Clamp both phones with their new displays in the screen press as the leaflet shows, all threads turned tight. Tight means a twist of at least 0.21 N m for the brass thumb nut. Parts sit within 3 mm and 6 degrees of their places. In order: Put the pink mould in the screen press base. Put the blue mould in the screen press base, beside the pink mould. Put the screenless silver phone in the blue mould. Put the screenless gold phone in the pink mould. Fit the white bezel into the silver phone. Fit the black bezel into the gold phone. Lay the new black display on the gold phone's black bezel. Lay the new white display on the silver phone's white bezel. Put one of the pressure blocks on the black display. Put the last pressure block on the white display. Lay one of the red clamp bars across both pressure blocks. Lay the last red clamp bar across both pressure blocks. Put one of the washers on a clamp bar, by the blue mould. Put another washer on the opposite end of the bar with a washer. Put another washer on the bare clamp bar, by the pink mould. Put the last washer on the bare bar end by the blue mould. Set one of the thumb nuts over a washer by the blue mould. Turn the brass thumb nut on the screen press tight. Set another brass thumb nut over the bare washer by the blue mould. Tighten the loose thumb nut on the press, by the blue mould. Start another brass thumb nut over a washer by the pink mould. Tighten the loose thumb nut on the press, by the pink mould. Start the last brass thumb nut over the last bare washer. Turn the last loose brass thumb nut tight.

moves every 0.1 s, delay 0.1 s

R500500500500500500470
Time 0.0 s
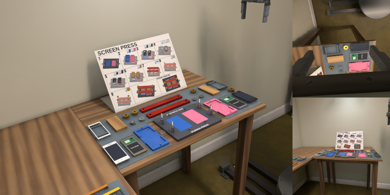C527 R618574569500600500552500415110e683498509

R498502498500502500500
R495506494500505500500
R490513487500509500500
R485520479500514500500
R481525474500518500500
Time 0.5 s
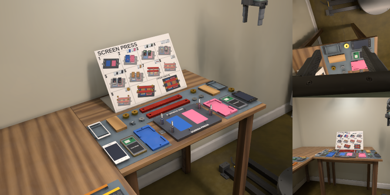C527 R613580563500600500540500408080e682498509

R479527472500520500500
R478528471500521500500
R477529470500521500500
R477529470500522500500
R478529471500522500500
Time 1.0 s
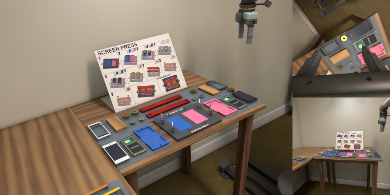C527 R602594549500600500505500400080e676499510

R478528471500521501500
R477528470500521501500
R477529470500522500500
R478529471500522500500
R478529471500521501500
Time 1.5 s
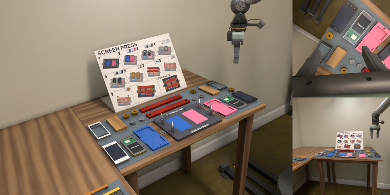C527 R589610533501600500465501406080e664503512

R478529470499521501500
R479527472499521500500e473513499
R481524475500521500500
R484521480500521500500
R487518483500521500500
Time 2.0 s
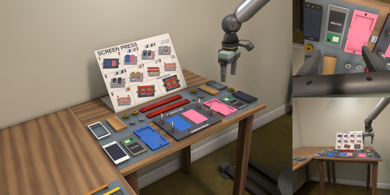C527 R578624519500600500431500428080e649509511

R488519486500518501500
R488522484500513501500
R488528484500508500500
R488534484
R492532489
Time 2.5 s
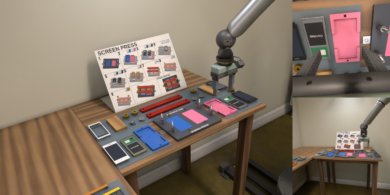C527 R571638510500600500415500448080e638516507

R496523494
R499513498
hold
hold
hold
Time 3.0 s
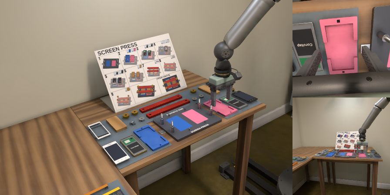C527 R569647508500600500415500447080e631522506

hold
R500505500
R500511500
R500513500
R501513500
R501512500
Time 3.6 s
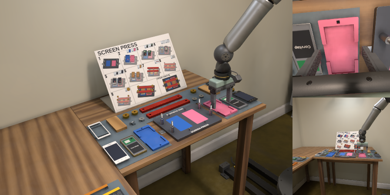C527 R569651508500600500415500447080e628524506

R500510500
hold
R500502500
R500501500500500500488
hold
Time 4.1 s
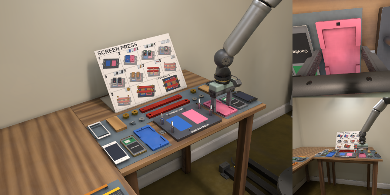C527 R569654508500600500415500447080e627526506

hold
hold
R500501500500500500494
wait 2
R500494500
R499485500
R497471499e514486502
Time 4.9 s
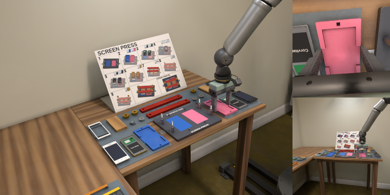C527 R569652508500600500415500447074e627525506

R493461496e517484500
R484459490e512489495
R474464484e502497492
R465476479e490508490
R459490475e479518489
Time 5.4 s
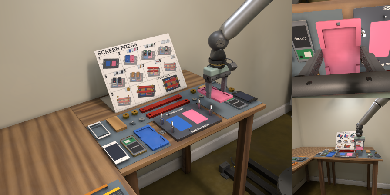C527 R560633503500600500415500447074e633519504

R458504474
R461514476
R469526481
R479533488
R490528495
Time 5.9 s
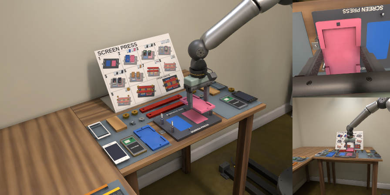C527 R540640491501600500415500447074e619534498

R497519498
R499509500
hold
hold
hold
R501505500
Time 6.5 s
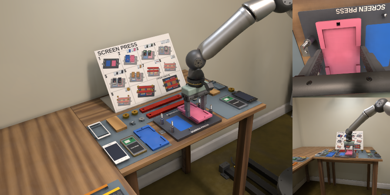C527 R538647490500600500415500447074e614540497

R501510500
R501511500
R500509500
R500506500
R500502500
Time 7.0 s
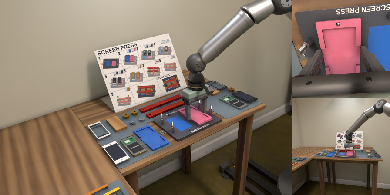C527 R539651490500600500415500447074e613542497

hold
hold
R500501500500500500510
R500501500500500500506
hold
hold
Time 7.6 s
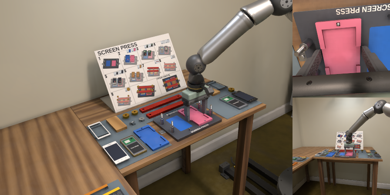C527 R538652490500600500415500447080e613542497

R500496500
R500490500
R501481497
R501471492
R501468481
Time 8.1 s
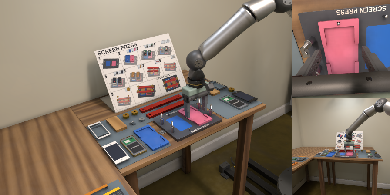C527 R539646489500600500415500447080e615540497

R501473467
R502482457e505496483
R502490453
R502496452
R502499450
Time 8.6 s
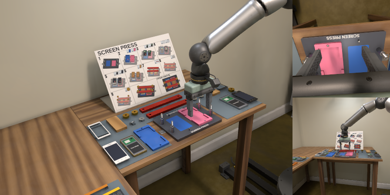C527 R539635469500600500415500447080e618536489

R503500451
R502500451
R502500451
R502500451
R503501451
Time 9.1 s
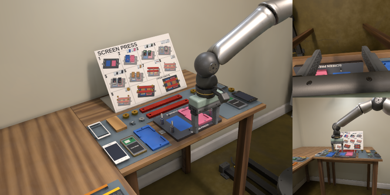C527 R540635439500600500415500447080e617542471

R503501451
R502502453
R502505457
R502507466
R501508479
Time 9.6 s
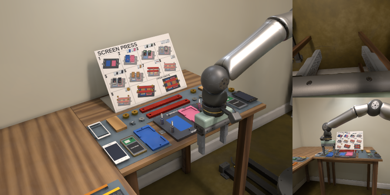C527 R540636416500600500415500447080e616551460

R500506490
R500503496
hold
hold
hold
B500497500
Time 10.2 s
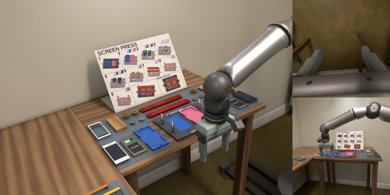C527 R540638412500600500415500447080e616556456

B500489500
B500478500
B500467500
B500457499
B500448499
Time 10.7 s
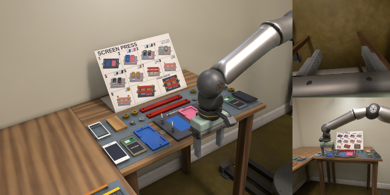C527 R536638419500600500415500447080e611555463

B500442500
B501438500
B501435500
B500435499
B500438499
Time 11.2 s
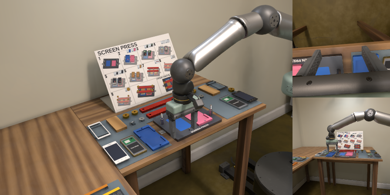C527 R519638447500600500415500447080e594555491

B500442500
B500447500
B501455500
B501465499
B500475499
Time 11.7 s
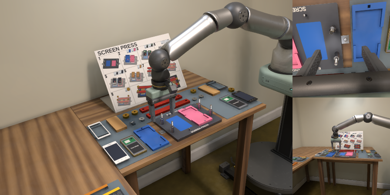C527 R502638474500600500415500448080e578555517

B500486500
hold
hold
hold
hold
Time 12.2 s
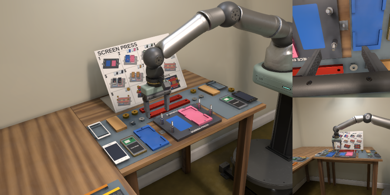C527 R499638480500600500415500448080e574555523

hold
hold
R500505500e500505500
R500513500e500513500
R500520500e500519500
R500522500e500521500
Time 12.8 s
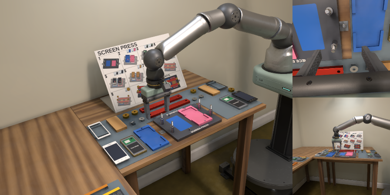C527 R499641480500600500415500448080e574558523

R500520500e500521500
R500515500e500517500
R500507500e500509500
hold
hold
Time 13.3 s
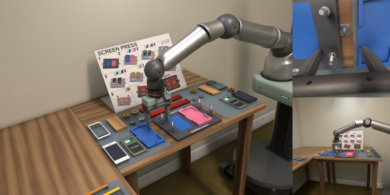C527 R499650480500600500415500448080e574568523

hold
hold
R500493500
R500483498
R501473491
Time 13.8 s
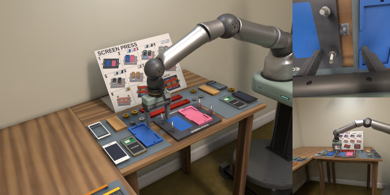C527 R498648480500600500415500448080e574567523

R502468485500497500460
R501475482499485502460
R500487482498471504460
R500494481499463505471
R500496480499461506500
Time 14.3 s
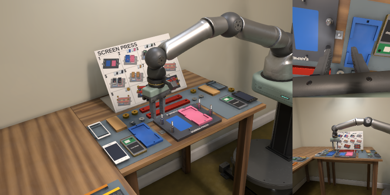C527 R499636471496600498434496425024e576565521

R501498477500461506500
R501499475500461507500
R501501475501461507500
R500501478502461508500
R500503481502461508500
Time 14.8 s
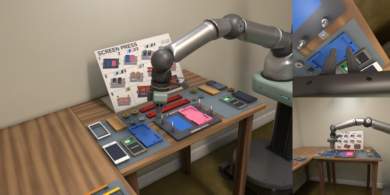C527 R499635458487599492504493400018e577567518

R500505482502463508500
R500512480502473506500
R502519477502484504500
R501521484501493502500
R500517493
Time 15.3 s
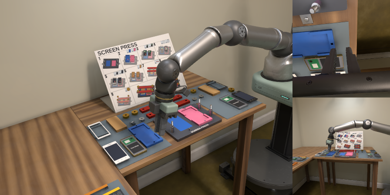C527 R499642447481598489553500415018e578572514

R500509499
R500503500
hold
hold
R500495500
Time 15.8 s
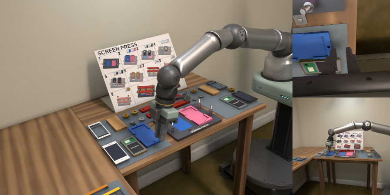C527 R499645446481598488553500415018e577575512

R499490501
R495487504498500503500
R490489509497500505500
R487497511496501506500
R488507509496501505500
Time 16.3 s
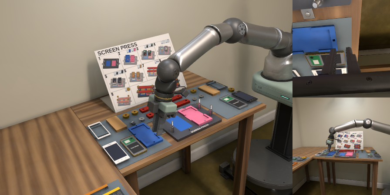C527 R496640449476596485553500415018e578570515

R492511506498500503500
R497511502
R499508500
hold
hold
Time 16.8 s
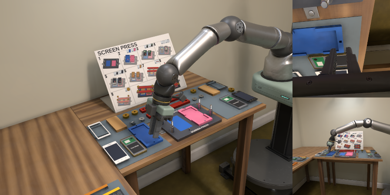C527 R493645451472595483552500415018e577569518

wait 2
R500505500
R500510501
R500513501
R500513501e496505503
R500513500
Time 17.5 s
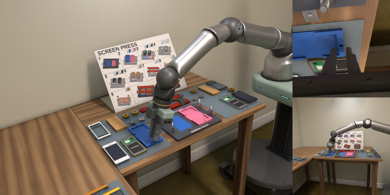C527 R493649452472595483552500415018e576570518

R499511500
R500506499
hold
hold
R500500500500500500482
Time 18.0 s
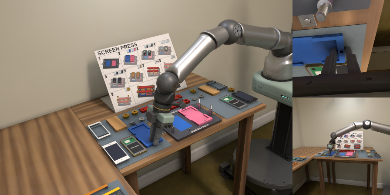C527 R493653452472595483552500415018e575572518

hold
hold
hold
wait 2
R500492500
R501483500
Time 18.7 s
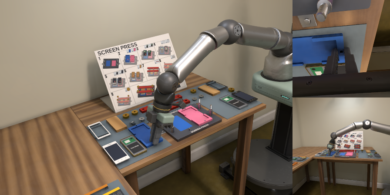C527 R493653452472595483552500415012e575572518

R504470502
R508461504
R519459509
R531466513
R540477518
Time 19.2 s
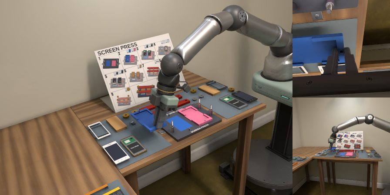C527 R499635454472595483552500415012e579559522

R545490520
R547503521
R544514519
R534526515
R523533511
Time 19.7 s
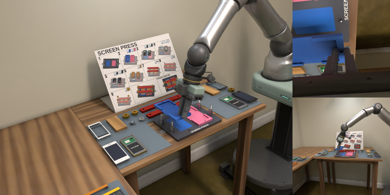C527 R523635464472594483552500415012e594536530

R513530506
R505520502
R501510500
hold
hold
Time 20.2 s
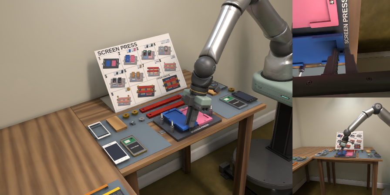C527 R528646466472595483552500415012e594537528

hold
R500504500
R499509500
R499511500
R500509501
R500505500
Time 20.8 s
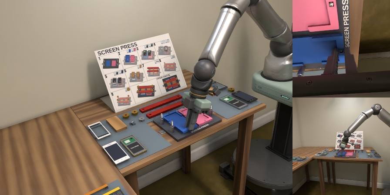C527 R528650466472595483552500415012e593538527

R500502500
hold
R500501500
R500501500500499500510
R500501500500499500505
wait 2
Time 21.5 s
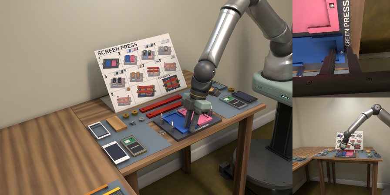C527 R528650466472595483553500415018e593539527

R500500500
R500494500
R501485501
R506475506e509486513
R512470511500501499500e514481518
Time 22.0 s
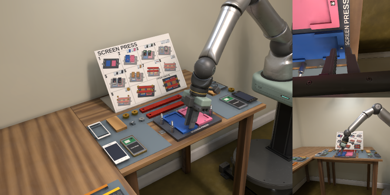C527 R528646467473595483553500415017e594537528

R516474515500504498500e517480516
R518484517499509497540
R518492516498514495540
R516496515498519493540
R517498516498521493500
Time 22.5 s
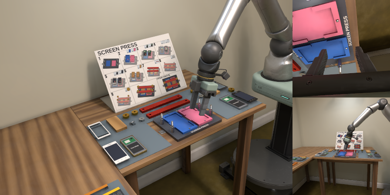C527 R537636475475596485538495408065e603527536

R519498518498521493500
R523499521498521493500
R525500524498521493500
R528500526499521494500
R528500527499522494500
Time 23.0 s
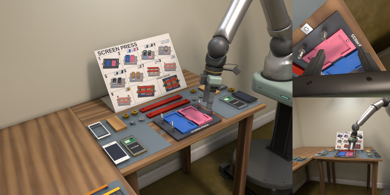C527 R551635487483598490493489401065e614520540

R528500526499522493500
R528500526500522494500
R528501526501521494500
R528500526501521494500
R525500524500522495500
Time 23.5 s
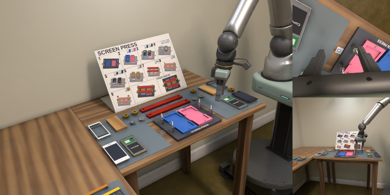C527 R566635500490599494456490411065e622515544

R523501521501522495500
R519502518502521495500
R516503515502521495500
R515503514502520496500
R515506515502518497500
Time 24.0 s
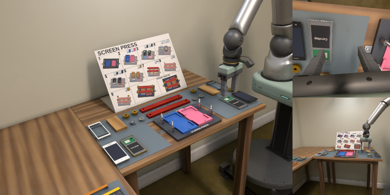C527 R578637511498600499420498439065e630512547

R519512517501511498500
R521519519
R514520514
R506517506
R502509502
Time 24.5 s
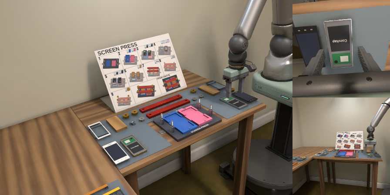C527 R586644518500600500415500448065e631512548

hold
R500500500
hold
hold
hold
R500505499
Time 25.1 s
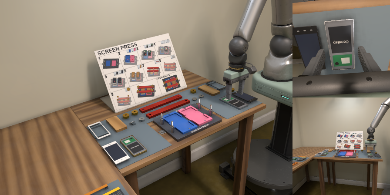C527 R586646518500600500415500447065e629513547

R500511499
R500513500
R500513500
R500512500
R500510500
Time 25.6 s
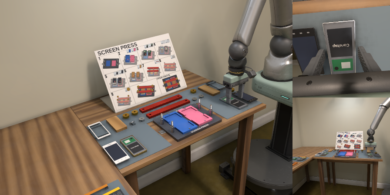C527 R586651518500600500415500447065e625515544

R500506500
hold
hold
R500500500500500500489
hold
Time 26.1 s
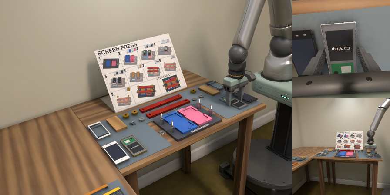C527 R586654518500600500415500447065e622516542

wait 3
R500500500500500500494
hold
hold
R500493500
R499484499
R495473497
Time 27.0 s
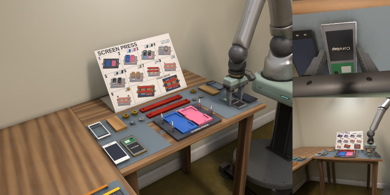C527 R586652518500600500415500447059e625514544

R489466493
R478468487
R467475480
R460485476e479507491
R458492474e472511487
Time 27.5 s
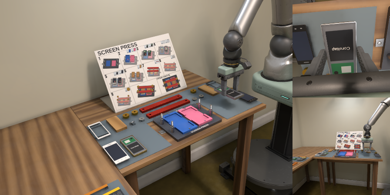C527 R577638513500600500415500447059e629513547

R457498474
R457500474
R456500474
R456500473
R457500473
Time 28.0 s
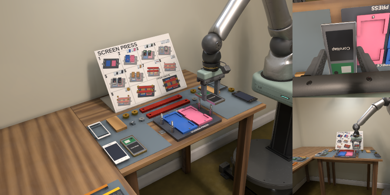C527 R553636499501600500415501447059e612521538

R457501474
R457503474
R458507474
R464514478
R471520482
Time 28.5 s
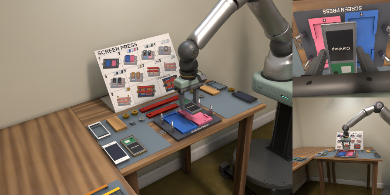C527 R529637485501600500415501447059e596536528

R482520489
R492517495
R498508499
R500502500
hold
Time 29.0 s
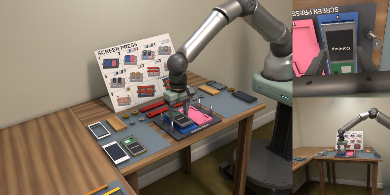C527 R520646480500600500415500447059e588546523

hold
R500505500
R501510500
R501511500
R500509500
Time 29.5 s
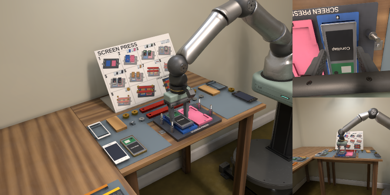C527 R520648480500600500415500447059e588547522

hold
R500501500
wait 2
R500501500500500500510
R500501500500500500505
hold
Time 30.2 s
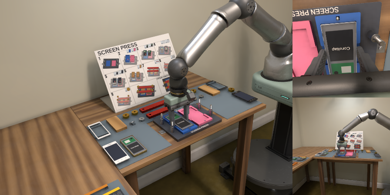C527 R520651480500600500415500447066e587548522

hold
R500496500
R500489500
R497479498
R491470494
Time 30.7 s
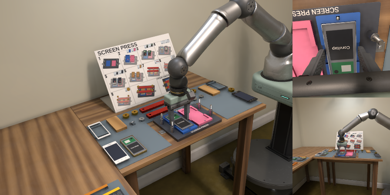C527 R520649480500600500415500447064e588547522

R485470490499497501500
R480478487498490503500
R479487486497483506522e491507504
R481493487496477508500
R481494487496473510500
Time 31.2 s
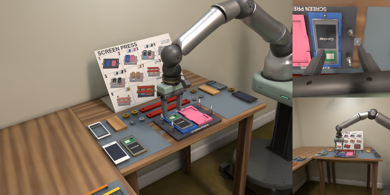C527 R512636474495600497424495436075e586548523

R480496486497472511500
R477498484498473512500
R474499482499474513500
R472499481500474514500
R472499481501474514500
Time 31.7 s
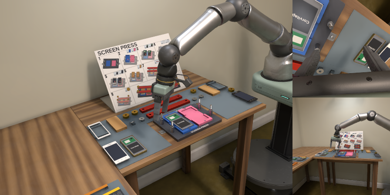C527 R499634466479597486468480407086e583552525

R473499482502474514500
R475500483503474515500
R478501485504475516500
R481502486505476516500
R483503488505477516500
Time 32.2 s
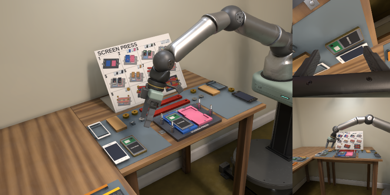C527 R485634457462590477522484404086e578560524

R483504488505479515500
R482511487504485511500
R479521485502493505500
R482525488500498502500
R491522494
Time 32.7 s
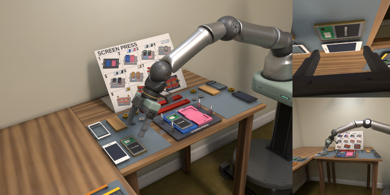C527 R474639450452582470553500415086e573572521

R497512498
R499506500
hold
hold
hold
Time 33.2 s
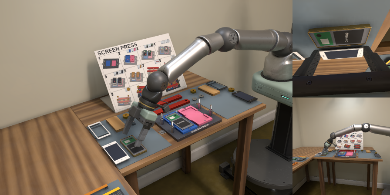C527 R472646449451582470553500415086e572579519

R500504500
R500509500
R500511500500501500500
R500510500
R500509500
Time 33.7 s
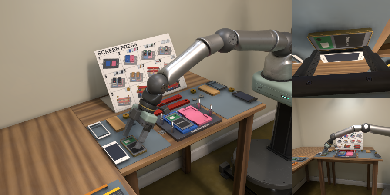C527 R472649449451582470552500415086e572581519

R500508500
R503505502500498500500
R505503503500496500500
R507503505500492500500
R509503505500487501500
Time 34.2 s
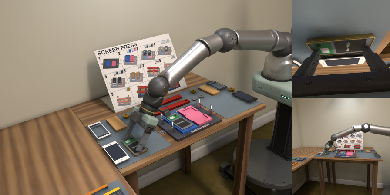C527 R473651449451581468555500416086e571580520

R510503505499483501500
R509503504499481500500
R508503504500480500500
R508503504500480500500
R509503504500480500500
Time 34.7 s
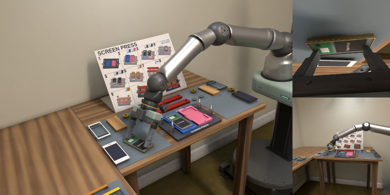C527 R477651451462580454577500436086e567577533

R508503504500480500500
R508503504499480500500
R508503504499480500500
R508503504499481500500
R509503504500481500500
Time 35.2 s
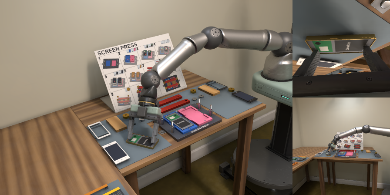C527 R481651453480579442595500468086e562584542

R509503505500481500500
R509503505499482500500
R509503505499486500500
R507503504500490500500
R504503502
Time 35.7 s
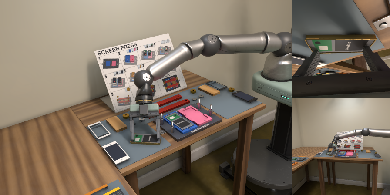C527 R486651456499578437600500499086e561592543

hold
hold
R501496500
R501489500501501499476
R500483500505509496500
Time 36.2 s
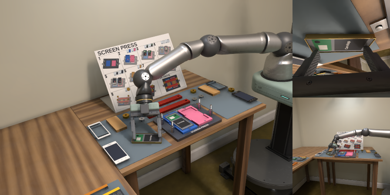C527 R487650456502578437600500503084e561592543

R500484500509520493500
R500490501513532489500e508473491
R498497504515541487500
R499500503515545489500
R499500503513546493500
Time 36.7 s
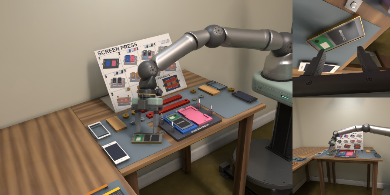C527 R487645457489590457586487450062e564580538

R498500504511548496500
R499501504510549498500
R499500504507547501500
R499500503505542504500
R500499503504531504500
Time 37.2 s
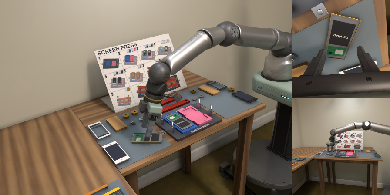C527 R486645460469595496507498400062e575575517

R501501500502519503500
R500501501501509502500
hold
hold
hold
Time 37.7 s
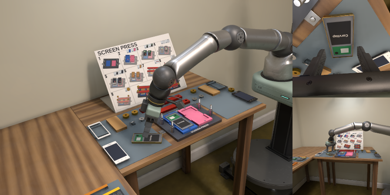C527 R486645460466594504489500401062e577576513

R500506500
R501511500
R500514500
R500513500
R500512500
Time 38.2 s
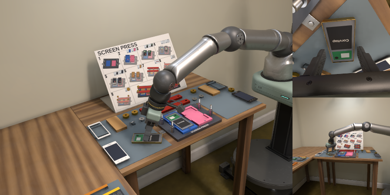C527 R486650460466594504489500401062e576578513

R500510500
R500506500
hold
hold
R500500500500500500489
hold
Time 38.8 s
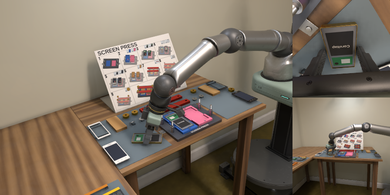C527 R486653460466594504489500401062e576579512

hold
hold
R500500499500500500495
hold
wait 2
R500493500
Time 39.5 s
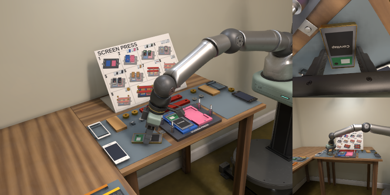C527 R486653460466594504489500401056e576579512

R501485501
R504473503
R508465506
R515466510500501500500e508461513
R520474513500503499500
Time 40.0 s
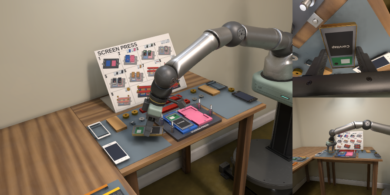C527 R488642461466594504489500401056e578571514

R520483514500509499500
R518490513500515500500
R519495513500517500500
R522495516500517500500
R526496519500517500500
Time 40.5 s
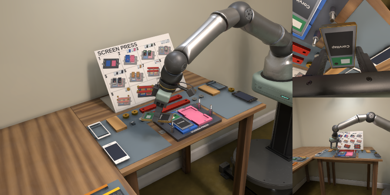C527 R499634468467594510470500405056e585554518

R530499521500517499500
R533500522500518499500
R533500523501518500500
R531500520501517500500
R528501518500517499500e513485506
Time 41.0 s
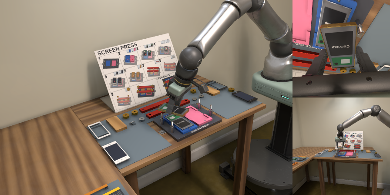C527 R516633479472594520440499420056e595541520

R524502516500517499500
R521503515500517500500
R520505512500515500500
R519508513500512499500
R520516513500507499500
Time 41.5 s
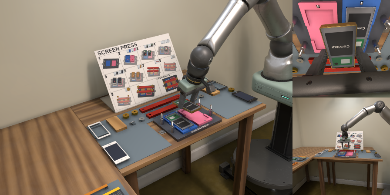C527 R530635488481594528417500444056e602534521

R520522513
R513522509
R505517503
R501509500
hold
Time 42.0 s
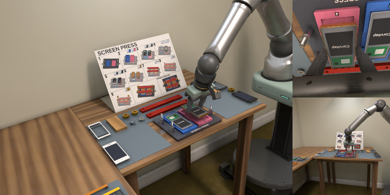C527 R537645492483594528415500448056e603534521

hold
hold
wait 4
R501504499
R501509500501500501500
R500511500
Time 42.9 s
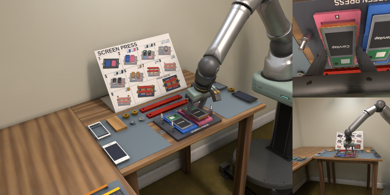C527 R537646492482594528415500447056e603535520

R500510500
hold
hold
R500498500
R500494500
R500490501
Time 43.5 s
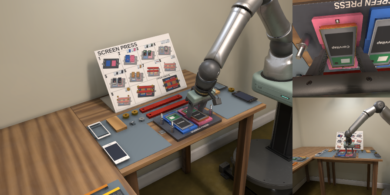C527 R537649492482594529415500447056e602536518

R500489501
R500493500
hold
hold
hold
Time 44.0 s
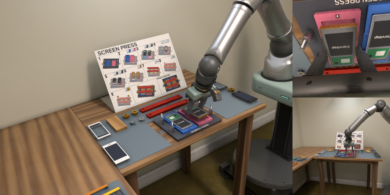C527 R537645492482594529415500447056e604534520

R499504500502500501500
R499509501504500503500
R500511500
R501510500
R500506500
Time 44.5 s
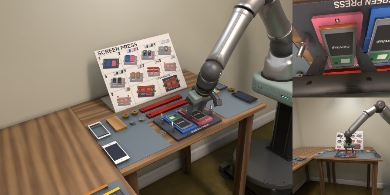C527 R537649492479592533415500447056e604536517

R500502500
hold
hold
R500501500500500500510
R500501500500500500505
hold
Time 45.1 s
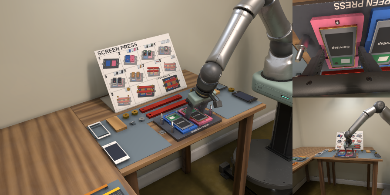C527 R537650492480592533415500447064e603537516

hold
R500496500e499498505
R500488500
R495479499
R486471496
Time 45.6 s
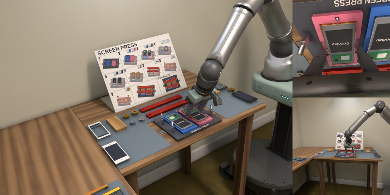C527 R537646492479592533415500447061e603536518

R478473495499502501500
R475481494496505504500
R476490493492508507460
R478495493489512510460
R479497493487514512460
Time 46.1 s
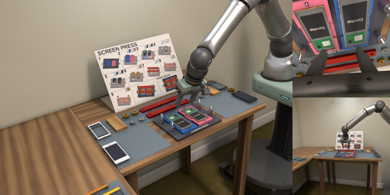C527 R525636490475593527411489456041e602535520

R477498492486515512500
R473498492485515510500
R468499490484514510500
R465499489484514510500
R463499489483514509500
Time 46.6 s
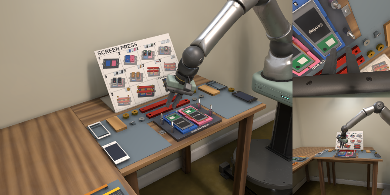C527 R510635485461591511408462489017e601536520

R462499489482514508500
R463499489482514507500
R463500489481514506500e482514504
R463499489481513506500e481514506
R463499489481513505500
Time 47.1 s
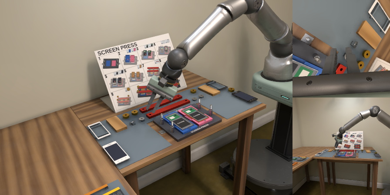C527 R489634480449586493417453529017e593544520

R464499488480512504500
R464499489480512504500
R464498489479512503500
R467498489479511502500
R470499492479510501500
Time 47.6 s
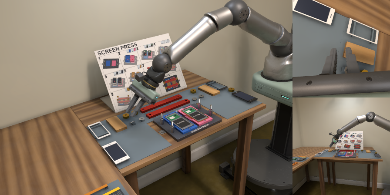C527 R469634474439575476431465563017e582554523

R475499492479510501500e485517508
R479501493478510500500e488515508
R483502493480508500500
R482503495483507500500
R478508493487505499500
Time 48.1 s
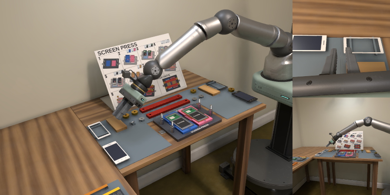C527 R456634470432562460445493583017e574564528

R473518493
R476524495
R488521496
R496513498
R499505500500500501500
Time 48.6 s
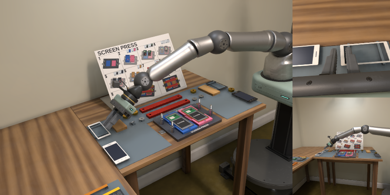C527 R446643468432559458447500585017e567584528

R500502500
hold
hold
hold
R500504500
R500509500
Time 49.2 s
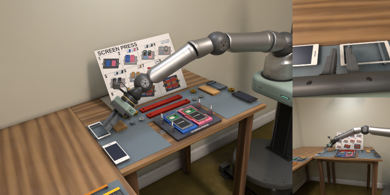C527 R446644468431559458447500585017e566586528

R500511500
R500511500
R500511500
R499510500
hold
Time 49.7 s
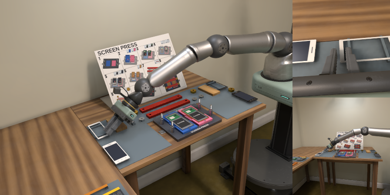C527 R446650468431559458447500585017e566589528

R500501500
R500501500500500500491
hold
hold
hold
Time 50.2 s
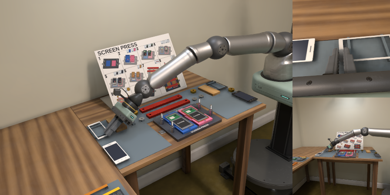C527 R446651468431559458447500585009e566590528

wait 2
R500494500
R501486500
R505475504
R510470510
R519475521
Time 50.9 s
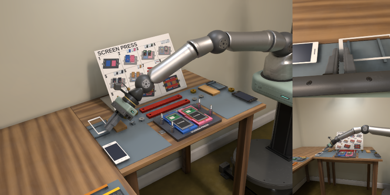C527 R448642470431559458447500585009e567579530

R528486528
R532495530
R531501527
R522506520
R513507512
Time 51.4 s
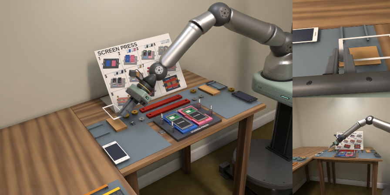C527 R463638483431559458448500585009e571559544

R505506505
hold
hold
R500500500
B500501500
B500508500
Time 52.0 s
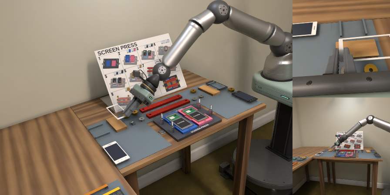C527 R465640485431559458447500585009e571557549

B500520500
B499534500
B499546500
B500554500
B500559499
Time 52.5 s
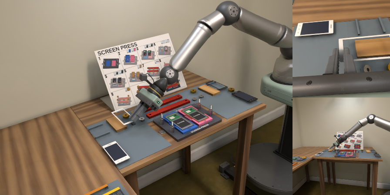C527 R474640471431559457447500585009e578557538

B499560499
B499558500
B500552500
B500542500
B500530500
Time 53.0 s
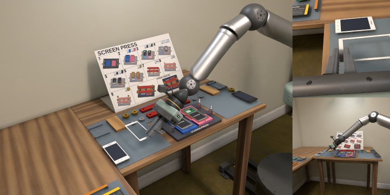C527 R490640444431559458447500585009e595557510

B500516500
hold
hold
hold
hold
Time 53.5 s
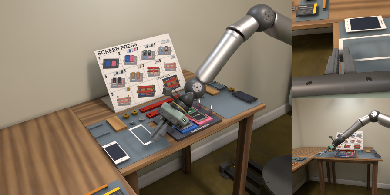C527 R493640440431559458448500585009e599557503

hold
R500493500
R502487501
R509484507
R516486515
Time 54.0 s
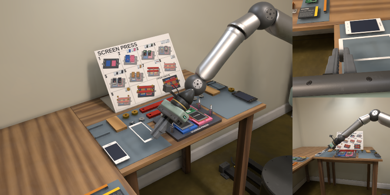C527 R494637440431559458447500585009e600555503

R526489525
R534493531
R537496534
R538500534499500499500
R538504534
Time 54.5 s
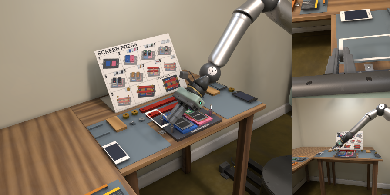C527 R511632455431559458448500585009e608543520

R536508534e513491538
R531517529e507500532
R525524522e500508527
R515523513e495511517
R506517505e493510508
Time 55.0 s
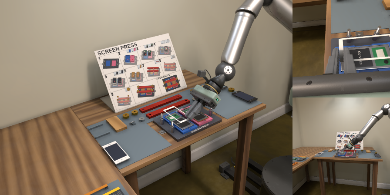C527 R528640470431559457448501585009e613541539

R502510501e495507503
Re498503501
R500500500
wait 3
R499500501
hold
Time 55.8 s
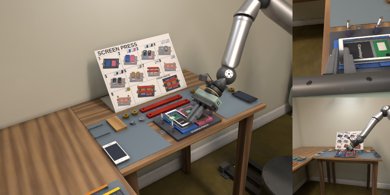C527 R529644470431559457448501585009e611544541

hold
R500500500
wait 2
R500502500500500496500
R501504499500500493500
R501505499500500495500
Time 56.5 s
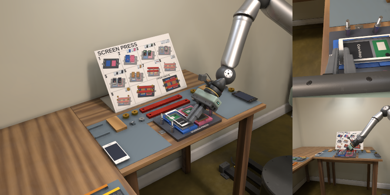C527 R529644471433561457448502585009e612543541

R500506500500500498500
R500505501
R499502501
R500501501501500500500
R500502501502500501500
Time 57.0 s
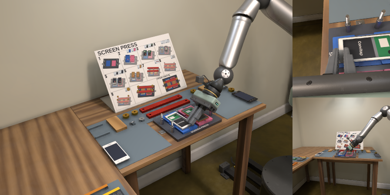C527 R529646471436564457448505585009e611544540

R499502499502500501500
hold
R499500499
R499500500500500500506
hold
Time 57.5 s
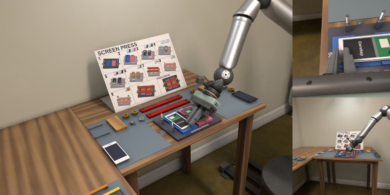C527 R528647470435564459448502585009e611544538

hold
hold
R500499500
R501495500499500502500
R501491500498500504500
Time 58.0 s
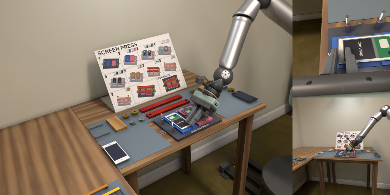C527 R528647470435564458448502585015e611544538

R501490500498500504500
R501490500498500503500
R500493500499500502500
hold
hold
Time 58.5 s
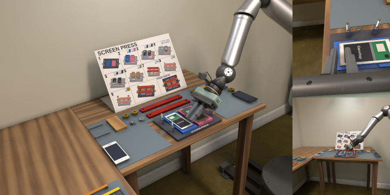C527 R529642470432559457448502585015e612543542

hold
R500494500
R501487502
R505484511e514487505
R509485520501499500505e518486512
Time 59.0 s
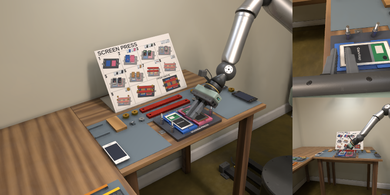C527 R529639471432559457448502585015e614541542

R511490523505497500500
R511496522509494500500
R510499521513491499500
R510501522516489498500
R512501524517488498500
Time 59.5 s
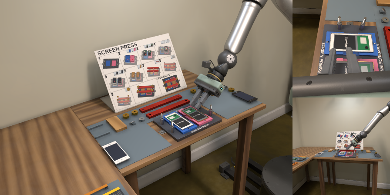C527 R535635483437566460439489578020e623533545

R514501528516488498500
R516502533515487498500
R517502536515486498500
R518502538515486497500
R518502538515486496500
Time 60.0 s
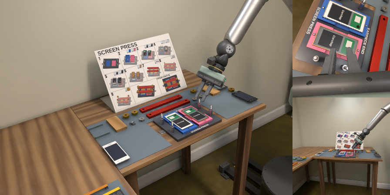C527 R544636500449580468421472554020e633527546

R518502537514485496500
R518501537514484496500e515499516
R518501538513484496500
R518501538512484495500
R518501538512484495500
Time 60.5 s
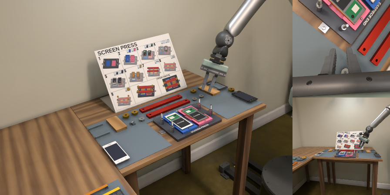C527 R555637521464591477407469521020e642525554

R518501537512484495500
R518501537511483494500
R518501537510483493500e509504515
R517501535509483493500
R516502532509483493500
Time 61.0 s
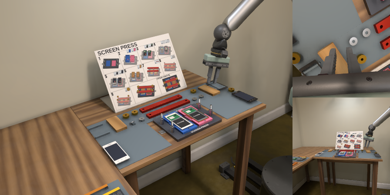C527 R565637541481597488403479484020e648526560

R513502526508483493500
R511502522508483493500
R510502519507483492500
R510503518506485492500
R511508524504491495500e501506511
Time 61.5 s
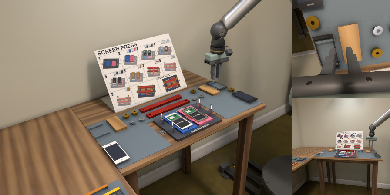C527 R572638554497600498412497452020e648528564

R513512527e507506514
R510515521500500500500e504505512
R505514510
R501509504
hold
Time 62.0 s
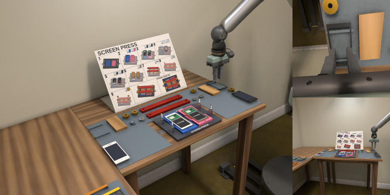C527 R577645564500600500415500447020e649531570

R500500500
hold
R500501500
R500505500
R501510499
R500513499
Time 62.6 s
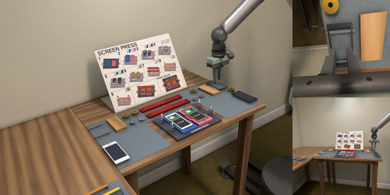C527 R578647564500600500415500448020e648532570

R500513499
R500512500
R500510500
hold
R500501500500500500509
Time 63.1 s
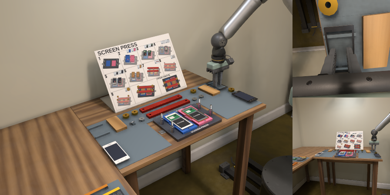C527 R578653564500600500415500448020e645534571

R500500500
hold
hold
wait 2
R500493500
R500485499e509495498
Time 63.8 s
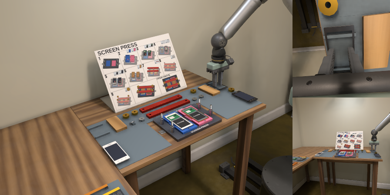C527 R578653564500600500415500448026e645534571

R498474496e512490494
R495467491e511487489
R489466480e504487485
R484472469e496491483
R481482461e487496484
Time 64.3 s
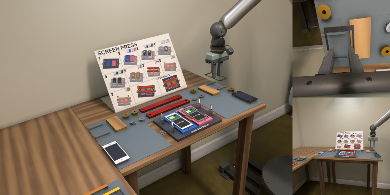C527 R574637558500600500415500448026e649529566

R479490458e480501486
R477496456e476505487
R477499456e474507486
R478501456e473508485
R478501456e473509484
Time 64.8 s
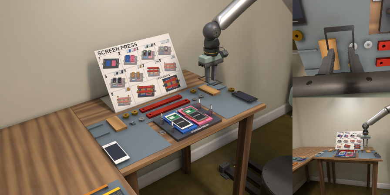C527 R561633534500600500415500448026e638530558

R477500456e473511483
R477500456e473512482
R477500456e473513480
R478501456e473514479
R478505457
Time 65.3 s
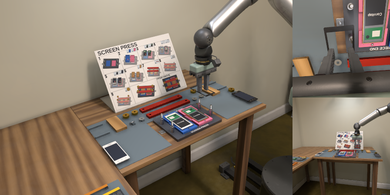C527 R548633510500600500415500448026e623536549

R479511458
R482519464
R487524474
R492522486e486516493
R497516495
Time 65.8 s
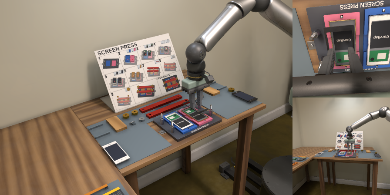C527 R539642492501600500415501448026e608546537

R499509499
hold
hold
hold
R500502499497500501500
R500505498494500502500
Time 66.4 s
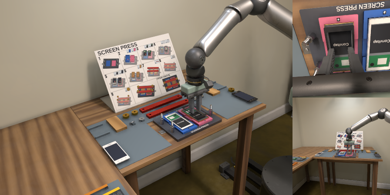C527 R538646491500600500415500448026e606549537

R500507499
R500507499498500501500
R500504500
R499502503
R499501502502500501500
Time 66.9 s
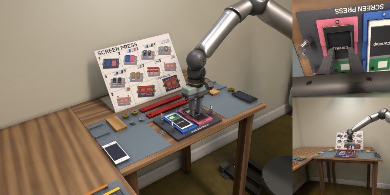C527 R538648491498600494415495448026e606549540

R500502501503500502500
hold
R502500500
hold
R500500500
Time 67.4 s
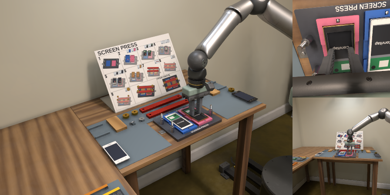C527 R538649491496600497415495448026e607548538

hold
R500500500500500500494
hold
hold
hold
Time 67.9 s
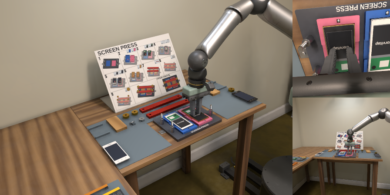C527 R538649491496600496415495448020e607548538

R500497500501500499500
R500492500501500498500
R500489499502500498500
R500488499502500497500
R500491499
hold
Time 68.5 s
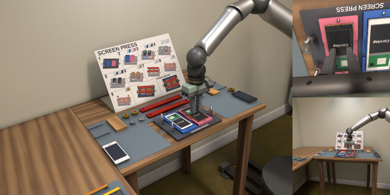C527 R538645491499600499415499448020e607548537

R500499500
hold
hold
R500494500
R502487501e504496503
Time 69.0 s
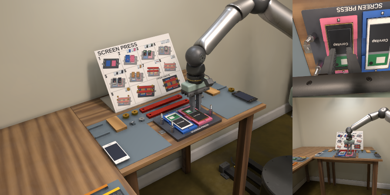C527 R538644491500600499415500448020e607547536

R510484506e510489508
R520486513501500500539e518482511
R532488519
R540493525
R544497528
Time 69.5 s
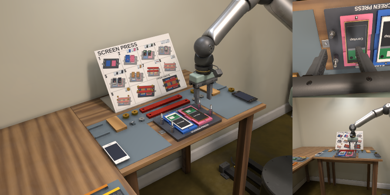C527 R549636497500600500415500448059e615539541

R545499527e536476516
R545500527e536478514
R545500528e538478509
R544500527e539479505
R544500527e540481502
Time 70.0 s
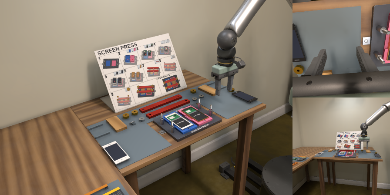C527 R574636512499600500415500447059e636525547

R545502527e540482498
R544504527e538484495
R539510525e529489496
R534516521e518494498
R522517513e504500502
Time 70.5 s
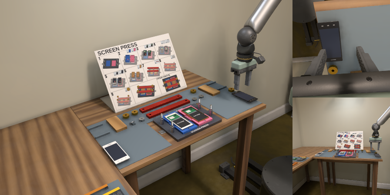C527 R598639525500600500415500448059e657516545

R510515506e495503505
R502509501e494503504
R500503500
hold
hold
R500505500
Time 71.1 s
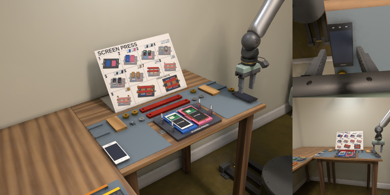C527 R602644528500600500415500447059e657516547

R500511499
R500513499
R500513500
R500512500
R500510500
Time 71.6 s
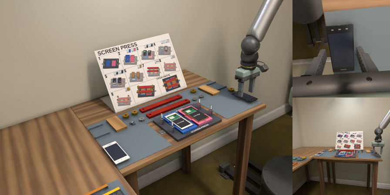C527 R602650528500600500415500448059e651519549

R500506500
hold
hold
R500499500500500500491
hold
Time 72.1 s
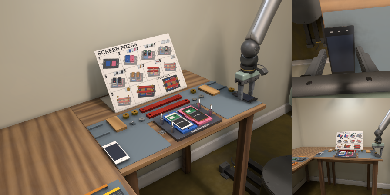C527 R602653528500600500415500447059e649520549

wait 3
R500500500500500500497
hold
hold
R500494500
R499486500
R496475498e519491494
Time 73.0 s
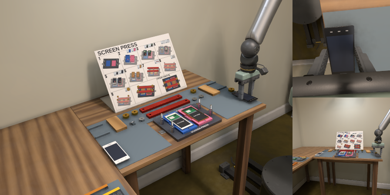C527 R602651528500600500415500448053e650519549

R490467494e521491492
R480468487e509496493
R469474481e492502497
R462484477e476509503
R459492476e466514505
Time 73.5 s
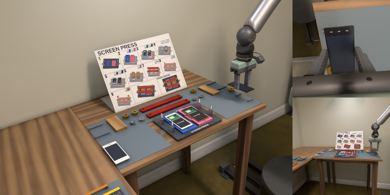C527 R593636522500600500415500447053e656516545

R458497475e461517503
R458500474e460519500
R458501474e461520497
R458500474e463521494
R458500475e464522491
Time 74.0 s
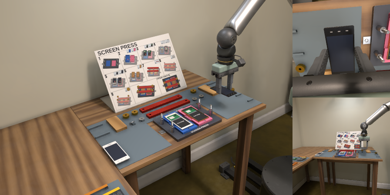C527 R570634509501600500415500447053e635526547

R458501475e464523488
R458503475e465525486
R460508475e466527484
R465515478e469527484
R472520483e474525486
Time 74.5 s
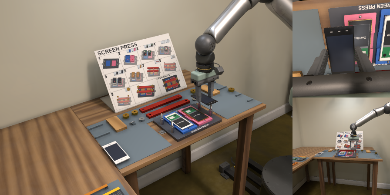C527 R546636496501600500415501447053e615539541

R483520491e483518492
R494516496e491510497
R499508499e497504499
Re499501500
hold
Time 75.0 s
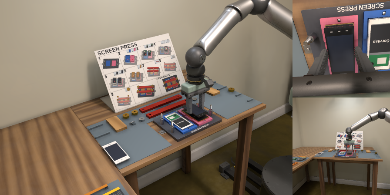C527 R538645491500600500415500447053e606548537

hold
R500504502503500500500
R500507503505500500500
R500509500
R500508500
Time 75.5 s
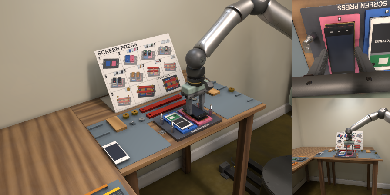C527 R538646492500600504415502447053e606548535

R501505500
R502501498
hold
R500500499500500500510
R500500500500500500505
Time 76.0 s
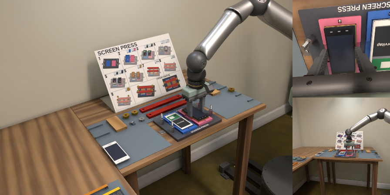C527 R539648491500600504415502447053e605549534

hold
R499500500498500500500
R498500500496500500500
R498500500
R498501499
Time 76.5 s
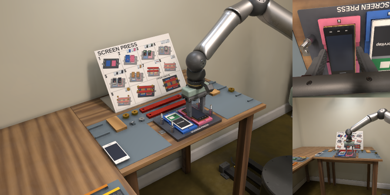C527 R538648491500600501415501447058e605549536

R498501498499500500500
R499499500
R501494501
R502490500
R501488501
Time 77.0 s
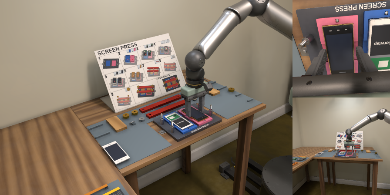C527 R538648491500600500415500447058e605549536

R501489501
R501493500
hold
R500500500
hold
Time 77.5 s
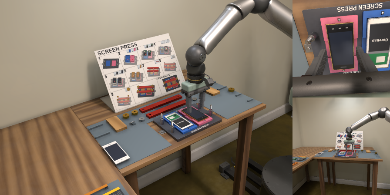C527 R538643491500600500415500447058e607547536

R500499500
R500494500e501500502
R499488499e503498502
R497480496e503495498
R493475491e501496493
R485477481e494504485
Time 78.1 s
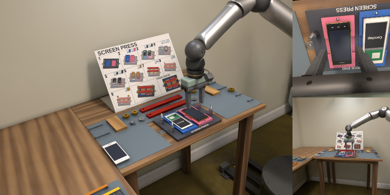C527 R537636490500600500415500447058e608546536

R478484471e486513476
R474492465e481521470
R473498465e480526467
R475503467e482527466
R479505471e485526469
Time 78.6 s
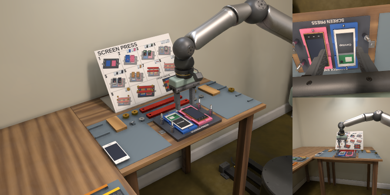C527 R524630474501600500415500447058e600554523

R485507480
R492508489
R497504496
hold
hold
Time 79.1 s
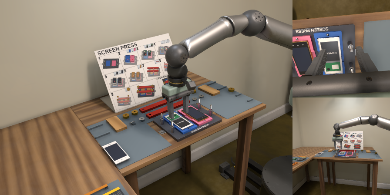C527 R518633466500600500415500447058e595563513

B500498500
B500490500
B500476500
B500461500
B500451500
B501449500
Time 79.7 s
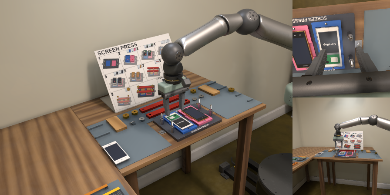C527 R514633474500600500415500447058e590563521

B501455500
B500468500
B500484500
hold
hold
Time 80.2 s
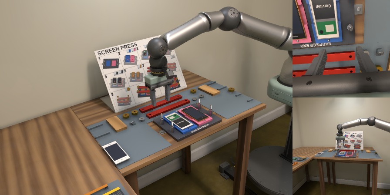C527 R502633492500600500415500447058e579563539

hold
hold
hold
R500494500
R499487499
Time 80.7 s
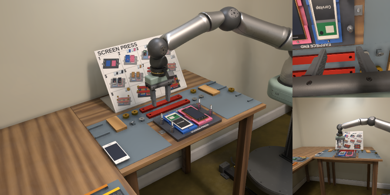C527 R503633492500600500415500447058e580563538

R494484491
R488486484499501501535
R485491480497509504500
R485494482494517507500
R485497481491522510500
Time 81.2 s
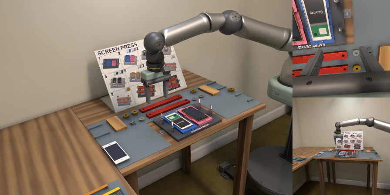C527 R498626486497600498412497452087e579566531

R484497481489525511500
R482498479488525510500
R481498477486524509500e500498500
R479499474485524508500e499503497
R478499473484524508500
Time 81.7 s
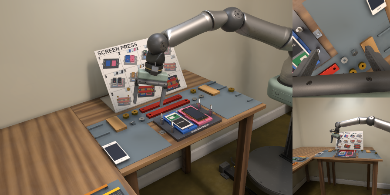C527 R489625475475595484403474498093e580563531

R477499471483523507500
R477497471482522506500
R478498473481522506500
R480500474480521505500
R482501478479520504500
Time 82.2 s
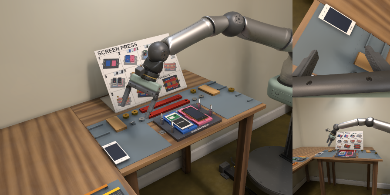C527 R476624460453583471418471548093e580566525

R485502480478519504500e503499491
R488502483477518503500e508493484
R488505485477516503500e508495477
R485513484484512502500e502514476
R483523481491506501500e495535476
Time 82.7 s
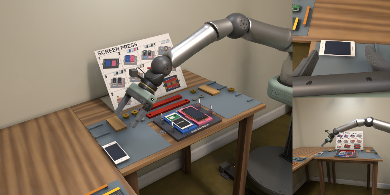C527 R467626449435564459442494581093e582566516

R486534482496502501500e493542478
R491537488e496538482
R496530494e498526488
R499520497500500500500
R500509500
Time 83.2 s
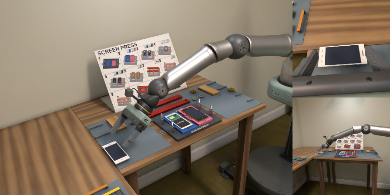C527 R461643442432560458447500585093e579586506

hold
hold
hold
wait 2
R500499499
hold
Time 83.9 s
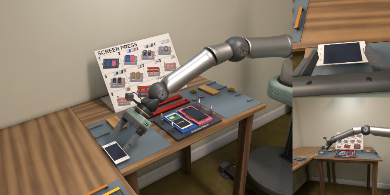C527 R461644442432560458447500585093e579586506

hold
hold
R500505500501500499500
R500510500502500498500
R500512499
R500511500501500499500
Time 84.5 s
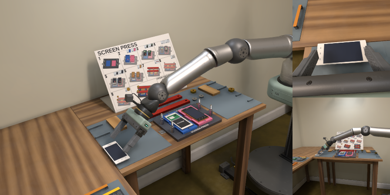C527 R461646442433562459447500585093e579589505

R500509500
R500508500500500499500
R502506502501500499500e502500495
R504505504501500498500
R506505503501500498500
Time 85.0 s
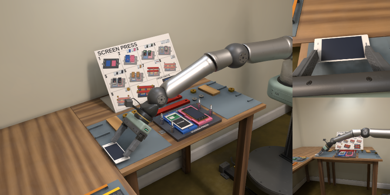C527 R461650442434563459447500585093e579592504

R507505505501501498500
R511505506502500497500
R514505508503500496500e506480497
R515505510503500495500
R516505510504500494500
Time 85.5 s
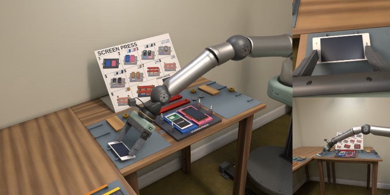C527 R467652445438568461447500585093e582581503

R514505510507498491500
R512506508509495488500
R510504508509491488500
R510504508508488489500
R510504508506485493500
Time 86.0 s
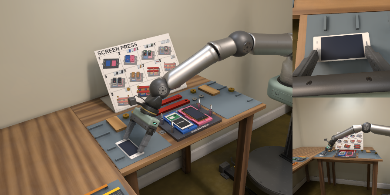C527 R473652449452581465441500581093e582581504

R510503509503483497500
R510503509502482498500
R510503509501482499500
R510503508500481500500
R510503509500481500500
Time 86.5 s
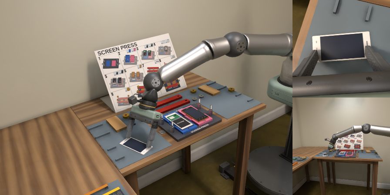C527 R479653454469586458419500559093e578582511

R510503509501483499500
R511503509501485499500
R509503507500489500500
R507503505500494500500
R504503502501497500500
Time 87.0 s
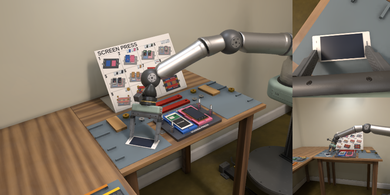C527 R484653458482585451406500534093e576581518

hold
hold
R500496501
R500490500
R500482498502497503500
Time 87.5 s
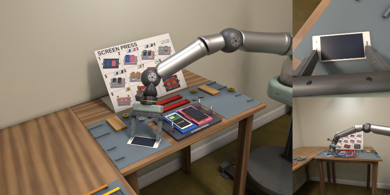C527 R485652458484586451405500531093e577580518

R500481497505492507470
R499488497513483514500
R498495498520475521500
R498499499524470523500
R498498500527468522500
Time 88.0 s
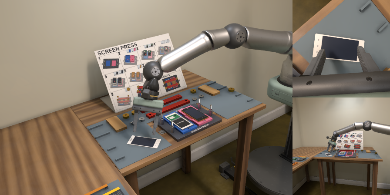C527 R484646457476590463403477505063e580574513

R498500498529468520500
R498499498530468517500
R498499499532468513500
R498500500533469511500
R499500500532471508500
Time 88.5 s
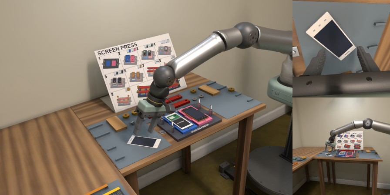C527 R483645457459591495434466433063e586572501

R499499500529475505500
R499501498520484503500
R501502496510492501500
R501501497504497500500
hold
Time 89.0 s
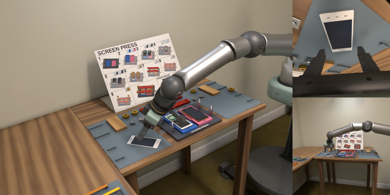C527 R483645456450585516468499405063e589578492

hold
R500501500500500500500
hold
R500506500
R500511501
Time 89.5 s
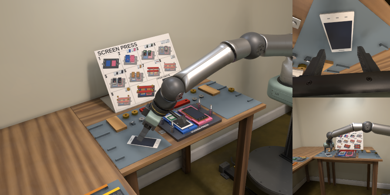C527 R483645456450585517469500405063e589579491

R500514501
R500513501
R500512500
R500510500
R500506500
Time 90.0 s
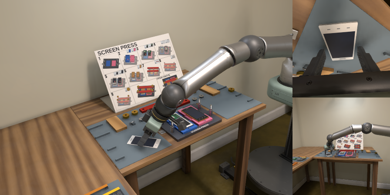C527 R483652456450585517469500405063e588582491

hold
hold
R500500500500500500490
hold
hold
hold
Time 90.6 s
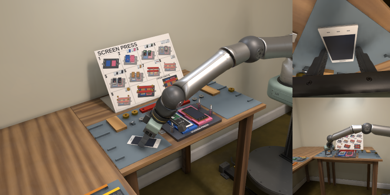C527 R483653456450585517469500405056e588582491

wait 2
R500494500500500500497
R500485500
R504473502
R508465505500501500500
R513466510500502500500
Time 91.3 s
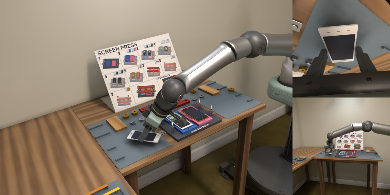C527 R484645457450585517468500405056e589578491

R517475513500504500500e513462507
R518483514500510500500
R518490515500515500500
R520494516500517500500
R523495518501518499500
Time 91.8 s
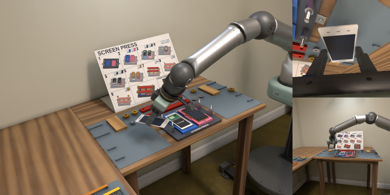C527 R493634464453585525452499412056e596561493

R525497520501518499500
R527501520500518500500
R525501519500517500500
R522502516500517500500
R519505515500517500500
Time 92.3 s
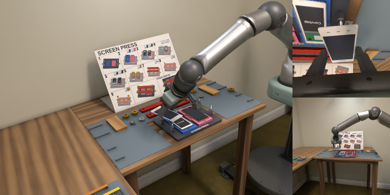C527 R507634474464585539426500432056e603553491

R519506513500515500500
R519513514500509499500
R519519514
R513519509500501500500
R506515504
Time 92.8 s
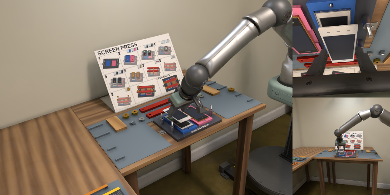C527 R518641481472585545415500447056e607550490

R502509502
hold
hold
R499500499
hold
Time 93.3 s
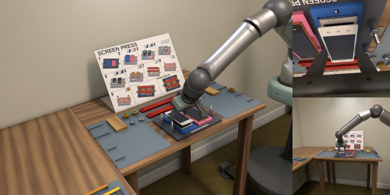C527 R519644482472585545415500447056e607551489

R500501500
R499504501501500502500
R498507501502500504500
R499508500502500503500
R500507499
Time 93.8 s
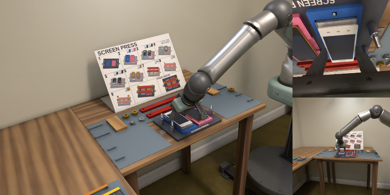C527 R518646482469583546415498447056e608552487

R500504499
R501501498
hold
R501501499500500500510
R500501500500500500505
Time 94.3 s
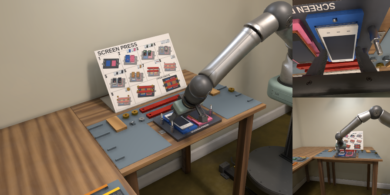C527 R519647481469583547415498447056e608553486

hold
hold
hold
R500500501498500498500
R500500501498500496500
R501500502499500497500
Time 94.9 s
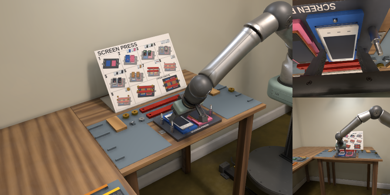C527 R519647481470583546415499447061e608553487

R503501501
hold
R500499500
R499495500
R499490500
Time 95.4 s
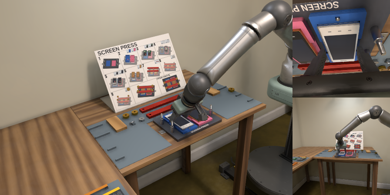C527 R519647482472585545415500447061e607552488

R499488499
R499489499
R499494499
hold
hold
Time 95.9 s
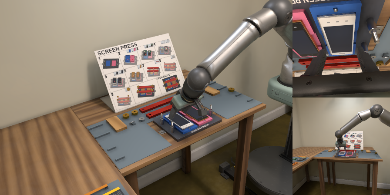C527 R519642482472585545415500447061e608550489

hold
R500500500496500497504
R500501500491500495500
R500501502488500493500
R502502500487500491500
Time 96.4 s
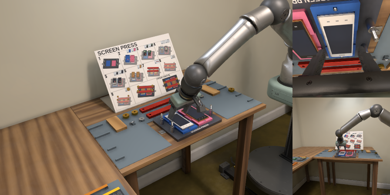C527 R519643482476590538415500447065e606549492

R501502500486500491500
R501502500486500491500
R501502500486500490500e484498528
R501501499486500491500
R500499500487500492500
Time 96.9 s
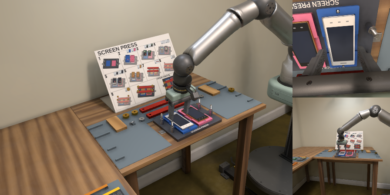C527 R519644482494599510415500447065e598546508

R501499499490500493500
R500501500494500496500
hold
R500500500
hold
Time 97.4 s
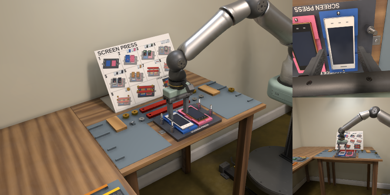C527 R519643481500600500415500447065e595547513

R500501500
R501506500
R501511500
R501512500
R500510500
R500505500
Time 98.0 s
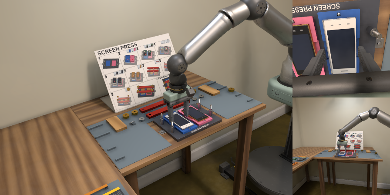C527 R520648481500600500415500447065e594548513

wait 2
R500500500
hold
R501500500
R501500501
R502500501
hold
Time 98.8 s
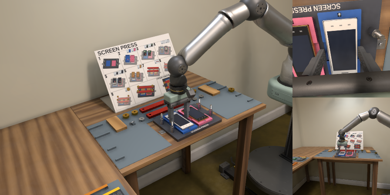C527 R520649481500600500415500447065e594548513

R501500501
R500499501
R499495500
R499491499
R499488499
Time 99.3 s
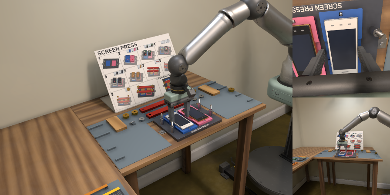C527 R520648482500600500415500447065e595547513

R499487499
R500492500
hold
hold
hold
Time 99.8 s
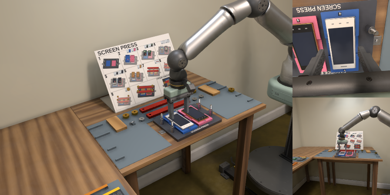C527 R520643482500600500415500447065e596546513

R500493500
R501487502
R506484510
R512486520500501500492
R518488531500500500500
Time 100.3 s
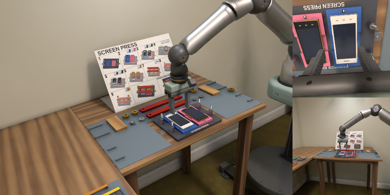C527 R522638485500600500415500447065e598543515

R524493540
R527497545
R527499545
R527499545501499500500
R527500545
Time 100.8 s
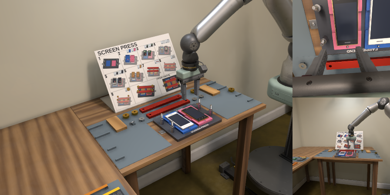C527 R536635507499600500415499447057e609529525

R527500544500499499500
R527500544e519485523
R527500545
R527500545
R526503544500499500500
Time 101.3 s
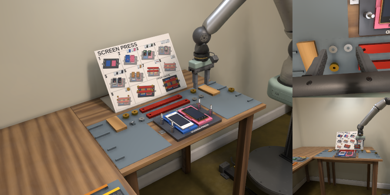C527 R552635531500600500416500446057e621520537

R526507543
R523515538
R519521531
R511521519
R505517508
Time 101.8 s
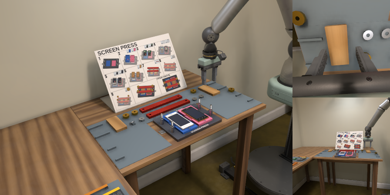C527 R565642551500600500416500445057e626517544

R501510502
hold
hold
hold
R500505499
R500511499
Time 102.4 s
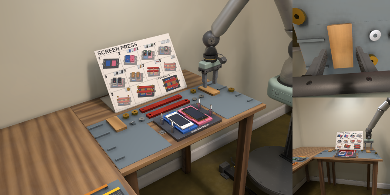C527 R565646552500600500416500445057e623518545

R500513499
R500513500
R500512500
R499510500
R500506500
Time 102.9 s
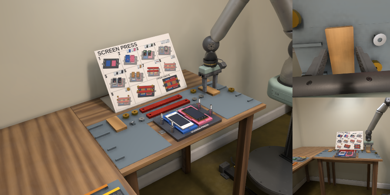C527 R565653552500600500416500445057e618521545

hold
hold
R500499500501500500489
hold
hold
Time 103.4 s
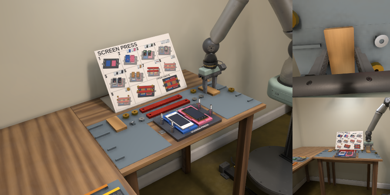C527 R565654552500600501416500445050e617522545

hold
R500500500500500500495
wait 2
R500493500
R499484499
R498473495
R495465489
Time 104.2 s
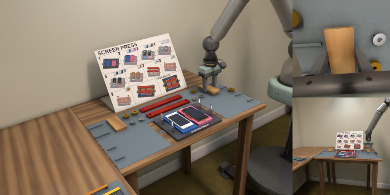C527 R565651552500600501416500445050e620520544

R491466477
R486473465
R482483457
R481491455500501500500
R481497453e486508487
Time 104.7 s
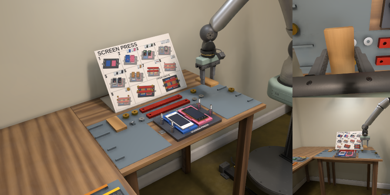C527 R559635537500600501416500445050e627517539

R480500453500501500500
R480501453
R480501452
R481502453499501501500
R481505454
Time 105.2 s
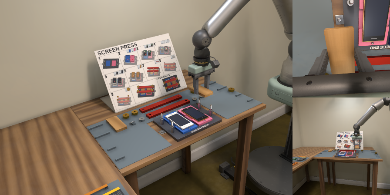C527 R547635511501600501415501447050e617522529

R483511458500501500500
R485516465
R490517479
R496515491
R499509498
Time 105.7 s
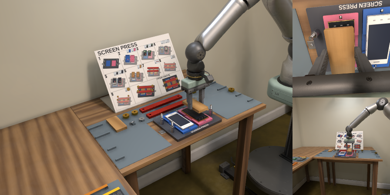C527 R538641492501600501415501448050e608532519

hold
hold
R500499500
R500500500
R500505500
R500510500
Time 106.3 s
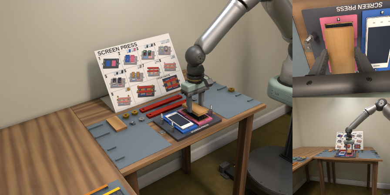C527 R538643491500600501415501448050e607533518

R500511500
R501509500
hold
R500501500
hold
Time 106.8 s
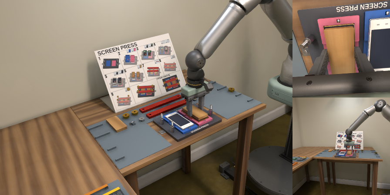C527 R538648491500600501415501448050e605535518

hold
R500500500500500500510
R500500500500500500506
hold
hold
R500496500
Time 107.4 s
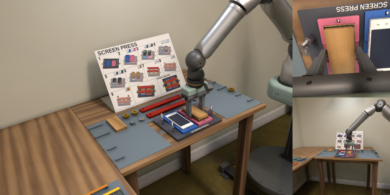C527 R538648491500600501415501448056e605535518

R500489500
R497479498
R494468496
R485466491
R474473485
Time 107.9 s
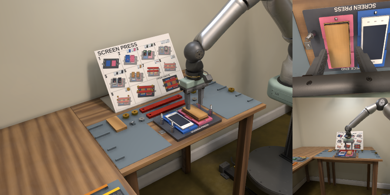C527 R536637490500600501415500448056e608532519

R466486480
R463496478
R468503481
R479507487
R490506493
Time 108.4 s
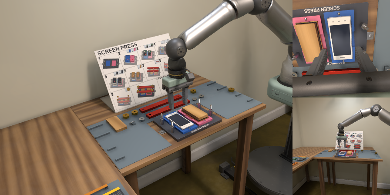C527 R519632480501600501415501448056e598543513

hold
hold
R500500500
hold
B500497500
B500486500
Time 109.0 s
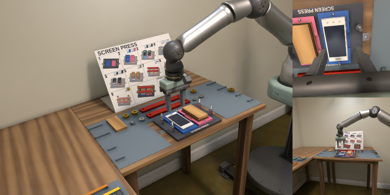C527 R517633479500600501415501448056e596546512

B500471500
B500456501
B501447501
B501444501
B500445501
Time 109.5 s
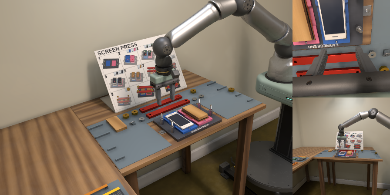C527 R506633496500600501415501448056e587546527

B500451501
B500461500
B500475500
B500490500
hold
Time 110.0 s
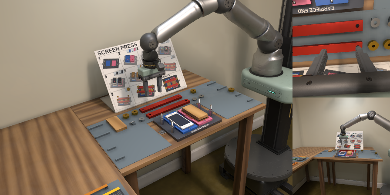C527 R495633515500600501415501447056e574546548

hold
hold
hold
hold
R500493500
R498486499
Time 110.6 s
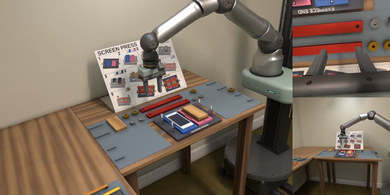C527 R495633514500600501415501447056e574546547

R490484494
R482486488500498501540
R480491486498487504540
R481495488496475507535
R480497489496469509500
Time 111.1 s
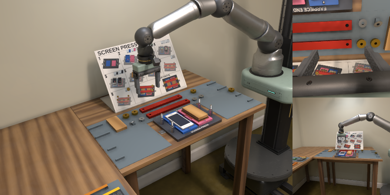C527 R489626510498600500420498440096e572550546

R479498487497468511500
R477498485498469512500
R475499485499469512500
R474501484500469512500
R474500484501470513500
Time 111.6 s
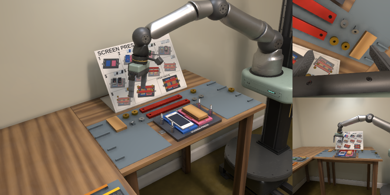C527 R477625503481598489469484406110e568554548

R476501484502471514500
R478503486503471515500
R481504488504471516500
R483506489504472516500
R481511488504477513500
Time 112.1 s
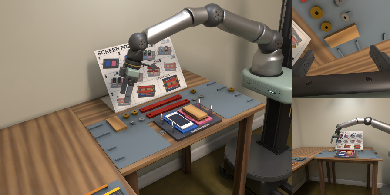C527 R464626495465591479528489405110e564561549

R479520487504484510500
R481532487502492505500
R486536491500498502500
R492532495
R497520498
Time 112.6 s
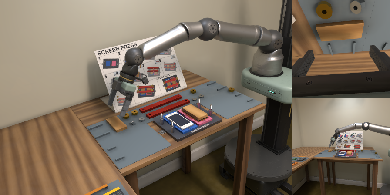C527 R454639489458587474553500415110e558576546

R499509500
hold
hold
R500505500
R500511500
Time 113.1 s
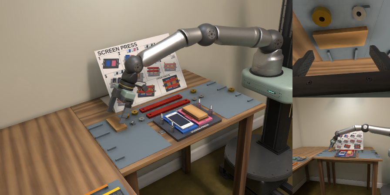C527 R453645489457587474552500415110e558580545

R501514500
R501513500
R500512500
R500510500
R500505500
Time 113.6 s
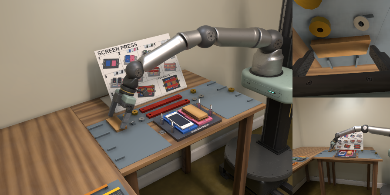C527 R453651489457587474552500415110e557583545

hold
hold
R500500500500500500493
hold
hold
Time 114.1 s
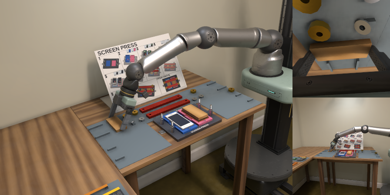C527 R453653489457587474552500415108e557583545

hold
R500500500500500500495
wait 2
R500493500
R501484500
R505472499
R512465499
R525465498
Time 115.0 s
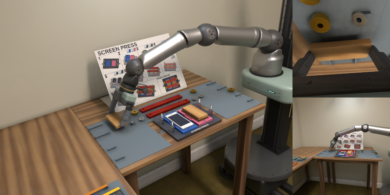C527 R454646488457587474552500415107e558579545

R537472497
R546482495e525447509
R549491495
R551497495
R551500495
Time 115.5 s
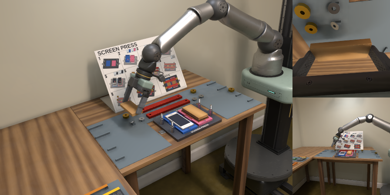C527 R474633486457586474552500415107e570551549

R551501495
R551501496
R551502496
R550505495
R545512496
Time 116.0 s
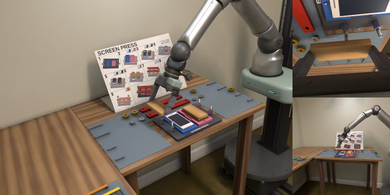C527 R502634483457586473552500415107e587534546

R537517497
R523518498
R511514498
R503509499
hold
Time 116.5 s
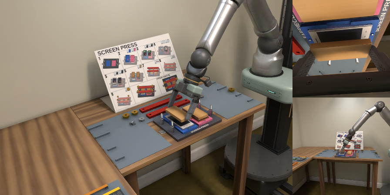C527 R519641481457587474552500415107e596531540

hold
hold
R500505501
R500510501
R500511500
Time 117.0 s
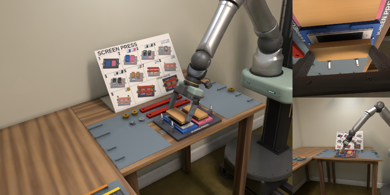C527 R519643481457587474552500415107e595531539

R500509500
R500505500
hold
hold
R500500500500500500510
hold
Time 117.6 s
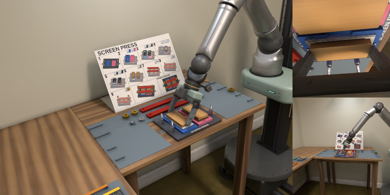C527 R519647481457587474552500415107e594533538

R500497500
R500491500
R499486504
R499484512
R500488520502500497460
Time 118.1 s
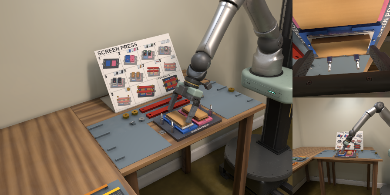C527 R519643481457586474552500415110e595531540

R500493525505500492460
R501498529508500488460
R502498532509499486464
R502499534509499486500
R501502536509500486500
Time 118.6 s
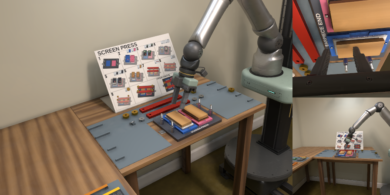C527 R520639496472594483553500415034e591529552

R502503534509500486500
R502503530509500486500
R501505527508500488500
R500509527505500493500
R500512522503500497500
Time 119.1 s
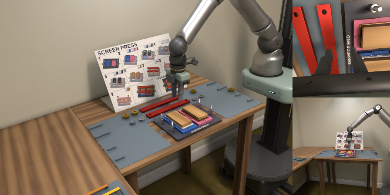C527 R521641513497600498553500415035e584532558

R500512514
R499510506
hold
R500501500
hold
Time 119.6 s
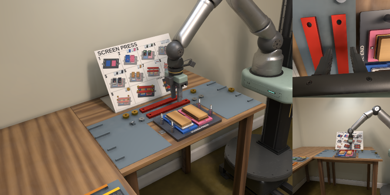C527 R521646520500600500553500415035e582533559

hold
R500505500
R500511500
R500514500500501500500
R500513500
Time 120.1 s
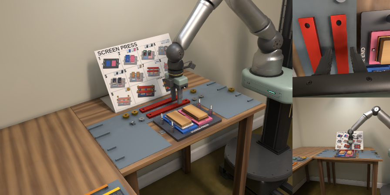C527 R521649520500600500553500415035e581534559

R500512500
R500510500
R500506500
hold
R500500500
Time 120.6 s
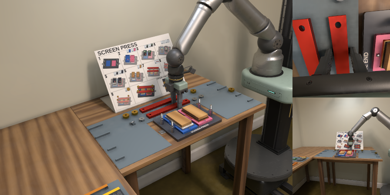C527 R521654520500600500552500415035e579537558

R500499500499500500481
hold
R500500500500500500500
hold
hold
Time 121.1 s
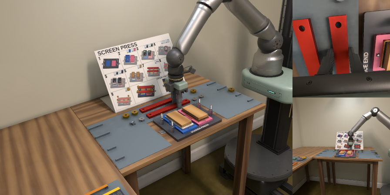C527 R521654520500600500552500415028e579537558

hold
R500494500
R500486500
R502474497
R505465493
R511463484
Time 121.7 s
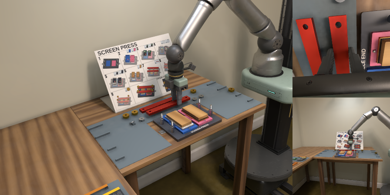C527 R521648520500600500552500415028e582534559

R516468474
R521478466e512493491
R525488461
R526496460
R526499460
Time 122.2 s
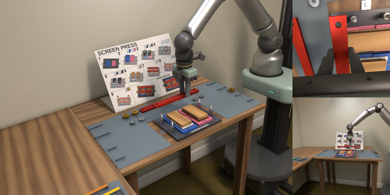C527 R531634505500600500552500415028e590529555

R524502464
R521505468
R514507477
R508507487
R503504495
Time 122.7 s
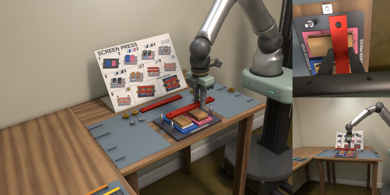C527 R542636486500600500552500415028e592530545

hold
R500500500
hold
R500500500
R500503501501500499500
R500506501502500499500
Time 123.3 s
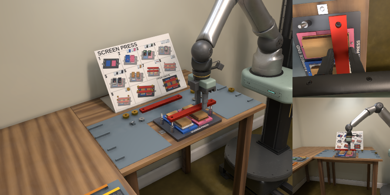C527 R543637485500600500552500415028e592531544

R500508501
R500508500500500500500
R500509500
R500510500
R500509500
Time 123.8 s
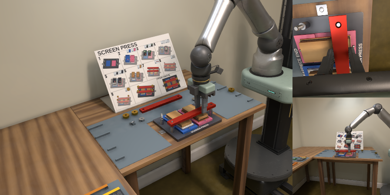C527 R543642485502600502552501415028e590533543

R500507500
R500503500
hold
hold
R500501500501500499510
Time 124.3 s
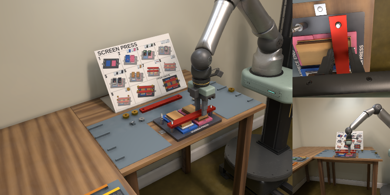C527 R543645485501600501552501415028e589534542

R500501500501500499505
hold
hold
R500497500
R500491500
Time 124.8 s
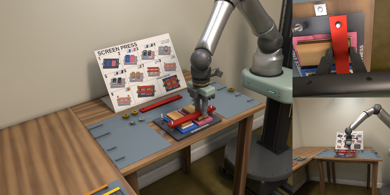C527 R543645485502600502552501415033e589535542

R498486504
R493485512
R486487522
R478491532
R474495539499500500500
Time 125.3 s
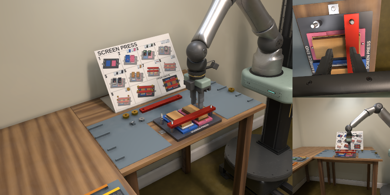C527 R538638492502600502552501415033e590532546

R473498541
R473499542
R473500541500500501500
R473501541
R474504541499500501500e489503522
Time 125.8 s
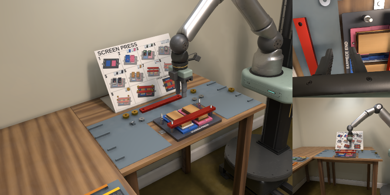C527 R524637515501600501552500415033e587530557

R475509538
R478515533
R485518523
R492517512
R497511504
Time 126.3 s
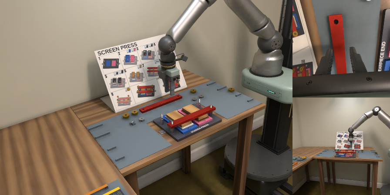C527 R514644532500600500552500415033e580533566

R499505500
R500501500
hold
hold
R500505500
R500510500
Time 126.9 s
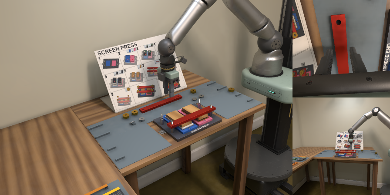C527 R513646533500600500552500415033e579535566

R500513500
R500513501
R500512501
R500510500
R500506500
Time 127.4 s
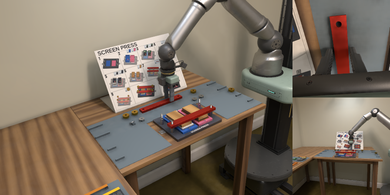C527 R513652533500600500552500415033e576538565

R500502500
hold
R500500500500500500483
hold
hold
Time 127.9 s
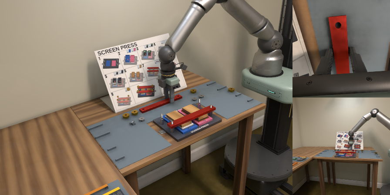C527 R513654533500600500552500415028e576538565

hold
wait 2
R500492500
R501482499
R503469495
R507460489
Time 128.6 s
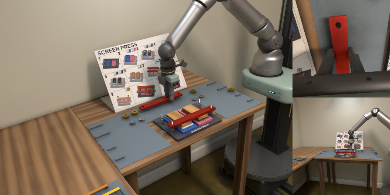C527 R514649533501600500552500415028e577537565

R515462477
R522471466
R527484458
R529493456
R528501457
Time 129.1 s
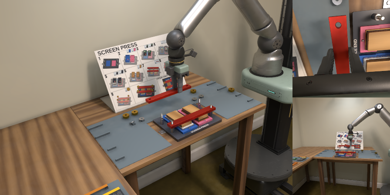C527 R524634516500600500552500415028e587529561

R525504461
R518507472
R511508484
R504506494
hold
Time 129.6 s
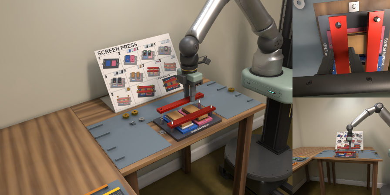C527 R534637500501600500552500415028e590530552

R500499500
hold
R500500500
R500503500
R499506501
R499508501
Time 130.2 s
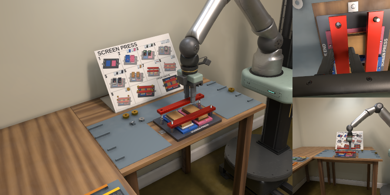C527 R534638500501600500552500415028e589530551

R500509500
R500509499
R500509500e494504501
R500508500
R500507500
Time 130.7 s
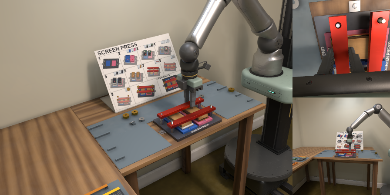C527 R534643500501600500552500415028e587532551

hold
R500501500
hold
hold
R500501500500499500510
R500501500500499500505
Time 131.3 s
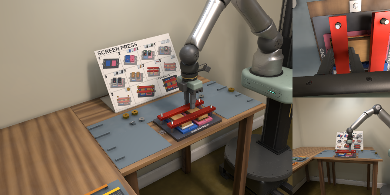C527 R534645500500600500552500415028e586533551

hold
hold
R500496500
R500489500
R494485499
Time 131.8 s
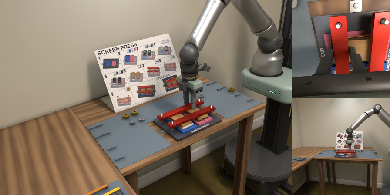C527 R534644500501600500553500415033e586533551

R482484497
R476488496500494501497
R477493496499483502500
R478497496499475503500
R476498496500471504500
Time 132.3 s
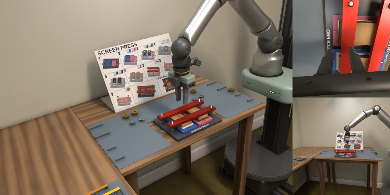C527 R524638499499600499567500426030e584534552

R474499495500469505500
R471499495500469505500
R469500494501469505500
R466500493501469505500
R464500493501469505500
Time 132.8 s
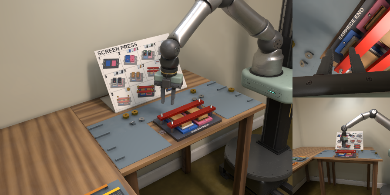C527 R506637496490599497598509481030e574544554

R463500494502469506500
R465500493503469506500
R467500493503469506500
R470501495504470506500
R474501495504470506500
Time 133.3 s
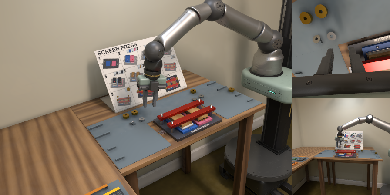C527 R489637493483598495593517534030e566555553

R478502495504470506500
R481502496505470507500
R479506496504476506500
R472511494502486503500
R473516495501495501500
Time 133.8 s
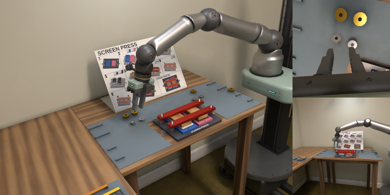C527 R476639491477597493562521575030e561565551

R484517497
R493512499
hold
hold
hold
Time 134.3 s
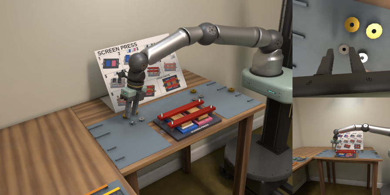C527 R470645490476597493561520577030e558579545

hold
R500494500
R500488500499502500500
R500488499496514499500
R500494499492528498500
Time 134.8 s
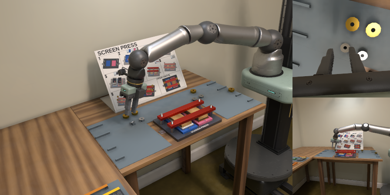C527 R470642490476597492564522574030e558578545

R500498498488538497500
R500498499486543497500
R500498499486544496500
R500499499486543496500e500493505
R500500499487540496500
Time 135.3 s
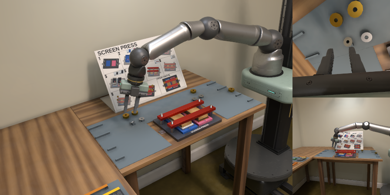C527 R469640489474596488596527505030e559573546

R500500499487538495500
R500501498486540494500
R500502499485542494500
R500502499486540494500
R499504499488534495500
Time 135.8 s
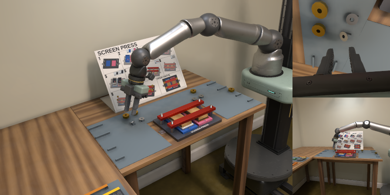C527 R469641489472595483572509431030e560570547

R500509499493520497500
R500511500497507499500
R500508499
R500503500
hold
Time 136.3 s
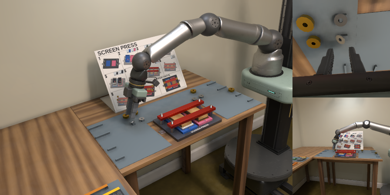C527 R469645488471594482552500415030e561569547

hold
R500504500
R500509501
R500513501
R499513501
R500512500
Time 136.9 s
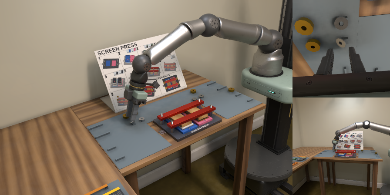C527 R469648489471594482552500415030e560570547

R500508500
R499504502
R497502505
R496500506
R496500507
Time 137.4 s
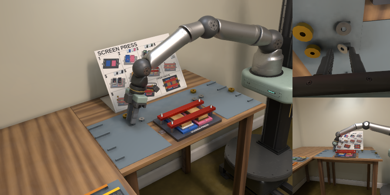C527 R469652490471594482552500415030e559572547

R496500506
R496500505
hold
R499499501
R500493500
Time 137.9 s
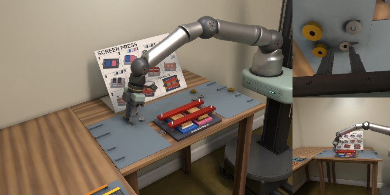C527 R467652493471594482552500415030e559573548

R500487500
R500484500
R500485500
R500491499
R501497499
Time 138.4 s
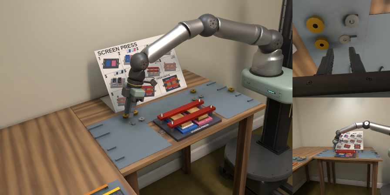C527 R467646493471594482552500415030e559570549

hold
R500500501
hold
hold
hold
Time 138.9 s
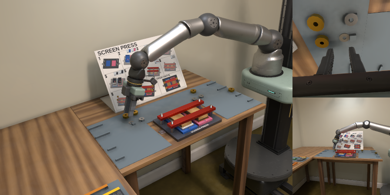C527 R467645493471594482552500415030e560570549

R500501500
hold
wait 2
R500493500
R500486499501502500500
R500487499501516499500
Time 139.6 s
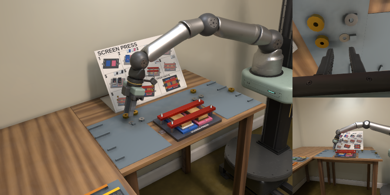C527 R467644493471594482552500415030e560570549

R500494499501530499500
R500498499501537500500
R500500500501539501500
R501504500500539503500
R501507500500535504500
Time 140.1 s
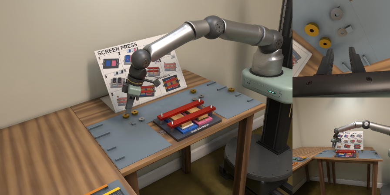C527 R467641492467594500502501400030e563572538

R501511499500521503500
R500515499500507501500
R500510500
R500504500500500500500
R500500500
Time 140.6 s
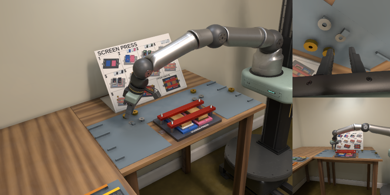C527 R467646492465593512469500405030e564579531

hold
hold
R500506500
R500511500
R500514501
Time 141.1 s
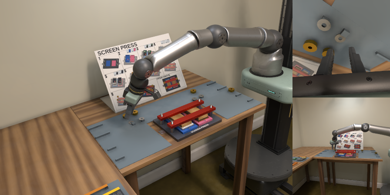C527 R467647492465593512469500405030e564579531

R500512500500500501500
R500511500
R501510500
R500506500
hold
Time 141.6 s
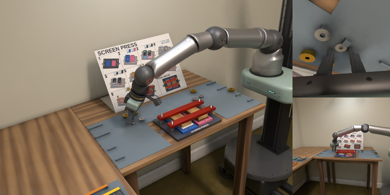C527 R467654492464593512469500405030e564581531

R500501500500500500491
hold
hold
hold
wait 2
R499495500
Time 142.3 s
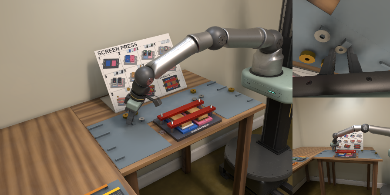C527 R467654492464593512469500405022e564581531

R500487500
R501475500
R504465499
R510460497
R518459494e512466504
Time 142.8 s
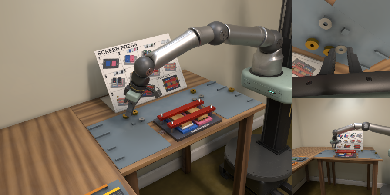C527 R469642492464593512469500405022e566576531

R529467492
R537477490
R543487488
R544496488
R542502488
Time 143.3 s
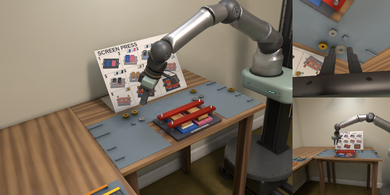C527 R487628486464593512469500405022e577554532

R536506489
R525508493
R514508497
R505505499
hold
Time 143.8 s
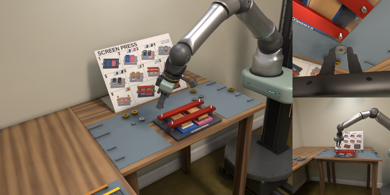C527 R501631482464593512469500405022e586545530

hold
hold
R500505500
R500510499
R500514499
R500515500
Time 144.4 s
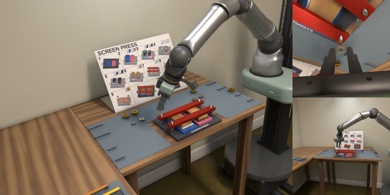C527 R501634482464593512469500405022e586546529

R500514500
R500511500
R500509499
R500507500
R500504500
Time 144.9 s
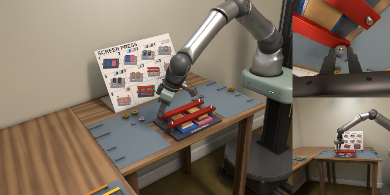C527 R501641481464593512469500405022e585548528

hold
hold
R501501500500500500507
hold
hold
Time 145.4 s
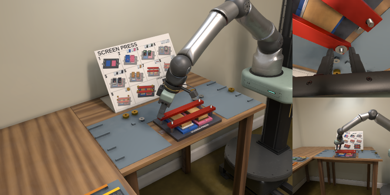C527 R501642482464593512469500405029e585549528

hold
R500497500
R500491500
R503486504
R509485511
R514487518499503499500
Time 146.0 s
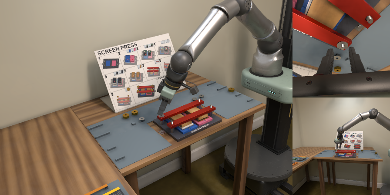C527 R503637483464593512469500405029e586546529

R518491522497506497500
R521496525495509495500
R524498528494513494500
R527499531494514493500e509478525
R531500535494513493500e512477527
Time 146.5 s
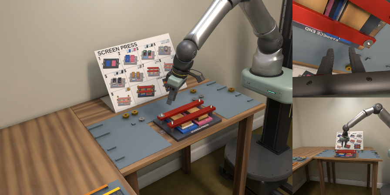C527 R514634496473596509453495412029e592535537

R532500538495513494500e515478527
R533500538495513494500e517480526
R533500538496513493500e517481524
R533500538496513493500
R531501535496514493500
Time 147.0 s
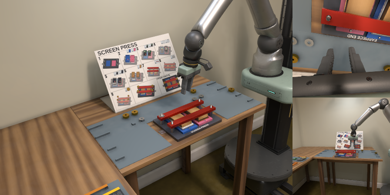C527 R535634518487599504430494428029e603521554

R528502532497514492500
R524504527497514492500
R521505523498513493500
R519510522499509495500
R518518522
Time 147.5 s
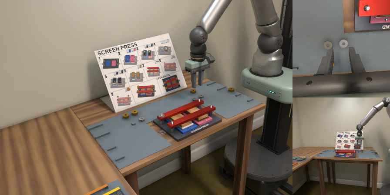C527 R547636531499600500416499446029e608517561

R514521518
R508518510
R503512504
hold
R500501500
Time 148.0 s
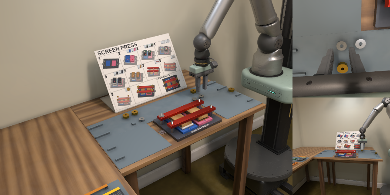C527 R553645538500600500415500448029e606517562

hold
hold
R499505499
R499510499
R500513499
R501513500
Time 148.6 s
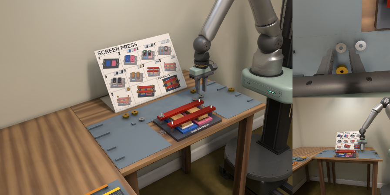C527 R552648538500600500415500447029e605518561

R500512500
R500510500
R500506500
hold
hold
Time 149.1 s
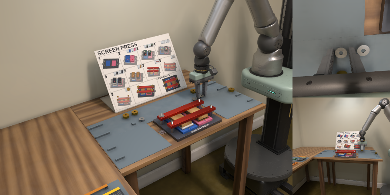C527 R552653537500600500415500447029e601521559

R500500500500500500491
hold
hold
hold
R500493500
R500484500
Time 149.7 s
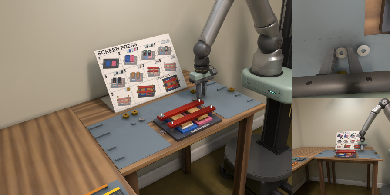C527 R552653538500600500415500447023e601521559

R500472498
R498463493
R496459484
R494463474
R492475462
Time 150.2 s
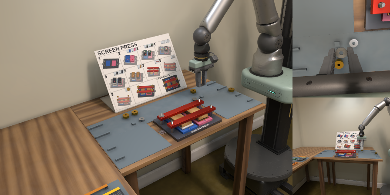C527 R551635533500600500415500447023e611516562

R491488455
R490498454
R491503459
R493507470
R496509483e489507493
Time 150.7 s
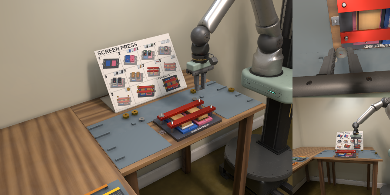C527 R546631510500600501415501447023e606519554

R499506493
hold
hold
hold
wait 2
R500507500
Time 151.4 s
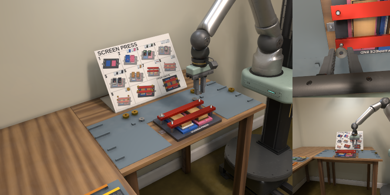C527 R545633507500600500415500447023e603521552

R499514500
R499517500
R500516500
R500514500
R500511500
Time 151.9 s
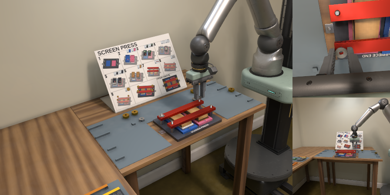C527 R545640507500600500415500447023e600524550

R500506500
R500502500
hold
hold
R500500500500500500507
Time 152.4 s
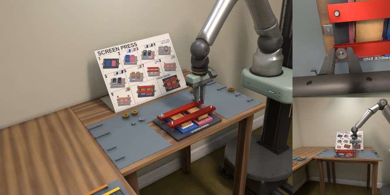C527 R545642507500600500415500447022e599525549

hold
hold
hold
R500496500
R500490500
R500486506
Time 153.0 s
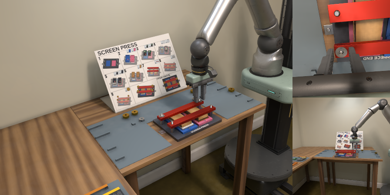C527 R545641507500600500415500447029e600524549

R499486517
R497489530
R495495542
R495505544
R496515538
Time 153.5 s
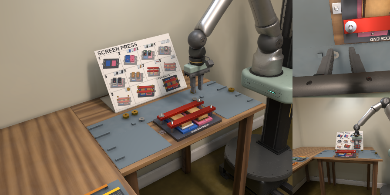C527 R544636522500600500415500447029e604520556

R498520526
R499519513
R499513504
R500506501
hold
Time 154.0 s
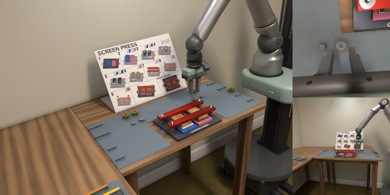C527 R543645532500600500415500447029e600521559

hold
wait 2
R500505500
R500511500
R500514500
R500513500
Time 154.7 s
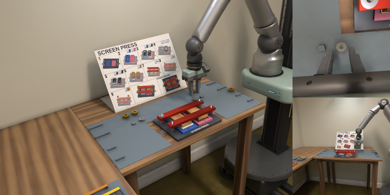C527 R543647532500600500415500447029e599522558

R500512500
R500510499
hold
R500502500
R500500500500501500491
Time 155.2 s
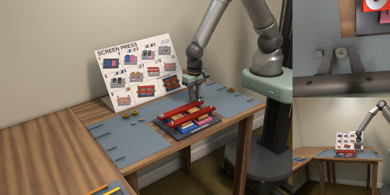C527 R543653531500600500415500447029e595524556

R500500500
hold
hold
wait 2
R500493500
R500485500
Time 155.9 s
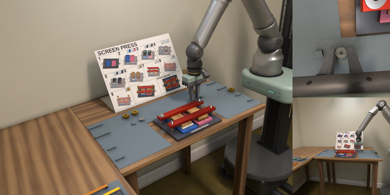C527 R543653532500600500414500448024e595524556

R501474498
R502465493
R505461484
R508463474
R511473464
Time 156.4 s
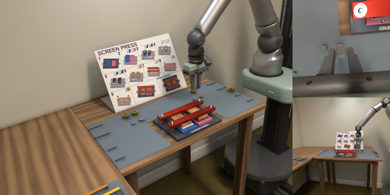C527 R545636526500600500414500448024e605519559

R513484458
R514493454e500504488
R515499454e497506485
R513503457
R512505461
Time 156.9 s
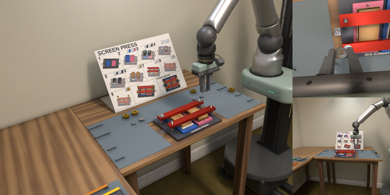C527 R551629503500600500414500448024e608519553

R508508473
R505508485
R502505493
hold
hold
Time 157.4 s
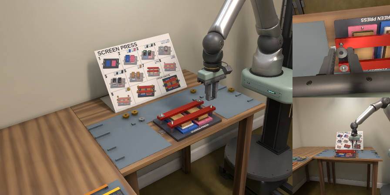C527 R554633492500600500414500448024e606522546

hold
R500507501
R500515501
R500518500499499500500
R500516500
R500514500500500500500
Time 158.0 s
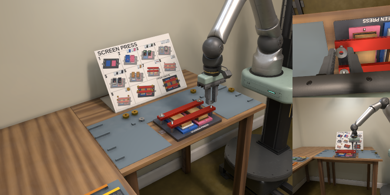C527 R554638492500600500415500448024e604524544

R500511500
R500506500
hold
hold
R500500500500500500510
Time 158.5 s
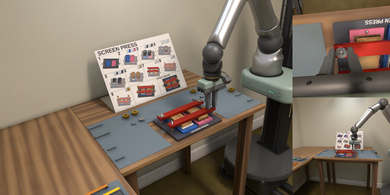C527 R554642492500600500415500448024e602526542

R500500500500500500506
R500499500
R500493500
R498487500
R488484500
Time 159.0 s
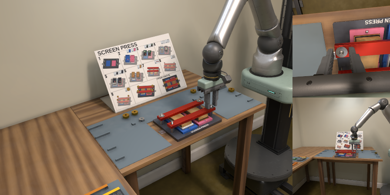C527 R554641492500600500415500448030e603525543

R475485500500499500500
R461490501501495501500
R451494501502492503500
R447498501503491503500
R447499500503492503500
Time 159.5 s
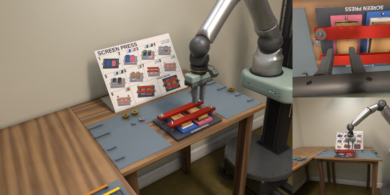C527 R538635493498600501418499442030e597528543

R446500500502493502500
R447500501502493502500
R447501501502493503500
R447501500502492503500
R446503501503490503500
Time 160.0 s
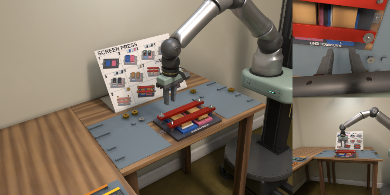C527 R509634494494600505428499431030e582543539

R447506501503489503500
R453513500502493502500
R461520500
R476521499
R490516500
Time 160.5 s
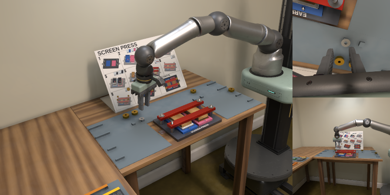C527 R481642495490599509438501422030e564573535

R497508500
hold
hold
hold
hold
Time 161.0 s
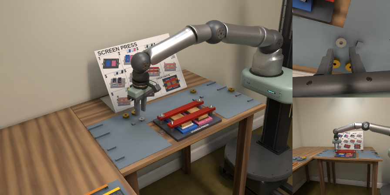C527 R480645495490599508438500422030e564575535

hold
R500499499
hold
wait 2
R501505500
R501511500
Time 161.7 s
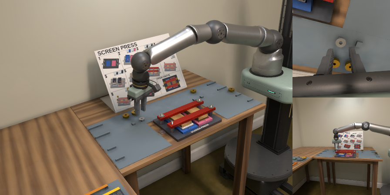C527 R480644495489599508438500422030e564575534

R501514500
R500514500
R500512500
R500510500
R500506500
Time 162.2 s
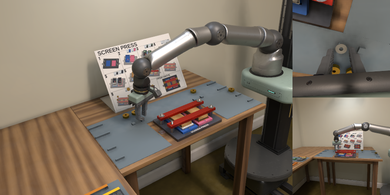C527 R480651495490599508438500422030e564577534

hold
hold
R500500500500500500491
hold
hold
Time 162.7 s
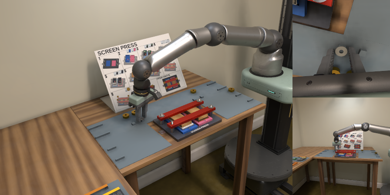C527 R480653495490599508438500422022e563577534

hold
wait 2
R500493500
R500484499
R502472498
R506465495
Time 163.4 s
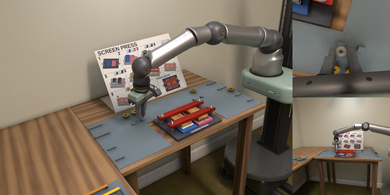C527 R481646494490599508438500422022e564575534

R513460489
R522463482
R530473474e517475494
R534484470
R537494468
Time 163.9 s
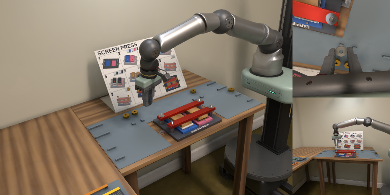C527 R491630485489599508438500422022e570564532

R538499468
R535503469
R531505473
R522507481
R512508489
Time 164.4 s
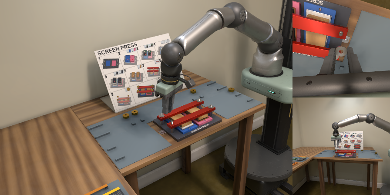C527 R510630468489599509438500422022e580557525

R504506496
R502502499
hold
hold
R499507500
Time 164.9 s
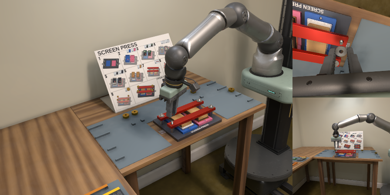C527 R512632466489599508438500422022e581557523

R499514500
R500518500
R500516500500500501500
R500514500
R500511500
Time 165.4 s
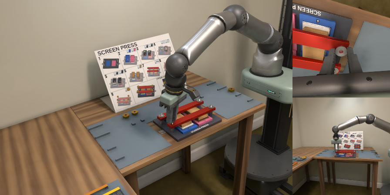C527 R511640466489599509438500422022e581559522

R500506500
hold
hold
R500500500500500500507
hold
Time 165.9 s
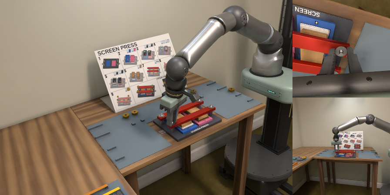C527 R511642466489599509438500422023e581560522

hold
hold
R500497500
R500491500
R495486503
R488484509
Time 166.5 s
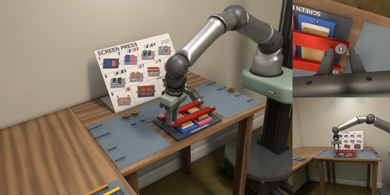C527 R511639467489599509438500422029e581559522

R481487514500497501507
R478492515500492502500
R475496516500488504500
R472497518500485505500
R467497522500484505500
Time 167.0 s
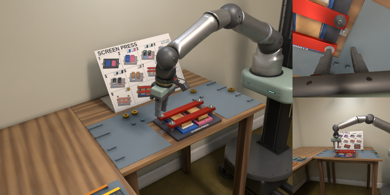C527 R500635474484598507449497414036e578558527

R462499525501484506500
R459500528502483506500
R459500528502483506500
R462501526502484506500
R468502521502484506500
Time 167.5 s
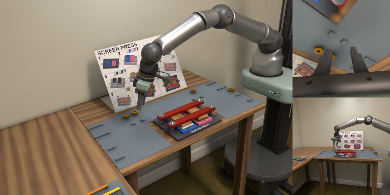C527 R479634489472596502479496402036e571560535

R473503517502485506500
R476504516503487506500
R478510515502490505500
R477519516
R482522513
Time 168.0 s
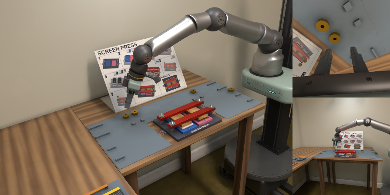C527 R465638499463593499503500400036e565563542

R490520506
R497512501
hold
hold
hold
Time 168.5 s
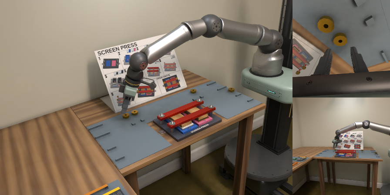C527 R461645502462593499503500400036e562570543

hold
R500506501e498502503
R500511501e497505502
R500514501501500500500e498506500
R500513500
R500512500
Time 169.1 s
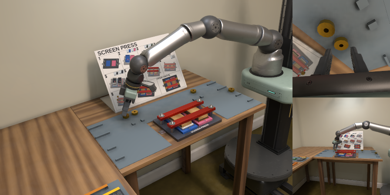C527 R461649502463593499503500400036e561572544

R500510500
R500506500
hold
hold
R500500500500500500464
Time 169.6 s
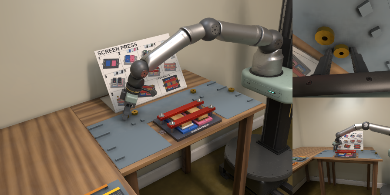C527 R461653502463593499503500400036e560574543

hold
hold
hold
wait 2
R500492500
R500483499
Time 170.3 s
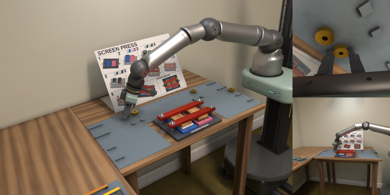C527 R461652502463593499503501400028e560573543

R503470498
R507461496
R517456492
R526460487
R536470482
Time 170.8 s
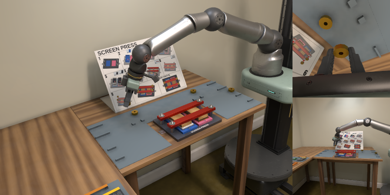C527 R466634499462593499503500400028e564564544

R543482479
R546492477
R546499477
R544503478
R540505480
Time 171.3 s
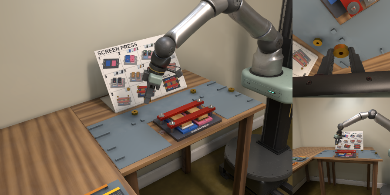C527 R490628487462593499503500400028e579545540

R528507486
R516508492
R507505497
hold
hold
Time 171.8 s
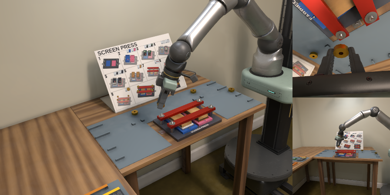C527 R501631481462593499503501400028e586541536

hold
hold
R500506499e496503502
R500512499e495505501
R500516500e496505498
R500516501e497505496
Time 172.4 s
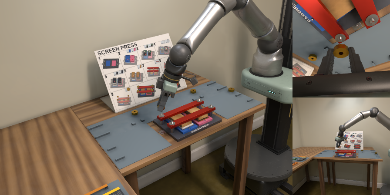C527 R501634481462593499503500400028e584542536

R499514500
R500510500
hold
R500501500
hold
hold
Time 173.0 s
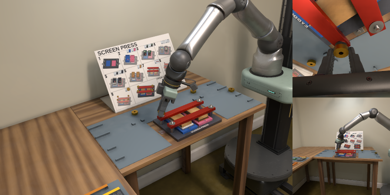C527 R501639481462593499503500400027e583544535

R500502500500500500510
hold
hold
hold
R501500499500488497500
R502500498501468492500
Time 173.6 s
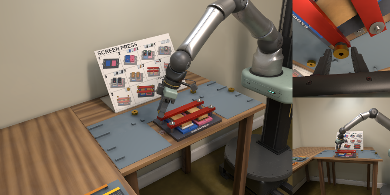C527 R501640481462593499503501400037e583544535

R501500500503454490500
R501500499505449490500
R502499499507448491500
R502500500509448493500
R502501501510448495500
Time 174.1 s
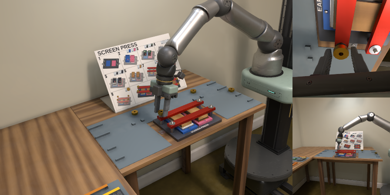C527 R502640480486598485574500433037e570551549

R502501502511448497500
R501501502510448499500
R500501501507449500500
R500501501504449501500e493512500
R500500500502449501500
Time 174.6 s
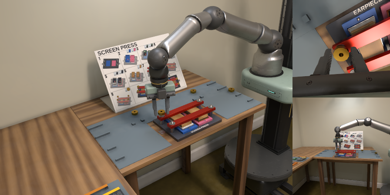C527 R502640481501600498597500525037e564563546

R499500500501449501500
R500500499500448500500
R500500500500448500500
R500500501500449500500
R500500500500460500500
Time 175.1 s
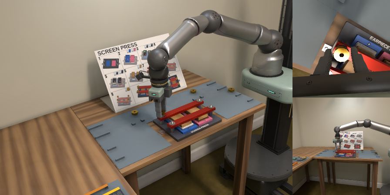C527 R502640481500600500533500594037e561567548

R500500500499481500500
R500500500500496500463
R500500500500500500500
hold
hold
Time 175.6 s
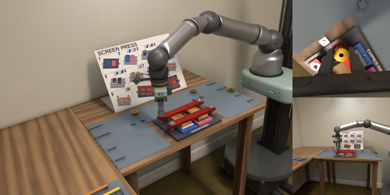C527 R502640481500600500497500600027e561567549

hold
R500502500
R500502500500512500500
R500502500500535500500
R500502500500550500500e502497497
R500502500500555500500
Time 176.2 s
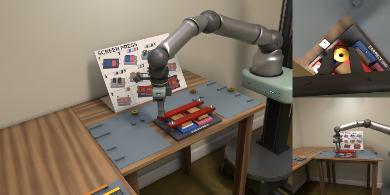C527 R502640481500600500521500598027e561567548

R500502500500555500500
R500502500500555500500
R500502499500556500500
R500502499500556500500
R500502499500556500500
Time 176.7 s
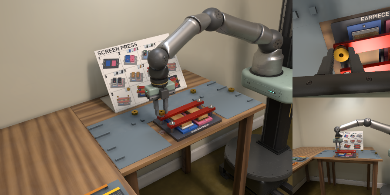C527 R502640481500600500595500532027e564564545

R500502499500556500500e505497495
R500502499500555500500
R500502499500555500500
R499503499500556500500
R499503499500556500500
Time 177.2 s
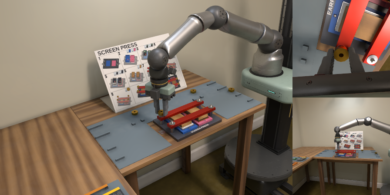C527 R503640481500600500576500435027e567561542

R499503499500556500500
R499503500500556500500
R499503500500555500500e504498494
R499503500500555500500
R499503500500556500500
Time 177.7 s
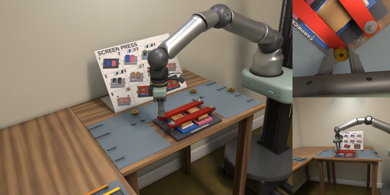C527 R503640481500600500482500402027e570559537

R499503500500556500500
R499503500500556500500
R499503500500556500500
R500503500500556500500
R500503500500555500500e505501493
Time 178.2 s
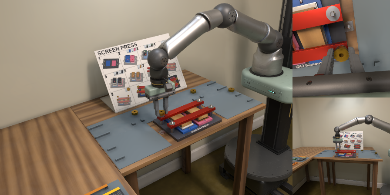C527 R502640481500600500406500467027e573558532

R500503500500543500500
R500502500500521500500
R500502500500506500500
hold
hold
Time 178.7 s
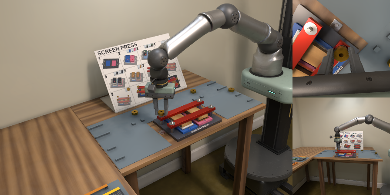C527 R502640481500600500403500526027e575559530

R500502500500500500510
hold
hold
R500500500
R500500500500488500500
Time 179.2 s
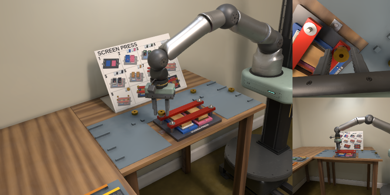C527 R502641481500600500403500526037e575559530

R500500500500465500500
R499500500500449500500
R499500500500444500500
R500500500500444500500
R500500501500444500500
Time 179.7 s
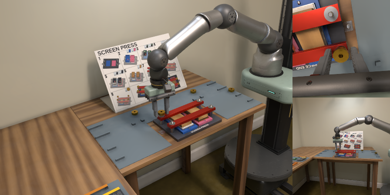C527 R502641481500600500413500450037e573559533

R500500500500444500500e492502511
R500500500500444500500
R500500500500444500500
R501500500500443500500
R500500500500443500500
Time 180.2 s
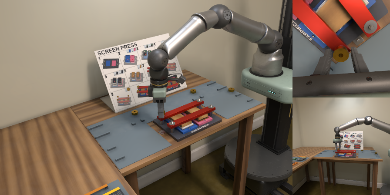C527 R502641481500600500502500400037e569560538

R500500500500444500500
R500500500500444500500
R500500500500444500500
R500500500500444500500e492506509
R500500500500444500500
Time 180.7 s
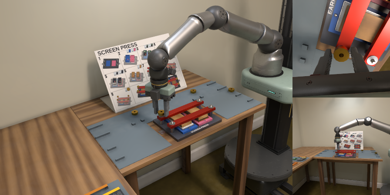C527 R502641481500600500589500454037e566562542

R500500501500444500500
R500500500500444500500
R500500500500443500500
R500500500500443500500
R500500500500444500500
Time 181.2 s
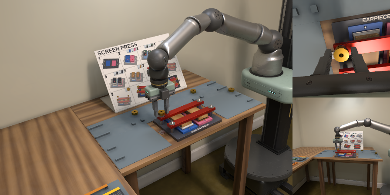C527 R502641481500600500583500556037e563565546

R500500500500444500500e494507507
R500500500500456500500
R499500500500480501500
R500500499500495500463
hold
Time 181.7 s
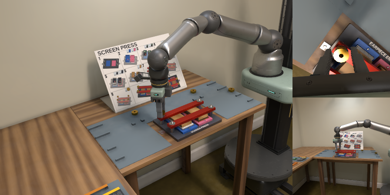C527 R502640481500600500526500597037e561567549

hold
hold
R500501500500513500500
R500501500500536500500
R500501500500551500500
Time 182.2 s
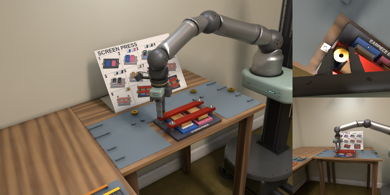C527 R502640481500600500540500592027e561567548

R500501499500555500500
R500501499500556500500
R500501499500556501500e504495496
R500501499500556500500
R500501499500556500500
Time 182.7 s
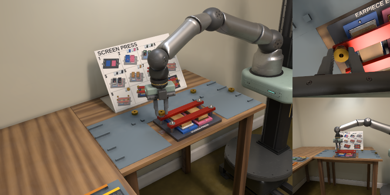C527 R502640481500600500599500511027e564564545

R500501499500555500500
R500501499500556500500
R499501499500556500500
R499501499500556500500
R499501499500556500500
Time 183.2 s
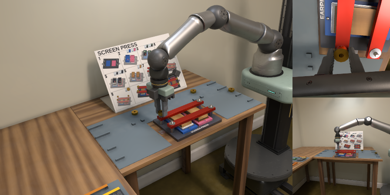C527 R503640481500600500558500419027e567561541

R499501499500556500500e505498494
R499501499500556500500
R499501500500556500500
R499501500500556500500
R499501500500556500500
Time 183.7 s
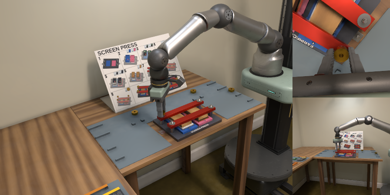C527 R503641481500600500457500410027e570559537

R499501500500555500500
R499501500500555500500
R499501500500556500500e505500493
R500501500500556500500
R500501501500556500500
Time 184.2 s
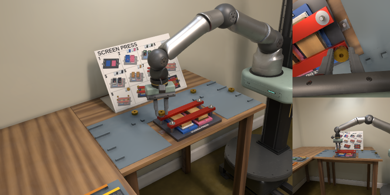C527 R502641481500600500400500494027e574559532

R500501501500556500500
R500501501501543500500
R500501500501521500500
hold
hold
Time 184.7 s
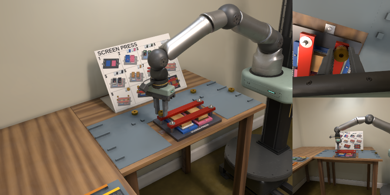C527 R502641481500600500421500561027e576559528

R500501501500500500510
hold
hold
hold
R500499499500495500500
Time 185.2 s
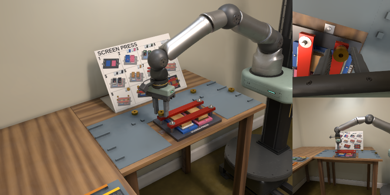C527 R502641481500600500421500561037e576559528

R500500499500476500500
R500500500500456500500
R500500500500446500500e492500511
R500500500500445500500
R500500500500445500500
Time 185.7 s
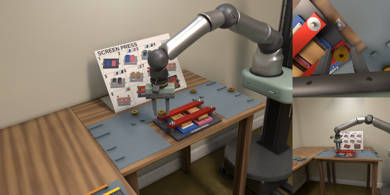C527 R502641481500600500400500498037e574559531

R500500500500444500500
R500500501500445500500
R500500500500445500500
R500500500500444500500
R500500500500444500500
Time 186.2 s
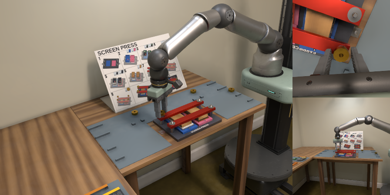C527 R502641481500600500452500412037e571559535

R500500500500445500500e492504510
R500500500500445500500
R500500501500445500500
R500500500500445500500
R500501499500444500500
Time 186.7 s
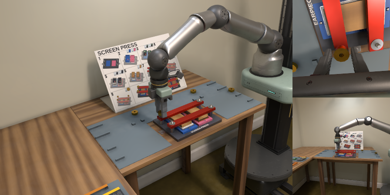C527 R502641481500600500553500415037e568561540

R500501500500444500500
R500500500500445500500
R500500500500445500500e494505508
R500500500500444500500
R500500500500444500500
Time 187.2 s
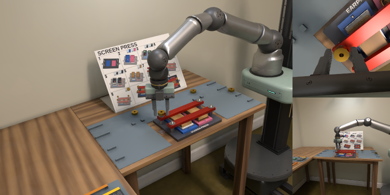C527 R502641481500600500600500504037e564563544

R500500500500445500500
R500500500500445500500e495506508
R500500500500445500500
R500500500500445500500
R500500500500444500500
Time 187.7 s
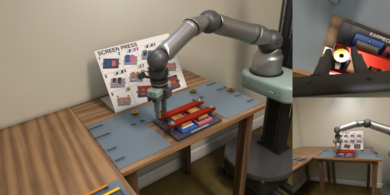C527 R502641481500600500536500593037e561567548

R500500500500448500500
R500501500499468500500
R500500500499489500463
R500500500
hold
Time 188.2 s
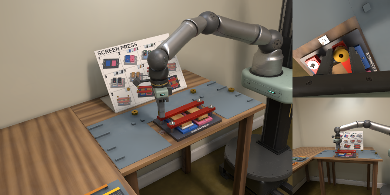C527 R502641481500600500486500599027e560568550

hold
R500500500500504500500
R500500500500524500500e500500500
R500500500500545500500
R500500500501554500500
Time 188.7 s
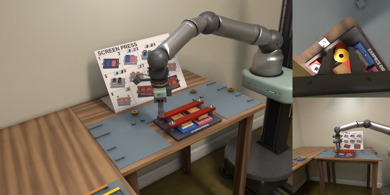C527 R502641481500600500512500599027e560568550

R500500500501555500500
R500500500500555500500
R500500500500556500500
R500500499500556500500
R500500499500556500500e504497494
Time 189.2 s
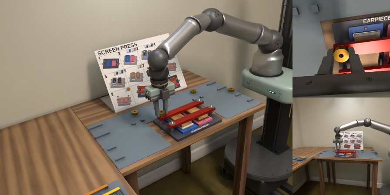C527 R502641481500600500592500539027e563564546

R500500499500556500500
R500500499500556500500
R500500499500556500500
R500500499500556500500
R499500499500556500500
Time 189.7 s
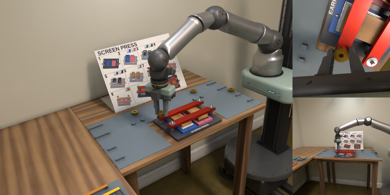C527 R503641481500600500579500438027e566562542

R499500499500556500500
R499500499500556500500e504498494
R499500499500555500500
R499500500500556500500
R499500500500556500500
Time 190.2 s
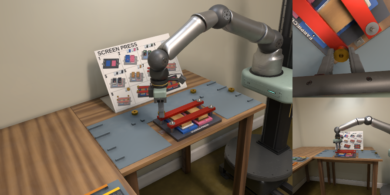C527 R503641481500600500484500401027e569560538

R499500500500556500500
R499500500500556500500
R499500500500556500500
R499500500500556500500
R499500500500556500500
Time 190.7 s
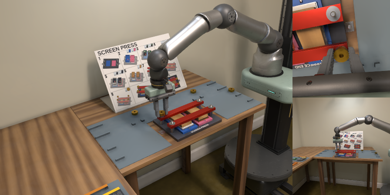C527 R502641481500600500406500466027e573559533

R500500500501556500500e505500494
R500500500501555500500
R500500501500552500500
R500500500500532500500
R500500500500511500500
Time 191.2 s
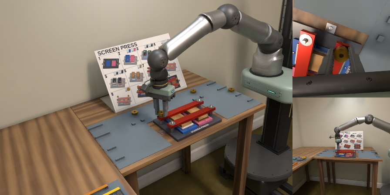C527 R502641481500600499420500560027e576559529

hold
hold
R500500500500500500510
hold
hold
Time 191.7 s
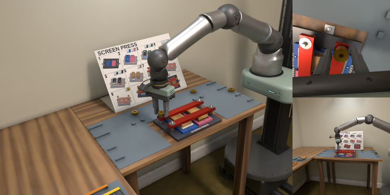C527 R502641481500600499422500563037e576559528

hold
R500500500500496500500
R500500500500477500500
R500500500500456500500
R500500501500446500500
R500500501500445500500
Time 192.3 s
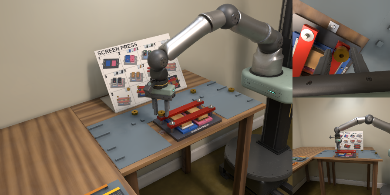C527 R502641481500600500406500533037e575559530

R500500500500445500500
R500500500500444500500
R500500500500444500500
R500500500500445500500e492503510
R500501500500445500500
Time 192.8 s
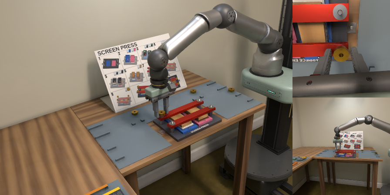C527 R502641481500600500425500434037e572559534

R500500500500445500500
R500500500500444500500
R500500500500444500500
R500500500500444500500
R500500500500445500500
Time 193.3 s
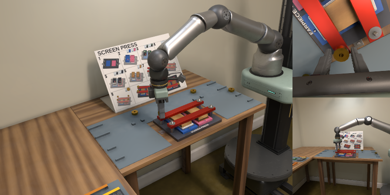C527 R502641481500600500521500402037e568560539

R500500500500445500500
R500500500500445500500e492506509
R500500500500444500500
R500500500500444500500
R501500499500445500500
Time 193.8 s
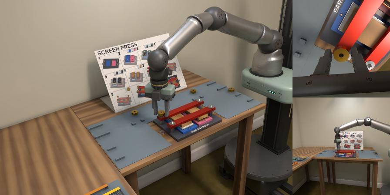C527 R502641481500600500595500470037e565563544

R500501500500445500500
R500500501500445500500
R500500500500444500500
R500500500500444500500e493507507
R500500500500445500500
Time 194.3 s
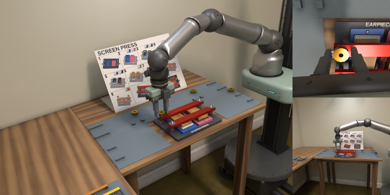C527 R502641481500600500573500568037e562566547

R500500500500445500500
R500501500500448500500
R500501500500468500500
R500499500500489500463
hold
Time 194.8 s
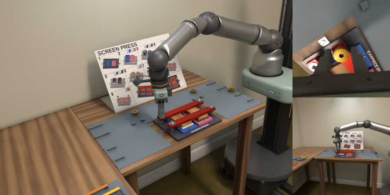C527 R502641481500600500491500600037e560569549

hold
hold
R500500500499504500500
R500500500500524500500
R500500500500545500500e503497498
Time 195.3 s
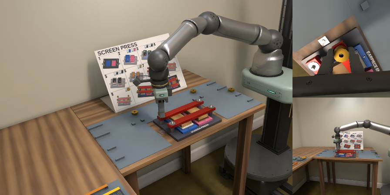C527 R502641481500600500496500600027e560568549

R500500500500554500500
R500500500500555500500
R500500500500555500500
R500500500500556500500
R500500500500556500500
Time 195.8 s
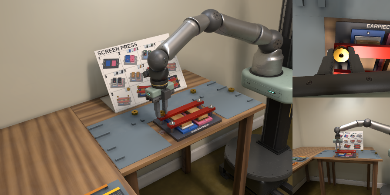C527 R502641481500600500583500556027e562566547

R500500500500555500500
R500500500501556500500e504497495
R500500500501556500500
R500500500500556500500
R500500500500555500500
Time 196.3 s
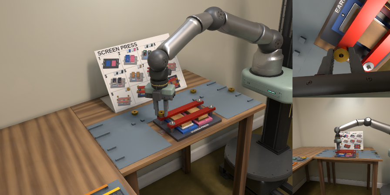C527 R502641481500600500589500455027e565563543

R500500500500555500500
R500500500500556500500
R500500500500556500500
R500500500500555500500
R500500500500555500500
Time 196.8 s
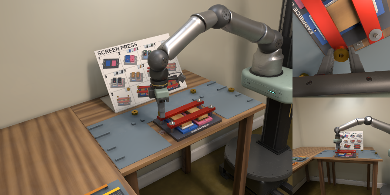C527 R502641481500600500504500400027e569560539

R500500500500556500500e504499493
R500500500500556500500
R500500500500555500500
R500500500500555500500
R500500500500556500500
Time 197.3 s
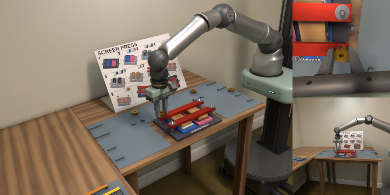C527 R502641481500600500415500447027e572559534

R500500500500556500500
R500500500500555500500
R500500500500555500500e504501493
R500500500500552500500
R500500500500532500500
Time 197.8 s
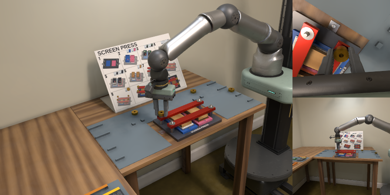C527 R502641481500600500412500547027e575559530

R500500500500511500500
hold
hold
R500500500500500500510
hold
hold
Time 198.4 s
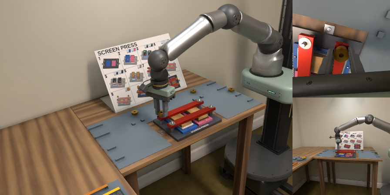C527 R502641481500600500422500563037e576559528

hold
R500500500500496500500
R500500500500476500500
R500500500500455500500
R500500500500446500500
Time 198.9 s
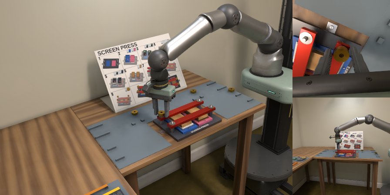C527 R502641481500600500409500542037e576559529

R500500500500444500500
R500500500500444500500
R500500500500444500500
R500500500500444500500
R500500500500444500500e490503510
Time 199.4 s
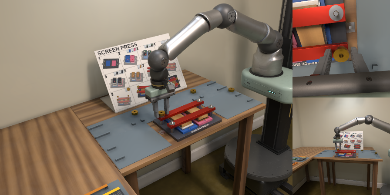C527 R502641481500600500420499441037e573559533

R500500500501444500500
R499500500500444500500
R500501500500444500500
R500500501500444500500
R501500500500443500500
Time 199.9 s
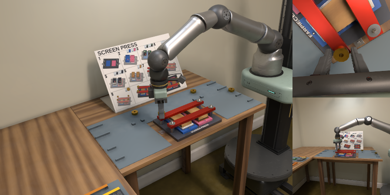C527 R502642481500600500513500401037e569560538

R500500500500444500500
R500500500501444500500
R499500500500444500500e492507509
R500500500500444500500
R500500501500444500500
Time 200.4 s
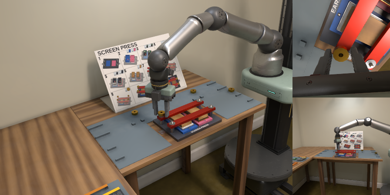C527 R502642481500600500593500464037e565563543

R501500499500444500500
R499501500500444500500
R500500500500443500500
R500500500500447500500
R500500500500468500500
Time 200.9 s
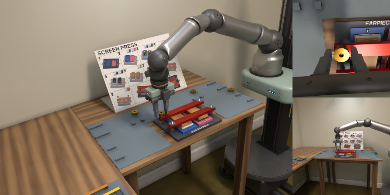C527 R502641481500600500576500565037e563565546

R500500499500489500463
R500500500
Re498502503
hold
R500500500500504500500
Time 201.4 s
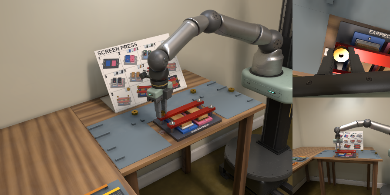C527 R502641481500600500563500578027e562566547

R500500500500524500500
R500500500500545500500
R500500500500554500500
R500500500500555500500
R500501500500555500500
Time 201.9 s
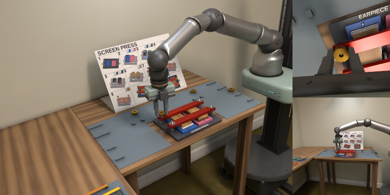C527 R502641481500600500599500512027e564564545

R500501500500555500500
R500501500500555500500e504497494
R500501500501555500500
R500501500501555500500
R500501500500555500500
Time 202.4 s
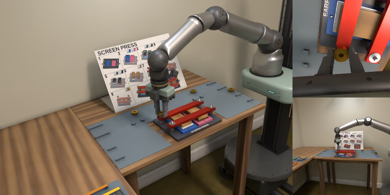C527 R502642481500600500568500427027e566562542

R500501500500556500500
R500501500500556500500
R500501500500555500500e504498494
R500501500500555500500
R500501500500555500500
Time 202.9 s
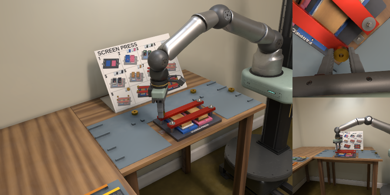C527 R502642481500600500470500405027e569560538

R500501500500556500500
R500501500500555500500
R500501500500555500500
R500501500500555500500
R500501500500552500500
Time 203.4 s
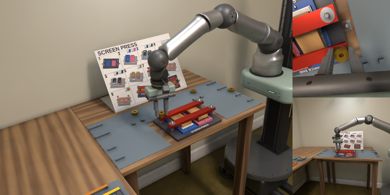C527 R502642481500600500402500479027e573559533

R500501500500532500500
R500501500500512500500
hold
hold
R500501500500509500500
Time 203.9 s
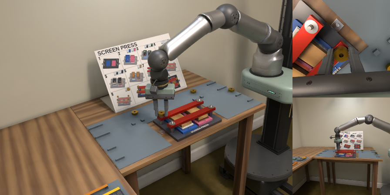C527 R502642481500600500402500518027e575559530

R500501500500516500500e499500500
R500501500500513500500
hold
hold
R500500500500510500500
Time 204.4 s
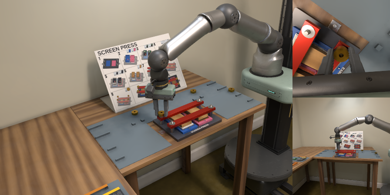C527 R502642481500600499405500532028e575559530

R500500500500517500500
R500500500500513500500
hold
hold
R500500500501501500510
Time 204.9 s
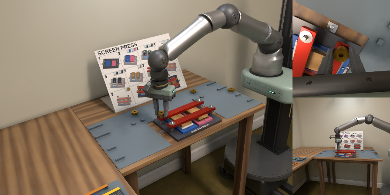C527 R502642481500600499412500547029e575559529

R500500500500501500508
R500499500
R499493500500500500500
R498487501
R492485507500499500500
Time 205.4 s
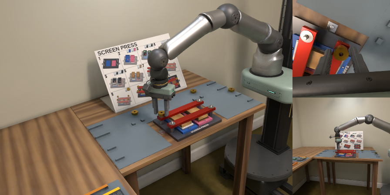C527 R502640481500600500412500548037e575558529

R485485514500496500500
R483490514501485501500
R485495512502473502500
R485498512502467502500
R484499514502466502500
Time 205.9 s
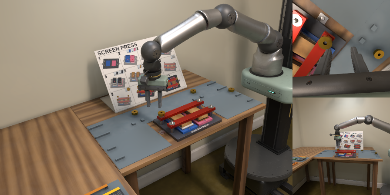C527 R495634488498600501402497520037e573559533

R481499516503466502500
R480500517503466502500
R480501517503467502500
R481501517504467501500
R482502515504466501500
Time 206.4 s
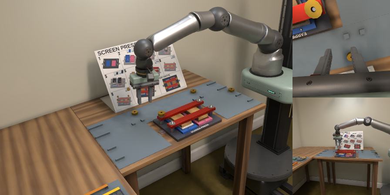C527 R485634497493600504410495457037e568562538

R483503513504466501500
R486504511505466501500
R487507511505468501500
R484515514503480501500
R482524515
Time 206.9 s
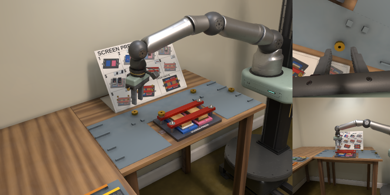C527 R476636504488599506451500413037e564567541

R487525511
R495518505
R499509501
hold
hold
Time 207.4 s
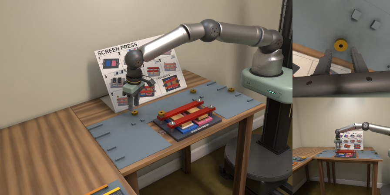C527 R472646508488599507452500412037e560575543

R500505500
R500510500
R500513500
R500513500
R500512500
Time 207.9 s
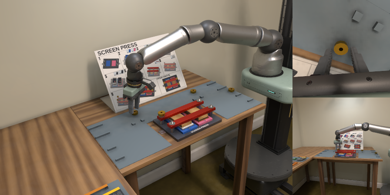C527 R472650508488599507452500412037e560576543

R500509500
R500505500
hold
hold
R500500500500500500463
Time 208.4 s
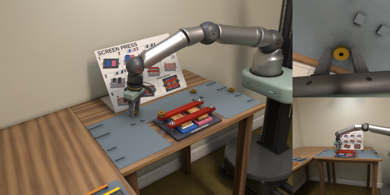C527 R472654508488599507452500412037e559578543

hold
hold
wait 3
R500492500
R501482499
R502469497
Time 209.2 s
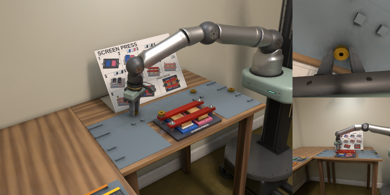C527 R472653508488599507452500412028e559577543

R506460494
R514457486e510477499
R522460478
R529472471
R534483465
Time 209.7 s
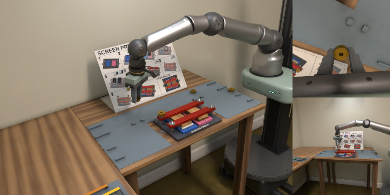C527 R478632502488599507452500412028e564566542

R536492462
R537497462
R538500462
R537501462
R535503464
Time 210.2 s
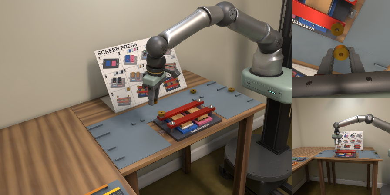C527 R497628481488599507452500412028e575556533

R531505468
R522507477
R513508487
R506505495
R502502498
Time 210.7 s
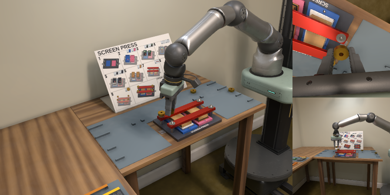C527 R511631467488599507452500412028e581555525

hold
hold
R500505500
R500511500
R500515500
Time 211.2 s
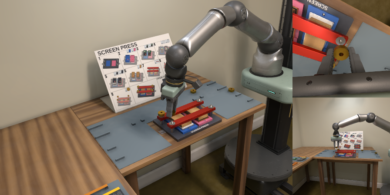C527 R511632466488599506452500412028e581556525

R500516500
R500514500
R500510500
R500504500
hold
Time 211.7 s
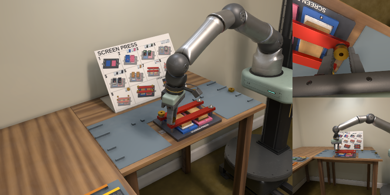C527 R511640466488599507452500412028e580558524

hold
R500501499500500500510
hold
R500500500
hold
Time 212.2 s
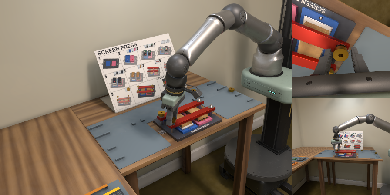C527 R511640466488599507452500412038e580558524

R500500500500488499500
R500500500500467498500e492495514
R500500500499453497500
R500499499499449497500
R501500499501449497500
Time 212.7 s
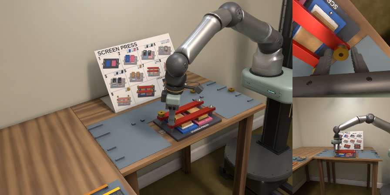C527 R511640466489599501493500400038e577557529

R501500499501449497500
R500501500502448497500
R500500500502448498500
R501500500503449498500
R501499501503449499500
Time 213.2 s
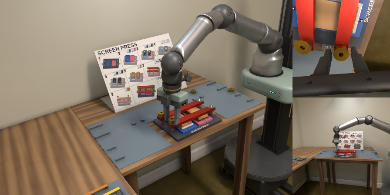C527 R512640465497600496585500447038e570561535

R501500500503448499500
R500500500503448500500e493512502
R500501500502449500500
R500500501501449500500
R500500500500449500500
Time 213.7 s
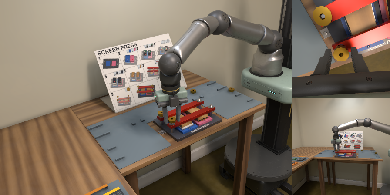C527 R512640466500600500595500531038e567566536

R499500500500449500500
R500500500500448500500
R501500500500448500500
R500500500500449500500
R499500500500449500500
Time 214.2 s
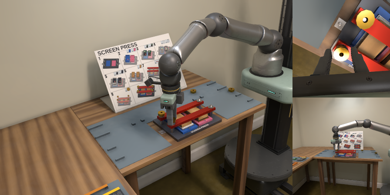C527 R512640466500600500527500596038e565568538

R500500500500460500500e495506505
R500500500499481500500
R500501500500496500463
R500500500500500500500
hold
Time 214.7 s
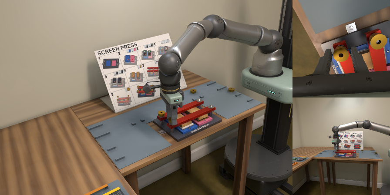C527 R512640466500600500471500596030e563570539

hold
hold
R501501499
R501502499500513500500
R500502500500534500500
R500502500500549500500
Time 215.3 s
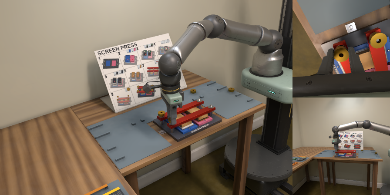C527 R512640466500600500479500598027e564570539

R500502499500554500500
R501502499500555500500
R500502499500555500500
R500502499500555500500
R500502499500556500500e504497497
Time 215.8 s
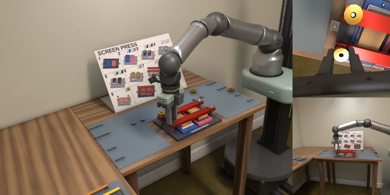C527 R512640466500600500576500565027e567566536

R500502499500555500500
R500502499500555500500
R500502499500555500500
R500502499500555500500
R500502499500555500500
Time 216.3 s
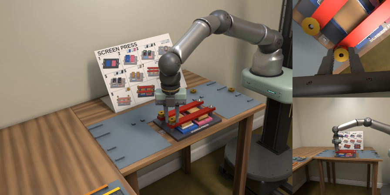C527 R512640466500600500597500477027e569565534

R500502499500555500500
R500502499500556500500
R500502499500556500500e504498495
R500502499500555500500
R499502499500555500500
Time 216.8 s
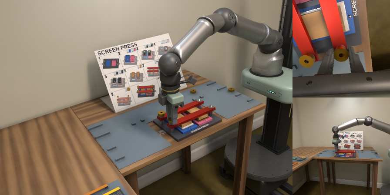C527 R512640466500600500529500404027e572562530

R499502499500555500500
R499502499500555500500
R500502500500555500500
R500502500500555500500
R500502500501555500500
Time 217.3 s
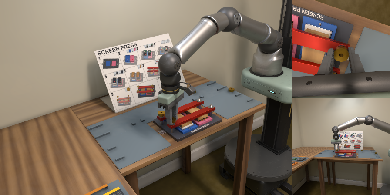C527 R512640466500600500433500426027e576561527

R500502500501555500500e504502494
R500502500500555500500
R500502500500555500500
R500502500500543500500
R500502500500521500500
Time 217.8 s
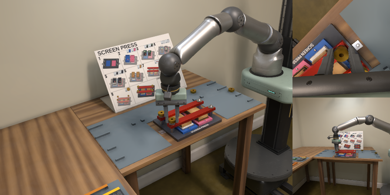C527 R512640466500600500402500519027e579561523

R500502500500506500500
hold
hold
R500502500500500500510
hold
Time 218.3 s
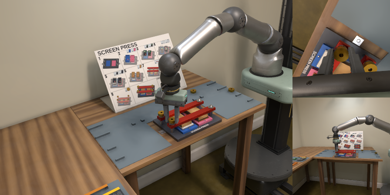C527 R512640466500600500407500537027e579561522

hold
hold
R500499500500488500500
R500500500500465500500
R500500500500449500500
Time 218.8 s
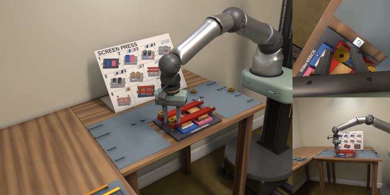C527 R512641466500600500403500523037e579561522

R500500500500444500500
R500500500500443500500
R500500500500444500500
R500500500500444500500
R500500500500444500500
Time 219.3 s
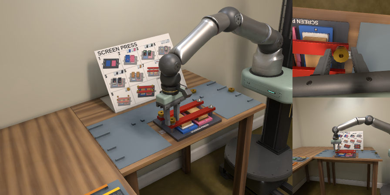C527 R512641466500600500432500426037e576561526

R500500500500444500500e491503509
R500500500500444500500
R499500501500444500500
R500500500501443500500
R500500500501444500500
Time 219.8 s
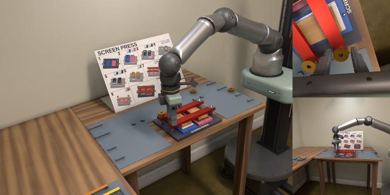C527 R512641466500600500532500405037e572562530

R500500500500444500500
R500500500500444500500
R500500500500444500500
R500500500500444500500e492506508
R500500501500443500500
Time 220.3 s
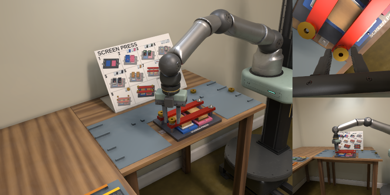C527 R512640466500600500599500483037e570564533

R500500500500444500500
R500500499500444500500
R500500500500444500500
R500500500500444500500
R500500500500456500500
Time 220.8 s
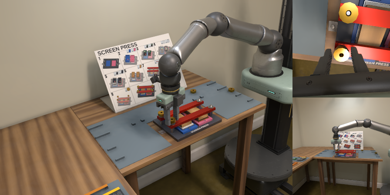C527 R512640466500600500562500578037e566567537

R500500500500479500500
R500500500500495500463
hold
hold
hold
R500501500500514500500
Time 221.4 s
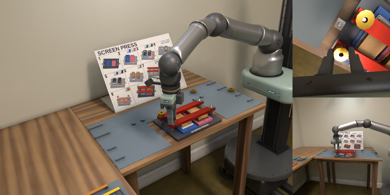C527 R512640466500600500537500593027e565568537

R500501500500537500500e501498498
R500501500500553500500
R500501500500558500500
R500501500500558500500
R500501500500558500500
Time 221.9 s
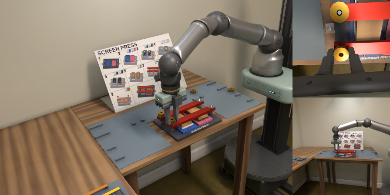C527 R512640466500600500588500547027e567566536

R500501500500559500500
R500501500500559500500e504497495
R500501500500558500500
R500501500500558500500
R500501500500558500500
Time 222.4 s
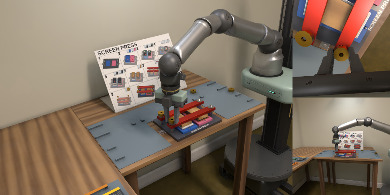C527 R512640466500600500582500442027e570564533

R500501500500558500500
R500501500500559500500
R500501500500558500500
R500501499500558500500
R500501499500559500500e505499495
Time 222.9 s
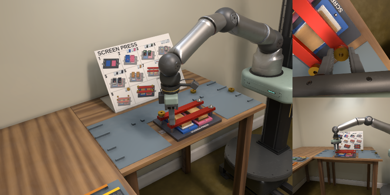C527 R512640466500600500485500401027e574562528

R500501499500559500500
R500501499500558500500
R500501499500558500500
R500501499500558500500
R500501499500558500500
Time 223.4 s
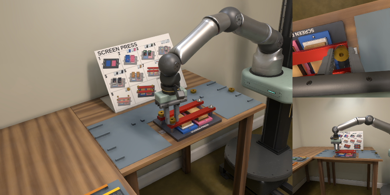C527 R512640466500600500405500470027e577561525

R500501499500558500500
R500501499500545500500
R500501499500522500500
hold
hold
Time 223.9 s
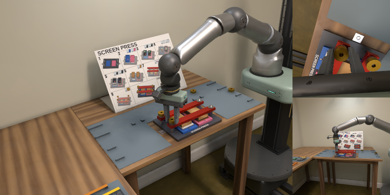C527 R512640466500600500415500552027e580561521

R500501499500499500510
hold
R500500500500496500500
R500499500500476500500
R499500500500455500500
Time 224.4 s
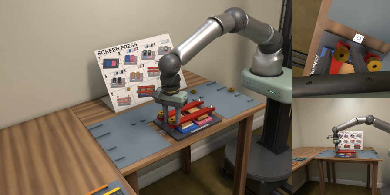C527 R512641466500600500414500551037e580561521

R499500500500446500500e492501509
R500500500500445500500
R500500500500445500500
R500500500500444500500
R500500500500444500500
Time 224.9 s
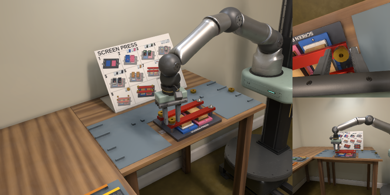C527 R512641466500600500414500449037e576561526

R500500500500445500500
R500500500500445500500
R500500500500444500500e491503509
R501500500500444500500
R500501501500445499500
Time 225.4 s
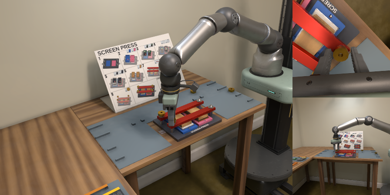C527 R512641465499600500492500400037e573562529

R500500500500445500500
R500500500500444500500
R500499500500444500500
R500501500500445500500
R500501500500445500500
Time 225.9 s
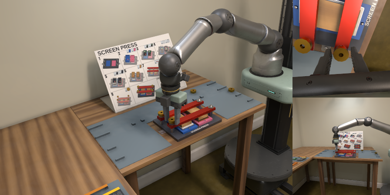C527 R512641466500600500583500444037e570564533

R500500500500444500500
R500500500500444500500e493506507
R500500500500445500500
R500500500500445500500
R500500500500445500500
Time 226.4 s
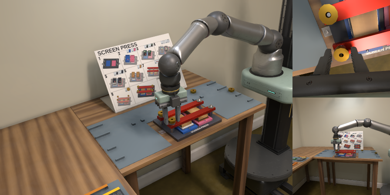C527 R512641466500600500589500545037e567567536

R500500500500445500500
R500500499500444500500
R500500500500445500500e494507506
R500500500500449500500
R500500500499468500500
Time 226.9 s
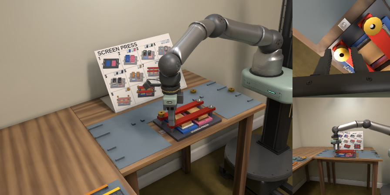C527 R512641466500600500505500600037e564570538

R500500500499489500463
R499500501500498500500
hold
hold
R500500499500504500500
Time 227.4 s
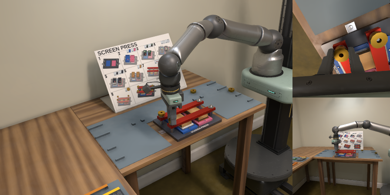C527 R512641466500600500476500597027e563570539

R500500499500524500500
R500501500500545500500
R500501500500554500500
R500501499500556500500
R500501499500556500500e504497496
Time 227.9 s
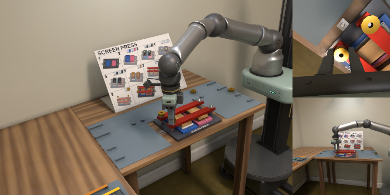C527 R512641466500600500532500595027e565568538

R500501499500556500500
R500501499500556500500
R500501499500555500500
R500501499500555500500
R500501499500556500500
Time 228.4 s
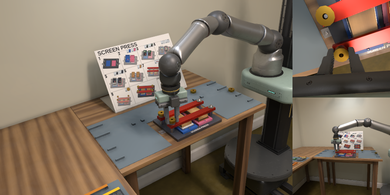C527 R512641466500600500598500519027e568565535

R500501499500556500500
R500501499500556500500e504498495
R500501499500555500500
R500501499500555500500
R500501499500556500500
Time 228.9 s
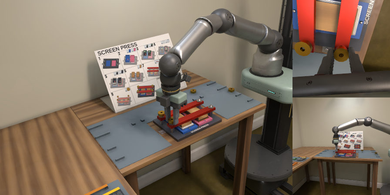C527 R512641466500600500564500424027e571563532

R500501499500556500500
R500501499500556500500
R500501499500556500500
R500501499500555500500
R500501500500555500500
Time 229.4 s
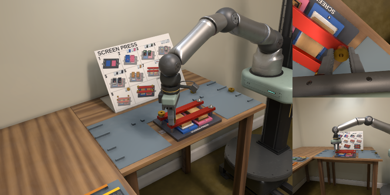C527 R512641466500600500464500407027e574562528

R500501500500556500500e504499495
R500501500500556500500
R500501500500556500500
R500501500500556500500
R500501500500555500500
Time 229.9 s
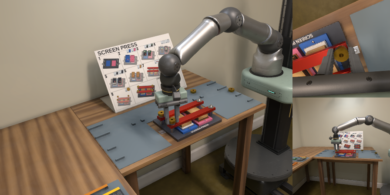C527 R512641466500600500401500485027e578561524

R500501500500552500500
R500501500500533500500
hold
hold
hold
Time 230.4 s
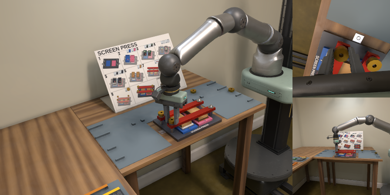C527 R512641466500600500415500553027e580561521

R500501500500500500510
hold
hold
hold
R500499500500487500500
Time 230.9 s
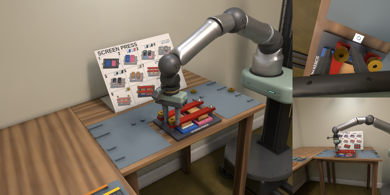C527 R512641466500600500415500553037e580561521

R500499500500465500500
R500500500500450500500
R500500500500445500500
R500500500500444500500e491501510
R500500500500444500500
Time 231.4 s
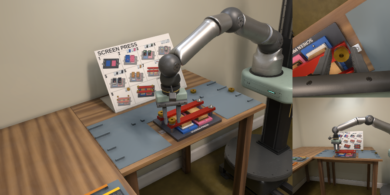C527 R512641466500600500402500479037e578561523

R499500500500445500500
R500500500500445500500
R500500500500445500500
R500501500500444500500
R500501500500444500500
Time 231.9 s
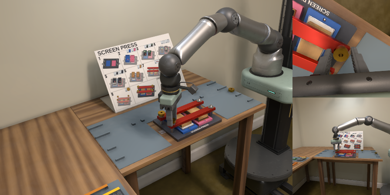C527 R512641465500600500481500402037e574562528

R500500501500445500500
R500500500500445500500
R500500500500445500500
R500500500500444500500e491505508
R500500500500444500500
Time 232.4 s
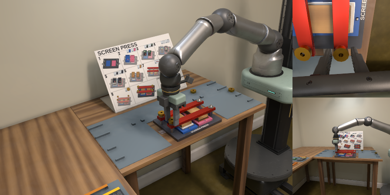C527 R512641466500600500568500427037e571563531

R500500500500445500500
R501500500500445500500
R500500500500444500500
R500500500500444500500
R500500500500445500500
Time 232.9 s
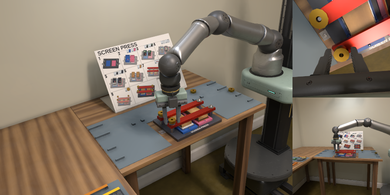C527 R512641466500600500597500524037e568566535

R500500500500445500500
R500500500500444500500e493507506
R500500500500444501500
R499501500500445501500
R500500499500445500500
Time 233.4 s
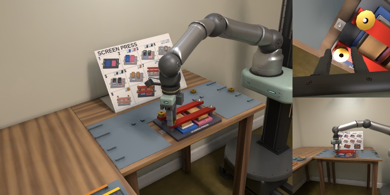C527 R512641466500600500527500596037e565569538

R500500500500457500500
R500500501500480500500
R500500500500495500463
hold
hold
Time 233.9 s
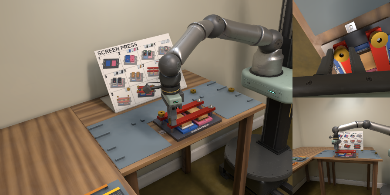C527 R512641466500600500477500597027e564570539

hold
R500500499500513500500
R500500499500535500500
R500500499500550500500e503498498
R500500499500555500500
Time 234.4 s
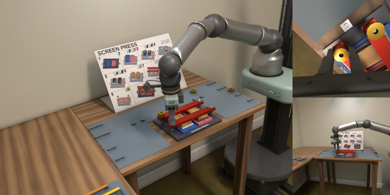C527 R512641466500600500512500599027e564569538

R500500499500556500500
R500500499500557500500
R500500499500557500500
R500500499500556500500
R500501499500556500500
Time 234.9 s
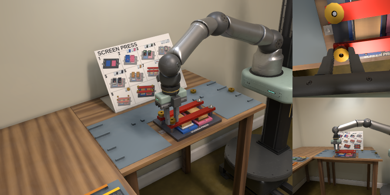C527 R512641466500600500592500538027e567567536

R500501499500556500500
R500501499500556500500
R500501499500556500500e504497496
R500501499500556500500
R500501499500556500500
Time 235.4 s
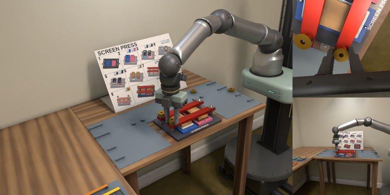C527 R512641466500600500572500431027e570564532

R500501499500556500500
R500501499500556500500
R500501499500556500500
R500501499500557500500
R500501499500556500500
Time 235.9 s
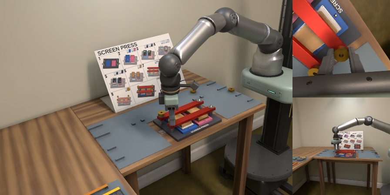C527 R512641466500600500485500401027e573562529

R500501500500556500500e505499494
R500501500500556500500
R500501500500556500500
R500501500500555500500
R500501500500555500500
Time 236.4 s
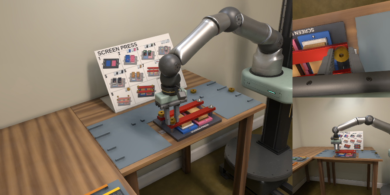C527 R512641466500600500406500465027e577561525

R500501500500556500500
R500501500500556500500
R500501500500543500500e501501496
R500501500500520500500
hold
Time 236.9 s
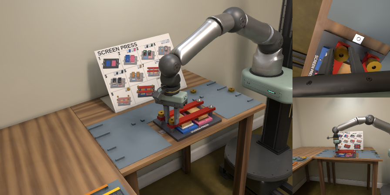C527 R512641466500600500415500553027e580561522

hold
R500501500500500500510
hold
hold
R500499500
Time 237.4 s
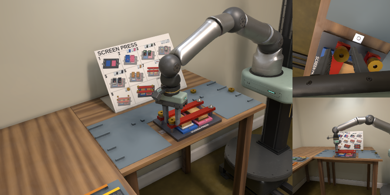C527 R512642466500600500416500554037e580561522

R500499500500496500500
R500500500500476500500
R500500500500455500500
R500500500500446500500
R500500500500444500500
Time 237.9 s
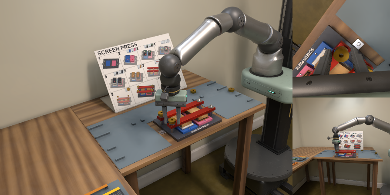C527 R512641466500600500401500511037e579561523

R500500500500444500500
R500500500500443500500
R500500500501443500500
R500500500501444500500
R500500500500444500500
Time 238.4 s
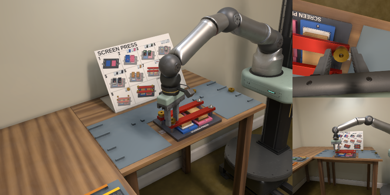C527 R512641466500600500443500418037e575562527

R499500500500444500500
R500500500500444500500e491504509
R500501500500444500500
R500500501500444500500
R500500500500444500500
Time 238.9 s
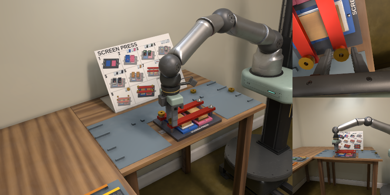C527 R512641466499600500545500411037e572563531

R500500500500444500500
R500500500500444500500
R500500500501444500500
R500500500501444500500
R500500500500443500500
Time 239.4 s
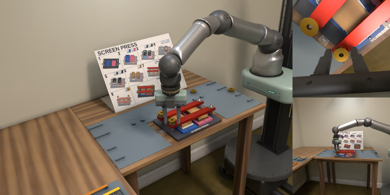C527 R512641466500600500600500497037e569565534

R499500500500444500500e492507508
R500501500500444500500
R500501500500448500500
R501499500500467500500
R500500500500489500463
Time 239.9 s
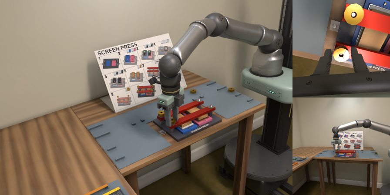C527 R512641466500600500554500584037e565568537

hold
R499500500500500500500
hold
R500500500500504500500
R500500500500524500500
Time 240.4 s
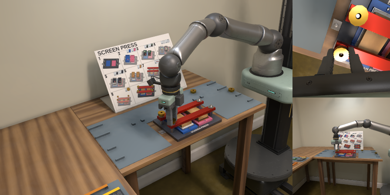C527 R512641466500600500554500584027e565568537

R500501500500545500500
R500501500500555500500
R500501500500556500500
R500501500500556500500
R500501500500556500500e504497496
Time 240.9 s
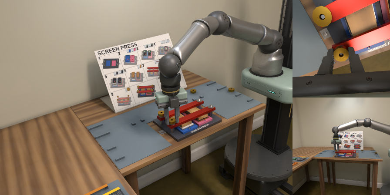C527 R512641466500600500599500512027e568566535

R500501500500556500500
R500501500500556500500
R500501500500557500500
R500501500500557500500
R500501500500556500500
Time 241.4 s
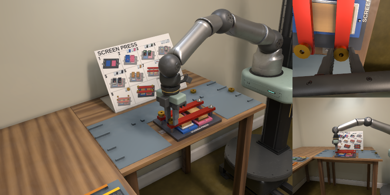C527 R512641466500600500558500419027e571564532

R500501500500556500500
R501501500500556500500e505497495
R501501500500556500500
R501501499500556500500
R501501499500556500500
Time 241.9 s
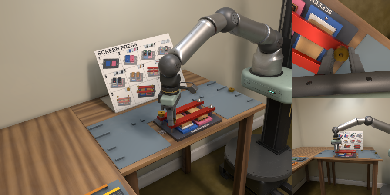C527 R512641466500600500457500410027e574562528

R500501499500556500500
R500501499500556500500
R500501499500556500500
R500501499500552500500
R500501499500533500500e501501498
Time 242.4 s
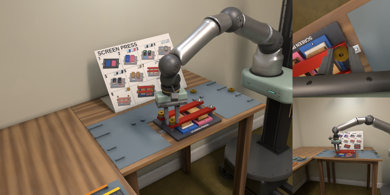C527 R512641466500600500400500493028e578561524

hold
R500501500500503500500
hold
R500501500500501500510
R500501500500501500509
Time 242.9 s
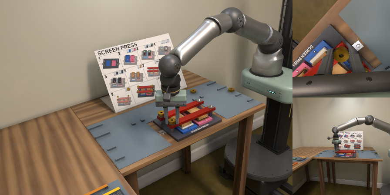C527 R512642466500600500401500512039e578561523

R500500500
hold
R500498500
R500493500
R501487502
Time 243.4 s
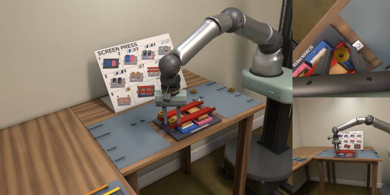C527 R512641466500600500401500513038e578561523

R504484512
R507485522500499500500
R508489525500491500500
R509495523500483500500
R508498522500478500500
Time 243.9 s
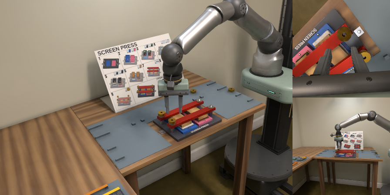C527 R515634474500600500400500503038e581551529

R508498523500475500500
R509499526500475499500
R511499531501475499500
R512500535501474500500
R513500536500474500500
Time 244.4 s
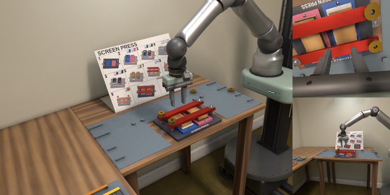C527 R521634489500600500409500458038e584539540

R513500538500474500500
R514500538500474500500
R514499538500474499500
R513500538500474499500
R513500537500474500500e509486528
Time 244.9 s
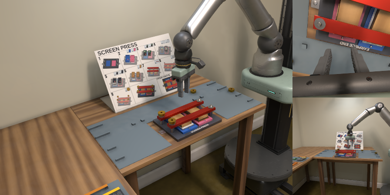C527 R529634510500600500441500419038e590528555

R514500537501474500500
R513500538501474500500
R513500537500474500500
R512500534500474499500
R510501530500474499500
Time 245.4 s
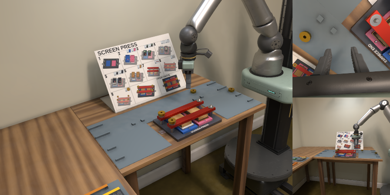C527 R537634530499600500487500401038e597521569

R508502524500474500500
R507502520500475500500
R507504519501478500500
R507508521501483500500
R508516524500490500500
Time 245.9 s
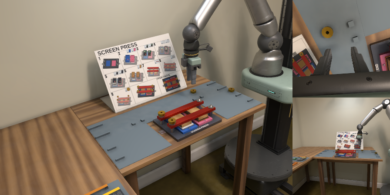C527 R541635543500600500532500405038e602518576

R509524525
R506524518
R502518507
R501510502
hold
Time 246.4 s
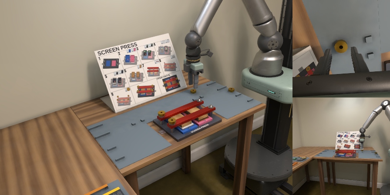C527 R545646551500600500537500407038e599520579

R500500500
hold
R500501500
R500505500
R500510500
R500513500
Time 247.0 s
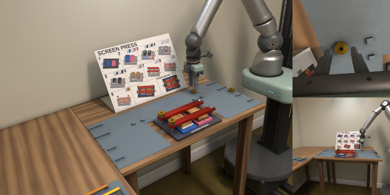C527 R545648551500600500537500407038e598520579

R500513500
R500512500e490506501
R500510500e491506501
R500506500
hold
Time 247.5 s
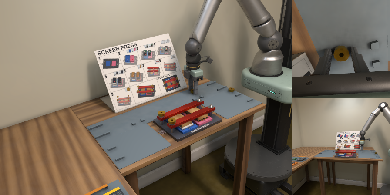C527 R545654551500600500537500407038e593523579

hold
R500500500500500500463
hold
hold
hold
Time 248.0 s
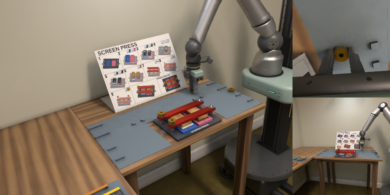C527 R545654551500600500537500407027e592523579

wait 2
R500492500
R500482499
R500469497
R501460492
R504458482500498500500
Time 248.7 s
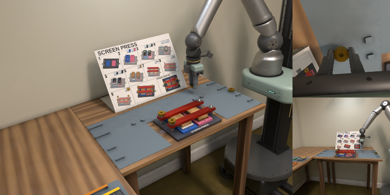C527 R545644550500600500537500407027e598520579

R505463475500492499500
R504476477500474499500
R503488482500457500500
R503493483500449500500
R504494481500448500500e493503506
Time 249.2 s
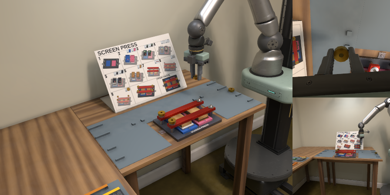C527 R547630539500600500575500434027e607516578

R504497478500448500500
R504498476500448500500
R505499472500449500500
R506500469499449500500
R506500468499448500500
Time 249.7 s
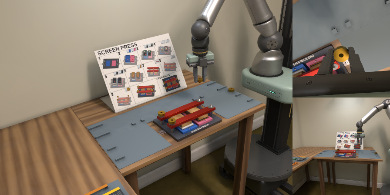C527 R549629524500600500593500537027e599519580

R506499469500448500500e478513501
R506500470500448500500e476515501
R505501472500448500500e476516500
R505500476499449500500e477516501
R504500479499449500500e478517502
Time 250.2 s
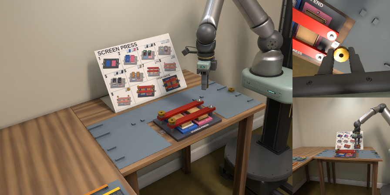C527 R552629509500600500529500596027e589526580

R503501482500449500500e478518502
R504502483500450500500
R505502478500461500500
R505504474500474500500
R504507477500486500500
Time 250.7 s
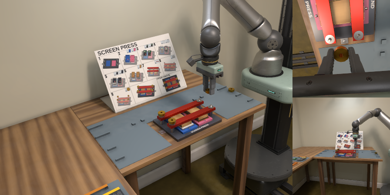C527 R554629498500600500448500585027e577535579

R503508484
R502505492
hold
hold
hold
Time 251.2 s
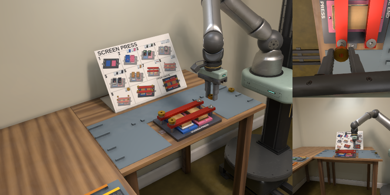C527 R555632492500600500441500581027e574539573

R500506500
R499512500
R499515500
R500516500
R500514500
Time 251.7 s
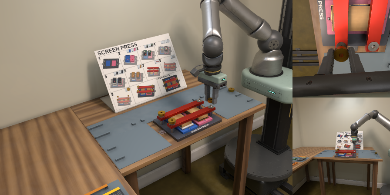C527 R554637492500600500441500581027e572541573

R500510500
hold
R500502500
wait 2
R500502500500523500500
R500502500500547500500
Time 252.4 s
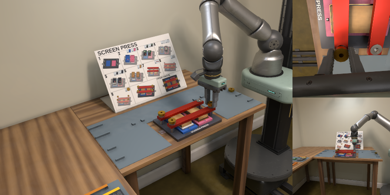C527 R554640492500600500441500581027e571542572

R500502500500556500500e514486489
R500502500500557500500
R500502500500557500500
R500502500500557500500
R500502500500557500500
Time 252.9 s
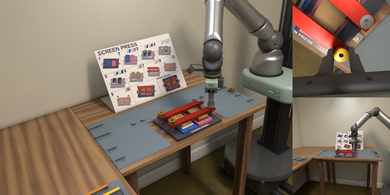C527 R554640492500600500535500594027e579535565

R500502500500557500500
R500502500500557500500e513493487
R500502500500557500500
R500502500500557500500
R500502500500557500500
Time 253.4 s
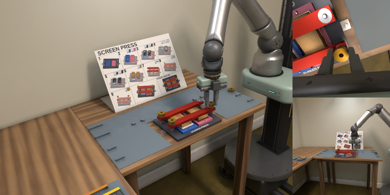C527 R554640492500600500599500515027e587529558

R500502500500557500500
R500502500500557500500
R500502500500557500500
R500502500500557500500
R500502500500557500500e509499490
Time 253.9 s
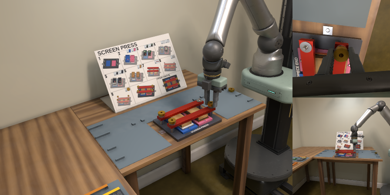C527 R554640492500600500560500420027e595526551

R500502500500557500500
R500502500500557500500
R500502500500556500500
R500502500500557500500
R500502500500557500500
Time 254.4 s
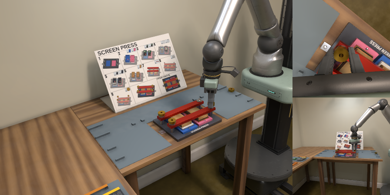C527 R554641492500600500460500409027e601525545

R500502500500557500500
R500502500500553500500
R500502500500533500500
R500502500500512500500
hold
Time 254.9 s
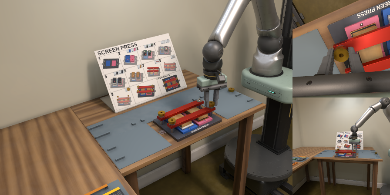C527 R554641492500600500403500476027e606525539

hold
R500502500500500500510
hold
R500501500500497500500
R500500500500477500500
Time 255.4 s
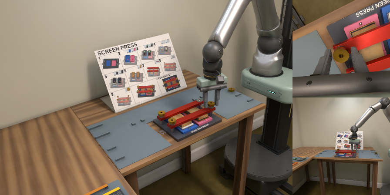C527 R554641492500600500402500478037e606525539

R500500500500455500500
R500500500500445500500e487500513
R500500500500444500500
R500500500500444499500
R501500500500444499500
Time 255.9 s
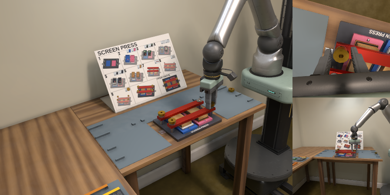C527 R554641492500600500445500416037e602525544

R500500500500444500500
R500500500500444500500
R500500500500444500500
R500500500500444500500e486504513
R500500500500444500500
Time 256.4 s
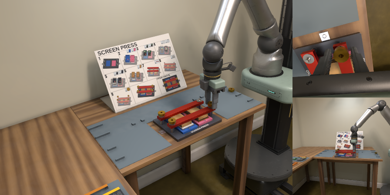C527 R554641492500600500547500412037e596526550

R499500500500444500500
R500500500500444500500
R500500500500444500500
R500500500500444500500
R500500500500443500500
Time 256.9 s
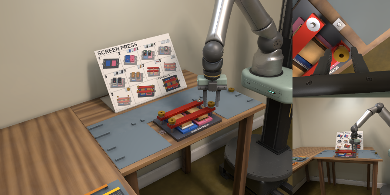C527 R554641492500600500600500499037e589529557

R500500500500443500500e483510515
R500500500500444500500
R500500500500445500500
R501500500500444500500
R500501500500444500500
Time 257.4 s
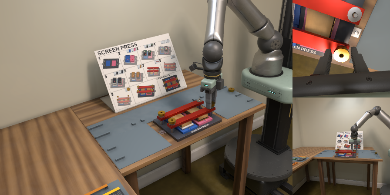C527 R554641492500600500548500588037e580534564

R500500500500448500500
R500500500500468500500e488510508
R500500500500489500463
hold
hold
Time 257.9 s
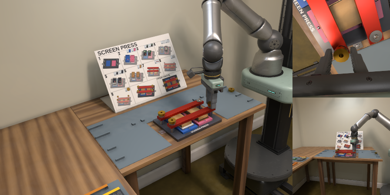C527 R554641492500600500479500598027e574539569

hold
R500500500500504500500
R500500500500523500500
R500500500500544500500
R500500500500553500500
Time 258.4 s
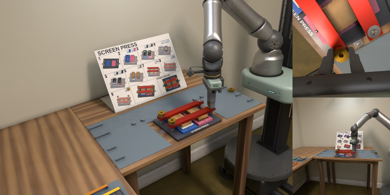C527 R554641492500600500503500600027e575538568

R500500500500555500500
R500500500500555500500
R500500500500555500500
R500500500500555500500e513493489
R500500500500554500500
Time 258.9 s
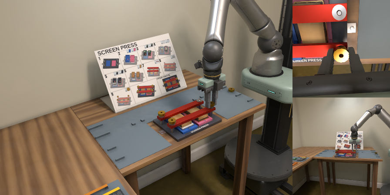C527 R554641492500600500588500548027e584531561

R500500500500554500500
R500500500500555500500
R500500500500555500500
R500500500500555500500
R500500500500555500500
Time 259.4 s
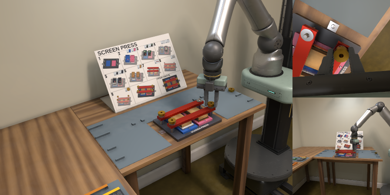C527 R554641492500600500586500448027e592528554

R500500500500555500500
R500500500500555500500
R500500500500555500500e509498491
R500500500500555500500
R500500500500554500500
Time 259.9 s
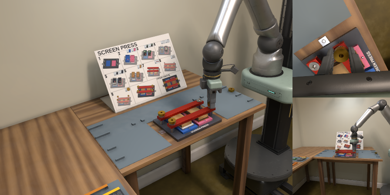C527 R554641492500600500498500400027e598526548

R500501500500554500500
R500501500500555500500
R500501500500555500500
R500501500500555500500
R500501500500555500500
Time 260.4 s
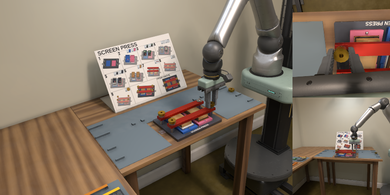C527 R554641492500600500412500452027e604525541

R500501500500555500500e508500492
R500501500500555500500
R500501500500551500500
R500500500500531500500
R500500500500511500500
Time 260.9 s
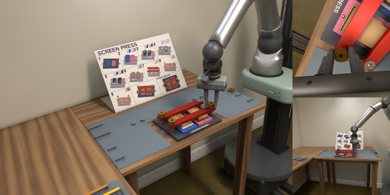C527 R554641492500600500411500545027e609525536

hold
hold
R500500500500499500510
hold
R500500500500500500500
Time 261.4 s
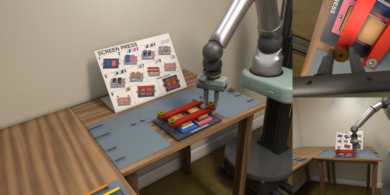C527 R554641492500600500413500549038e610525536

hold
R500500500500496500500
R500500500500476500500
R500500500500456500500
R500500500500447500500
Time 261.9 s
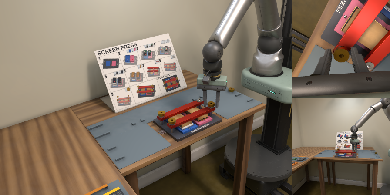C527 R554641492500600500403500526037e609525536

R500500500500445500500
R500500500500444500500
R500500500500445500500
R500500500500445500500
R500500500500444500500e486502513
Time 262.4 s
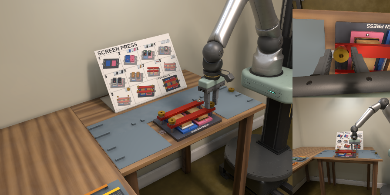C527 R554641492500600500429500429037e604525542

R500500500500445500500
R500500501500445500500
R500501500500445499500
R500501500500445499500
R500500500500444500500
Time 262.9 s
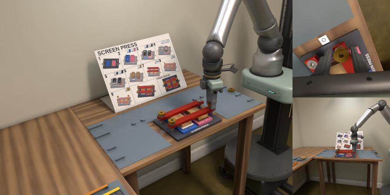C527 R554641492500600500537500407037e596526549

R500499500500444500500
R500500500500445500500
R500501500500445500500e485505513
R500500500500445500500
R499500500500445500500
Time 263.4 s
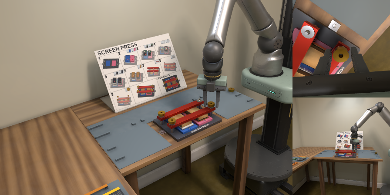C527 R554641492500600500597500477037e591528555

R501500500500445500500
R500500500500445500500
R500500500500445500500
R500500500500444500500e483512515
R500501500500444500500
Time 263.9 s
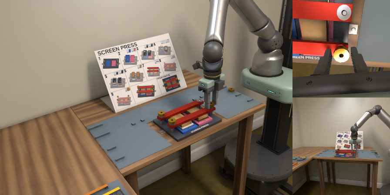C527 R555641492500600500560500580037e581533563

R500501500500445500500
R500500500500445500500
R500500500500448500500
R500500500500468500500
R500500500500489500463
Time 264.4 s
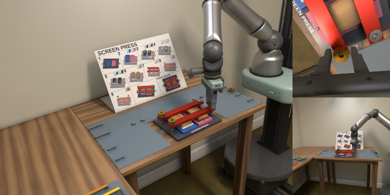C527 R554641492500600500476500597037e575539569

hold
hold
hold
hold
hold
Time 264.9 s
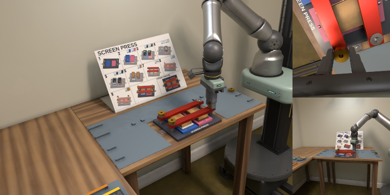C527 R554641492500600500472500596027e574540569

R500500500500504500500
R500500500500524500500
R500500500500546500500e511490491
R500500500500555500500
R500500500500556500500
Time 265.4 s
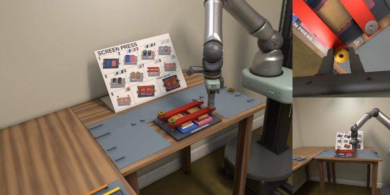C527 R554641492500600500519500598027e577537567

R500500500500556500500
R500500500500556500500
R500500500500556500500
R500500499500557500500
R500500499500556500500
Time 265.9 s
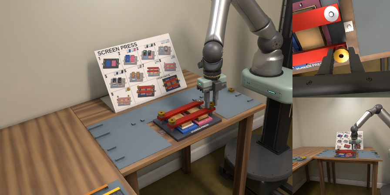C527 R554641492500600500595500531027e585531560

R500500499500556500500e512494489
R500500499500556500500
R500500499500556500500
R500500499500556500500
R500500500500556500500
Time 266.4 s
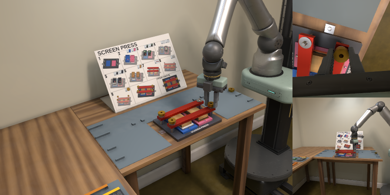C527 R554641492500600500572500431027e593527553

R500500500500556500500
R500500500500557500500
R500500500500557500500e509499490
R500500500500556500500
R500500500500556500500
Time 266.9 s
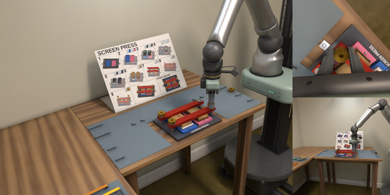C527 R555641492500600500474500404027e599526546

R500500500500556500500
R500500500500556500500
R500500500500556500500
R500500500500556500500
R500500500500556500500
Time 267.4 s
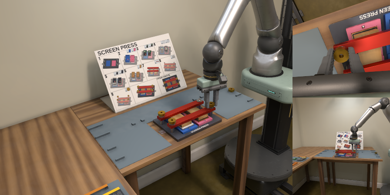C527 R554641492500600500403500477027e605525540

R500500500500557500500
R500500500500553500500e508501492
R500500500500532500500
R500500500500511500500
hold
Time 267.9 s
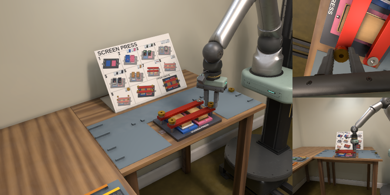C527 R554641492500600500417500556027e610526535

hold
R500500500500500500510
hold
hold
hold
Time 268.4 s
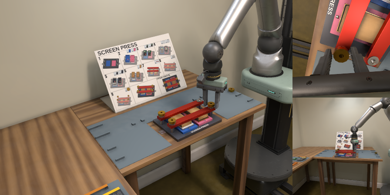C527 R554641492500600500417500557037e610526535

R500500500500496500500
R500500500500476500500
R500500500500455500500
R500500500500446500500
R500500500500445500500
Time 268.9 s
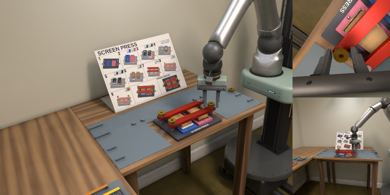C527 R554642492500600500401500514037e608525537

R500500500500445500500
R500500500500445500500
R500500500500444500500
R500500501500444500500
R500500500500445500500e486502513
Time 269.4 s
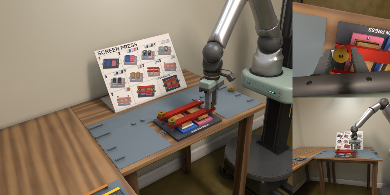C527 R554641492500600500448500415037e602525544

R500500500500445500500
R500500500500444500500
R501500500501444500500
R500501500501445500500
R499500500500445500500
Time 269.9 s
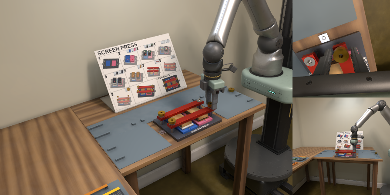C527 R555641492500600501540501408037e597526549

R500500500500445499500
R500500500500445499500
R500500500500445500500e485506514
R500500500500445500500
R500501500500445500500
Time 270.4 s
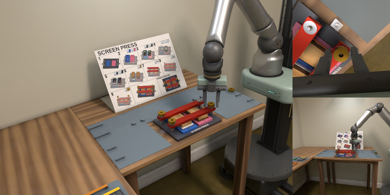C527 R554641492500600500599500489037e590529555

R500500500500445500500
R500500501500444500500
R500500500500444500500
R500500500500445500500
R500500500500445500500e482513515
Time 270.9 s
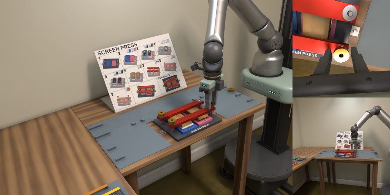C527 R554641492500600500550500587037e581534564

R500501500500445500500
R500500500500449500500
R500500500500468500500
R500500500500489500463
hold
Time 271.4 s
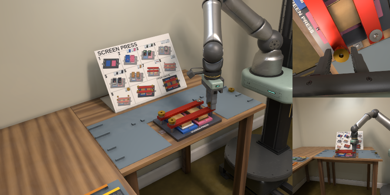C527 R554641492499600500481500598030e574539569

hold
hold
R500500500500504499500
R500500500500524499500
R500500500500544500500
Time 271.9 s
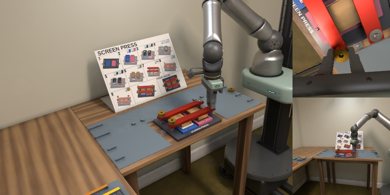C527 R554641492500600500488500599027e574539569

R500500500500554500500
R500500500500556500500
R500500500500555500500e514490488
R500500500500555500500
R500500500500556500500
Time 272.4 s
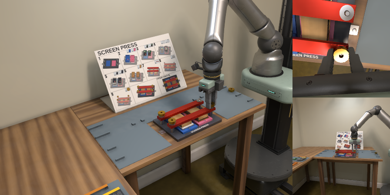C527 R554642492500600500578500562027e582533562

R500500500501556500500
R500500500501555500500
R500500500500555500500
R500500500500555500500e511496489
R500500500501556500500
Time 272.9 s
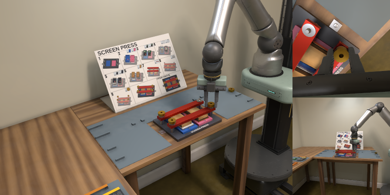C527 R554642492500600500593500462027e590528555

R500500500501556500500
R500500500500555500500
R500500500500555500500
R500501500500556500500
R500501500500555500500
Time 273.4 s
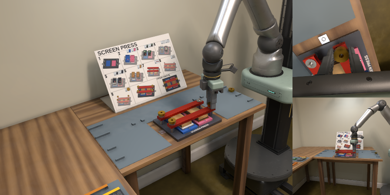C527 R554642492500600500512500401027e597526548

R500501500500555500500
R500501500500556500500e509499491
R500501500500556500500
R500501500500555500500
R500501500500555500500
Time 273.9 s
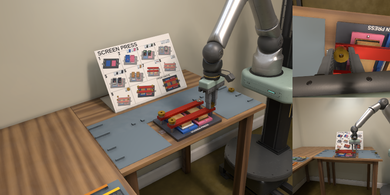C527 R554642492500600500419500441027e603525542

R500501500500556500500
R500501500500556500500
R500501500500555500500
R500501500500551500500e508502491
R500500500500532500500
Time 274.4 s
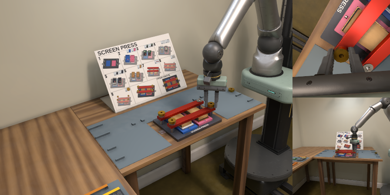C527 R554642492500600500409500540027e609525536

R500500500500511500500
hold
hold
R500500500500500500510
hold
hold
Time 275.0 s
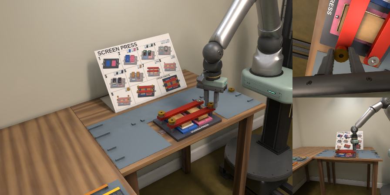C527 R554642492500600500418500557037e610526535

hold
R500500500500487500500
R500500500500464500500
R500500500500448500500
R500500500500443500500
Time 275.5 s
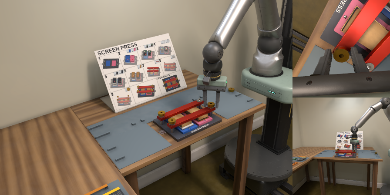C527 R554642492500600500403500525037e609526536

R500500500500443500500
R500500500500443500500
R500500500500443500500
R500500500500443500500e486501513
R500500500500443500500
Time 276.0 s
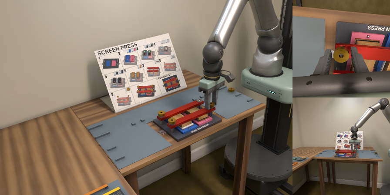C527 R554642492500600500433500425037e603525542

R500500500500443500500
R500500500500443500500
R500501500501442500500
R500501500501443500500
R500500500500443499500
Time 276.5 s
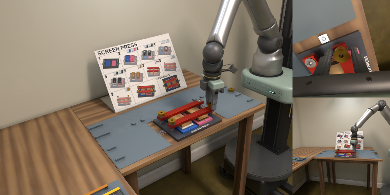C527 R555642492500600500536501407037e597526548

R500499501500443499500e485504514
R500500500500443500500
R500501500500443500500
R500500500500443500500
R500500500500456500500
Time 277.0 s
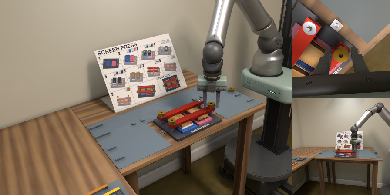C527 R554642492500600500599500489037e590529555

R500500500500479500500
R500500500500494500463
R500500500
hold
hold
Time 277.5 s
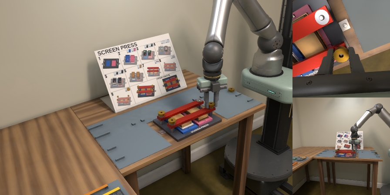C527 R554642492500600500598500519027e587530558

R500500500500514500500
R500500500500537500500e507497494
R500500500500552500500
R500501500500556500500
R500501500500556500500
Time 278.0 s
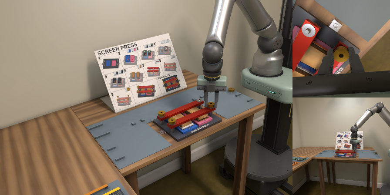C527 R554642492500600500592500461027e590529555

R500501500500556500500
R500501500500557500500
R500501500500557500500
R500501500500557500500
R500501500500556500500e510498490
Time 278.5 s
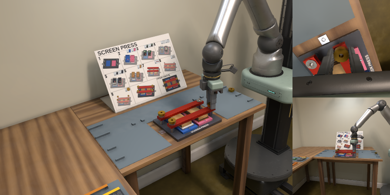C527 R554642492500600500509500400027e597526548

R500501500500556500500
R500501500500557500500
R500501500500557500500
R500501500500557500500
R500501500500557500500
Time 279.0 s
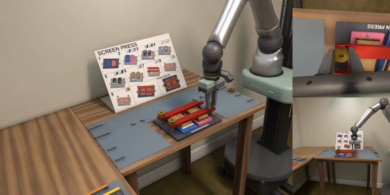C527 R554642492500600500417500445027e603525542

R500501500501557500500e509501490
R500501500501557500500
R500501500500557500500
R500501500500544500500
R500501500500522500500
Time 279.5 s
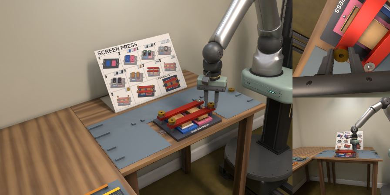C527 R554642492500600500410500544028e609526536

hold
hold
R500500500500501500510
R500500500500501500509
hold
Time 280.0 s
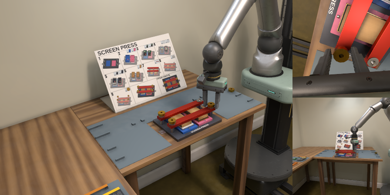C527 R554642492500600500416500554038e610526535

hold
R500499500
R500494500
R500488501
R501484509
R501483519
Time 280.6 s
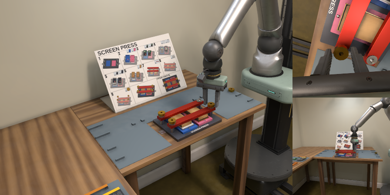C527 R554639492500600500416500555037e611525536

R501487532
R501493542
R501497548
R502500548
R502503544
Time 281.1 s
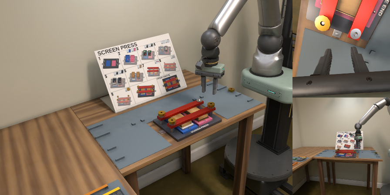C527 R555634511500600499416500555037e616518547

R501505538
R501507527
R501508515
R500505506
hold
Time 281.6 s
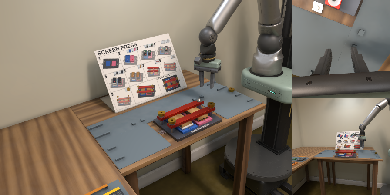C527 R557637528500600499416500554037e617515555

hold
hold
B500504500
B500513500
B500526500
B500540500
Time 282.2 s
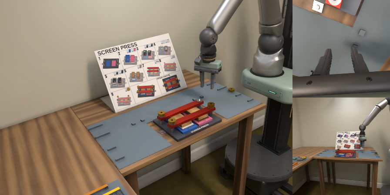C527 R558637527500600499416500554037e618515552

B500550500
B500557500
B500560500
B499561501
B499558501
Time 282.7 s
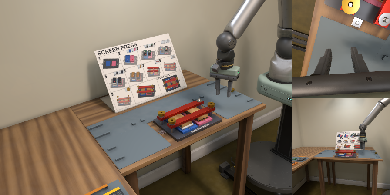C527 R572637503500600500416500554037e632515529

B500551500
B500541500
B500529500
B500516500
hold
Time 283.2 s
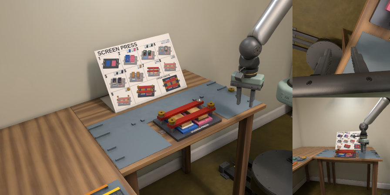C527 R587637480500600500416500554037e647515506

hold
hold
hold
hold
R500493500
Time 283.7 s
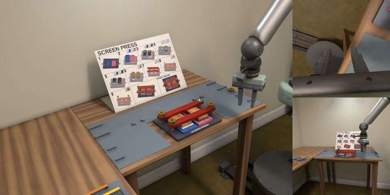C527 R587637480500600500416500554037e646515506

R500486502
R501484512
R501486522500498500500
R501490525500490500500
R501495523500480500500
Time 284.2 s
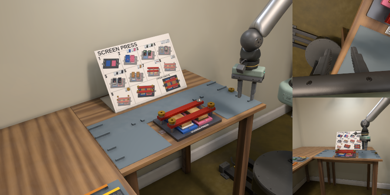C527 R587630487500600499414500552037e651513511

R501498522500474500500
R501498524500472500500
R501499527501472500500
R501500530501472500500
R501500533500472500500
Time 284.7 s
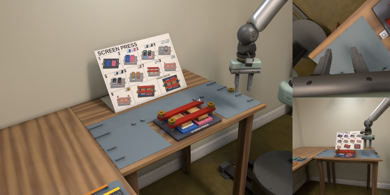C527 R588629500500600500400500504037e654511518

R501500536500471500500
R501499537500471500500
R502500537501471500500
R502500536501471500500
R501500535500472500500
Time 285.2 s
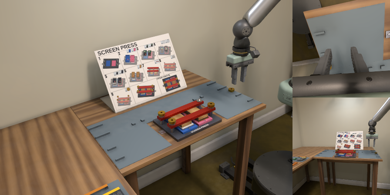C527 R589629520500600500413500452037e657510525

R501501531500472500500
R501503526501471500500
R501504522501471500500
R501505520500473500500
R501508521500478500500
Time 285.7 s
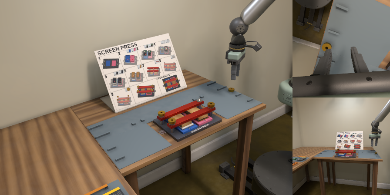C527 R590630535500600500450500413037e657510528

R501513523501484500500
R500524523501491500500
R500533521
R501530514
R501520506500500500500
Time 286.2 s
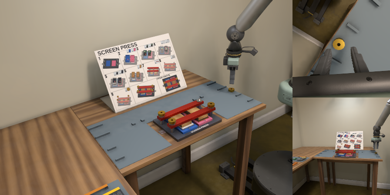C527 R591642547500600500468500405037e646512528

R500509501
hold
R500500499
hold
hold
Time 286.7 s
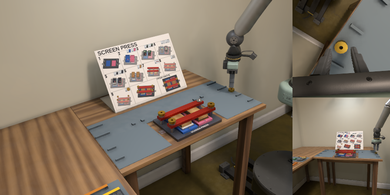C527 R591646548500600500469500405037e641514528

hold
R500500501
hold
R499500501
hold
R500500500
hold
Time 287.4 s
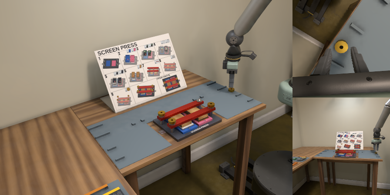C527 R591646548500600500468500405037e641514529

R500503500
R501508500
R501511500
R501513500
R501513499
R500512500
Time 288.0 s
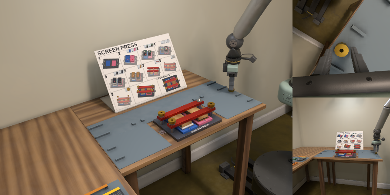C527 R591650548500600500468500405037e637516529

R500508500
hold
hold
R500500500500500500463
hold
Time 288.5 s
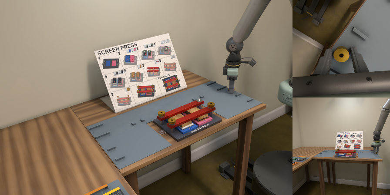C527 R591654548500600500468500405037e633517529

hold
hold
hold
hold
R500493500
R499484500
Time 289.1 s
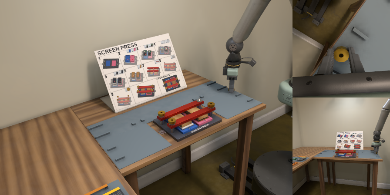C527 R591654548500600500468500405027e633517529

R498472498
R495463495
R489459490
R483462485500497500500
R483473484500481500500
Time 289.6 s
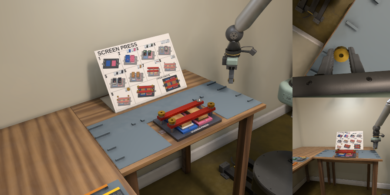C527 R589638545500600500468500405027e647512528

R485485486500464500500
R485492487500456500500
R485494487500454500500
R483496485500453500500
R480497482500453500500
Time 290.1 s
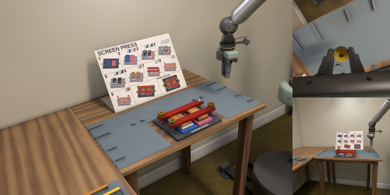C527 R580629538500600500531500405027e648512527

R478498479500453500500
R477500478500453500500
R475500478500453500500
R475500478500453500500
R476500478499452500500
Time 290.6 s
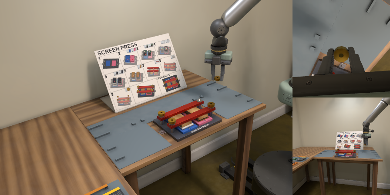C527 R566628526500600501596500474027e637516526

R477500479499452500500
R480500482500453501500
R484501485500453501500
R487501487500453500500
R487501488500455500500
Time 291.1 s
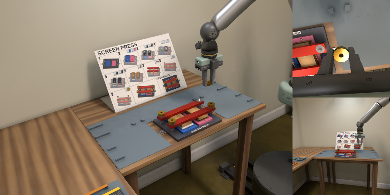C527 R555628517500600500585500553027e630519526

R483503485499467500500
R479504482499480500500
R483507485500491500500
R490507490
R495505495500500501500
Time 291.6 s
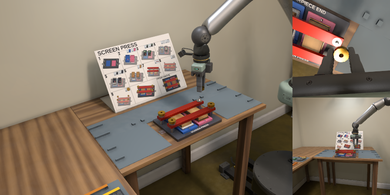C527 R546631509501600500547500588027e621524527

hold
hold
hold
R500505500
R500511500
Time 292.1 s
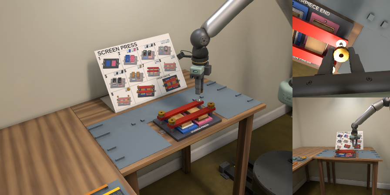C527 R545632507500600500547500588027e620525526

R499516500
R499516500
R500513500
R500510500
hold
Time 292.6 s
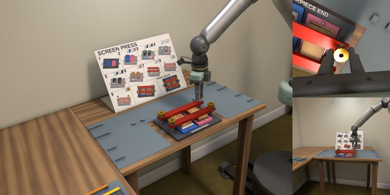C527 R545639507500600500547500588027e616528526

hold
R499501500500524500500
R499501500500548500500
R499501500500556500500
R499501500500557500500
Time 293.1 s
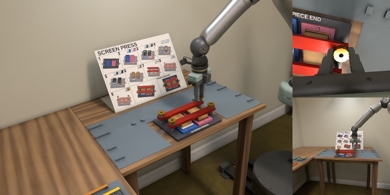C527 R545640507500600500581500559027e616528521

R499501499500558500500e503501480
R499501499500558500500
R499501499500557500500
R499501499500557500500
R499501499500558500500
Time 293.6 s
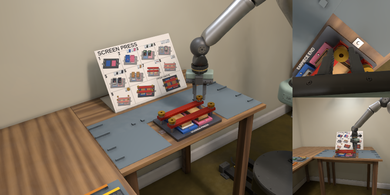C527 R545640508500600500594500467027e618528514

R499501499500558500500
R499502500500558500500
R498502500500558500500
R498502500500557500500e502506479
R498502500500558500500
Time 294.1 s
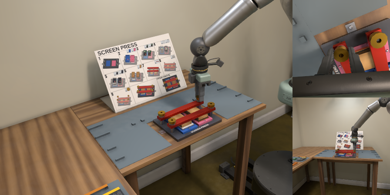C527 R545640507500600500515500401027e619530505

R498502500500558500500
R498502500500558501500
R498502500500558501500
R498502500500558500500
R498502500500558500500
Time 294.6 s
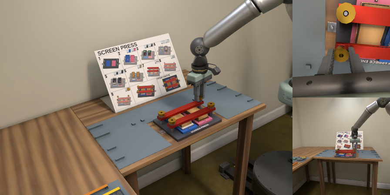C527 R545640507500600500419500441027e620533494

R499502500500557501500e502513477
R499502500501558501500
R499502500501558500500
R499502501500558500500
R499502500500554500500
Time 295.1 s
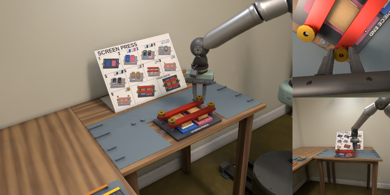C527 R545640507500600500410500544027e621539483

R499501500500534500500
R499501500500512500500
hold
hold
R499502500500500500510
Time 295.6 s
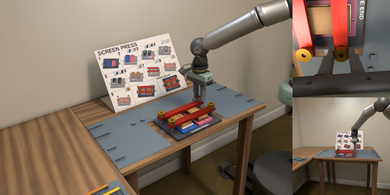C527 R545640507500600500443500582027e621543478

hold
hold
hold
R500499500500488500500
R500500500500465500500
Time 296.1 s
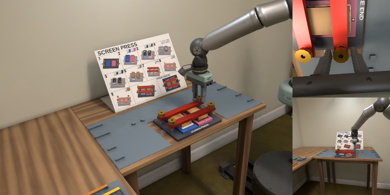C527 R545641507500600500441500581037e621543478

R500500501500449500500
R500499500500444500500e499488517
R500499500500444500500
R500500500500444500500
R500500500500444500500
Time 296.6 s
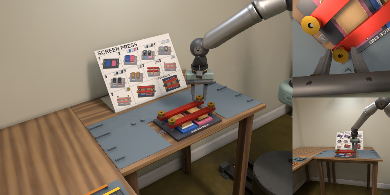C527 R545641507500600500400500498037e621537487

R500500500500443500500
R500500500500444500500
R500500500500444500500
R500499500500444500500
R501500500500444499500
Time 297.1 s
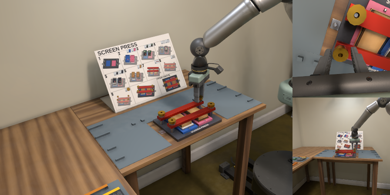C527 R545641507499600500455500411037e620532498

R500500500500444499500e497496515
R500500500500444500500
R500500500500444500500
R500499500500444500500
R500500500500444500500
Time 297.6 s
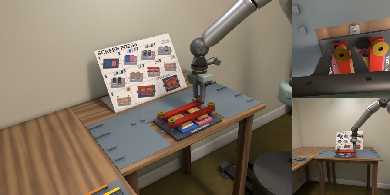C527 R545641507500600500556500417037e618529507

R500500500500444500500
R500500500500444500500
R500500500500444500500
R500500500500444500500e497500513
R500500500500444500500
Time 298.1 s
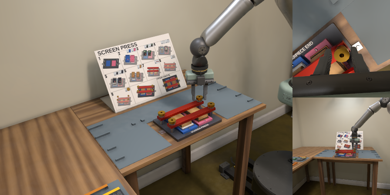C527 R545641507500600500600500510037e617528517

R500499500500457500500
R500500500500480500500
R500500500500495500463
hold
hold
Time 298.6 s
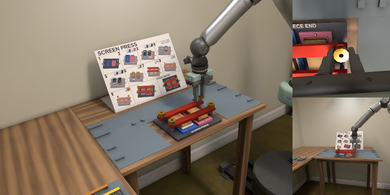C527 R545641508500600501582500557027e616528521

hold
R499500499500513500500
R499500499500535500500
R499500499500550500500
R499500499500555500500
R499500499500556500500
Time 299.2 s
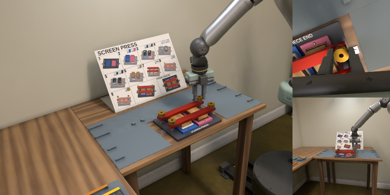C527 R545641508501600501599499516027e617528518

R499500499500556501500
R499500499500556501500e503502481
R499500499500556500500
R499500499500556500500
R498500500500556501500
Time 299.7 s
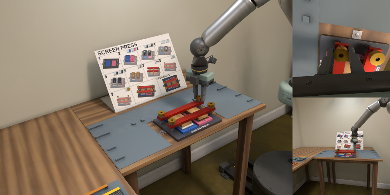C527 R545641507501600500564500423027e618529509

R498500500500555501500
R498500500500556500500
R498500500500556500500
R498500500500556501500e504507478
R498500500501556501500
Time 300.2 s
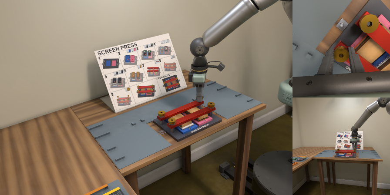C527 R545641507501600499466500406027e619531501

R498500500501556500500
R498500500500556500500
R499500500500556500500
R499500500501556500500
R499500500501556500500
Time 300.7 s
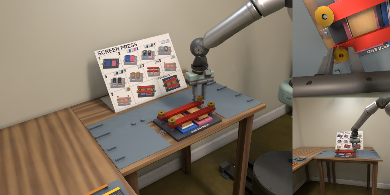C527 R545641507500600499401500483027e620535490

R499500500500556500500
R499500501500556500500
R499500501501556500500e501517478
R499500500501556500500
R499500500500555500500
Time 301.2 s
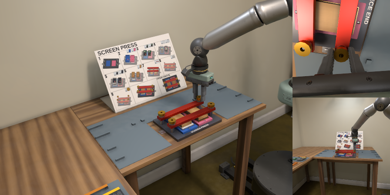C527 R545641507500600500436500577027e621542479

R499500500500555500500
R499500500500543500500
R499500500500521500500
hold
hold
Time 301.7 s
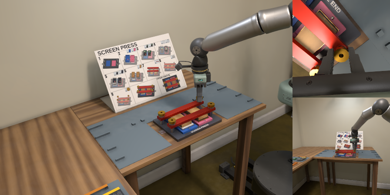C527 R545641507500600500511500599027e621549472

R499500500500500500510
hold
hold
hold
R500500500500496500500
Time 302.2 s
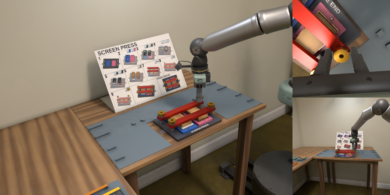C527 R545641507500600500512500599037e621549472

R500500500500477500500e500496503
R501500500500456500500
R500500500500446500500
R500500500500445500500
R500500500500445500500
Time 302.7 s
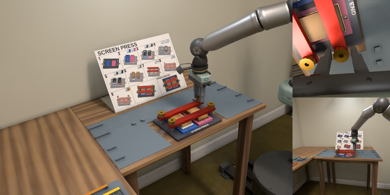C527 R545641507500600500457500590037e621545476

R500500500500445500500
R500500500500444500500
R500499500500444500500
R500499500500445500500e499490517
R500500500500445500500
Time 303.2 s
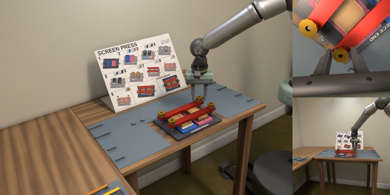C527 R545641507500600500400500507037e620537487

R500501500500445500500
R500500501499445500500
R500500500500445500500
R500499500500444500500
R501500500500444499500
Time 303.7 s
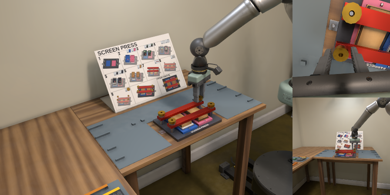C527 R545641507499600500445500417037e619532498

R500500500500445500500
R500500499500445500500e498497513
R500500500500445500500
R500500500500445500500
R500500501500445500500
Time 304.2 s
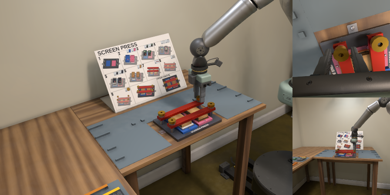C527 R545641507500600500545500411037e618530507

R500500500500445500500
R500500500500444500500
R500500500500444500500
R500500500500445500500
R500500500500445500500
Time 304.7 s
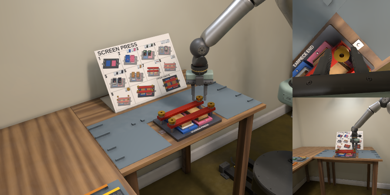C527 R545641507500600500600500496037e617528516

R500500500500449500500
R500500500500468500500
R500500500500489500463
hold
hold
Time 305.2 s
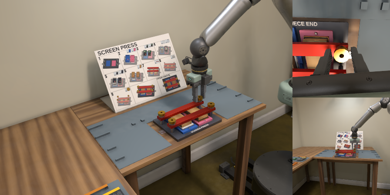C527 R545641507500600501578500562030e616528522

hold
R499500499499504500500
R499500499499524500500e502500490
R499500499500545500500
R499500499500555500500
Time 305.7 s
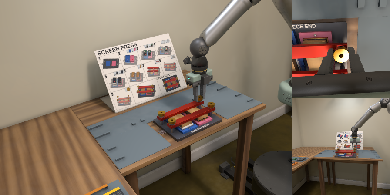C527 R545641508501600500587499550027e616528520

R499500499500557500500
R499500499500557500500
R499500499500557500500
R499500499501558500500
R499500499501558500500
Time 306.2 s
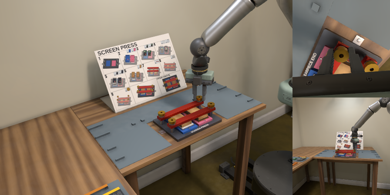C527 R545641508500600499586499449027e618529512

R498500499500557500500
R498500499500557500500
R498500500500557500500e503505479
R498500500500557501500
R498500500500558501500
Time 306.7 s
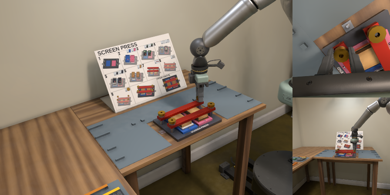C527 R545641507501600500497500400027e619531503

R498500500500557500500
R498500500500557500500
R498500500501557500500
R498500500501558500500
R498500501501558500500
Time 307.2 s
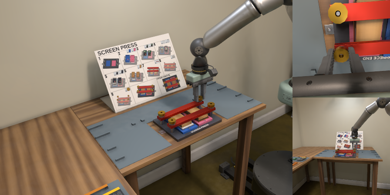C527 R545641507500600499411500455027e620534493

R499500501501557500500e503513477
R499500501501557500500
R499500501501557500500
R499500501501557500500
R499500501501557500500
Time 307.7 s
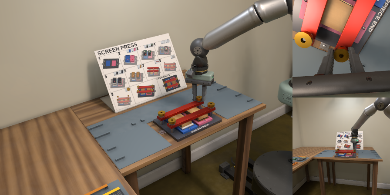C527 R545641507500600500418500557027e621540482

R499500501501557500500e501518479
R499500500501556500500
R499500500500553500500
R499500500500533500500
hold
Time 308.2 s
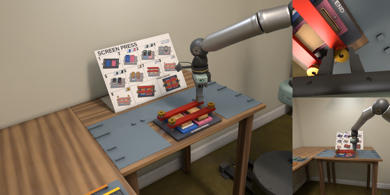C527 R545641507500600500510500600027e621549472

hold
R499500500500500500500
hold
R499500500500500500510
hold
hold
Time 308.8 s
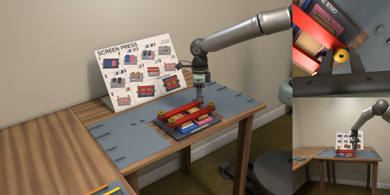C527 R545641507500600500520500598038e621550471

hold
R501500500500496500500
R501500500500476500500e500495504
R500500500500455500500
R500500500500445500500
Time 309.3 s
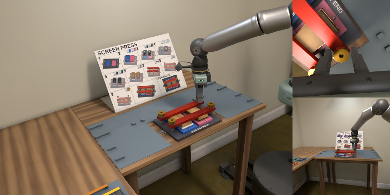C527 R545641507500600500495500600037e621549472

R500500500500444500500
R500500500500444500500
R500500500500443500500
R500499500500444500500
R500500500500444500500e499489517
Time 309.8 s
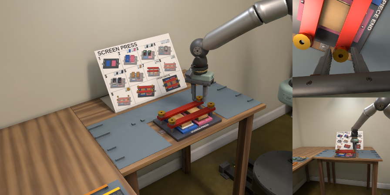C527 R545641507500600500406500534037e620539484

R500500500500444500500
R500500500500444500500
R500499500500444500500
R500500500500444500500
R500500500500444500500
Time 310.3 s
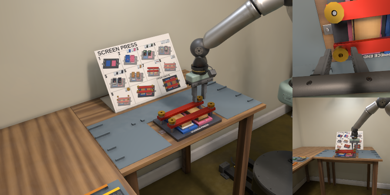C527 R545641507499600500419500442037e620534493

R500500500500444499500
R500500500500444499500
R500500500500444500500e498495515
R500499500500444500500
R500500500500444500500
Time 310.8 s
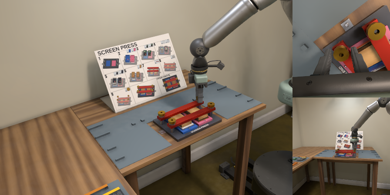C527 R545641507500600500512500401037e619530503

R500500500499444500500
R500500500500444500500
R500500500500444500500
R500500500500448500500
R500500500500467500500
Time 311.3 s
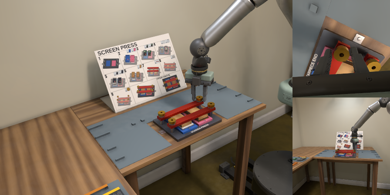C527 R545641507500600500593500462037e617529513

R500500500500489500463
R500500500
hold
hold
R499500501500504500500
R499500501500524500500
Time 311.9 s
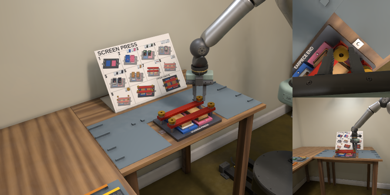C527 R545641507501600500598499481027e617528515

R499500501500546500500e503502484
R499500501500556500500
R499500500500558500500
R499500500500557500500
R500500500500557500500
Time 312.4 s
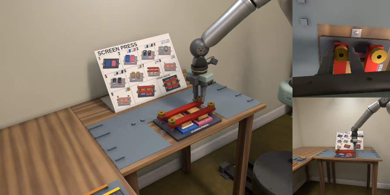C527 R545641507500600499557499418027e618529508

R500500500500557500500
R500500500500557500500
R500500500500557500500
R500500500500557500500e503508478
R500500500500556500500
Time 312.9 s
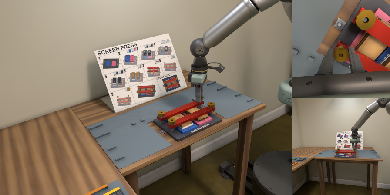C527 R545641507500600499454499411027e619532499

R499500499500556500500
R499500499500556500500
R499500499500556500500
R499500499500556500500
R499500499500556500500
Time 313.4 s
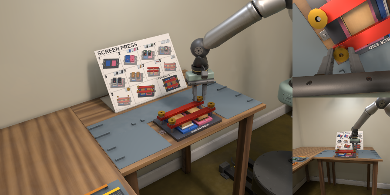C527 R545641508499600500400499498027e620536488

R499500499500556500500e501516478
R499500499500556500500
R498500499500557500500
R498500499500557500500
R498500500500556500500
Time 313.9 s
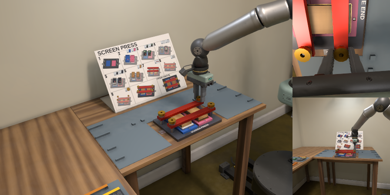C527 R545641507500600500451500587027e621544477

R498500500500552500500
R498500500500532500500e499513489
R498500500500511500500
hold
hold
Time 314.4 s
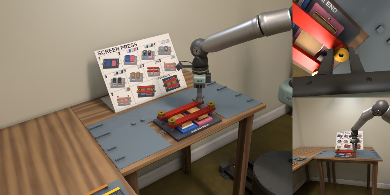C527 R545641507500600500520500598027e621551470

R498500500500500500510
hold
R499501500500499500500
hold
R501500500500496500500
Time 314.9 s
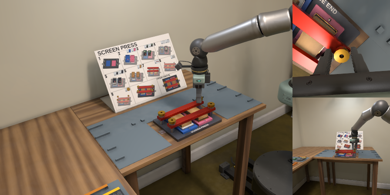C527 R544641507500600500520500598037e621551470

R501500501500476500500
R500500501500455500500
R500500500500446500500
R500500500500444500500
R500500500500444500500
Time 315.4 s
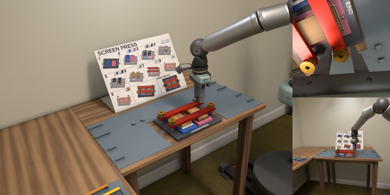C527 R545642507500600500464500593037e621545476

R499500500500444500500e498487517
R500499500500444500500
R500500500500443500500
R500500500500443500500
R500500500500444500500
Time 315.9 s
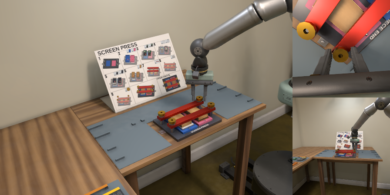C527 R545642507500600500401500513037e620538486

R500499500500444500500
R500500500500444500500e497493516
R500500500500444500500
R501500500500444500500
R500500500500444500500
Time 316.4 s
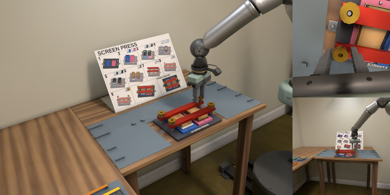C527 R545642507500600500441500419037e619533496

R500500500500444499500
R500500500500444500500
R500500500500444500500
R500500500500444500500
R500500500500444500500
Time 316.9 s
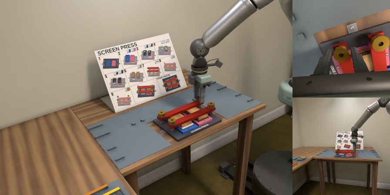C527 R545642507500600500543500410037e618530507

R500500500500444500500
R500500500500448500500e498499512
R500499500500468500500
R500500500500489500463
R500500500
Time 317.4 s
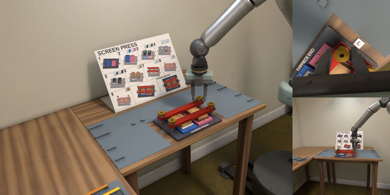C527 R545641507500600500598500479037e617529514

hold
hold
R499500500500504500500
R499500500500523500500
R499500500500544501500
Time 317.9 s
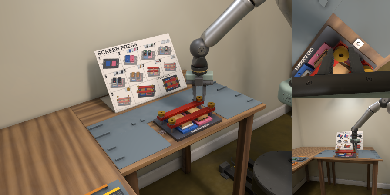C527 R545642507501600500594499466027e617529513

R499500500500554500500
R499500500500556500500
R499500500500556500500
R499500500500556500500
R499500500500556500500e503505479
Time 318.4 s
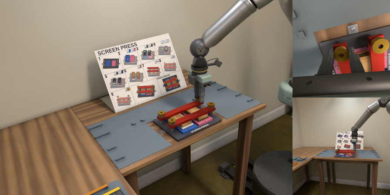C527 R545642507500600499529499404027e618530507

R499500500500556500500
R499500500501555500500
R499500500500555500500
R499500500500556500500
R499500500500556500500
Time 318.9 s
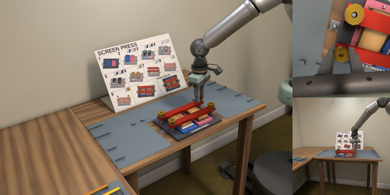C527 R545642507500600499431500427027e619533497

R499500500500556500500
R499500500500556500500
R499500500500556500500e502513477
R499500500500555500500
R499500500501555500500
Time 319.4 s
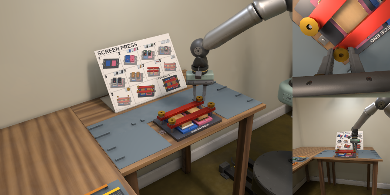C527 R545642507500600500406500533027e621539484

R499500500501556500500
R499500500500556500500
R499500500500556500500
R499500500500556500500
R498500500500552500500e500519482
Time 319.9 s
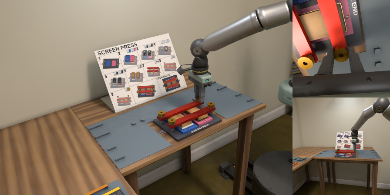C527 R545642507500600500472500596027e621545476

R498500500500532500500
R499500500500513500500
hold
hold
R500500500500501500510
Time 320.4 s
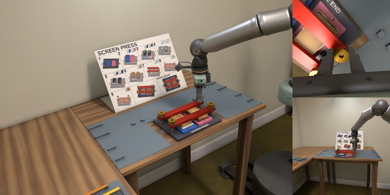C527 R545642507500600500510500599028e621550471

R500500500500501500509
hold
hold
R500499500
R500494500
R500485500
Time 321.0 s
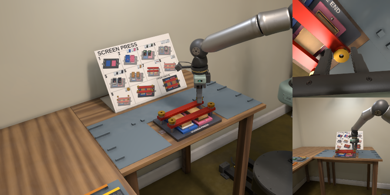C527 R545642507500600500511500599037e621550471

R503473501
R508464501500500500540
R518461503500500500540
R529464506500500500540
R534470507500500500533
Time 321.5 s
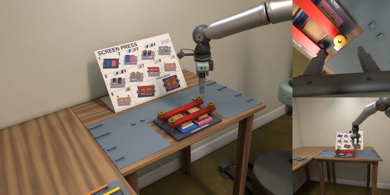C527 R549626508500600500511500599077e628542473

R534476507
R526484505
R517490503e515494499
R507496501e506499497
Re501500499
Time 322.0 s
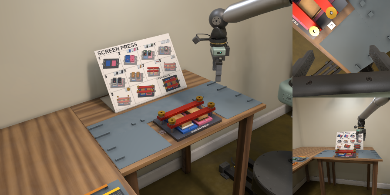C527 R564615511499600500511500599110e644531475

R500500501
hold
hold
hold
hold
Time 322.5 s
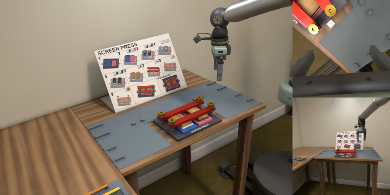C527 R564614511500600500511500599110e644531475

hold
hold
hold
hold
hold
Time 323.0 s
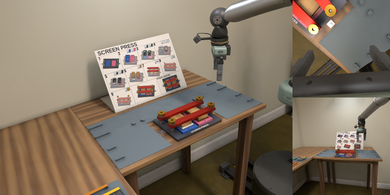C527 R564614511500600500511500599110e644531475

done
